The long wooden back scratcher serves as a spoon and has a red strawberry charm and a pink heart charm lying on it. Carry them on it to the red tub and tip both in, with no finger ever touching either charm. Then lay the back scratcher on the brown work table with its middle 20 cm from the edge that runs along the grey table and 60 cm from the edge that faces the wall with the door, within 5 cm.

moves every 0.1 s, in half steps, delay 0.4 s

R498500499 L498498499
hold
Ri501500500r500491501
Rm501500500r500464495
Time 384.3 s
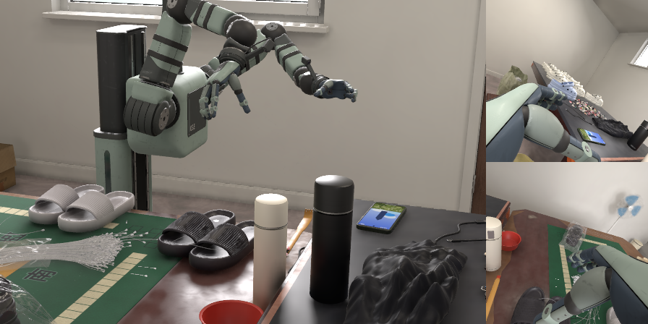C517 R493592648524591466423496436080t513490603i518589604m503590605r489590602e460544741 L563603756475507403404512526080t513510603i518411604m503411605r489410602e524579865

Ri502500500m502500500r502446473
Rr502456456
Rr502480460 L497498501
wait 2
R497500501i500499501r500500497
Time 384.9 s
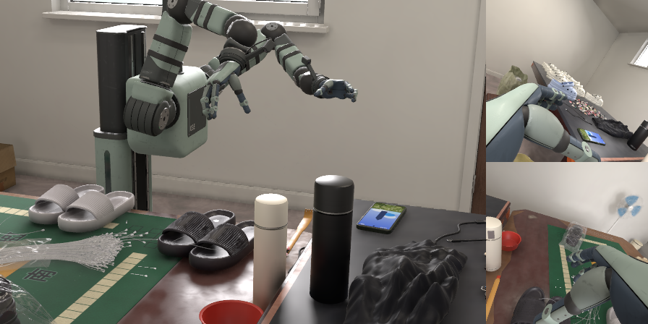C517 R493592648524591466423496436080t513490603i519589604m505590605r490543588e460544741 L563603756475507403404512526080t513510603i518411604m503411605r489410602e524579865

R503506502501500498500t500503501i500494501m500496500
R511514502502502497500t500507501i500490501m500493500r500500499
R524526503505504496500t500510501i500489500m500490500
R536540506506504494500t500511500m500489500 L498500499
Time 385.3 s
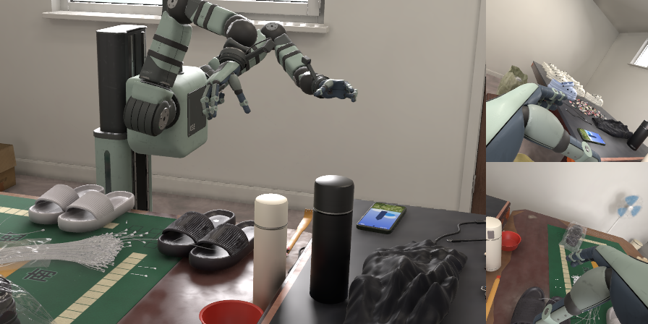C517 R493592648524591466423496436080t513489603i520589604m505590605r491534557e460544741 L562603756475507403404512526080t513510603i518411604m503411605r489410602e523579865

R550554510507506493500t500511500i500494499m500489500
R559566515509506489500t500511500i500493500m500489500
R564572518512508488500t500511500i500490500m500489500
R563574520513508487500t500502500i500497500m500496500
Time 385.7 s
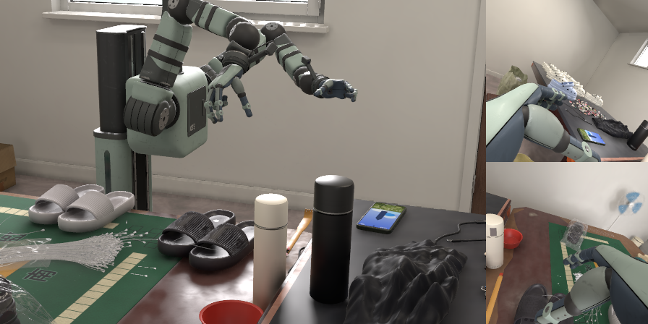C517 R497596649526591468422500437068t513498605i520577606m505581605r491534555e463545738 L562603756475507403404512526080t513510603i518411604m503411605r489410602e524579865

R561576526512508484500t500511499i500495500m500496499r500500499
R558576531513506482500t499500500i500499500m500499500r501500500
R554572538513506480500t500503500i500495500m500495500
R553570544514506478500t500504500m500498500
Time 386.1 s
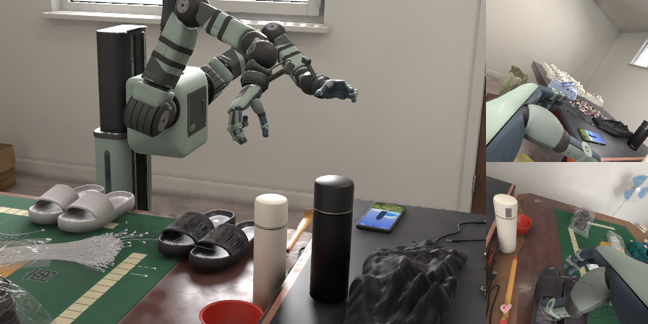C517 R510610653531591473419510442044t513510605i520568605m505568605r491534555e469547730 L563603756475507403404512526080t513510603i518411604m503411605r489410602e524579865

R544564551516506474500t502521496i499490499m500491498r500500498
R536560555517504473500t500501500i500499500m500499500r499500500
R528550557518504471500
R523544559519504469500
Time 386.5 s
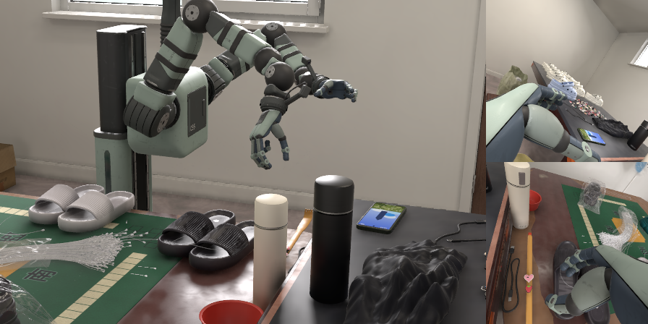C517 R523626660542588479419526448038t512514604i520564605m505564605r492534555e472549722 L563603756475507403404512526080t513510603i518411604m503411605r489410602e524579865

R517538560517502468500r500500501
R511536558517502468500t500499500
R507534558517502468500e485500472
R503532553516502470500
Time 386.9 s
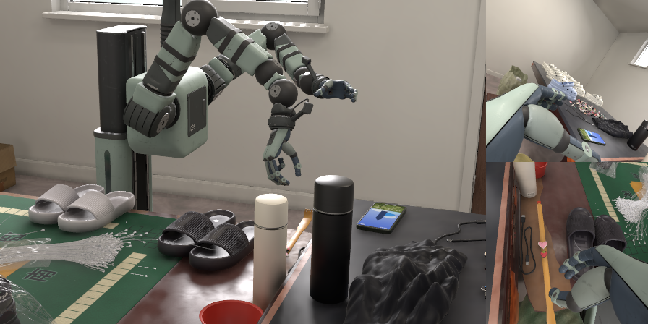C517 R532638672558580488424548455031t513518604i519562605m505562605r491534555e469548714 L563603756475507403404512526080t513510603i518411604m503411605r489410602e523579865

R498532546515504472500
R498532538515504472500
R496530526515504476500
R496530518513502480500
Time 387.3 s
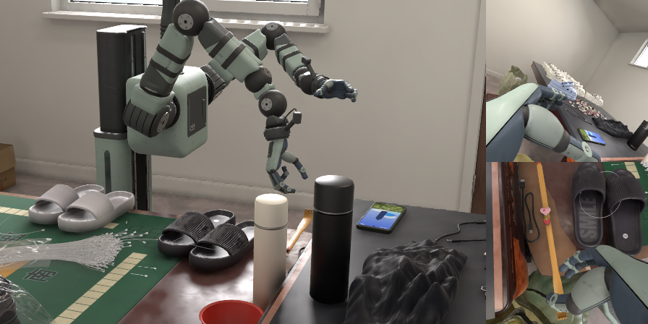C517 R535645684575566496437569464034t512516604i520562605m505563605r491534556e466548708 L562603756475507403404512526080t513510603i518411604m503411605r489410602e524579865

R495526511508502484500
R499522506506502487500
R498516503505502491500 L497498501
R497510501503502495500
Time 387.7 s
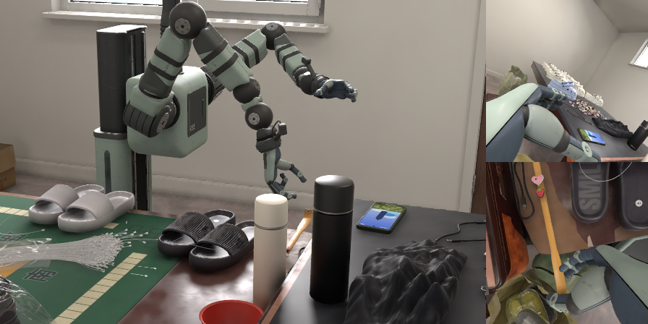C517 R535651692586551500451583473034t512516604i520562605m505563605r492534556e465550701 L563603756475507403404512526080t513510603i518411604m503411605r489410602e524579865

hold
hold
hold
hold
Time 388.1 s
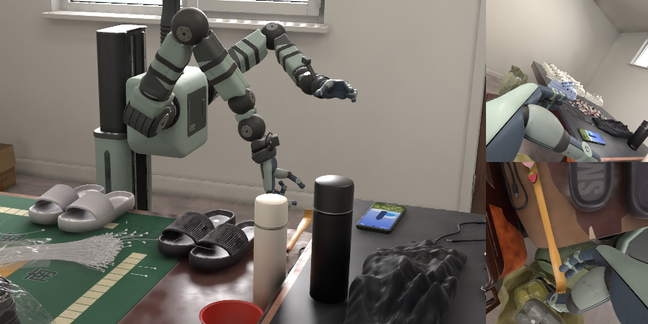C517 R535655693590544501458588478034t512516604i520562605m505563605r492534556e467553697 L563603756475507403404512526080t513510603i518411604m503411605r489410602e524579865

hold
R497498501
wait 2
R498498499
hold
R498500499
R496504502
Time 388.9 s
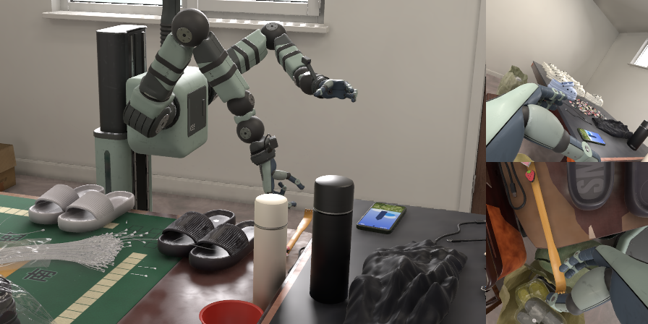C517 R535656693590543500458588478034t512516604i520562605m505563605r492534556e467553697 L562603756475507403404512526080t513510603i518411604m503411605r489410602e524579865

R493510503498500496500
R490520505498500492500
R488530504496500488500
R488542504493500484500
R492550505493500481500
R503552502494500480500
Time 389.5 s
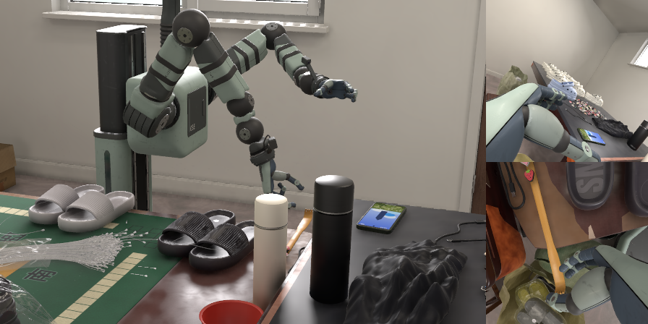C517 R534657693591542500459588477034t512516604i520562605m505563605r492534556e469554697 L562603756475507403404512526080t513510603i518411604m503411605r489410602e524579865

R515548498494500480500
R526532492495500485500
R531516491498500492500
R527506491
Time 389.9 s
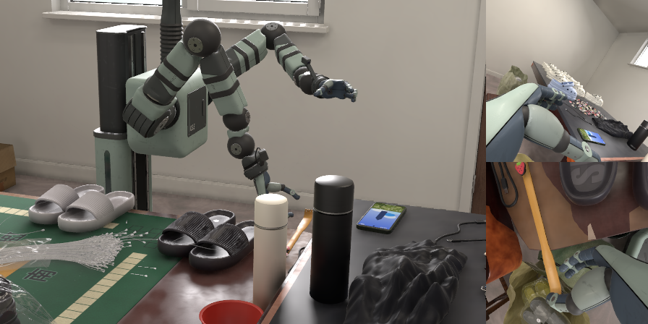C517 R533666694595531498470592473034t512516604i520562605m505563605r492534556e479563693 L562603756475507403404512526080t513510603i518411604m503411605r489410602e524579865

R516502493
R507498497
hold
hold
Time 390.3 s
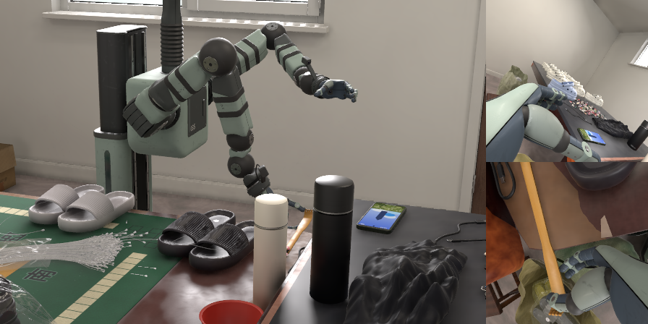C517 R539672693598522497478593471034t512516604i520562605m505563605r492534556e484570691 L562603756475507403404512526080t513510603i518411604m503411605r489410602e523579865

hold
Rt500512500i498493501m498491501
Rt501520499i499493501m498492502
Rt501520499i499493501m498492502
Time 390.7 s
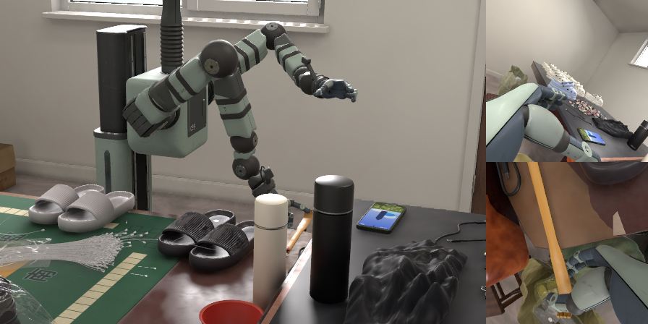C517 R541672692598522497478593471034t512516604i520562605m505563605r492534556e484570691 L562603756475507403404512526080t513510603i518411604m503411605r489410602e523579865

Rt501513498i499490499m500490499
Rm500490498
Ri499492498
Rt500504498i500489497m500496499
Rt501507497m501495498
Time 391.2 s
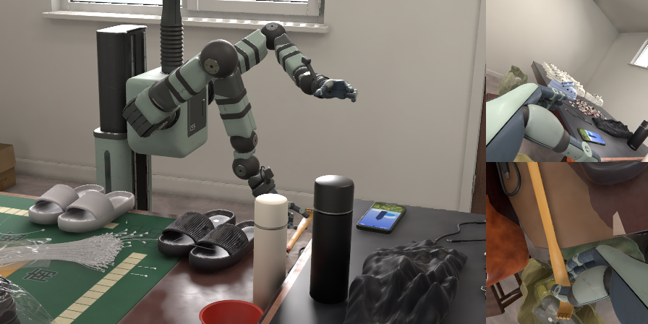C517 R541672692597522497478593471008t513534604i518556607m503554607r492534556e484570691 L562603756475507403404512526080t513510603i518411604m503411605r489410602e523579865

Rt501510496m501494498
Rt501513495
Rt500515494m500495497
Rt500515495
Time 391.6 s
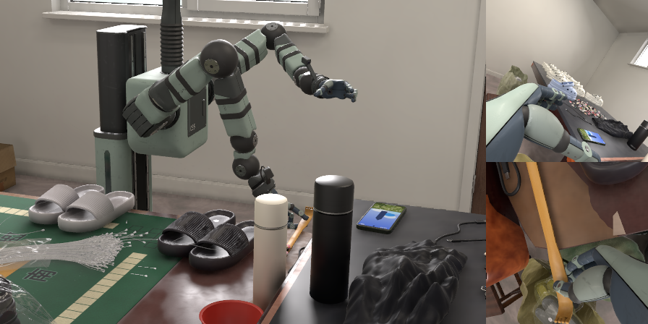C517 R541672692597522497478593471001t513534604i518550606m503547606r492534556e484570691 L562603756475507403404512526080t513510603i518411604m503411605r489410602e523579865

R498500499498500499500
hold
R500498500
R499496502497500501500
R499494502494500501500
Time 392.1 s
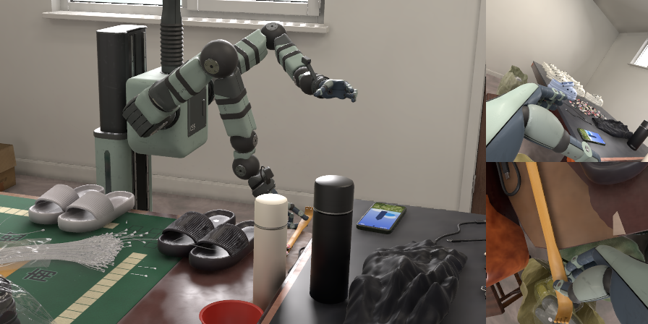C517 R541672692598522497478593471000t514536604i519550606m503546605r492534556e485570691 L562603756475507403404512526080t513510603i518411604m503411605r489410602e523579865

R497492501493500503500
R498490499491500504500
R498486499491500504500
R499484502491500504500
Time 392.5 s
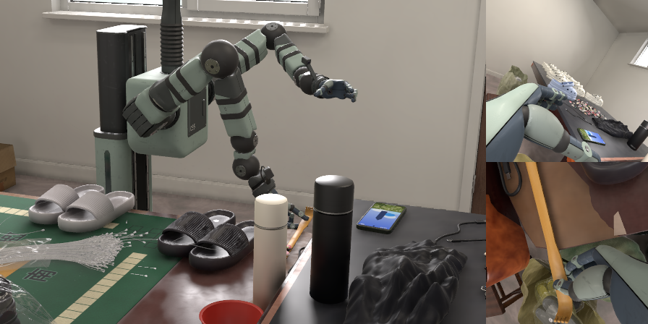C517 R541672692597522497478593469000t514536604i519551606m503546605r492534556e485570693 L562603756475507403404512526080t513510603i518411604m503411605r489410602e523579865

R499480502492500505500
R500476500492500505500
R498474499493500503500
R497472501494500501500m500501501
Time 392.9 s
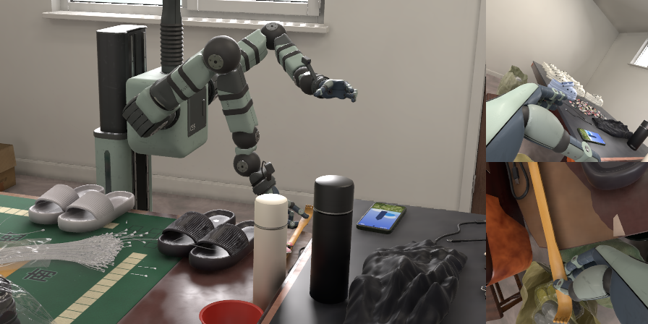C517 R541670692597524496476590464000t515536604i519551607m503546605r492534556e486567698 L562603756475507403404512526080t513510603i518411604m503411605r489410602e523579865

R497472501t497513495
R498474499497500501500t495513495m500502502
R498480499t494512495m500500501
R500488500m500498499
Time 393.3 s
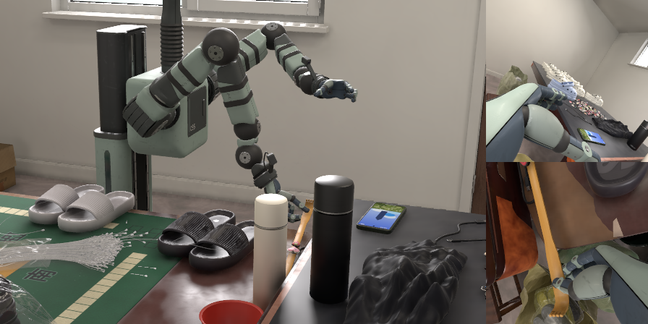C517 R541665692596527495473588460000t516537604i518552607m503545605r492534556e484563702 L562603756475507403404512526080t513510603i518411604m503411605r489410602e523579865

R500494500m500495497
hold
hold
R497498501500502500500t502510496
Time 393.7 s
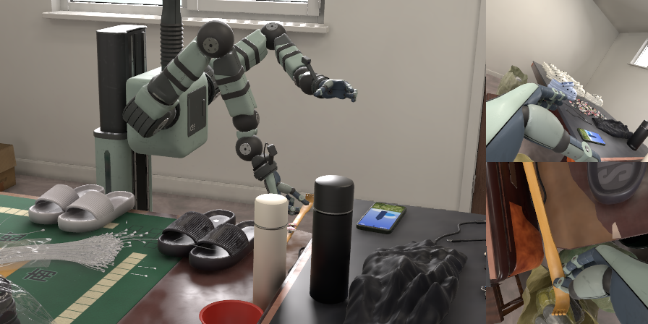C517 R541661692596527494473587458000t514538604i519552607m503549607r492534556e481560703 L562603756475507403404512526080t513510603i518411604m503411605r489410602e523579865

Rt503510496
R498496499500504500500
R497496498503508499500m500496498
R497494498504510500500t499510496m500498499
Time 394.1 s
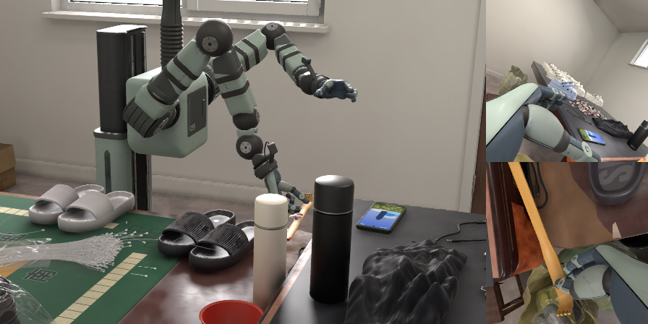C517 R541660692596527494473587458000t513538604i519552607m503549607r492534556e481559703 L562603756475507403404512526080t513510603i518411604m503411605r489410602e523579865

R495492497507510500500t497510496m500499500
R495490492510512499500
R492490490514512499500
R491488488516512501500
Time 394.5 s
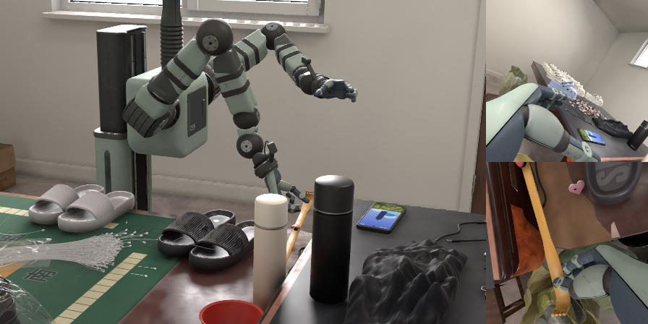C517 R541660692596527490471587461000t516538604i519553607m503547606r492534556e481559705 L562603756475507403404512526080t513510603i518411604m503411605r489410602e523579865

R487486483519512500500
R482480472519512500500
R475476461516512501500
R471472452510508499500
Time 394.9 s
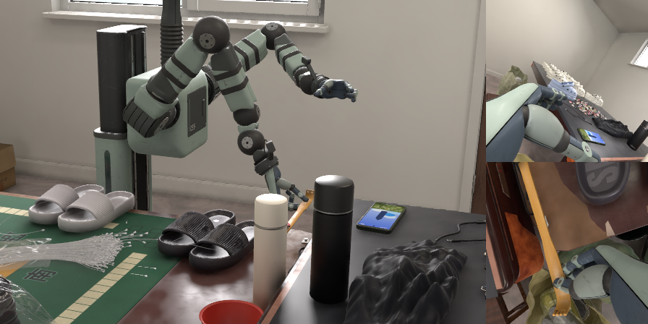C517 R540658690595528485468590471000t515538604i519553607m502548606r492534556e477557702 L562603756475507403404512526080t513510603i518411604m503411605r489410602e523579865

R468470445503506499500
R467470440500504500500
R468472438
R466474437
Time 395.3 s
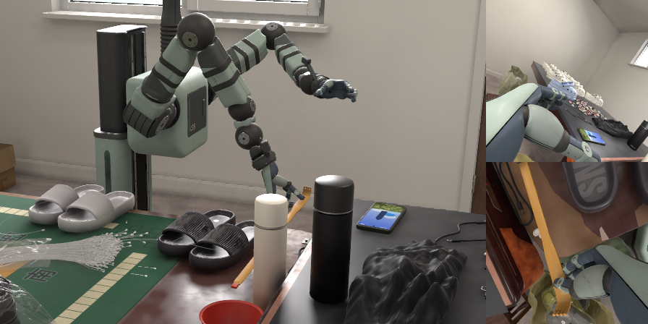C517 R536654683593531480466593485000t515538604i519553607m502548606r492534556e465554693 L562603756475507403404512526080t513510603i518411604m503411605r489410602e523579865

R466474437
R467474435500498500500
R467476435e449502487
R466478432500498500500e481484519
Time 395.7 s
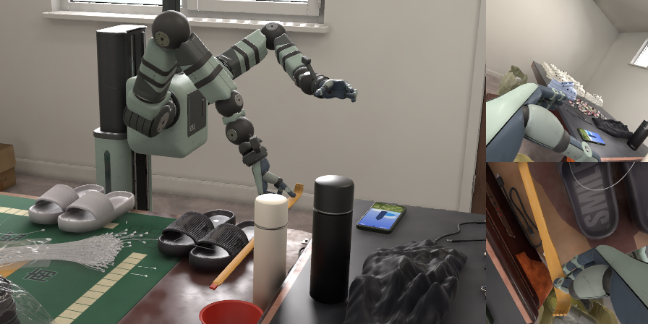C517 R529648670593531479466593486000t515538604i519553607m502548606r492534556e451553686 L562603756475507403404512526080t513510603i518411604m503411605r489410602e524579865

R467480435498496499500e506476536
R467480435e509484527
R465482434498496499500e502494508
R465486431500494500500e500502496
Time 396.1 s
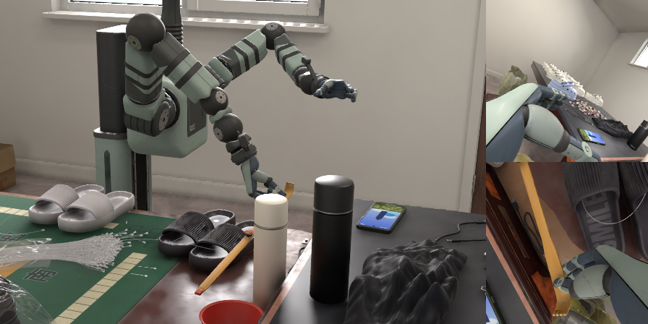C517 R522643656593531480466593486000t515538604i519553607m502548606r492534556e441553684 L562603756475507404404512526080t513510603i518411604m503411605r489410602e524579865

R465490431500492500500e508506491
R465494431500494500500e517510487
R466496432500494500500e523514481
R466502432498492499500e526522474
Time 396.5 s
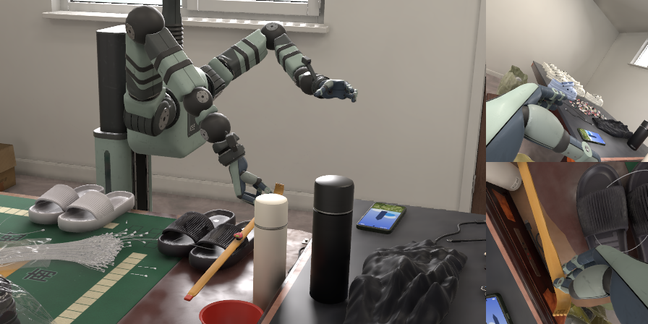C517 R515639642594530482467593484000t515538604i519553607m502548606r492534556e441551687 L562603756475507403404512526080t513510603i518411604m503411605r489410602e524579865

R468510433498492499500e527530467
R470518435498492499500e527538460
R472522438500490500500e515544453
R477526446500490500500
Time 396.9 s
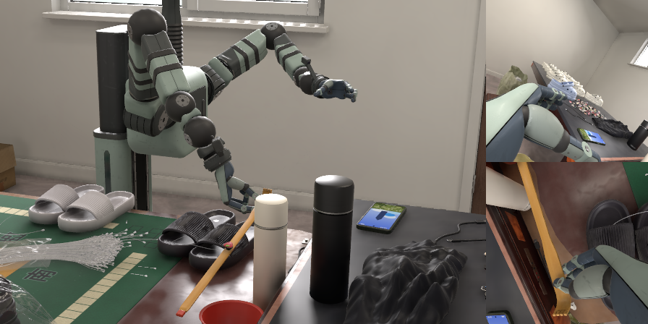C517 R508638628594531488468593483000t515538604i519553607m502548606r492534556e445554684 L562603756475507403404512526080t513510603i518411604m503411605r489410602e524579865

R483530452498492499500
R486530461498492499500
R490528466500492500500
R493524472500494500500
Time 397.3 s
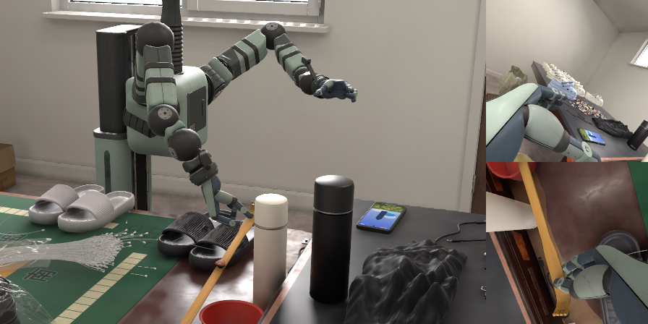C517 R503643614595531494469593481000t515538604i519553607m502548606r492534556e447562674 L562603756475507403404512526080t513510603i518411604m503411605r489410602e524579865

R494520475497496501500
R496514483497496501500
R496512488500496500500
R498508492
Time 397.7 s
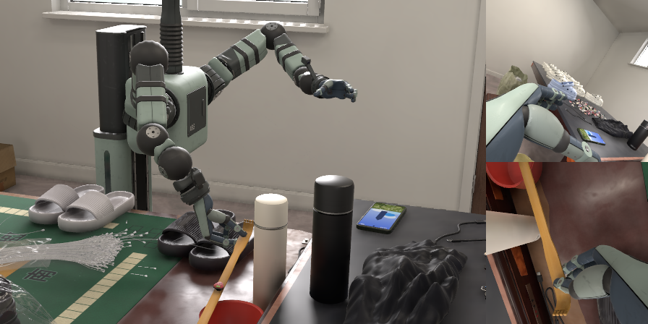C517 R500649606595530500470593479000t515538604i519553607m502548606r492534556e445571666 L562603755475507403404512526080t513510603i518411604m503411605r489410602e524579865

R499504494
hold
hold
hold
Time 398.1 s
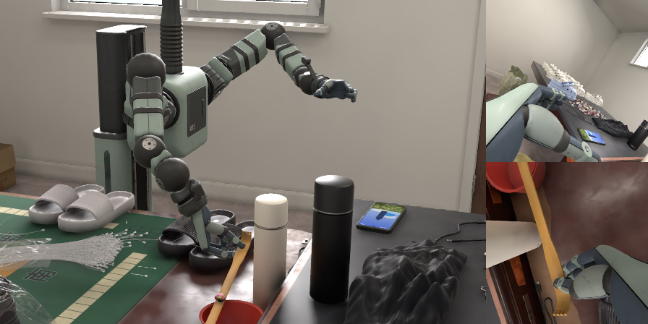C517 R499653602595531503471593478000t515538604i519553607m502548607r492534556e444576663 L562603756475507403404512526080t513510603i518411604m503411605r489410602e524579865

hold
hold
R500496504
hold
hold
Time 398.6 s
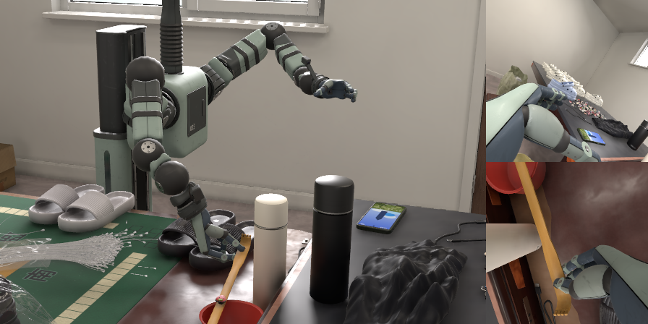C517 R499653602595531503471593478000t515538604i519553607m502548607r492534556e444576663 L562603755475507403404512526080t513510603i518411604m503411605r489410602e524579865

hold
R499496502497498501500
R498496499496498502500
R498494496492498505500
R499492494490498508500
R500492493487498510500
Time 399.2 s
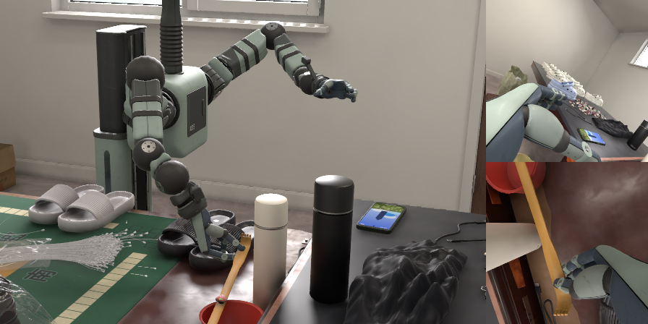C517 R499653602595531503471593477000t515538604i519553607m502548607r492534556e444576663 L562603755475507403404512526080t513510603i518411604m503411605r489410602e524579865

R498492492486498515500
R498494496493500519500
R500496500500502523500
R501498503503502525500
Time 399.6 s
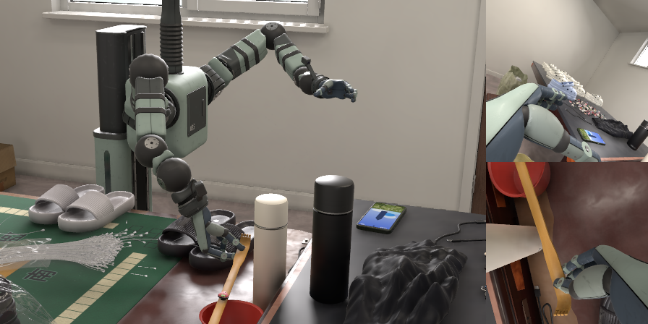C517 R499652600593536502466589471000t515538604i519553607m502548607r492534556e447574665 L562603755475507403404512526080t513510603i518411604m503411605r489410602e524579865

R502496501503502525500
R502496501503504525500
R502496501503504525500
R501498503504502524500
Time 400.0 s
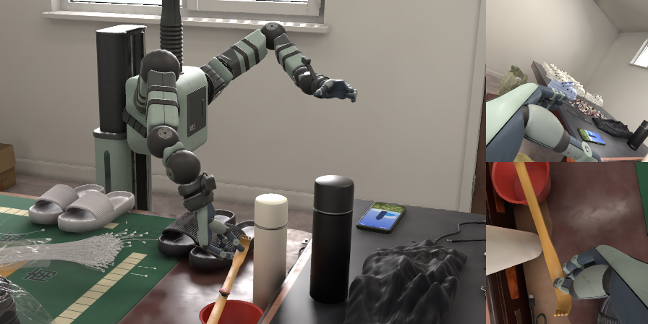C517 R499652599586550501452582469000t515538604i519553607m502548607r492534556e454572668 L562603756475507403404512526080t513510603i518411604m503411605r489410602e524579865

R501498503503502518500
R501498503502502513500
R501496503500500507500
R499498502500500504500
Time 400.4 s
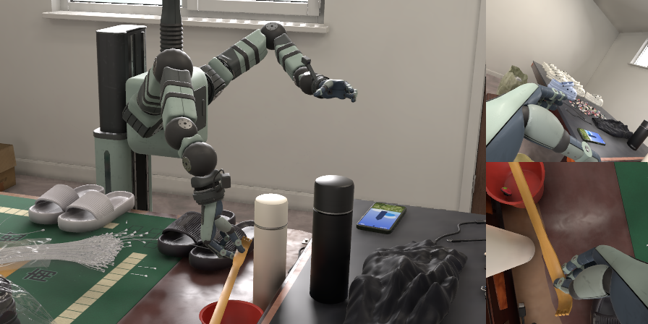C517 R500653599576565501438573473000t514538604i519553607m502548607r492534556e460573670 L562603756475507403404512526080t513510603i518411604m503411605r489410602e524579865

R497498501
hold
hold
R499496502 L499496502
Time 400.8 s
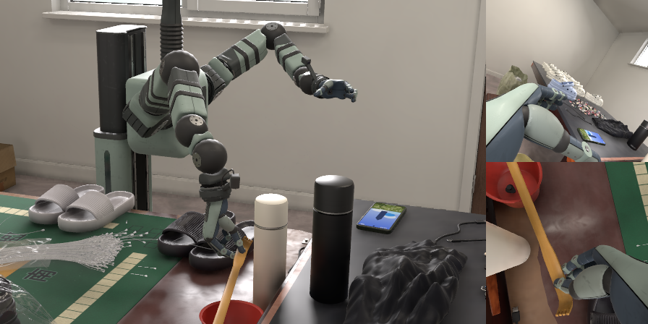C517 R500653600571570501433569474000t514538604i519553607m502548607r492534556e463574670 L562603756475507403404512526080t513510603i518411604m503411605r489410602e524579865

R499488502e504496498 L499490502e501492498
R499478502e504484498 L498478503e501480498
R498466503e504472498 L498468503e503468499
R498458503e501462498 L498460503e502460497
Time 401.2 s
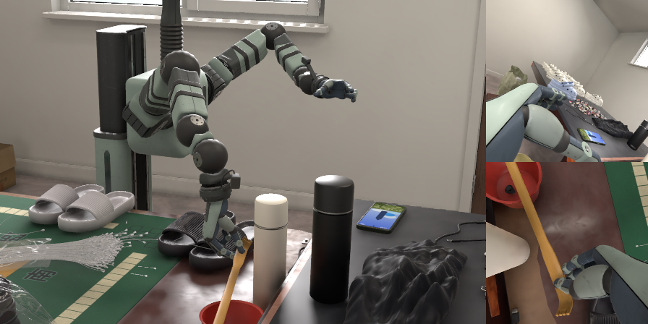C517 R500653599571570501432569474000t514538604i519553607m502548607r492534556e463574670 L562603756475507403404512526080t513510603i518411604m503411605r489410602e523579865

R499450502e500458500 L499450502e501456498
R499444502e500456500 L499444502e498454499
R499448502e500458500 L498450503e498456499
R501454503e501460498 L498458503e501458498
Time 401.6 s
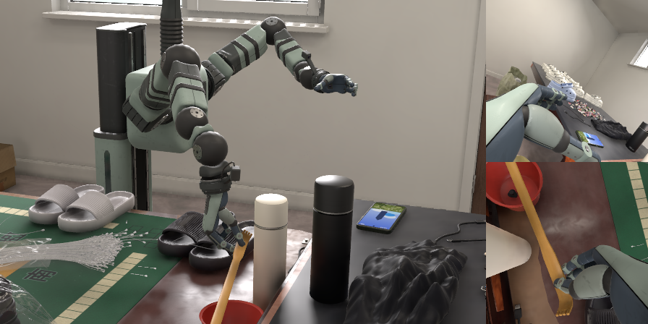C517 R500647599571570501432569474000t514538604i519553607m502548607r492534556e463568670 L562597756475507403404512526080t513510603i518411604m503411605r489410602e523572865

R500458504e501462498 L499460502e502460497
R499458502e503464499 L499460502e502460497
R497458501e501464498 L498460503e504462498
R498460503e502464497 L498460503e504462498
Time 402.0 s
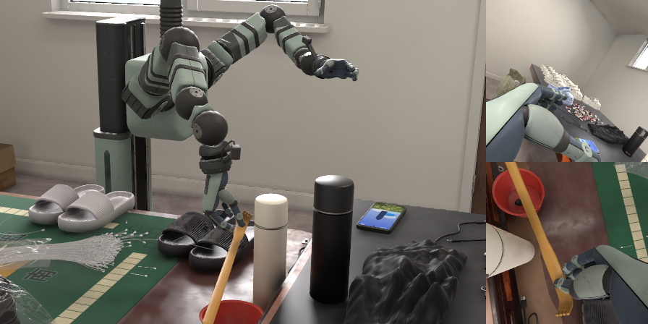C517 R500636599571570501432569474000t514538604i519553607m502548607r492534556e463558671 L562586756475507404404512526080t513510603i518411604m503411605r489410602e523563866

R498460503e501462498 L499460502e504462498
R499458502e501462498 L499460502e502460497
R499456502e501462498 L498458503e502460497
R499458502e504464498 L498460503e503462499
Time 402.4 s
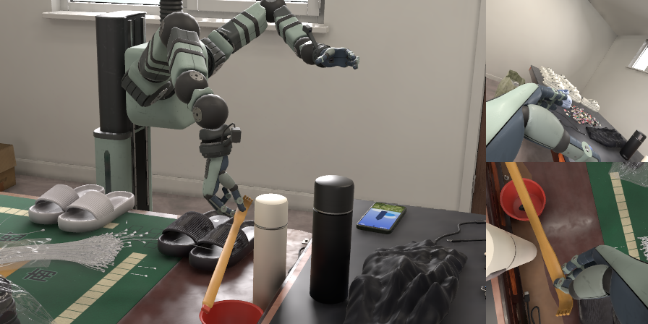C517 R500628599571570501432569474000t514538604i519553607m502548607r492534556e463550671 L562578756475507404404512526080t513510603i518411604m503411605r489410602e523554866

R498458503e504462498 L498458503e504460498
R498456503e503460499 L499456502e502458497
R498456503e501462498 L499456502e502458497
R499456502e501464498 L498458503e502460497
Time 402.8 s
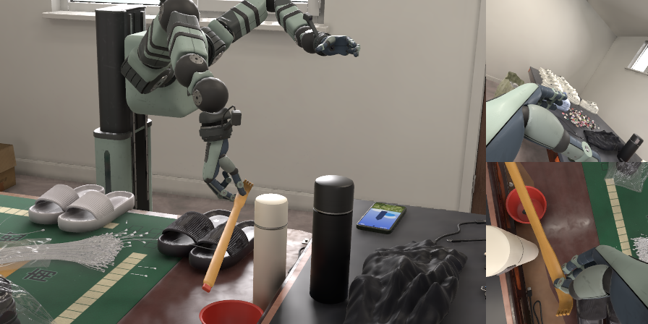C517 R500620599571570501432569474000t514538604i519553607m502548607r492534556e463541671 L562570755475507404404512526080t513510603i518411604m503411605r489410602e523546866

R499458502e501464498 L498462503e504462498
R499460502e502464497 L498462503e504462498
R498458503e503462499 L498458503e504460498
R498456503e503462499 L498456503e502458497
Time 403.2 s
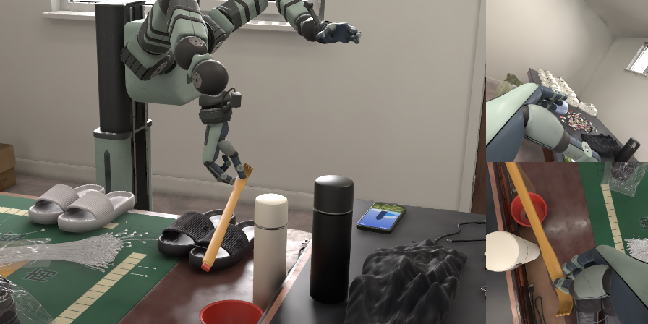C517 R500611599571570501432569474000t514538604i519553607m502548607r492534556e463533671 L562561755475507403404512526080t513510603i518411604m503411605r489410602e523537866

R498460503e503464499 L498462503e504462498
R499468502e503468495 L498470503e508468495
R499480502e503478495 L499480502e508476495
Re504492498 L499490502
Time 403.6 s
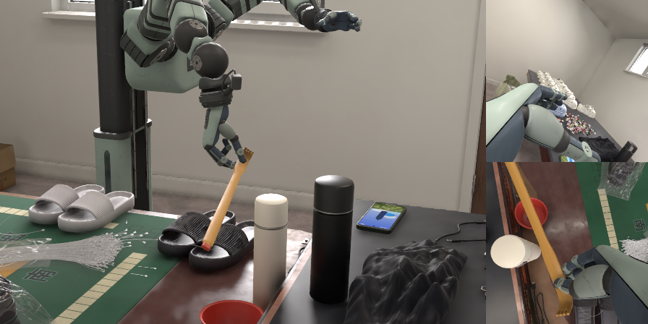C517 R500602599571570501432569474000t514538604i519553607m502548607r492534556e463524671 L562552756475507403404512526080t513510603i518411604m503411605r489410602e523529866

R498496503
hold
hold
hold
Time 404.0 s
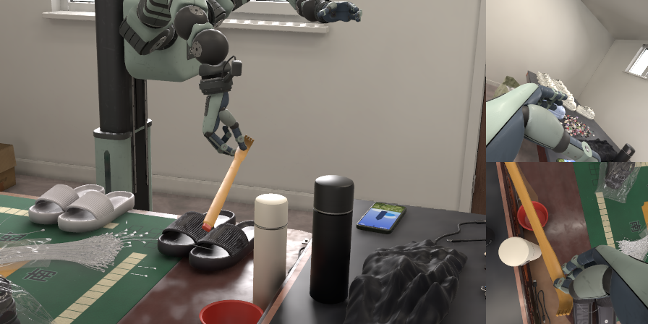C517 R500598599571570501432569474000t514538604i519553607m502548607r492534556e463519670 L562548755475507403404512526080t513510603i518411604m503411605r489410602e524524865

R499498509 L505502503502500501500
R502500515501502498500 L513510501505500503500
R505502526 L528524501509502508500
R508502537502502497500 L539536498513502513500
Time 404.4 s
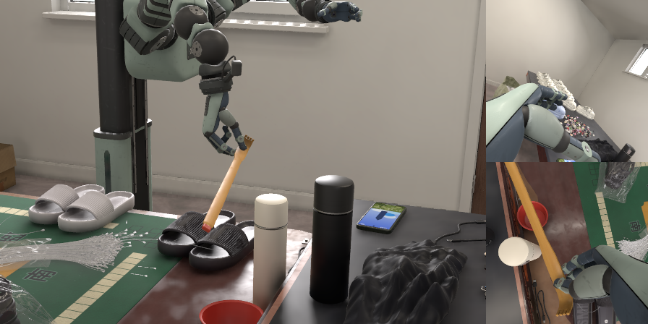C517 R500598599571570501432569474000t514538604i519553607m502548607r492534556e463519670 L562548755475507403404512526080t513510603i518411604m503411605r489410602e523524865

R508504552503504495500 L550554495517502515500
R510506565503506495500 L551568494520502517500
R514508577504506493500 L547580492521504520500
R518510586505508491500 L540584489521504520500
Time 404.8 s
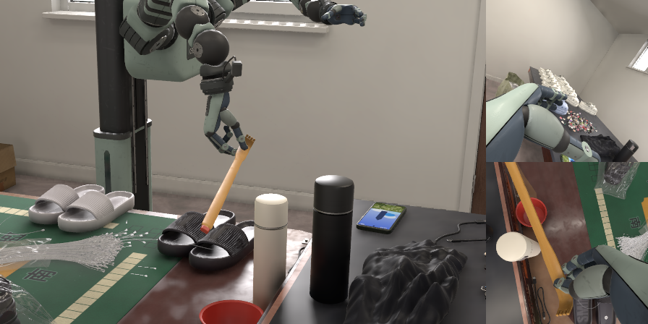C517 R501599604572569501433570476000t514538604i519553607m502548607r492534556e464516673 L568553755473512404404505528080t513510603i518411604m503411605r489410602e525523862

R519512591505508491500e520472543 L530588486520502517500
R517512595504506493500 L524590484518502516500
R518512593505506491500 L517592484517502515500
R520514594505508491500 L512596484517502515500
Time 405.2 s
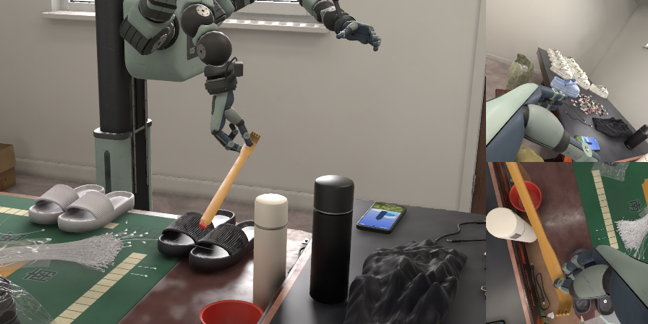C517 R504601619576565500436574481000t514538604i519553607m502548607r492534556e466509680 L578570753468522408405488530080t513510603i518411604m503411605r489410602e531526853

R521514592505506491500 L506594483518502513500
R521514592505506491500 L503596480518502513500
R522514594505506491500 L498596480516502512500
R522514594505504491500e522492537 L494596480513502513500
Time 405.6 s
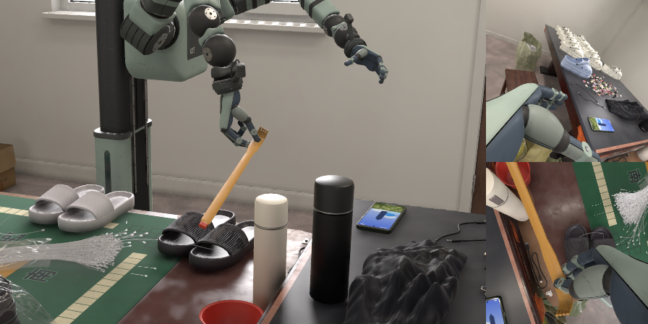C517 R509604638579561498440579487000t514538604i519553607m502548607r492534556e469504690 L582590749464530412408473529080t513510603i518411604m503411605r489410602e537533843

R524514595505502491500 L493594481513502513500
R525514593505502491500 L490590482513502510500
R526514588505502491500 L489576484509500508500
R524514590505502491500 L490566487509500508500
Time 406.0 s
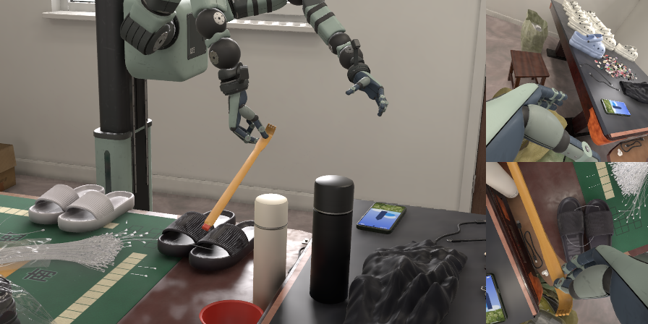C517 R514608658583556497444583493000t514538604i519553607m502548607r492534556e472501697 L583611745459536416412461527080t513510603i518411604m503411605r489410602e542542833

R526514591505500491500 L492552490509500505500
R527514589505500491500 L491540492505500503500
R527512589505498491500e535512547 L493526496503500502500
R527512589504496490500e535514554 L495516497
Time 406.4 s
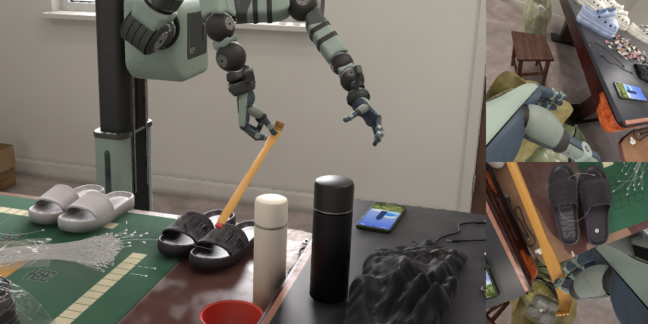C517 R520611677586550498449586497000t514538604i519553607m502548607r492534556e476500704 L581628741455539420415453525080t513510603i518411604m503411605r489410602e543553826

R526512588504496490500
R524512587505496491500
R523512589505494491500e521514539 L497496501500500500500
R521510588505492491500e513512513 L497498501
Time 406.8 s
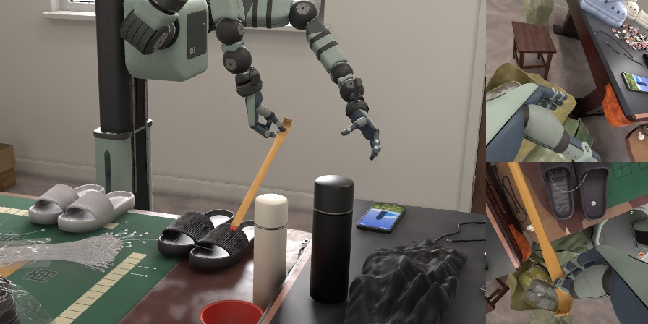C517 R526614696589545500455589500000t514538604i519553607m502548607r492534556e483502714 L580635740454541421416450523080t513510603i518411604m503411605r489410602e544557822

R519508587506492490500e512510503
R519508587506492490500e515514498
R515510582505492491500e517518487
R513510583506492494500e519534427
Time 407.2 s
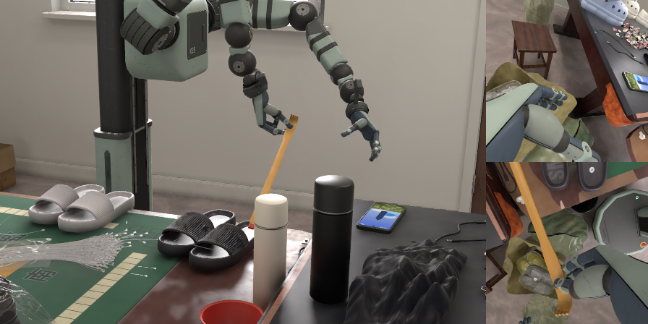C517 R531616715592539506461592501000t514538604i519553607m502548607r492534556e487504722 L580635740454541421416450523080t513510603i518411604m503411605r489410602e544557822

R510508583506490494500e527572369
R513504583505492491500e536612360
R511502575505492491500e538622404
R509500569504494493500e535610451
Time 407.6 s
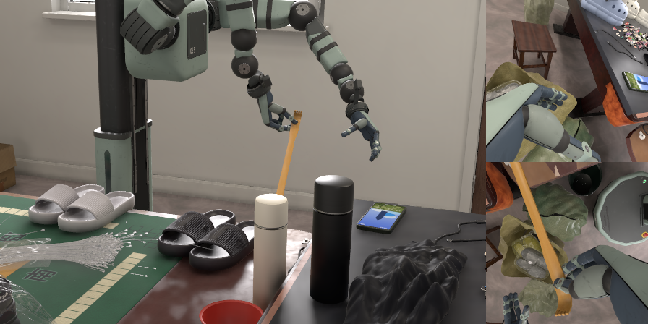C517 R535618734593533512466594504000t514538604i519553607m502548607r492534556e490509717 L580635740454541421416450523080t513510603i518411604m503411605r489410602e543557822

R506500560501494494500e529584483
R503502549501496494500e523560500
R500500535502496497500e515536507
R501500522e509522505
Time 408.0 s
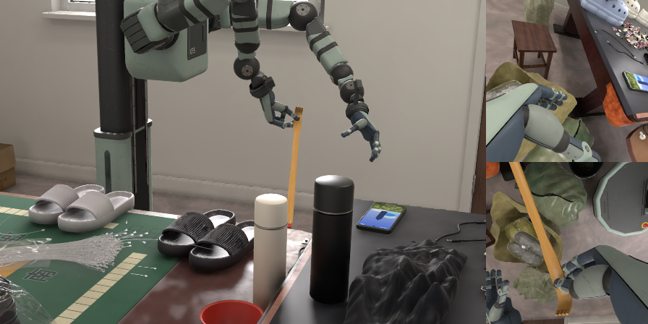C517 R538619749594528518470595507000t514538604i519553607m502548607r492534556e498531696 L580635740454541421416450523080t513510603i518411604m503411605r489410602e544557822

R498500511501498498500e503510502
R498500503
hold
hold
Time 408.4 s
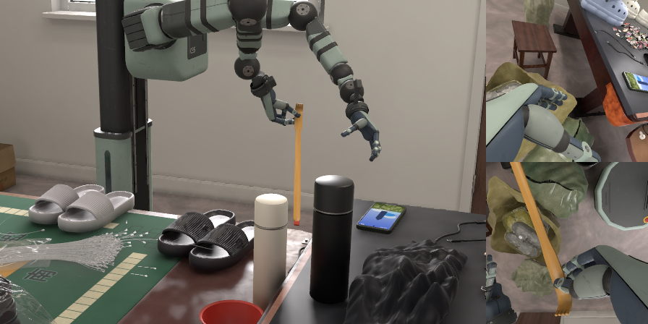C517 R538619757594526521472596507000t514538604i519553607m502548607r492534556e501540697 L580635740454541421416450523080t513510603i518411604m503411605r489410602e543557822

hold
hold
L497498501
R497500498 L494496501
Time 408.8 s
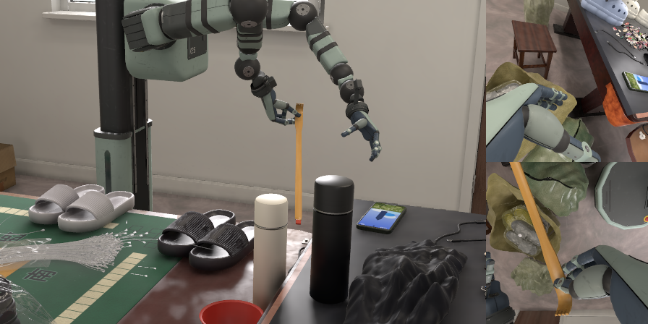C517 R539620758594525521473596507000t514538604i519553607m502548607r492534556e501540697 L580635740454541421416450523080t513510603i518411604m503411605r489410602e543557822

hold
L497498501
hold
R497498501
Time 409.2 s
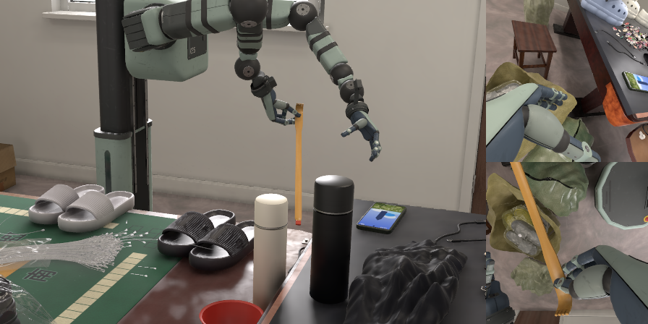C517 R539620757594525521473596507000t514538604i519553607m502548607r492534556e501540697 L580635740454541421416450523080t513510603i518411604m503411605r489410602e544557822

hold
R497500501
R501504498
R502508497499502497500
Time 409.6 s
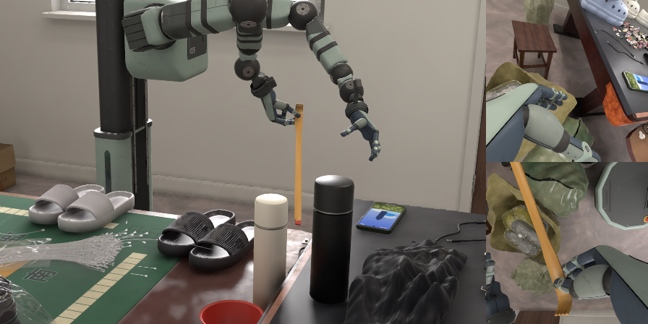C517 R538620757594525521473596507000t514538604i519553607m502548607r492534556e501540697 L580635740454541421416450523080t513510603i518411604m503411605r489410602e544557822

R506512494499502494500
R509516494499502494500
R512518491500502493500
R512520491500504493500
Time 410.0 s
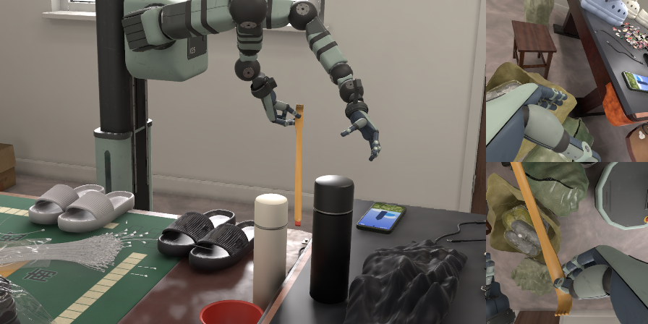C517 R539621757595524521474596507000t514538604i519553607m502548607r492534556e501541697 L580635740454541421416450523080t513510603i518411604m503411605r489410602e544557822

R512520491500504493500
R509518494499502494500
R506512494
R504508498499502497500
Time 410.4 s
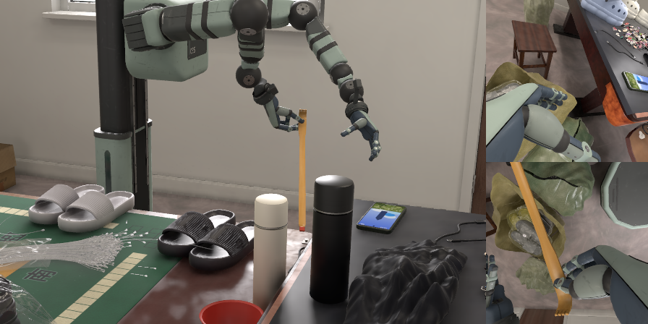C517 R542625755596520519478597507000t514538604i519553607m502548607r492534556e502546695 L580635740454541421416450523080t513510603i518411604m503411605r489410602e544557822

hold
hold
hold
R498500499
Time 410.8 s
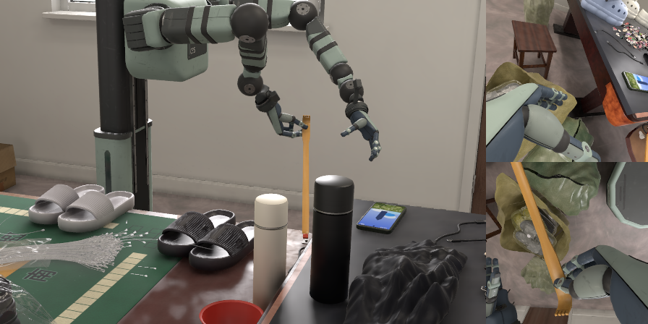C517 R544628754597517517481598507000t514538604i519553607m502548607r492534556e502549695 L580635740454541421416450523080t513510603i518411604m503411605r489410602e544557822

R500502500
R503504502
R505506503
R504508505
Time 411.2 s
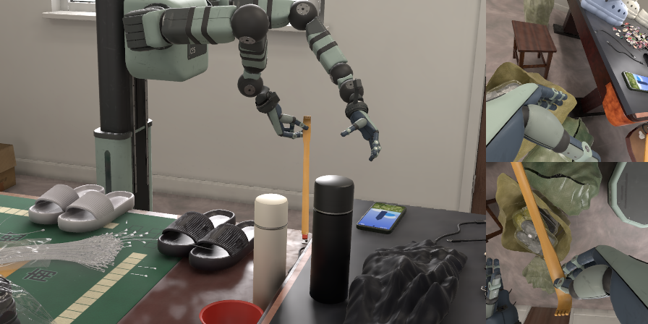C517 R544628754597517517482598507000t514538604i519553607m502548607r492534556e502550695 L580635740454541421416450523080t513510603i518411604m503411605r489410602e544557822

R501510506
R499512506
R496512507
R495510509
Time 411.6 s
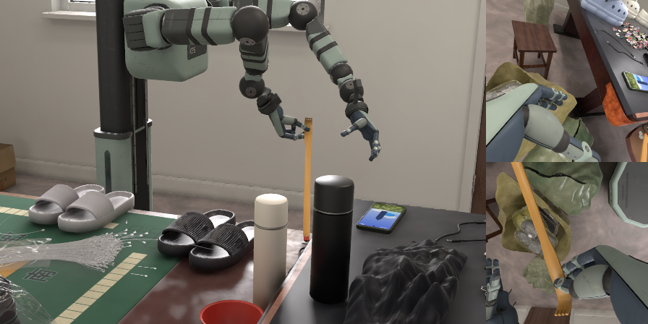C517 R545630754597517517481598507000t514538604i519553607m502548607r492534556e503551695 L580635740454541421416450523080t513510603i518411604m503411605r489410602e544557822

R494510510
R493506512
R492502514
R492498514
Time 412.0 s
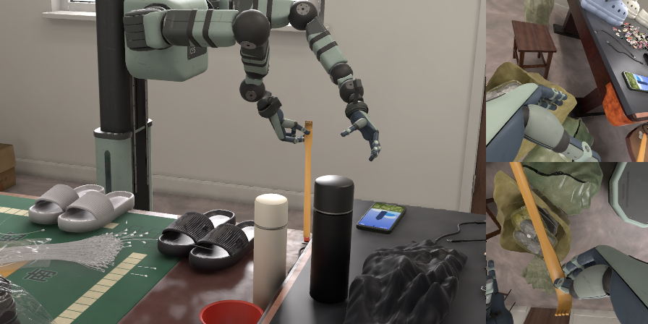C517 R545632756597517517481598507000t514538604i519552607m502548607r492534556e503553697 L580635740454541421416450523080t513510603i518411604m503411605r489410602e544557822

R492498514
R492498516e504516505
R493498515e502522501
R493498512e499522502
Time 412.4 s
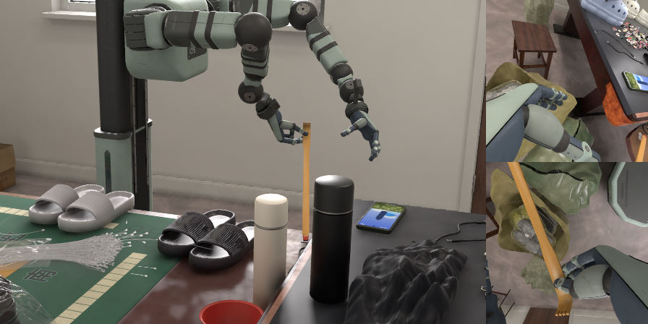C517 R544633758597517517481598507000t514538604i519552607m502548607r492534556e505555699 L580635740454541421416450523080t513510603i518411604m503411605r489410602e544557822

R493500512e502520501
R494498510e499518497
R496498507e499516494
Re499510494
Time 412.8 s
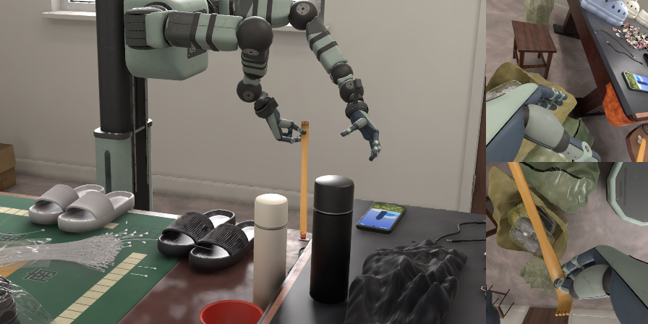C517 R543633761597517517481598507000t514538604i519552607m502548607r492534556e505559701 L580635740454541421416450523080t513510603i518411604m503411605r489410602e544557822

hold
hold
hold
R496498502
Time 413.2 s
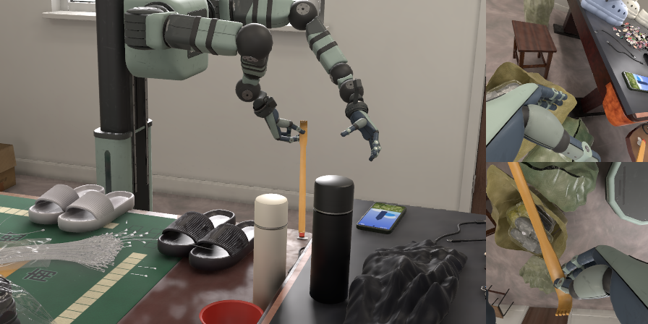C517 R542633763597517517481598507000t514538604i519552607m502548607r492534556e505562700 L580635740454541421416450523080t513510603i518411604m503411605r489410602e544557822

R495498504e499516494
R495498509e499524494
R494498510e499522502
R495496516501500498500e501518506
R493498519e501520510
R493498519e501522510
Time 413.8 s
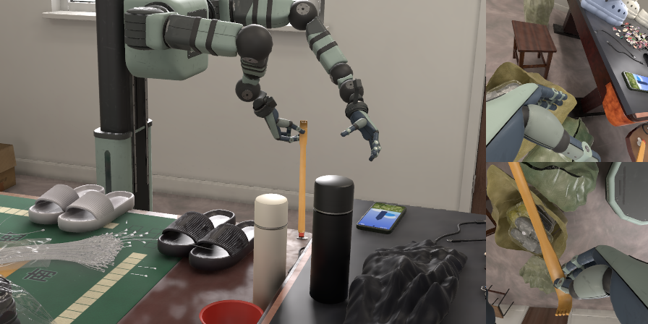C517 R542633763597517517481598507000t514538604i519552607m502548607r492534556e505565700 L580635740454541421416450523080t513510603i518411604m503411605r489410602e544557822

R491498518e501524510
R492498516e501522510
R494498517e500522512
R493498519e502522513
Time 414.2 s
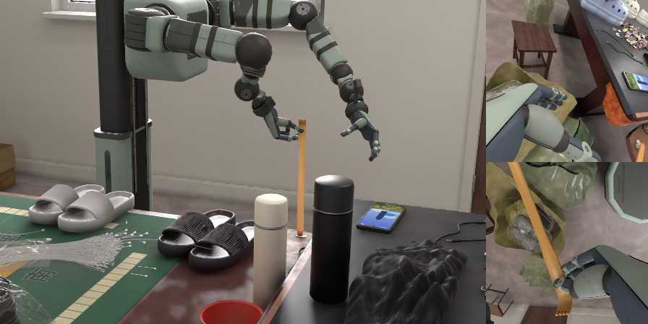C517 R541633766597517517482598508000t514538604i519552607m502548607r492534556e505569702 L580635740454541421416450523080t513510603i518411604m503411605r489410602e544557822

R490498520e501524514
R492498516
R494498513
R496498510
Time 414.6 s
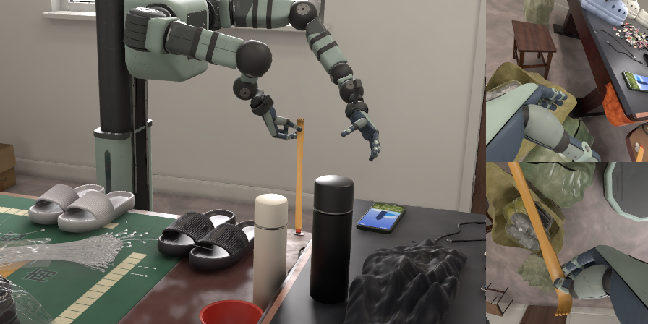C517 R541633770597517517482598508000t514538604i519552607m502548607r492534556e505574705 L580635740454541421416450523080t513510603i518411604m503411605r489410602e544557822

R496498507
hold
hold
hold
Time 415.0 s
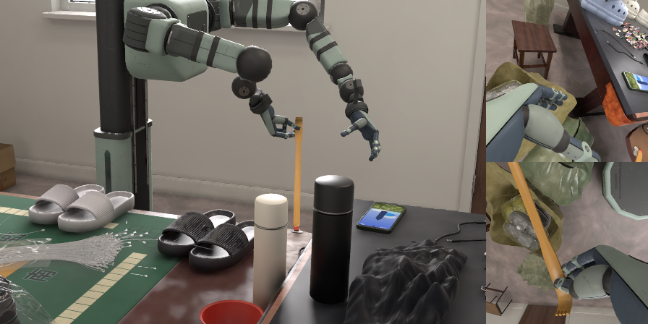C517 R540633773597517517482598508000t514538604i519552607m502548607r492534556e505576708 L580635740454541421416450523080t513510603i518411604m503411605r489410602e544557822

hold
hold
hold
R496498502
R498498503
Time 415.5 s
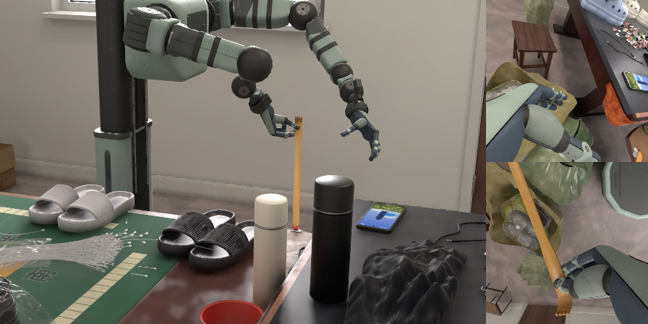C517 R540633774597517517482598508000t514538604i519552607m502548607r492534556e506576709 L580635740454541421416450523080t513510603i518411604m503411605r489410602e544557822

R498498503
R498498503
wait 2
R497498501
hold
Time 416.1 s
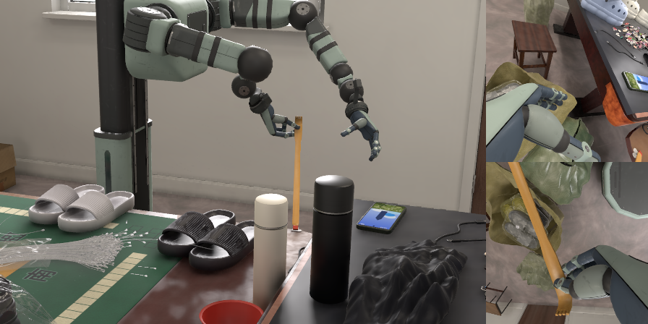C517 R540633775597517517482598508000t514538604i519552607m502548607r492534556e506576709 L580635740454541421416450523080t513510603i518411604m503411605r489410602e544557822

hold
hold
hold
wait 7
R497498501
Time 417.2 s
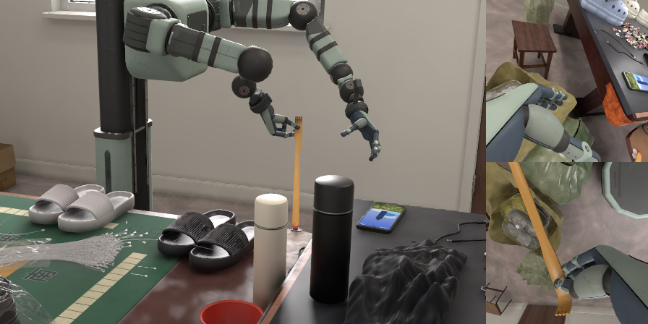C517 R540633775597517517482598508000t514538604i519552607m502548607r492534556e506576710 L580635740454541421416450523080t513510603i518411604m503411605r489410602e544557822

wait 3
R498494499
R499490494
R501484491
R499480490
R499478490
R496478491
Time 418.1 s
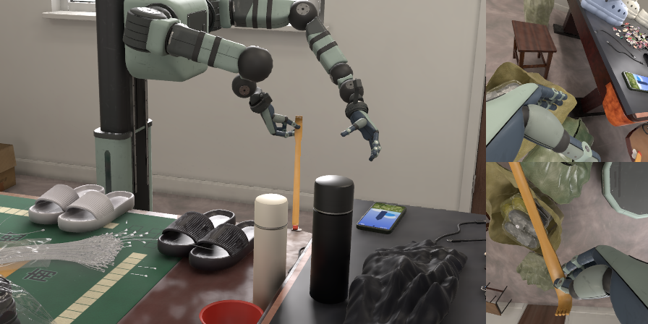C517 R540632775597517517482598508000t514538604i519552607m502548607r492534556e506576710 L580635740454541421416450523080t513510603i518411604m503411605r489410602e544557822

R496478491e499494490
R497482493e497504489
R499486494e495510490
R498492496e495510492
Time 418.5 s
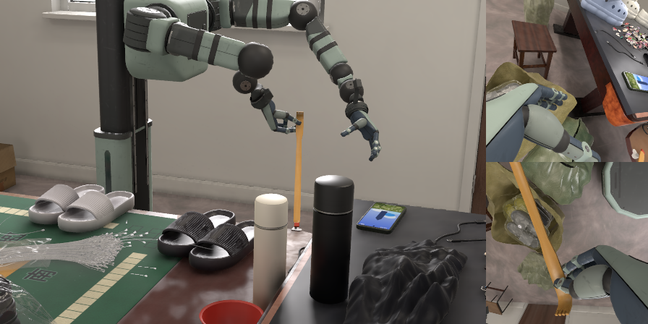C517 R540628773597517517482598508000t514538604i519552607m502548607r492534556e506573708 L580635740454541421416450523080t513510603i518411604m503411605r489410602e544557822

R497494498e499504494
Re499502497
hold
hold
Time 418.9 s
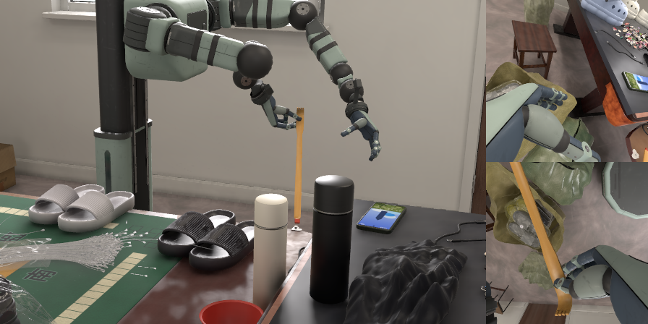C517 R540626771597517517481598508000t514538604i519552607m502548607r492534556e505574707 L580635740454541421416450523080t513510603i518411604m503411605r489410602e544557822

R496500502498498499500
R496504507496498500500e500510507
R495508511e496522514
R495512516493500500500e500528523
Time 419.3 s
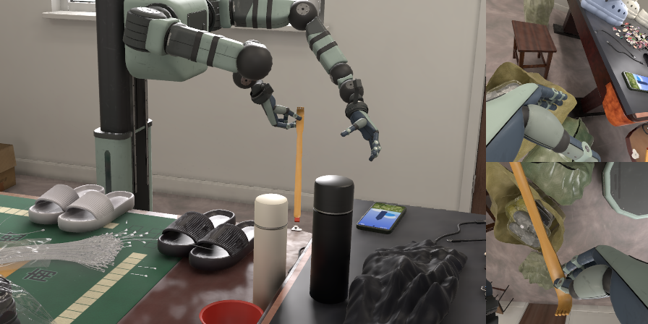C517 R540626771597517517482598508000t514538604i519552607m502548607r492534556e505574707 L580635740454541421416450523080t513510603i518411604m503411605r489410602e544557822

R495518520490498501500e501524533
R495524527488498500500e505516541
R495530532488498500500e505510545
R495532535488498500500e504508551
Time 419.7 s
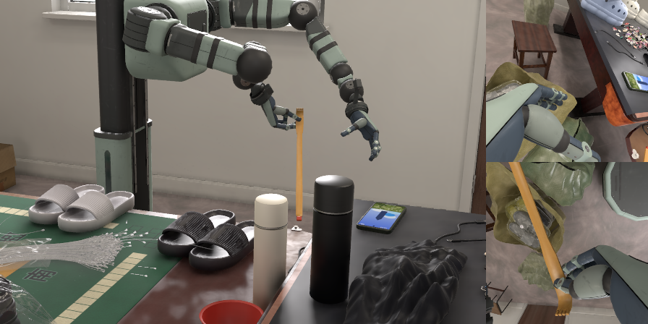C517 R540627774597518517481598505000t514538604i519552607m502548607r492534556e505578710 L580635740454541421416450523080t513510603i518411604m503411605r489410602e544557822

R494534536487498502500e503508553
R492534535486498501500
R492534535488498500500
R494534536488498500500
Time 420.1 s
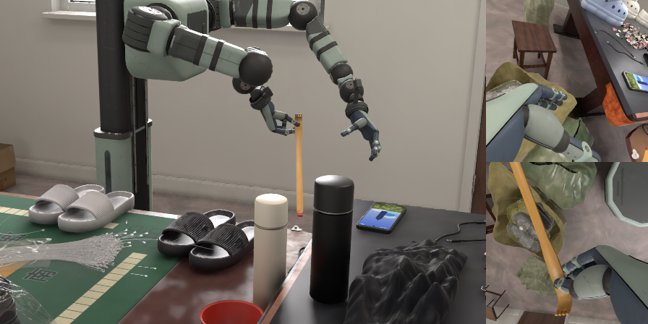C517 R540634780597519517481598496000t514538604i519552607m502548607r492534556e506581720 L580635740454541421416450523080t513510603i518411604m503411605r489410602e544557822

R496532533490498501500
R496530530491498499500e488522535
R496524526494500499500e487526525
R495520520496500500500e488524519
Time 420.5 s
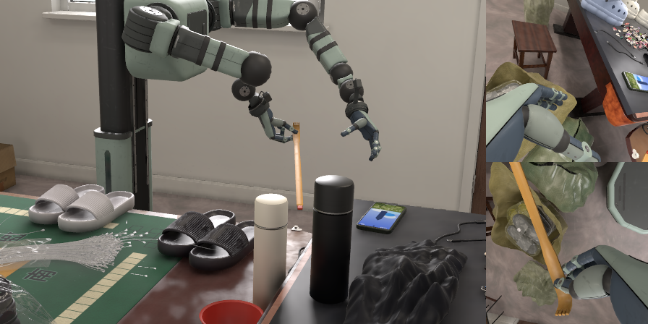C517 R539642788596521517481597487000t514538604i519552607m502548607r492534556e505583732 L580635740454541421416450523080t513510603i518411604m503411605r489410602e544557822

R497512512497500501500e492516509
R496506507497498501500e493512503
Re497506498
hold
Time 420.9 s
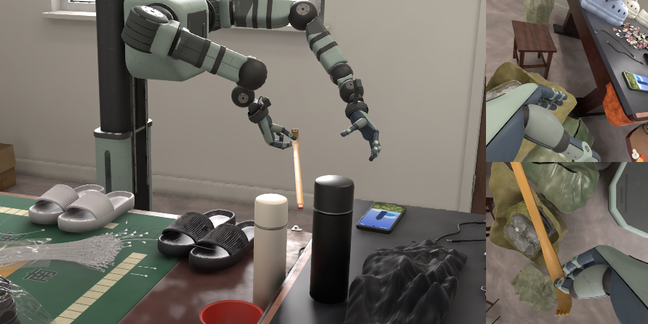C517 R539647794596522516481596482000t514538604i519552607m502548607r492534556e503588738 L580635740454541421416450523080t513510603i518411604m503411605r489410602e544557822

hold
hold
hold
Re502506501 Le499506502
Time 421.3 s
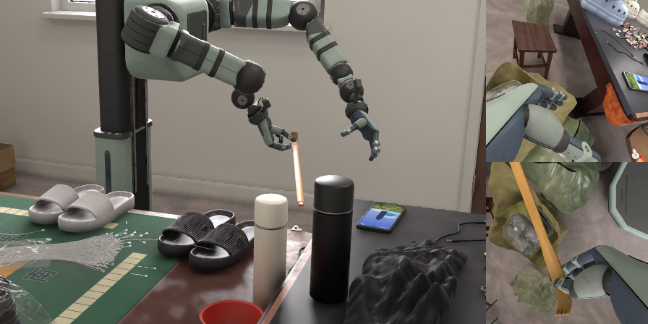C517 R539648795596523517481596480000t514538604i519552607m502548607r492534556e502590739 L580635740454541421416450523080t513510603i518411604m503411605r489410602e544557822

Re502514501 Le501508503
R497498501e501516503 Le501508503
R497498501e501508503
hold
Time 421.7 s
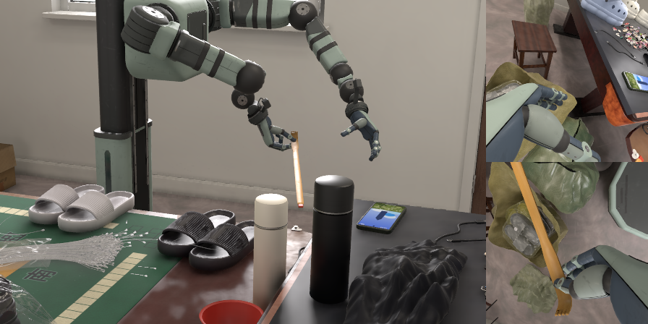C517 R539648795596523517481596480000t514538604i519552607m502548607r492534556e502590739 L580635740454541421416450523080t513510603i518411604m503411605r489410602e544557823

hold
hold
R497502498
R496506500498500499500e495512497
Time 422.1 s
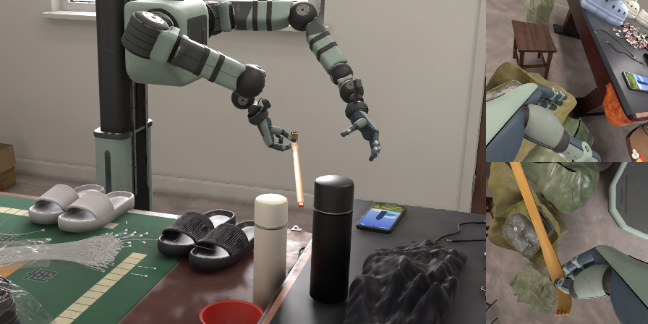C517 R538649795596523517481596480000t514538604i519552607m502548607r492534556e502593739 L580635740454540421416450523080t513510603i518411604m503411605r489410602e543558823

R493512500e490520496
R490518501496498500500e490520496
R487526502496496500500e489522495
R485532502496496500500e485526493
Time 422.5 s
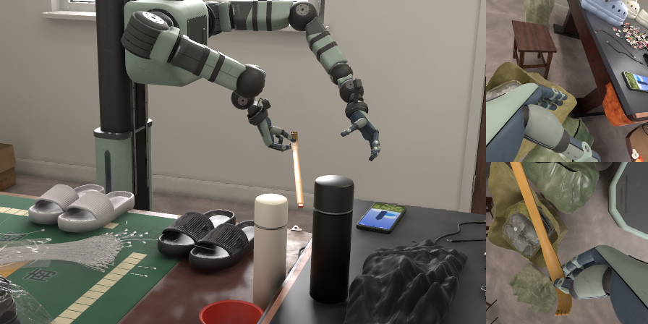C517 R538649795596523517481596480000t514538604i519552607m502548607r492534556e502594739 L580635740454541421416450523080t513510603i518411604m503411605r489410602e543558823

R483538501493496500500e487526494
R484536499493496500500e487522494
R486530501e490516496
R488524500496498500500e495510497
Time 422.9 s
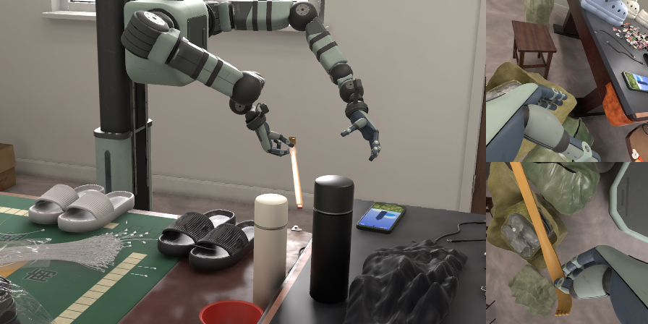C517 R536655795596523518481595477000t514538604i519552607m502548607r492534556e499599738 L580635740454541421416450523080t513510603i518411604m503411605r489410602e543558823

R492516502e497508498
R493508500e496506495
Re499502497
R498498499500498500500
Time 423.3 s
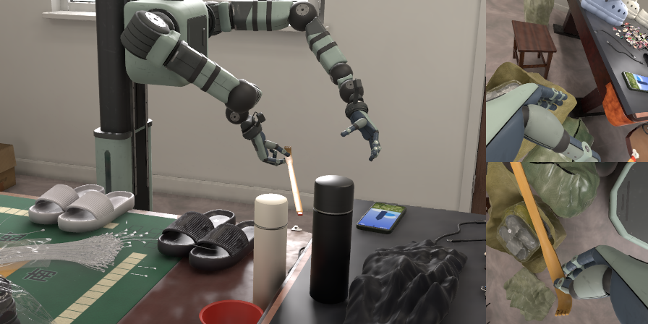C517 R534662796595524519482594473000t514538604i519552607m502548607r492534556e496603738 L580635740454541421416450523080t513510603i518411604m503411605r489410602e543558823

R498498499
hold
hold
hold
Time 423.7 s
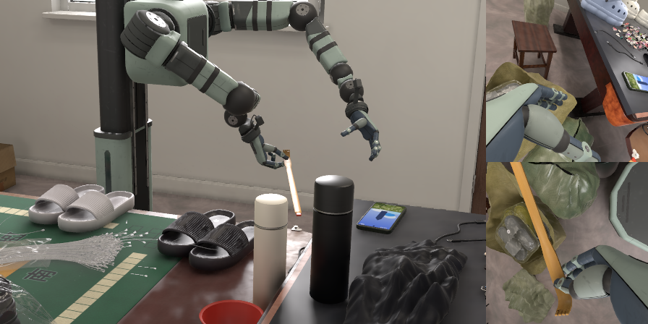C517 R533663796595524519482594472000t514538604i519552607m502548607r492534556e496604738 L580635740454541421416450523080t513510603i518411604m503411605r489410602e543558823

R497498501e494512491
Re483528478
Re477536469
Re478532468
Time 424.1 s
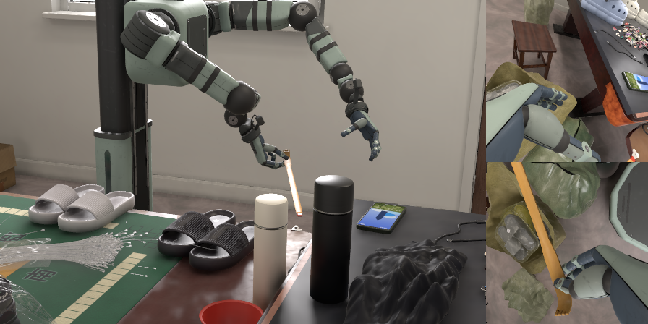C517 R533663796595524520482594472000t514538604i519552607m502548607r492534556e496604737 L580635740454541421416450523080t513510603i518411604m503411605r489410602e543558823

Re478526470
Re481522474
Re484518476
R497498501e485516479
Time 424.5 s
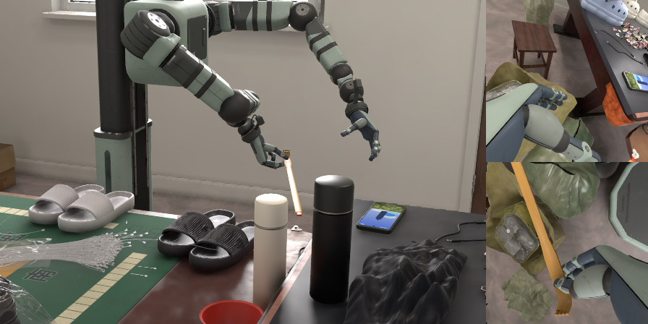C517 R533663796595524519481594472000t514538604i519552607m502548607r492534556e492610732 L580635740454541421416450523080t513510603i518411604m503411605r489410602e543558823

Re485512482
Re487512487
Re487512490
hold
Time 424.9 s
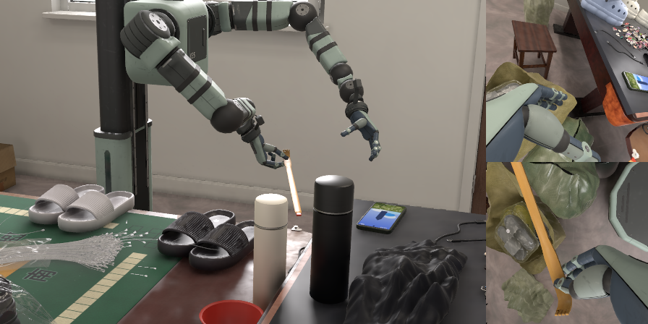C517 R533663796595525519481594472000t514538604i519552607m502548607r492534556e487615727 L580635740454541421416450523080t513510603i518411604m503411605r489410602e543558823

Re488510497
Re486512501
Re483514504
Re486512508
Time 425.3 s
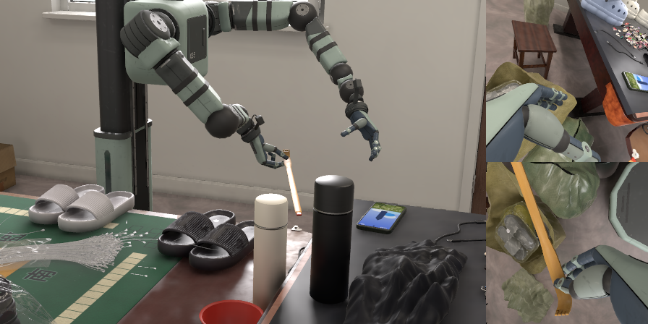C517 R533663796595525519481594471000t514538604i519552607m502548607r492534556e485617725 L580635740454541421416450523080t513510603i518411604m503411605r489410602e543558823

Re485512512
Re482514517
Re479514520
R498496499e476516523
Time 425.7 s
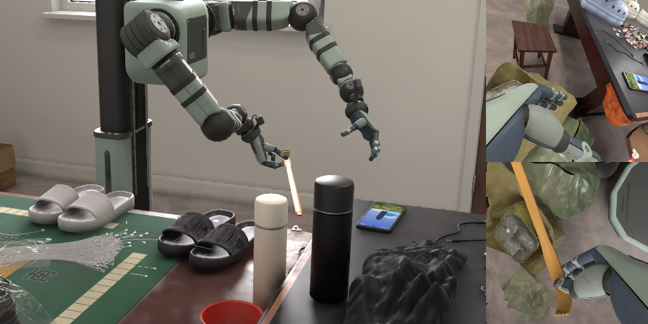C517 R533663796595525519481594471000t514538604i519552607m502548607r492534556e482620726 L580635740454541421416450523080t513510603i518411604m503411605r489410602e543558823

Re477514521
R498498499
hold
R498500499501502498500
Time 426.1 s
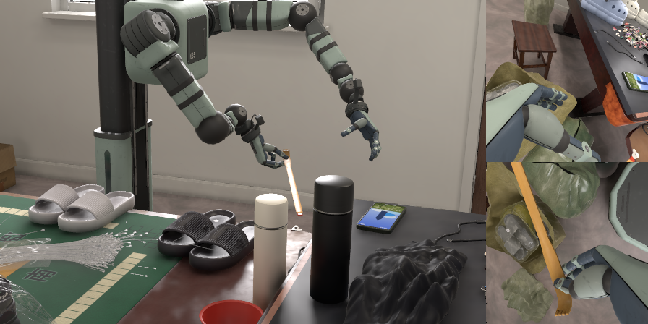C517 R533663796595525520481594471000t514538604i519552607m502548607r492534556e478623730 L580635740454541421416450523080t513510603i518411604m503411605r489410602e543558823

R498498499
hold
R498500499
R498504499
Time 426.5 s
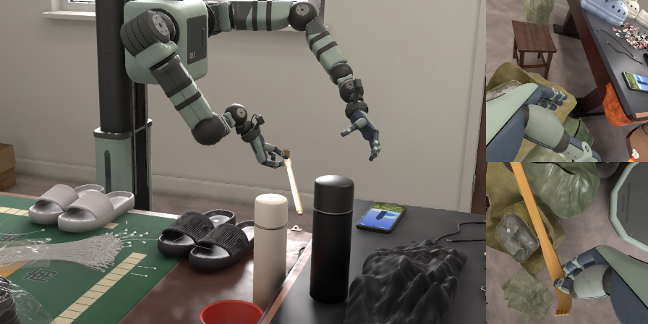C517 R533663796595524519482594472000t514538604i519552607m502548607r492534556e476624732 L580635740454541421416450523080t513510603i518411604m503411605r489410602e543558823

R499508497
R501512498498500499500
R504520498497502501500
R506524499497502501500
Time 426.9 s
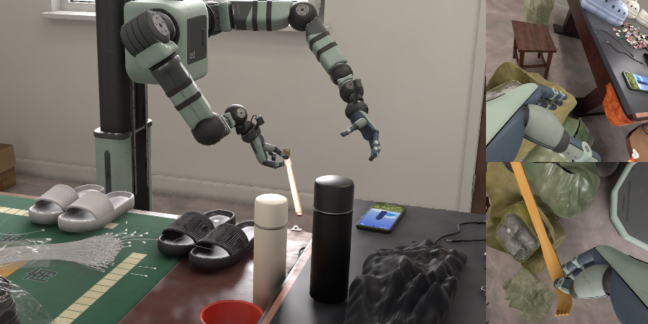C517 R533664796595524519482594472000t514538604i519552607m502548607r492534556e476624732 L580635740454541421416450523080t513510603i518411604m503411605r489410602e543558823

R507528497498502499500e492504502
R507530493498502499500e499502497
R507530485497502501500e499502494
R505524480497502501500
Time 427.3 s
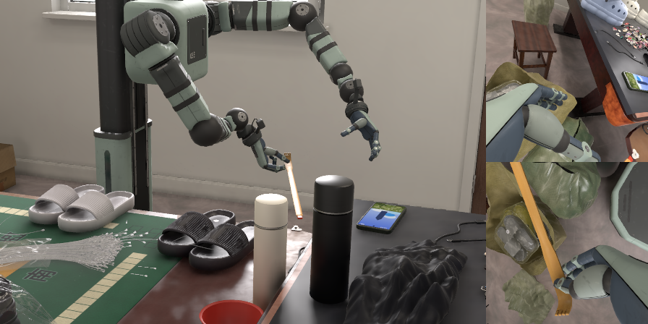C517 R535668796595525518481594471000t514538604i519552607m502548607r492534556e474625733 L580635740454541421416450523080t513510603i518411604m503411605r489410602e543558823

R502516478498502499500
R500510481498502499500
R499504486
R499500490499502502500
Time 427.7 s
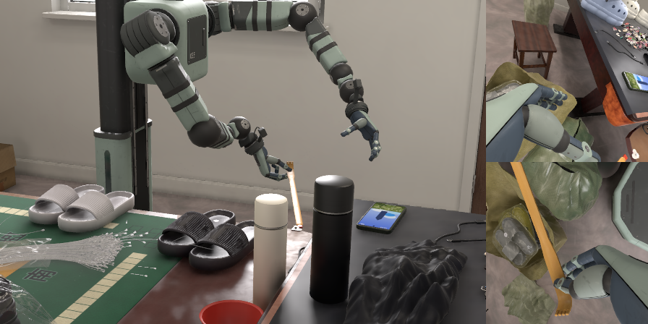C517 R537674793596525516481593470000t514538604i519552607m502548607r492534556e473625732 L580635740454541421416450523080t513510603i518411604m503411605r489410602e543558823

R499500494
hold
R498498499
hold
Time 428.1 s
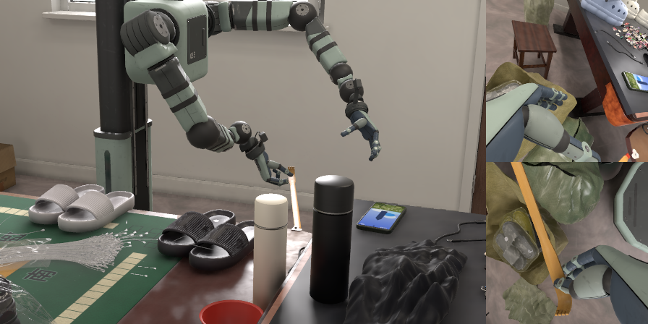C517 R537676790596525514481593469000t514538604i519552607m502548607r492534556e473626730 L580635740454541421416450523080t513510603i518411604m503411605r489410602e543558823

hold
hold
hold
R498498496
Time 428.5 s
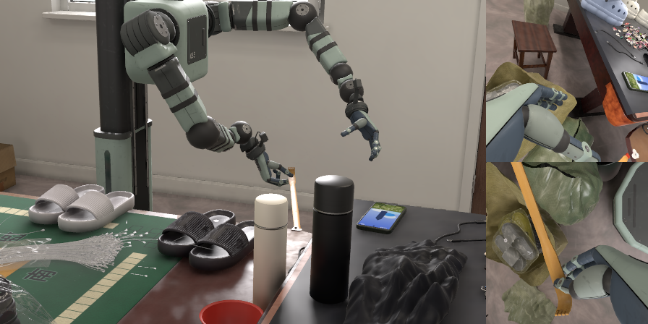C517 R537676790596525514480593469000t514538604i519552607m502548607r492534556e473626730 L580635740454541421416450523080t513510603i518411604m503411605r489410602e543558823

hold
R499496494
R499494494
R499492494
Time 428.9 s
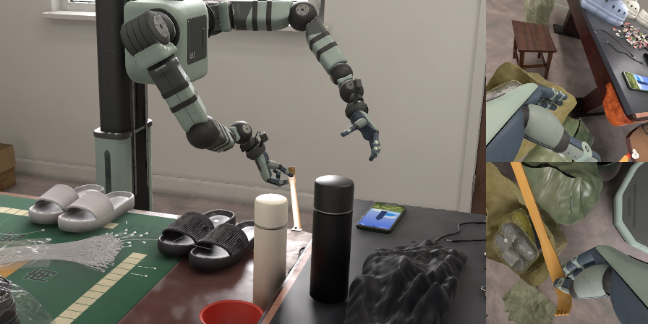C517 R537676790596525514480593469000t514538604i519552607m502548607r492534556e473626730 L580635740454541421416450523080t513510603i518411604m503411605r489410602e543558823

R498492496
R498490496
R499490497
R498490499
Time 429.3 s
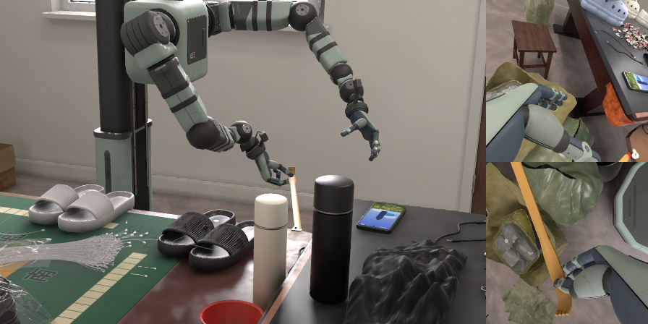C517 R537675789596525514480593469000t514538604i519552607m502548607r492534556e473626729 L580635740454541421416450523080t513510603i518411604m503411605r489410602e543558823

R498492499
R498494499
R498496499
hold
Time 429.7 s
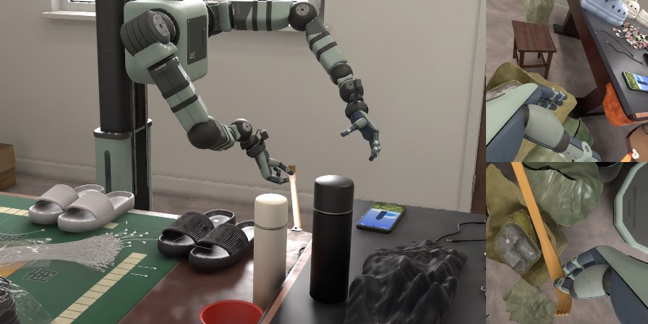C517 R537673788596525514480593469000t514538604i519552607m502548607r492534556e474625728 L580635740454541421416450523080t513510603i518411604m503411605r489410602e543558823

hold
hold
hold
R497500498
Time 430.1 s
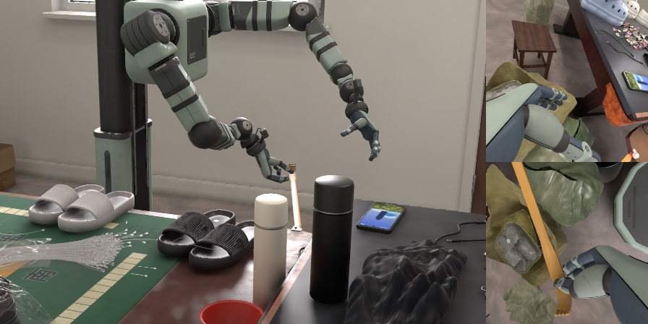C517 R537672788596525514480593469000t514538604i519552607m502548607r492534556e474625728 L580635740454541421416450523080t513510603i518411604m503411605r489410602e543558823

R497504498
R498506499
hold
R497500501
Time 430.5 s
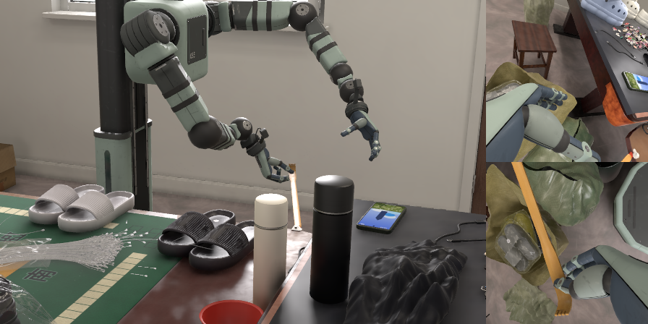C517 R537672788596525514480593469000t514538604i519552607m502548607r492534556e474625728 L580635740454541421416450523080t513510603i518411604m503411605r489410602e543558823

R497500498
R498500496
hold
R498498496
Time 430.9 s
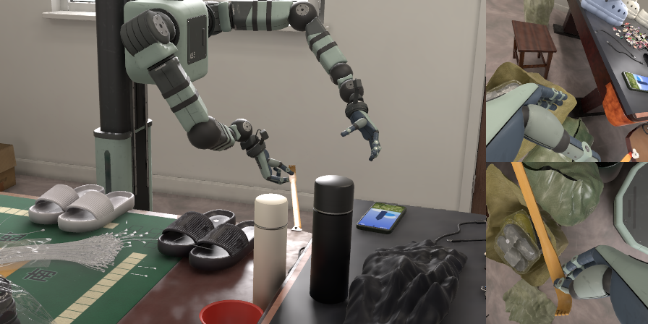C517 R537674788596525514480593469000t514538604i519552607m502548607r492534556e474625728 L580635740454541421416450523080t513510603i518411604m503411605r489410602e543558823

R498496496
hold
R499494497
R499494497
R498494496
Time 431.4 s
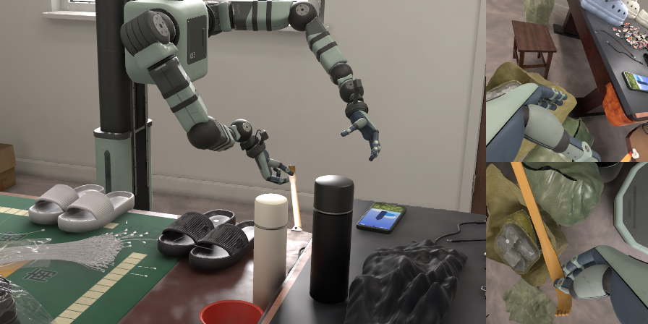C517 R537674788596525514480593469000t514538604i519552607m502548607r492534556e474625728 L580635740454541421416450523080t513510603i518411604m503411605r489410602e543558823

hold
R497496498
hold
hold
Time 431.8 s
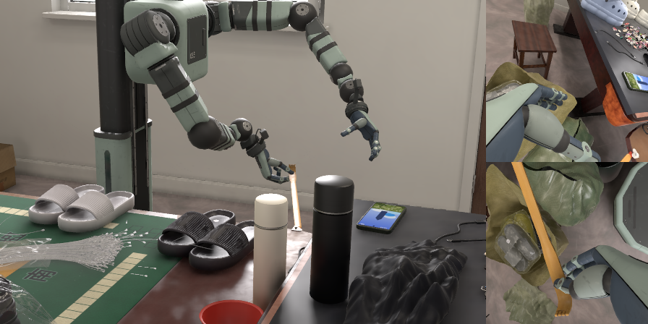C517 R537673788596525514480593469000t514538604i519552607m502548607r492534556e474625727 L580635740454541421416450523080t513510603i518411604m503411605r489410602e543558823

hold
hold
R498500499
hold
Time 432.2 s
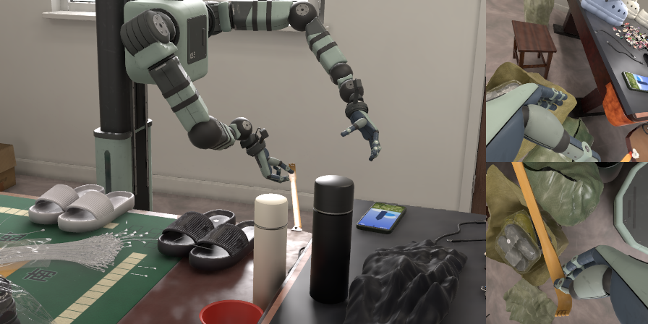C517 R537672788596525514480593469000t514538604i519552607m502548607r492534556e474625727 L580635740454541421416450523080t513510603i518411604m503411605r489410602e543558823

R497498501
R497498501
R499498502
R498498503
hold
R496498502
hold
R499498502
hold
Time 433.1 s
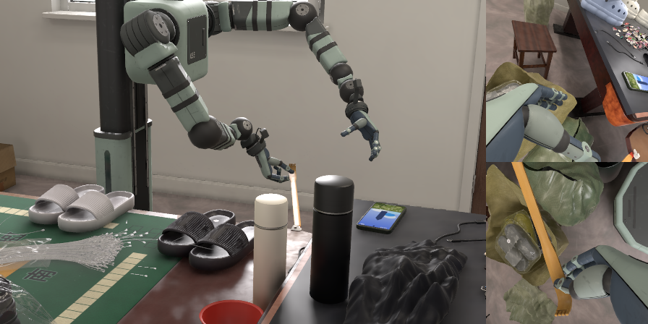C517 R537672788596525514480593469000t514538604i519552607m502548607r492534556e474625728 L580635740454541421416450523080t513510603i518411604m503411605r489410602e543558823

hold
hold
hold
hold
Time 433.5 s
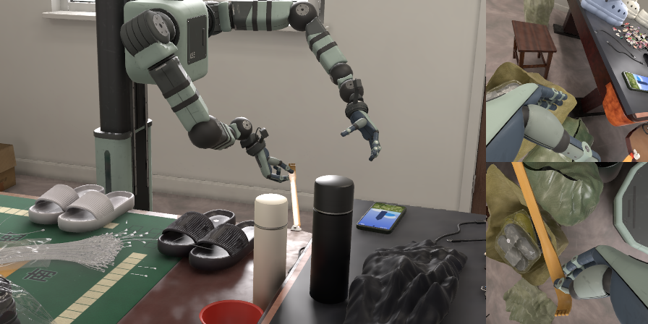C517 R537672789596525514480593469000t514538604i519552607m502548607r492534556e474625729 L580635740454541421416450523080t513510603i518411604m503411605r489410602e543558823

hold
hold
hold
R497502501
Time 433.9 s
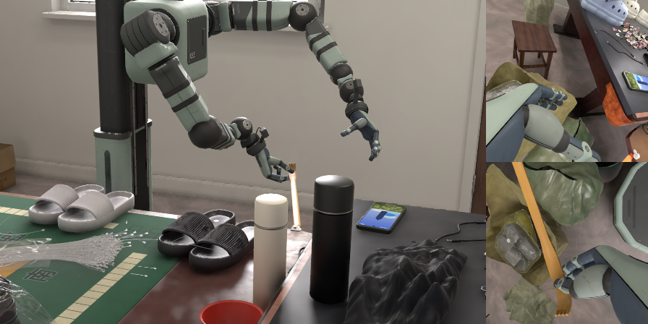C517 R537672789596525514480593469000t514538604i519552607m502548607r492534556e474625729 L580635740454541421416450523080t513510603i518411604m503411605r489410602e543558823

R497504501
R497506501
R497506498
R497504498
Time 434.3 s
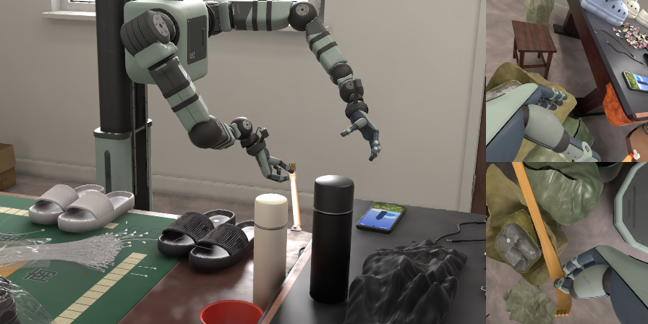C517 R537672789596525514480593469000t514538604i519552607m502548607r492534556e474625729 L580635740454541421416450523080t513510603i518411604m503411605r489410602e543558823

R497504498
R495502497
R492500498
R492496498
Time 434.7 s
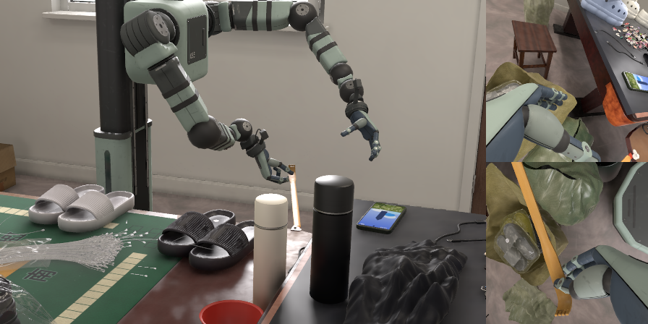C517 R537674789596525514480593469000t514538604i519552607m502548607r492534556e473625729 L580635740454541421416450523080t513510603i518411604m503411605r489410602e543558823

R494496499
R497494498
R497492498
R498492499
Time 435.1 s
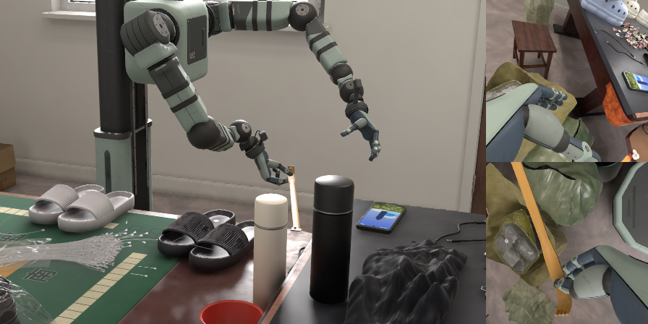C517 R536674789596525514480593469000t514538604i519552607m502548607r492534556e473626729 L580635740454541421416450523080t513510603i518411604m503411605r489410602e543558823

R498494499
R498494499
hold
hold
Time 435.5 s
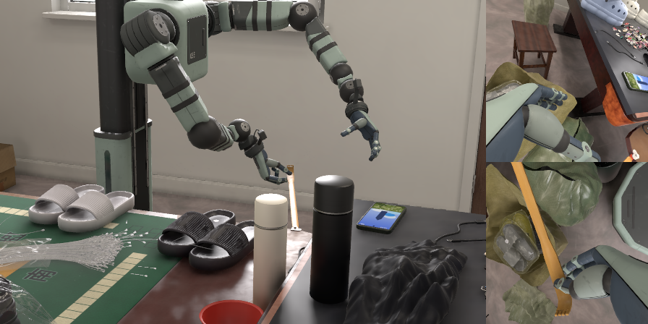C517 R536673789596525514480593469000t514538604i519552607m502548607r492534556e474625728 L580635740454541421416450523080t513510603i518411604m503411605r489410602e543558823

hold
hold
hold
R502500501
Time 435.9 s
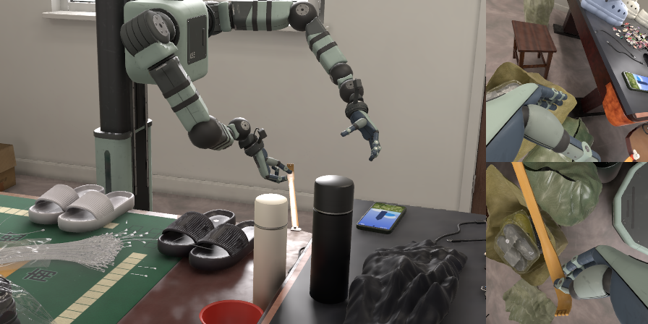C517 R536673789596525514480593469000t514538604i519552607m502548607r492534556e474625728 L580635740454541421416450523080t513510603i518411604m503411605r489410602e543558823

R503500502
R503498502
R503498502
R504498500
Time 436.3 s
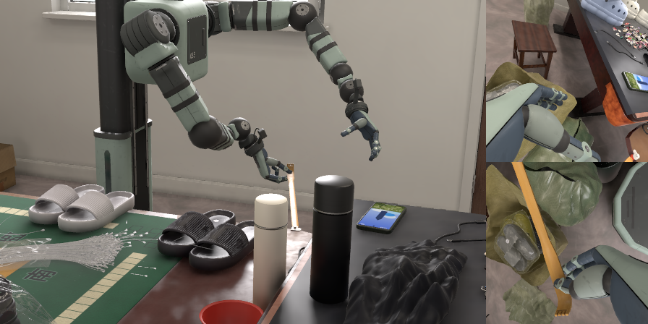C517 R536673789596525514480593469000t514538604i519552607m502548607r492534556e474625728 L580635740454541421416450523080t513510603i518411604m503411605r489410602e543558823

R504498500
R503498499
R503498499
R504498498
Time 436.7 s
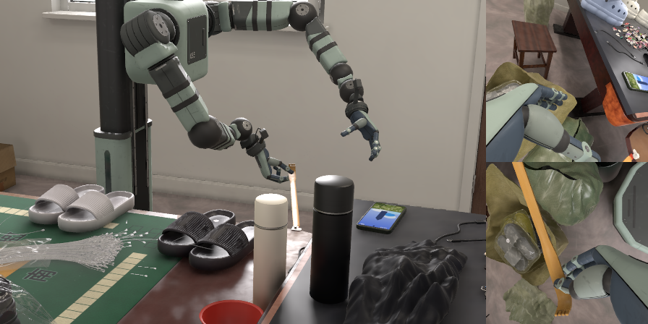C517 R537673789596525514480593469000t514538604i519552607m502548607r492534556e474625729 L580635740454541421416450523080t513510603i518411604m503411605r489410602e543558823

R504498498
hold
R501500498
hold
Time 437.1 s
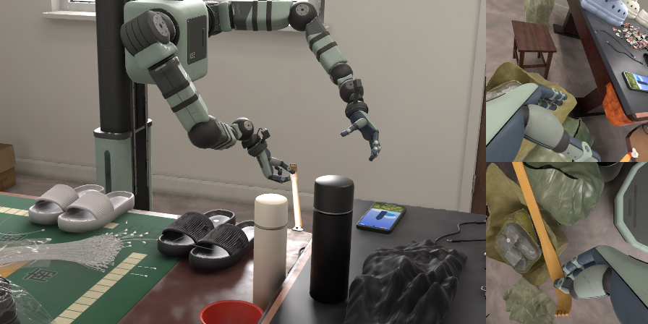C517 R539673789596525514480593469000t514538604i519552607m502548607r492534556e474625729 L580635740454541421416450523080t513510603i518411604m503411605r489410602e543558823

hold
hold
hold
R498500499
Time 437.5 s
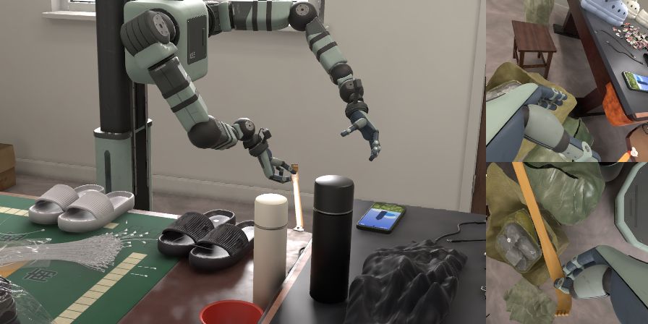C517 R539673789596525514480593469000t514538604i519552607m502548607r492534556e474625729 L580635740454541421416450523080t513510603i518411604m503411605r489410602e543558823

R498502499
R498504499
R497502498
R496502495
R497500493
R497498493
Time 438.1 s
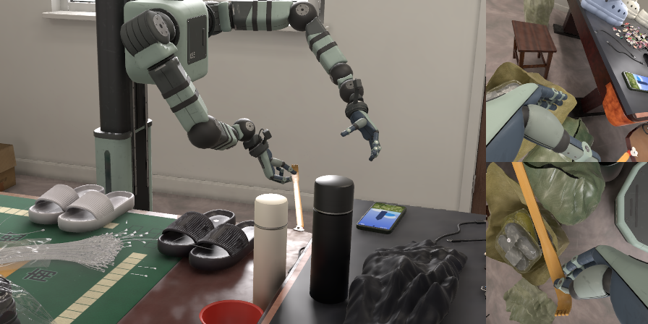C517 R539674789596525514480593469000t514538604i519552607m502548607r492534556e473625729 L580635740454541421416450523080t513510603i518411604m503411605r489410602e543558823

hold
R498496496
hold
R498494496
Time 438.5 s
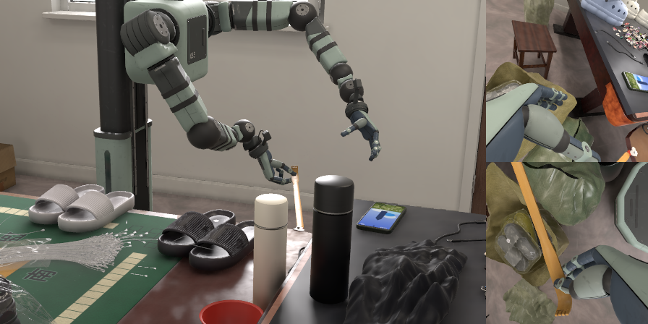C517 R539674788596525514480593469000t514538604i519552607m502548607r492534556e473626729 L580635740454541421416450523080t513510603i518411604m503411605r489410602e543558823

R498494499
R498494499
hold
hold
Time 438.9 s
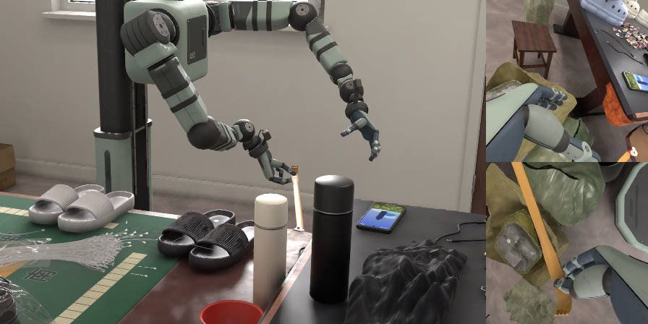C517 R539674788596525514480593469000t514538604i519552607m502548607r492534556e474625728 L580635740454541421416450523080t513510603i518411604m503411605r489410602e543558823

hold
R497498501
hold
R498498503
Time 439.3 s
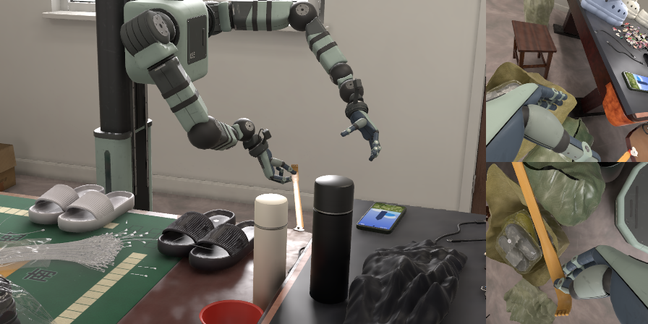C517 R539673787596525514480593469000t514538604i519552607m502548607r492534556e474625728 L580635740454541421416450523080t513510603i518411604m503411605r489410602e543558823

R498498503
R498498503
R498498503
R498498503
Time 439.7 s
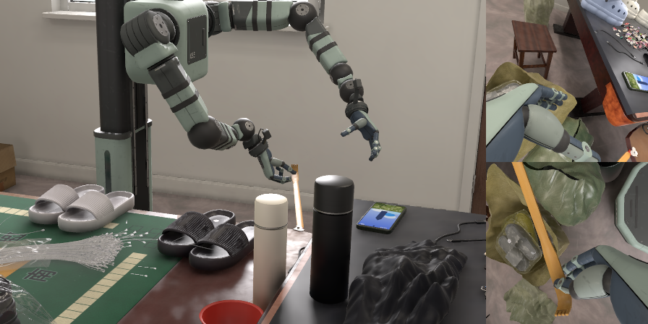C517 R539673788596525514480593469000t514538604i519552607m502548607r492534556e474625728 L580635740454541421416450523080t513510603i518411604m503411605r489410602e543558823

R497498505
hold
R498498503
hold
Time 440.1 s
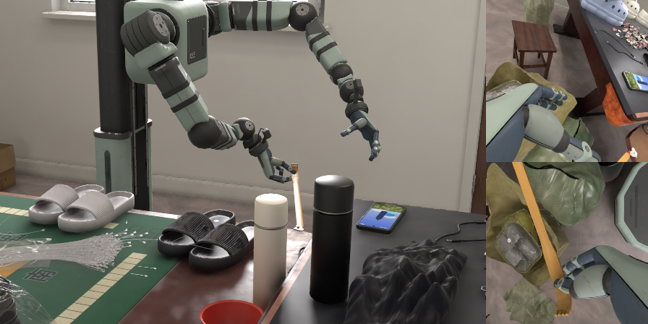C517 R539673789596525514480593469000t514538604i519552607m502548607r492534556e474625729 L580635740454541421416450523080t513510603i518411604m503411605r489410602e543558823

R498498503
hold
hold
hold
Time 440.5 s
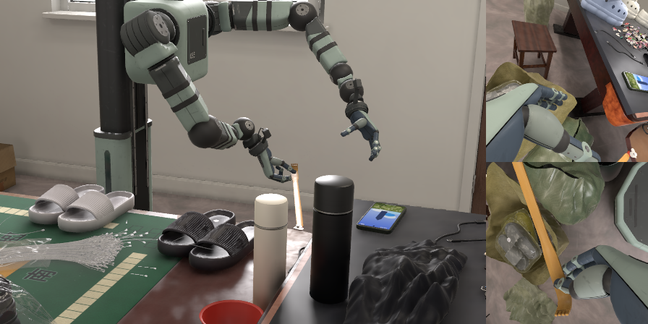C517 R539673790596525514480593469000t514538604i519552607m502548607r492534556e474625730 L580635740454541421416450523080t513510603i518411604m503411605r489410602e543558823

R498500499
R499502497
R497504498
R497504498
R498504496
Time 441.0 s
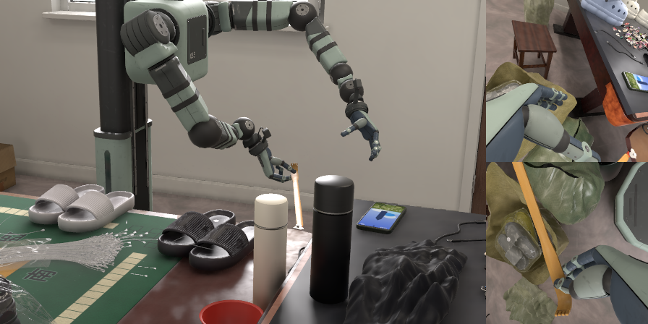C517 R539673790596525514480593469000t514538604i519552607m502548607r492534556e474625730 L580635740454541421416450523080t513510603i518411604m503411605r489410602e543558823

R496502495
R495500492
R494498494
R494498494
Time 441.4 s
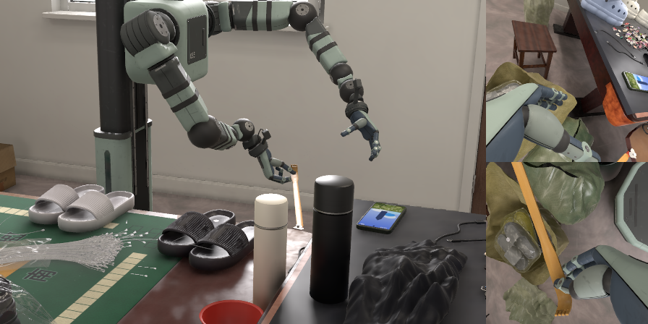C517 R539674790596525514480593469000t514538604i519552607m502548607r492534556e473625730 L580635740454541421416450523080t513510603i518411604m503411605r489410602e543558823

R494498494
hold
R498498496
R498496496
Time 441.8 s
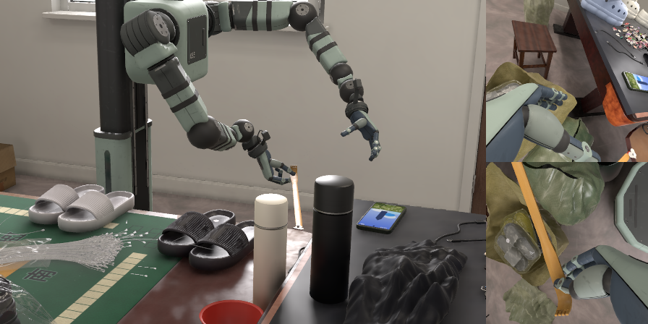C517 R538674788596525514480593469000t514538604i519552607m502548607r492534556e473625729 L580635740454541421416450523080t513510603i518411604m503411605r489410602e543558823

R498494496
R498494499
R498494499
R498492499
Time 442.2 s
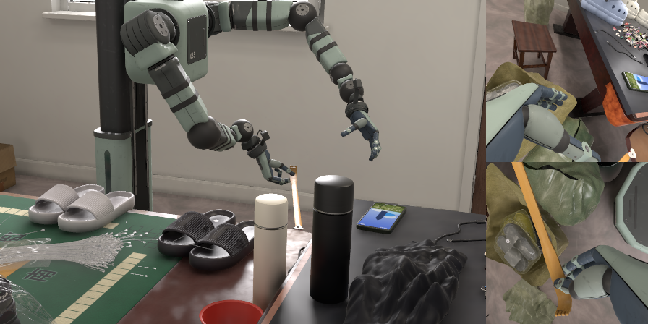C517 R538674788596525514480593469000t514538604i519552607m502548607r492534556e473625728 L580635740454541421416450523080t513510603i518411604m503411605r489410602e543558823

R498492499
R498494499
R497494498
hold
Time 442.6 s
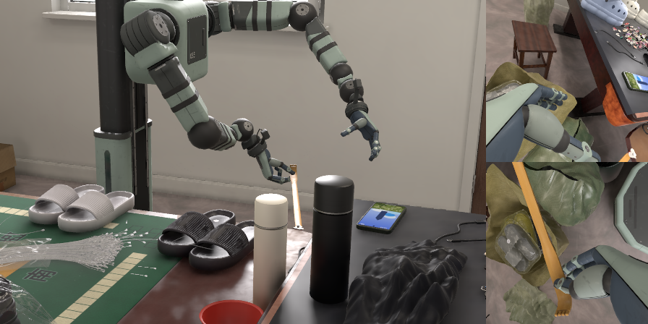C517 R538673788596525514480593469000t514538604i519552607m502548607r492534556e474625728 L580635740454541421416450523080t513510603i518411604m503411605r489410602e543558823

R498496499
hold
hold
hold
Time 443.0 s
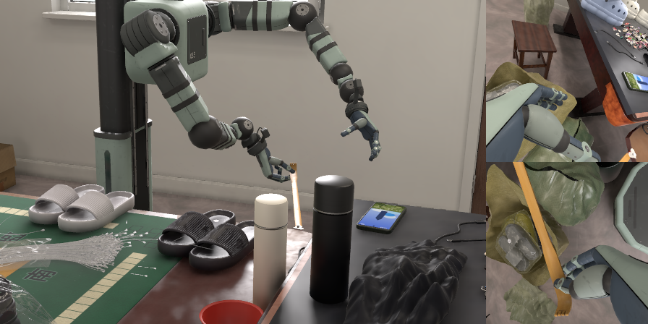C517 R538672788596525514480593469000t514538604i519552607m502548607r492534556e474625727 L580635740454541421416450523080t513510603i518411604m503411605r489410602e543558823

hold
R497500501
hold
R497500501
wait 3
R497498501
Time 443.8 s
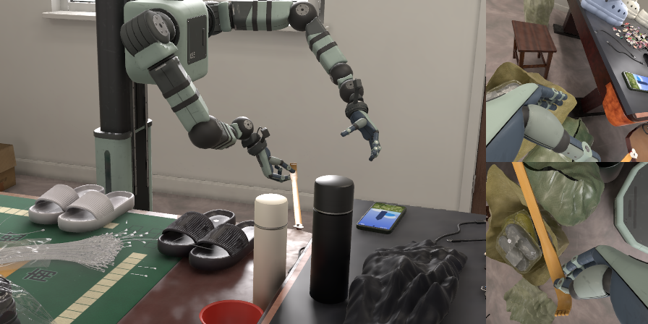C517 R538672788596525514480593469000t514538604i519552607m502548607r492534556e474625728 L580635740454541421416450523080t513510603i518411604m503411605r489410602e543558823

R499496502
hold
R498494499
hold
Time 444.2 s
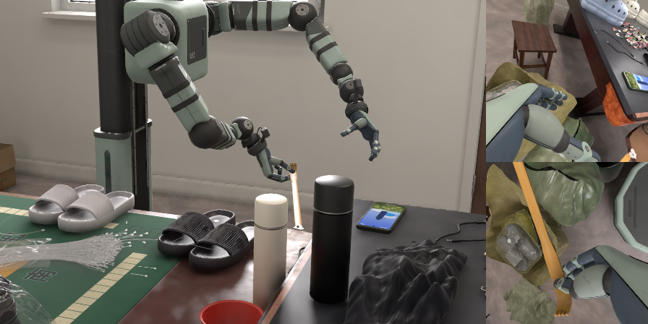C517 R538672788596525514480593469000t514538604i519552607m502548607r492534556e474625728 L580635740454541421416450523080t513510603i518411604m503411605r489410602e543558823

R498494499
R498496499
hold
hold
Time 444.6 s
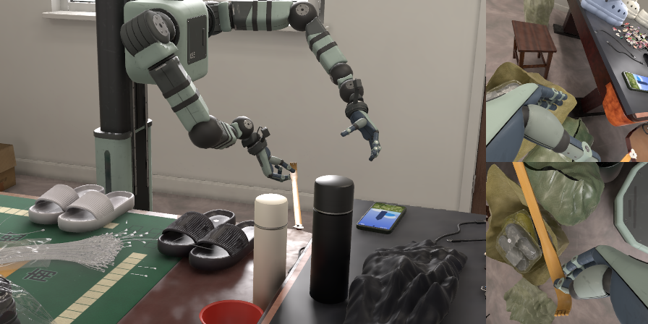C517 R538671788596525514480593469000t514538604i519552607m502548607r492534556e475625728 L580635740454541421416450523080t513510603i518411604m503411605r489410602e543558823

hold
R497498501
hold
R498498503
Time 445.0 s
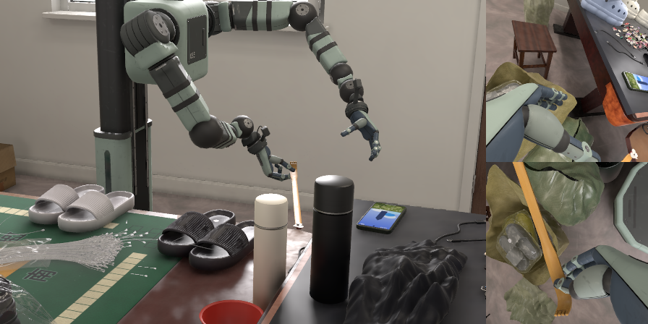C517 R538671788596525514480593469000t514538604i519552607m502548607r492534556e475625728 L580635740454541421416450523080t513510603i518411604m503411605r489410602e543558823

R497498505
R496498507
R496498507
R497498505
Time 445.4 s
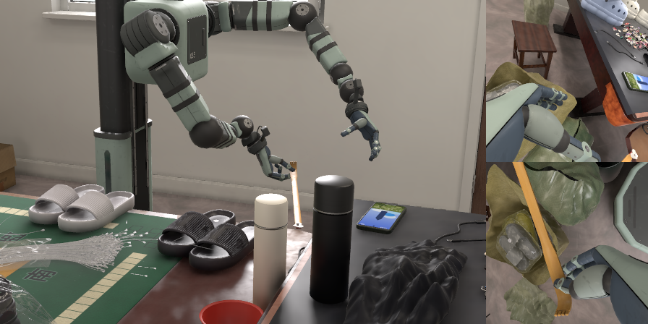C517 R538671788596525514480593469000t514538604i519552607m502548607r492534556e475625728 L580635740454541421416450523080t513510603i518411604m503411605r489410602e543558823

R497500505
R497500505
R497500505
R496500502
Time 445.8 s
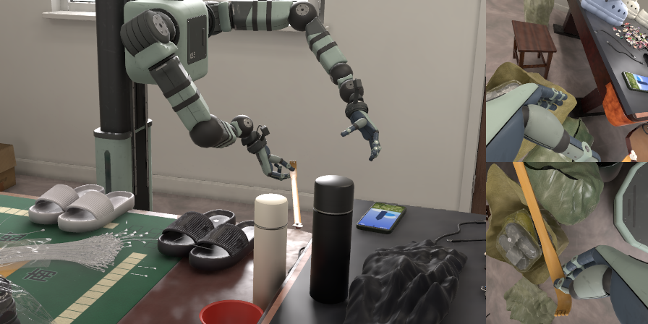C517 R538671790596525514480593469000t514538604i519552607m502548607r492534556e475624729 L580635740454541421416450523080t513510603i518411604m503411605r489410602e543558823

R497502501
R497504501
R498504499
R498504499
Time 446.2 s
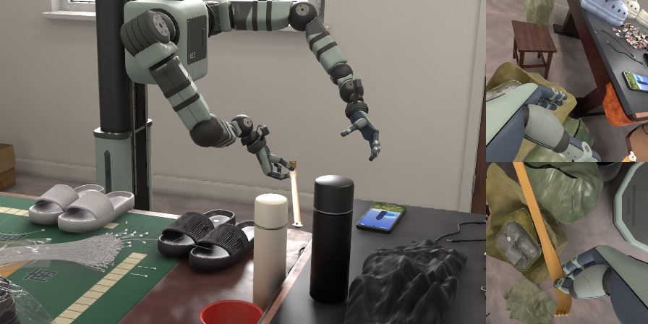C517 R538671791596525514480593469000t514538604i519552607m502548607r492534556e475624730 L580635740454541421416450523080t513510603i518411604m503411605r489410602e543558823

R498504499
hold
R497502498
R497502498
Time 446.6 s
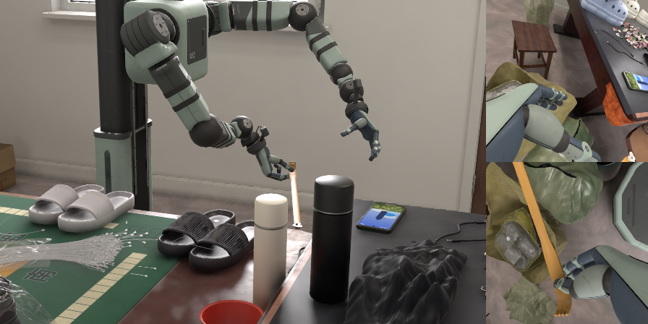C517 R538672791596525514480593469000t514538604i519552607m502548607r492534556e474625731 L580635740454541421416450523080t513510603i518411604m503411605r489410602e543558823

R498502496
R498502496
R497500493
R497500493
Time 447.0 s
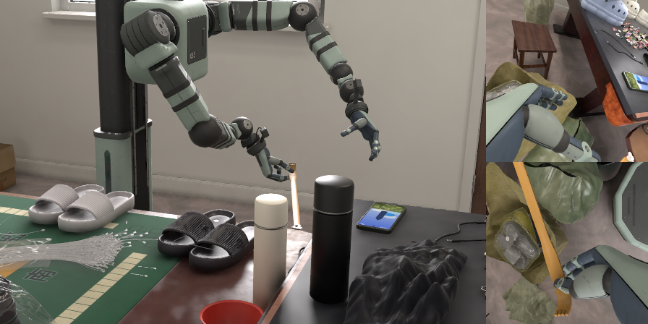C517 R537673791596525514480593469000t514538604i519552607m502548607r492534556e474625731 L580635740454541421416450523080t513510603i518411604m503411605r489410602e543558823

R497498493
R497498493
R497498493
R496498495
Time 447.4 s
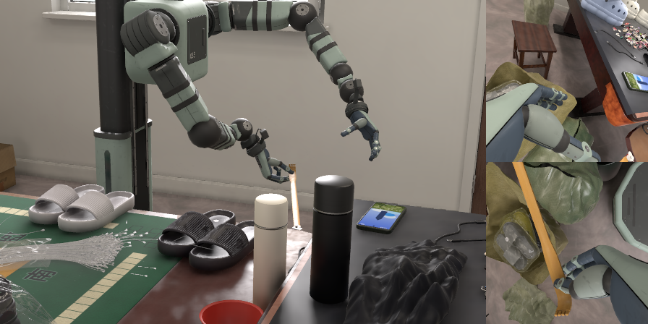C517 R537674790596525514480593469000t514538604i519552607m502548607r492534556e474625730 L580635740454541421416450523080t513510603i518411604m503411605r489410602e543558823

R496498495
hold
hold
hold
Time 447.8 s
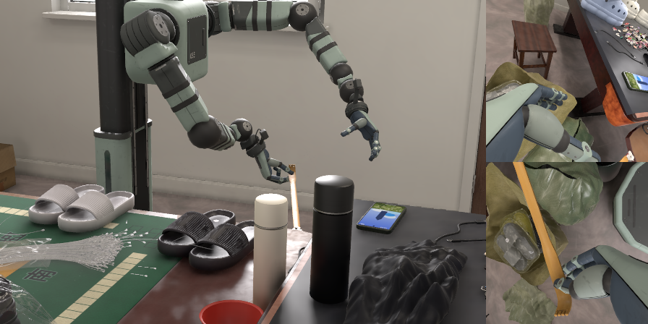C517 R537674789596525514480593469000t514538604i519552607m502548607r492534556e474625729 L580635740454541421416450523080t513510603i518411604m503411605r489410602e543558823

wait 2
R498498503
R498494508
R498488511
R499478509
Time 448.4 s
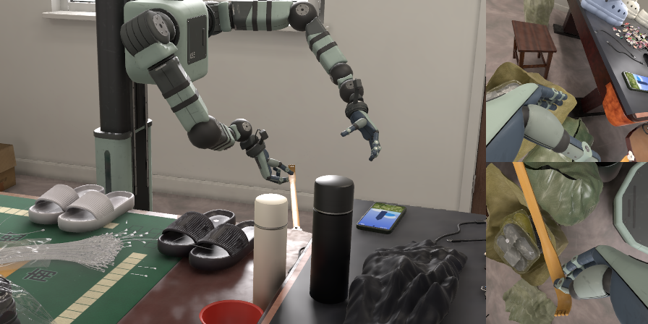C517 R537674789596525514480593469000t514538604i519552607m502548607r492534556e474625729 L580635740454541421416450523080t513510603i518411604m503411605r489410602e543558823

R499472506
R499464502
R499460494
R500458481499502497500
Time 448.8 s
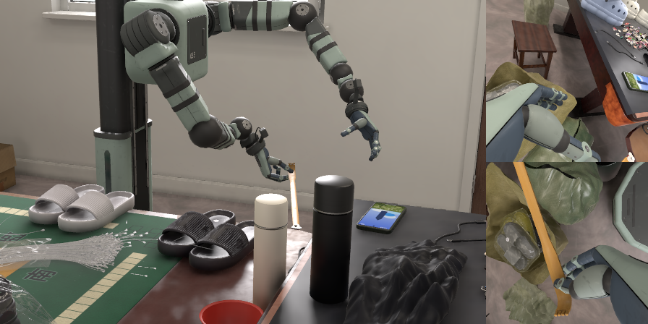C517 R537671791596525514480593469000t514538604i519552607m502548607r492534556e475625730 L580635740454541421416450523080t513510603i518411604m503411605r489410602e543558823

R500460469498504496500
R500464458498506496500
R499466448499506497500
R500470439500506496500
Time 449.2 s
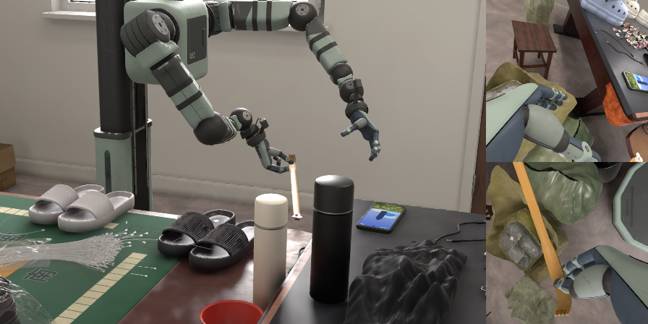C517 R537664790596525514481593469000t514538604i519552607m502548607r492534556e479622727 L580635740454541421416450523080t513510603i518411604m503411605r489410602e543558823

R498472435499506494500
R497476432498508496500
R498480431499508497500
R497482428499508497500
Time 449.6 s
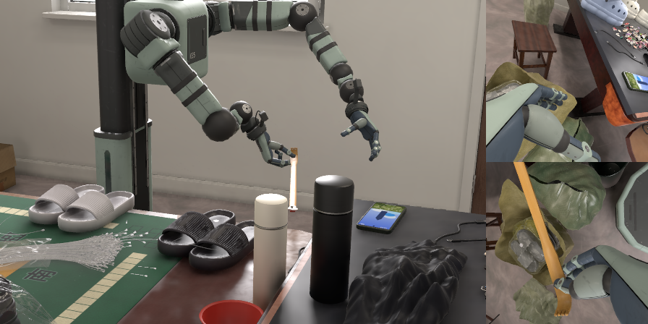C517 R538656779597522510482594470000t514538604i519552607m502548607r492534556e485616718 L580635740454541421416450523080t513510603i518411604m503411605r489410602e543558823

R496484430499508497500
R496484430499508497500
R495486431498506499500
R493488430498506499500
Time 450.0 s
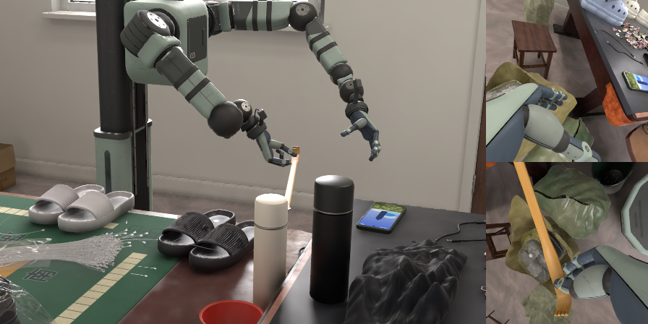C517 R538652765598520505483594470000t514538604i519552607m502548607r492534556e488610706 L580635740454541421416450523080t513510603i518411604m503411605r489410602e543558823

R492490429499506497500
R490490428499506497500
R487490429500506500500
R485492430500506500500
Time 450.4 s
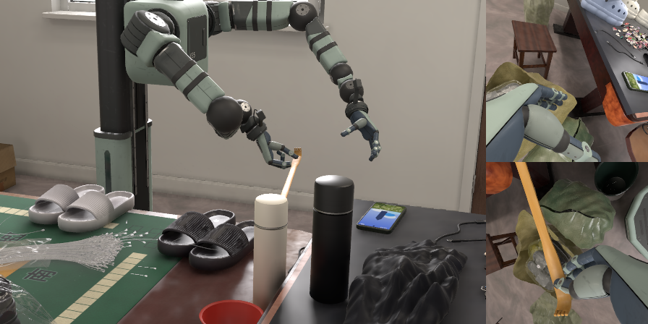C517 R537649750598519500482594470000t514538604i519552607m502548607r492534556e487604695 L580635740454541421416450523080t513510603i518411604m503411605r489410602e543558823

R483492428
R480492429498504499500
R477494430
R475494433
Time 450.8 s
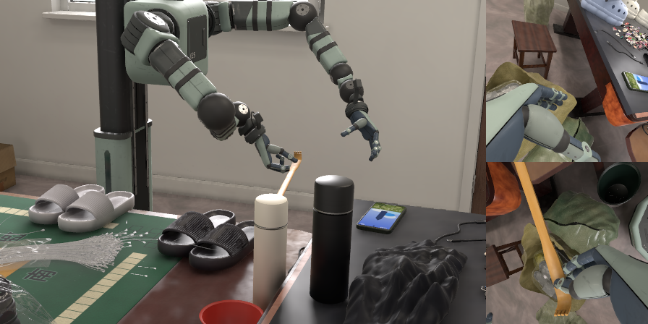C517 R535648734598518496481594472000t514538604i519552607m502548607r492534556e481600683 L580635740454541421416450523080t513510603i518411604m503411605r489410602e543558823

R473496434501502498500
R471494433
R471494433e356508470
R469492432498498499500e377482471
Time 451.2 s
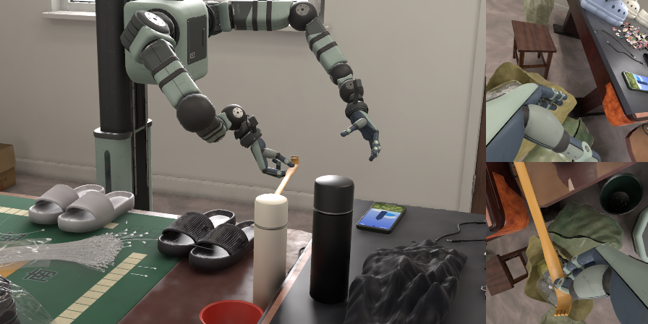C517 R531647719598518494481594472000t514538604i519552607m502548607r492534556e466601672 L580635740454541421416450523080t513510603i518411604m503411605r489410602e543558823

R468494433e411456469
R467494435500498500500e438438467
R467494435e452430468
R467494435501498503500e460428473
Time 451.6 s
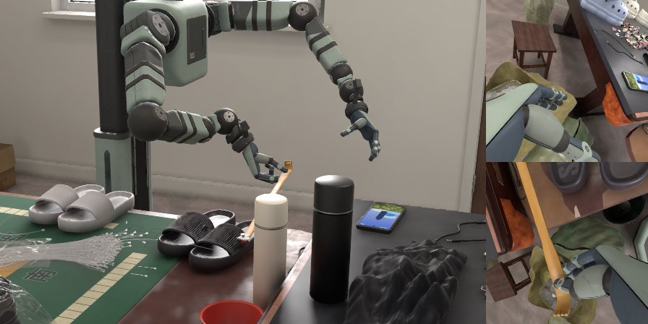C517 R525646704598517494481594472000t514538604i519552607m502548607r492534556e438602665 L579635740454541421416450523080t513510603i518411604m503411605r489410602e543558823

R467494435501496503500
R468494433501496503500
R470492435499496502500
R473490437501496503500
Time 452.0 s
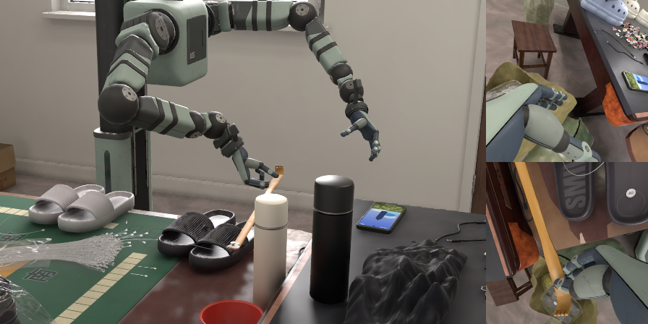C517 R519645690598518495481594472000t514538604i519552607m502548607r492534556e427587658 L580635740454541421416450523080t513510603i518411604m503411605r489410602e543558823

R476490440501496503500
R480490445501496503500
R484490450501496503500
R488488455501496503500
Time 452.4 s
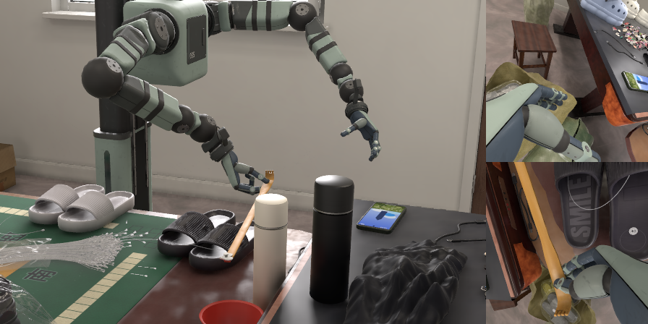C517 R513643676598520498481594472000t514538604i519552607m502548607r492534556e420572655 L579635740454541421416450523080t513510603i518411604m503411605r489410602e543558823

R489490460502496504500
R492490467
R495490474501498503500
R496492479501496503500
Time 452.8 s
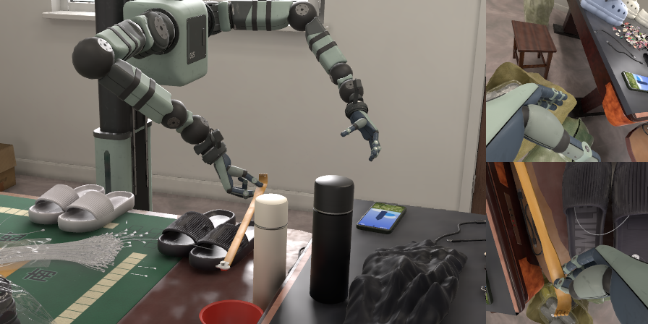C517 R509641665598522501479594473000t514538604i519552607m502548607r492534556e416563656 L579635740454541421416450523080t513510603i518411604m503411605r489410602e543558823

R498494485
R499494490
R499496494
R498498499500500500500
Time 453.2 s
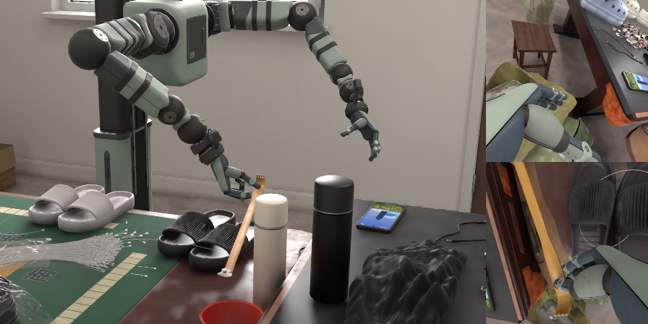C517 R508640658597524504478594474000t514538604i519552607m502548607r492534556e415559656 L579635740454541421416450523080t513510603i518411604m503411605r489410602e543558823

hold
hold
hold
hold
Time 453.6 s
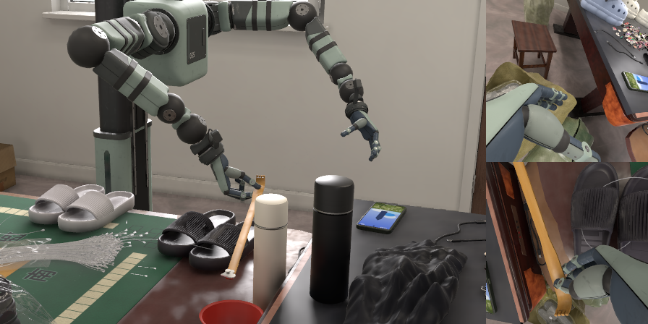C517 R508639656597524504478594474000t514538604i519552607m502548607r492534556e414559656 L579635740454541421416450523080t513510603i518411604m503411605r489410602e543558823

R500496504
hold
hold
hold
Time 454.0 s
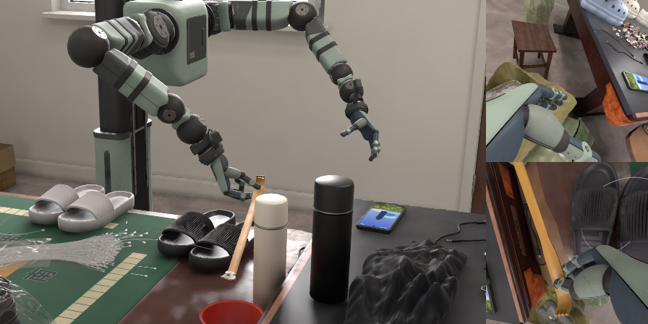C517 R508639656597524504478594474000t514538604i519552607m502548607r492534556e414559656 L579635740454541421416450523080t513510603i518411604m503411605r489410602e543558823

R499496502
R497492501502500501500
R497486501504498500500
R496482500506498499500
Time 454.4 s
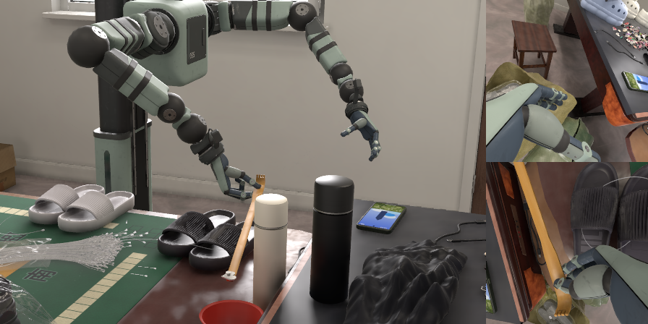C517 R508639657597524504478594474000t514538604i519552607m502548607r492534556e414559656 L579635740454541421416450523080t513510603i518411604m503411605r489410602e543558823

R495476497508498498500
R494470494511498497500e492474505
R494464491513498498500e494468506
R491460488517498499500
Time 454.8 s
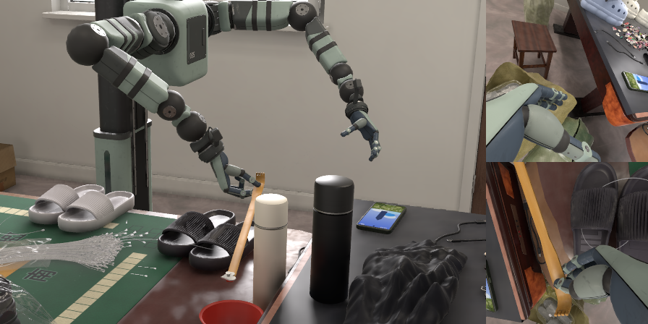C517 R508637656597524506478595477000t514538604i519552607m502548607r492534556e413557657 L579635740454541421416450523080t513510603i518411604m503411605r489410602e543558823

R492454483520498498500
R489452479520498498500
R490452475520498498500
R489454472520498498500
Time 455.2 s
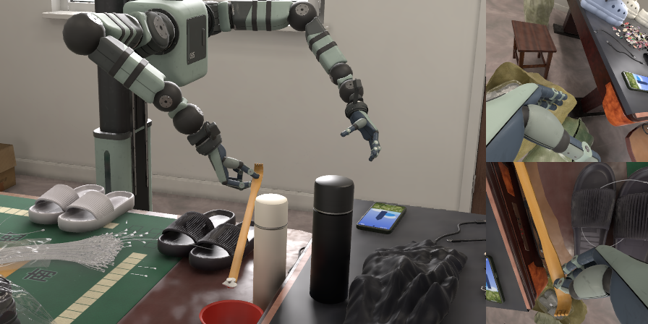C517 R507630654597522510480597486000t514538604i519552607m502548607r492534556e411550658 L580635740454541421416450523080t513510603i518411604m503411605r489410602e543558823

R492452471520496498500
R492452471520496498500
R491452469520498498500e500486504
R491452469520500498500e503492502
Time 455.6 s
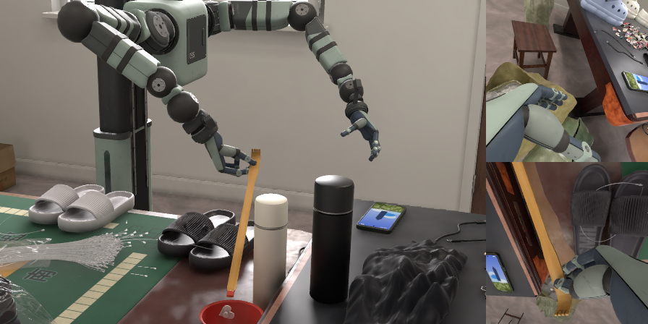C517 R505620649597519514481598501000t514538604i519552607m502548607r492534556e408545660 L579635740454541421416450523080t513510603i518411604m503411605r489410602e543558823

R492452467520500498500e503498499
R495452466517498499500
R494454468515498498500
R494460471514500499500
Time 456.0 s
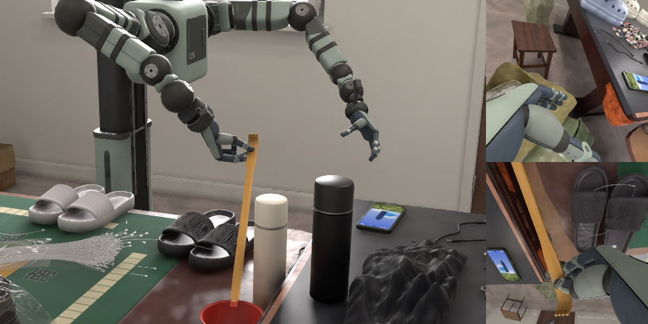C517 R503611642597515518482597515000t514538604i519552607m502548607r492534556e407542662 L579635740454541421416450523080t513510603i518411604m503411605r489410602e543558823

R497464475513500498500
R496470479510498499500
R496478483507500500500
R497482489507500500500
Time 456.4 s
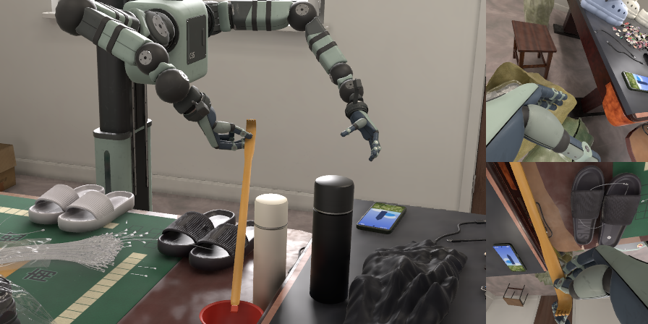C517 R502601635597512520483595527000t514538604i519552607m502548607r492534556e408542661 L579635740454541421416450523080t513510603i518411604m503411605r489410602e543558823

R497486493
R498490496503500499500
hold
hold
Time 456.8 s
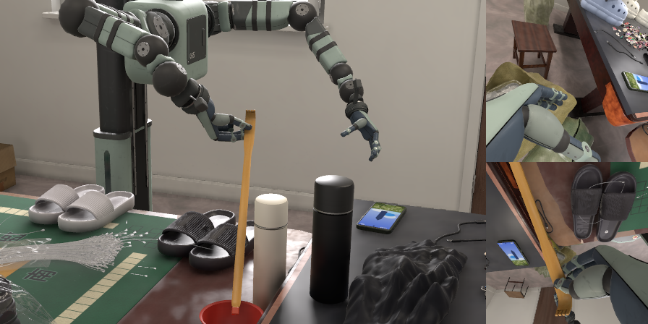C517 R502596631597510522483593534000t514538604i519552607m502548607r492534556e410543660 L579635740454541421416450523080t513510603i518411604m503411605r489410602e543558823

hold
R499496506497500501500
R496492510
R495488516493500500500
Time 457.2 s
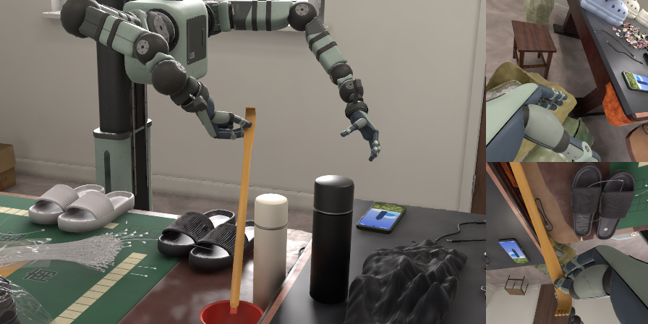C517 R502595630597509522483592535000t514538604i519552607m502548607r492534556e411543660 L579635740454541421416450523080t513510603i518411604m503411605r489410602e543558823

R492486521490500501500
R489492526486500503500
R484504526482498506500
R479520520479498508500
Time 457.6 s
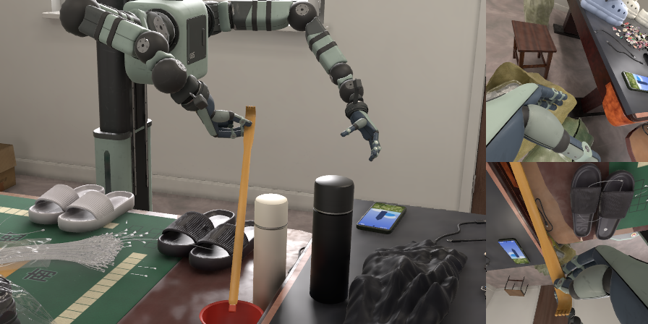C517 R502594631597510522483593533000t514538604i519552607m502548607r492534556e409542661 L580635740454541421416450523080t513510603i518411604m503411605r489410602e543558823

R474534512476498509500
R471546501476498509500
R467552489478498510500e506488501
R465558481481498512500
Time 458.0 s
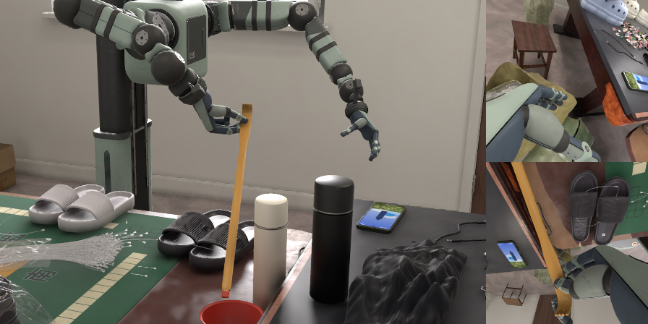C517 R499595635596517521479595522000t514538604i519552607m502548607r492534556e406537664 L579635740454541421416450523080t513510603i518411604m503411605r489410602e543558823

R465558474481500512500
R465558469481500512500
R464558464483500513500
R463556461485500512500
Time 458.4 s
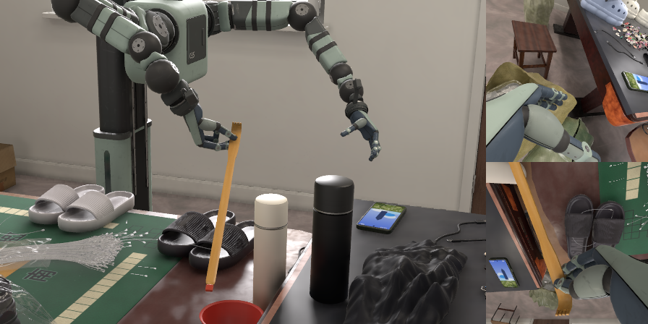C517 R492607633595527519472596506000t514538604i519552607m502548607r492534556e406535665 L579635740454541421416450523080t513510603i518411604m503411605r489410602e543558823

R464556459487500510500
R464556459488500512500
R463556456487502513500e521524485
R462556455487502513500
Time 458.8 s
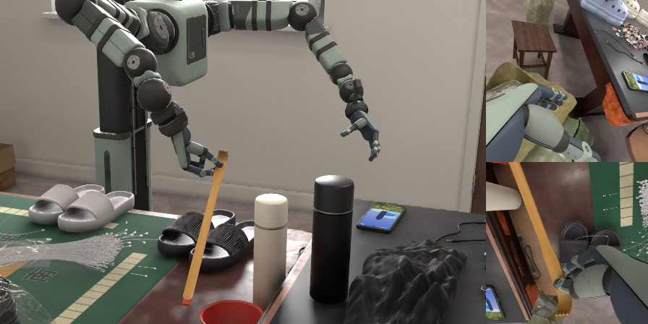C517 R485620625592537515463593495000t514538604i519552607m502548607r492534556e408538662 L579635740454541421416450523080t513510603i518411604m503411605r489410602e544558823

R463556454488502512500
R463554454490502513500
R463554454492502514500
R466554456492502514500
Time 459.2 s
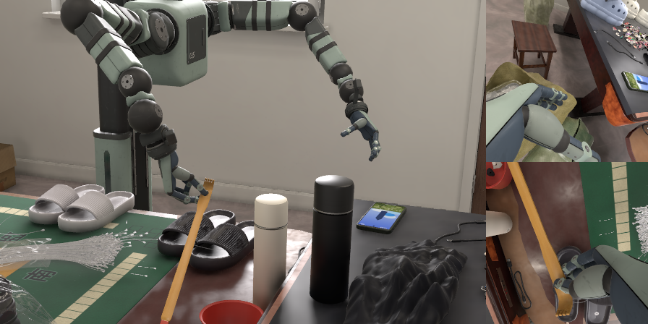C517 R477633615588546511455588487000t514538604i519552607m502548607r492534556e412543659 L579635740454541421416450523080t513510603i518411604m503411605r489410602e543558823

R469552460493502512500
R474548465494502510500
R477542472495502509500
R483534482498502508500
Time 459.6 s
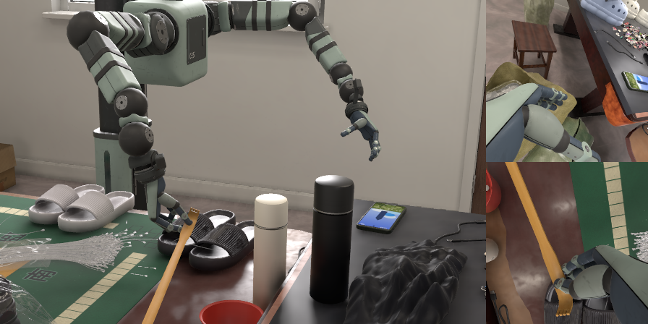C517 R470645605583555507447583482000t514538604i519552607m502548607r492534556e415554656 L579635740454541421416450523080t513510603i518411604m503411605r489410602e543558823

R487526490
R495518497501500503500e519530500
R497510501
R500502500499500502500
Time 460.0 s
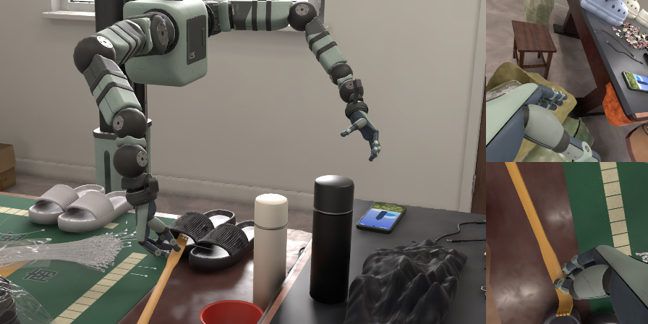C517 R465655598580560504441579481000t514538604i519552607m502548607r492534556e419567655 L579635740454541421416450523080t513510603i518411604m503411605r489410602e543558823

hold
hold
hold
R497500505
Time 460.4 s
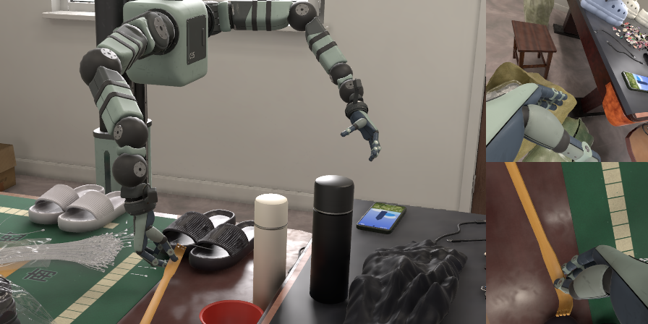C517 R464658597579562505440578481000t514538604i519552607m502548607r492534556e421571655 L580635740454541421416450523080t513510603i518411604m503411605r489410602e543558823

R495502504500500500500
R489506503503500502500
R487512502505500503500
R488520500505500508500
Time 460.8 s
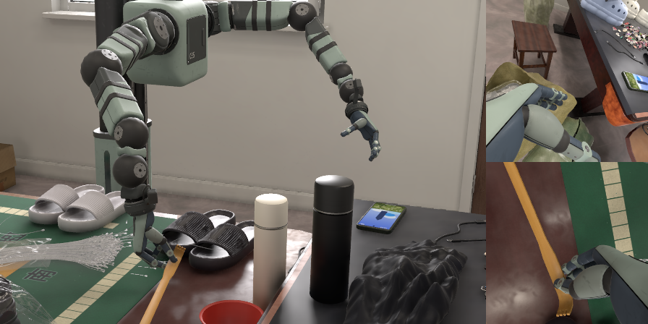C517 R464658597578562505440578481000t514538604i519552607m502548607r492534556e421571655 L579635740454541421416450523080t513510603i518411604m503411605r489410602e543558823

R493524503504500512500
R500526504503500514500
R502522504501498514500
R502516504497498512500
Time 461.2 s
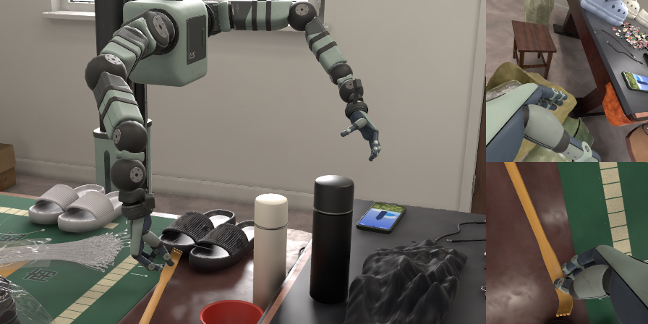C517 R462662597577564507438576484000t514538604i519552607m502548607r492534556e426576655 L579635740454541421416450523080t513510603i518411604m503411605r489410602e543558823

R500514504495500509500
R497512505497500505500
R498506503
R502502504499500502500
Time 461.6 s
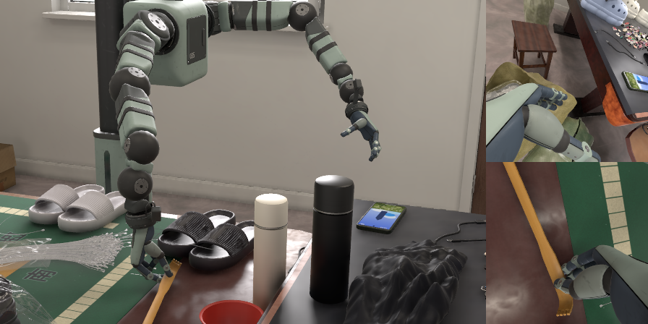C517 R462667597570571508431570484000t514538604i519552607m502548607r492534556e438582656 L580635740454541421416450523080t513510603i518411604m503411605r489410602e543558823

R500498504
hold
hold
hold
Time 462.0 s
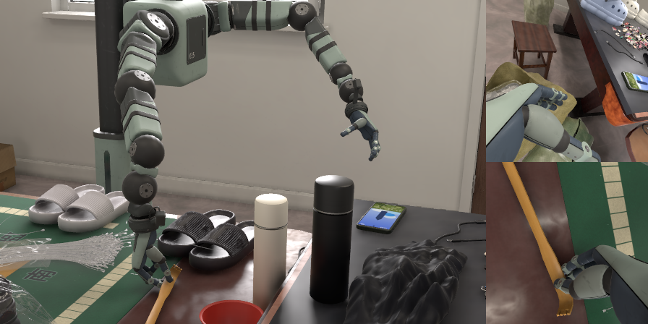C517 R462669597568573507429568484000t514538604i519552607m502548607r492534556e440583656 L580635740454541421416450523080t513510603i518411604m503411605r489410602e543558823

hold
hold
R499496506
hold
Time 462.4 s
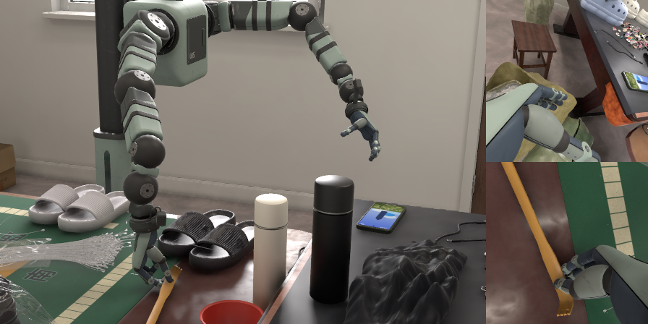C517 R462669597568573507429568483000t514538604i519552607m502549607r492534556e439583656 L579635740454541421416450523080t513510603i518411604m503411605r489410602e543558823

hold
hold
hold
Rt500505498i500495498m500499499
R500494504t501500500i500499500m500499500
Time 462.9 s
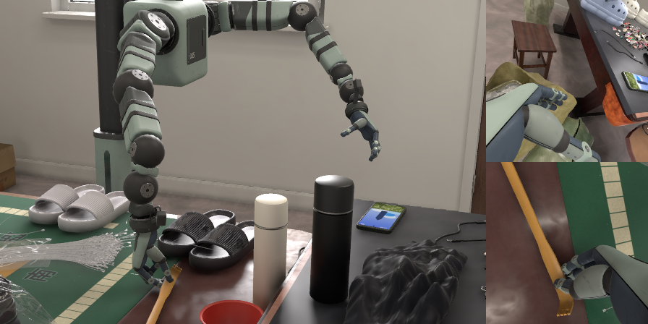C517 R462669597568573507429568484000t514538604i519552607m502549607r492534556e438582656 L579635740454541421416450523080t513510603i518411604m503411605r489410602e543558823

Rt500499500i500501500m500501500
R497492505
R494494506t499499500i499501500m500502500
R487494506
R479494508t499495500i499505500m499505500
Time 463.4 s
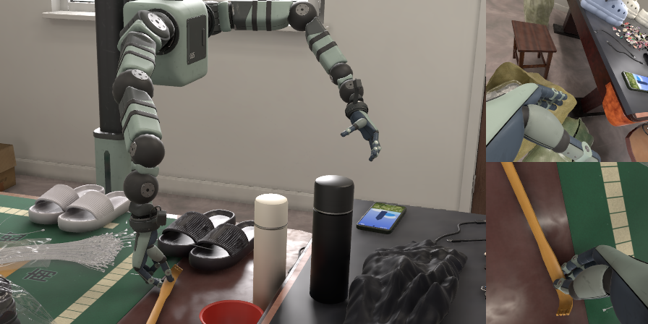C517 R462669597568573507429568483002t515536604i519553607m502549607r492534556e438582656 L579635740454541421416450523080t513510603i518411604m503411605r489410602e543558823

R469492509t499489500i501505499m501507499
R459482510t499486500i501507499m502509499
R456470511t499486500i501507499m502509499
R457452509499500497500t500487500i501509499m502510499
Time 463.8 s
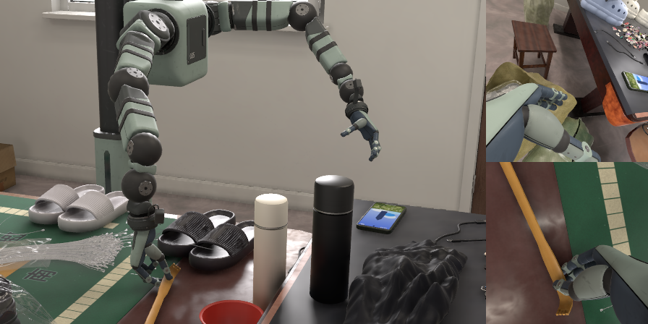C517 R460668597568573507429568483006t514535604i518555607m502552607r492534556e433581655 L580635740454541421416450523080t513510603i518411604m503411605r489410602e543558823

R464438509500500493500t500487500i501510499m501511499
R477426507498500485500t500487500i501511500m501511500
R489418507497500475500t500488500i500511500m501511500
R500414507498500468500i500506500m501506500
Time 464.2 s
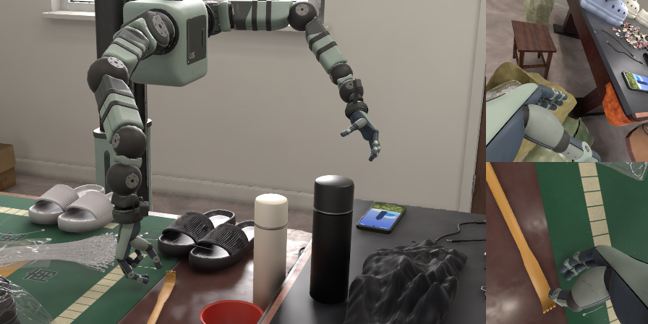C517 R451662598568573507429568483031t513519604i519564606m504563606r492534556e422572655 L579635740454541421416450523080t513510603i518411604m503411605r489410602e543558823

R511414505497500467500i500502500m500503500
R519414500496500469500t500498500i500499500
R524418499497500475500
R526428500497500482500
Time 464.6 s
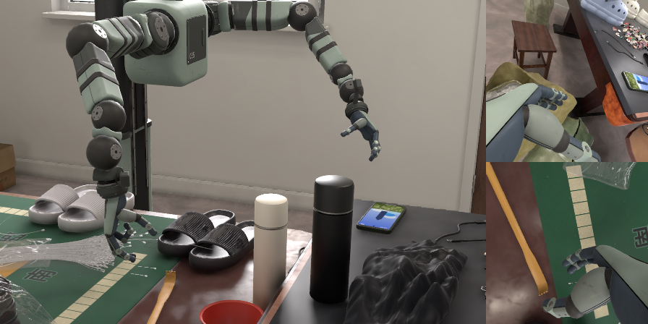C517 R449646599579561506440578482058t513505605i520577606m505575605r492534556e412553657 L580635740454541421416450523080t513510603i518411604m503411605r489410602e544558823

R526438500498500487500
R523448497e502482504
R519460500500500496500e506484501
R512474500
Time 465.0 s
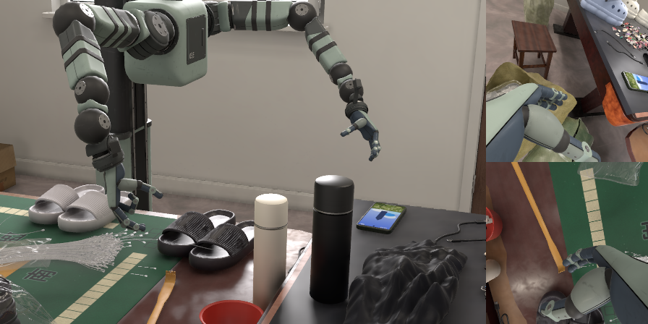C517 R455629598589546504456587480060t513503604i520576606m505576605r492534556e405545661 L579635740454541421416450523080t513510603i518411604m503411605r489410602e543558823

R506482501
R502490501
hold
hold
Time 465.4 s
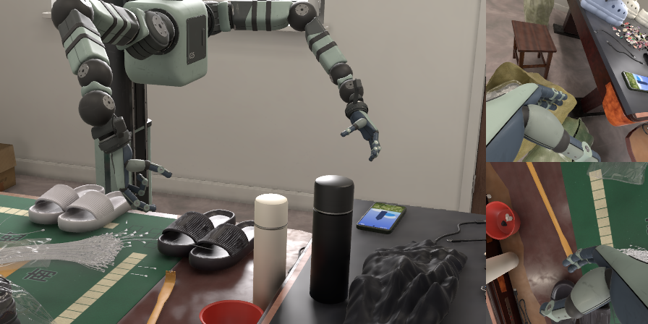C517 R459620598590543504459589480060t513503604i520576606m505576605r492534556e405542662 L580635740454541421416450523080t513510603i518411604m503411605r489410602e543558823

hold
hold
R499498502
hold
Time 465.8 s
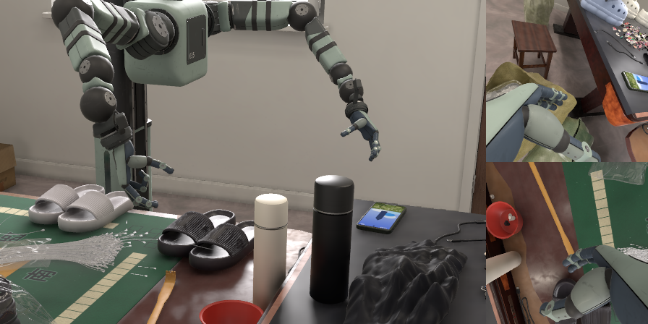C517 R459619598590543504459589480060t513503604i520576606m505576605r492534556e405541662 L579635740454541421416450523080t513510603i518411604m503411605r489410602e543558823

hold
hold
hold
hold
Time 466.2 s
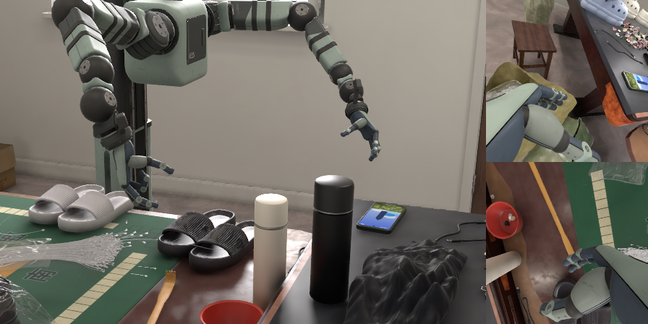C517 R459619597590543504459589480060t513503604i520576606m505576605r492534556e406542662 L579635740454541421416450523080t513510603i518411604m503411605r489410602e544558823

hold
hold
hold
hold
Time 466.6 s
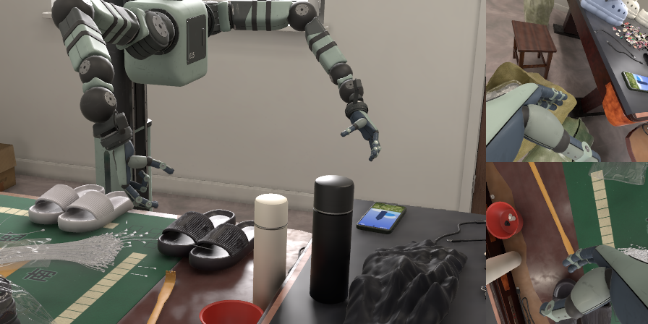C517 R459619597590543504459589480060t513503604i520576606m505576605r492534556e406542662 L579635740454541421416450523080t513510603i518411604m503411605r489410602e544558823

done
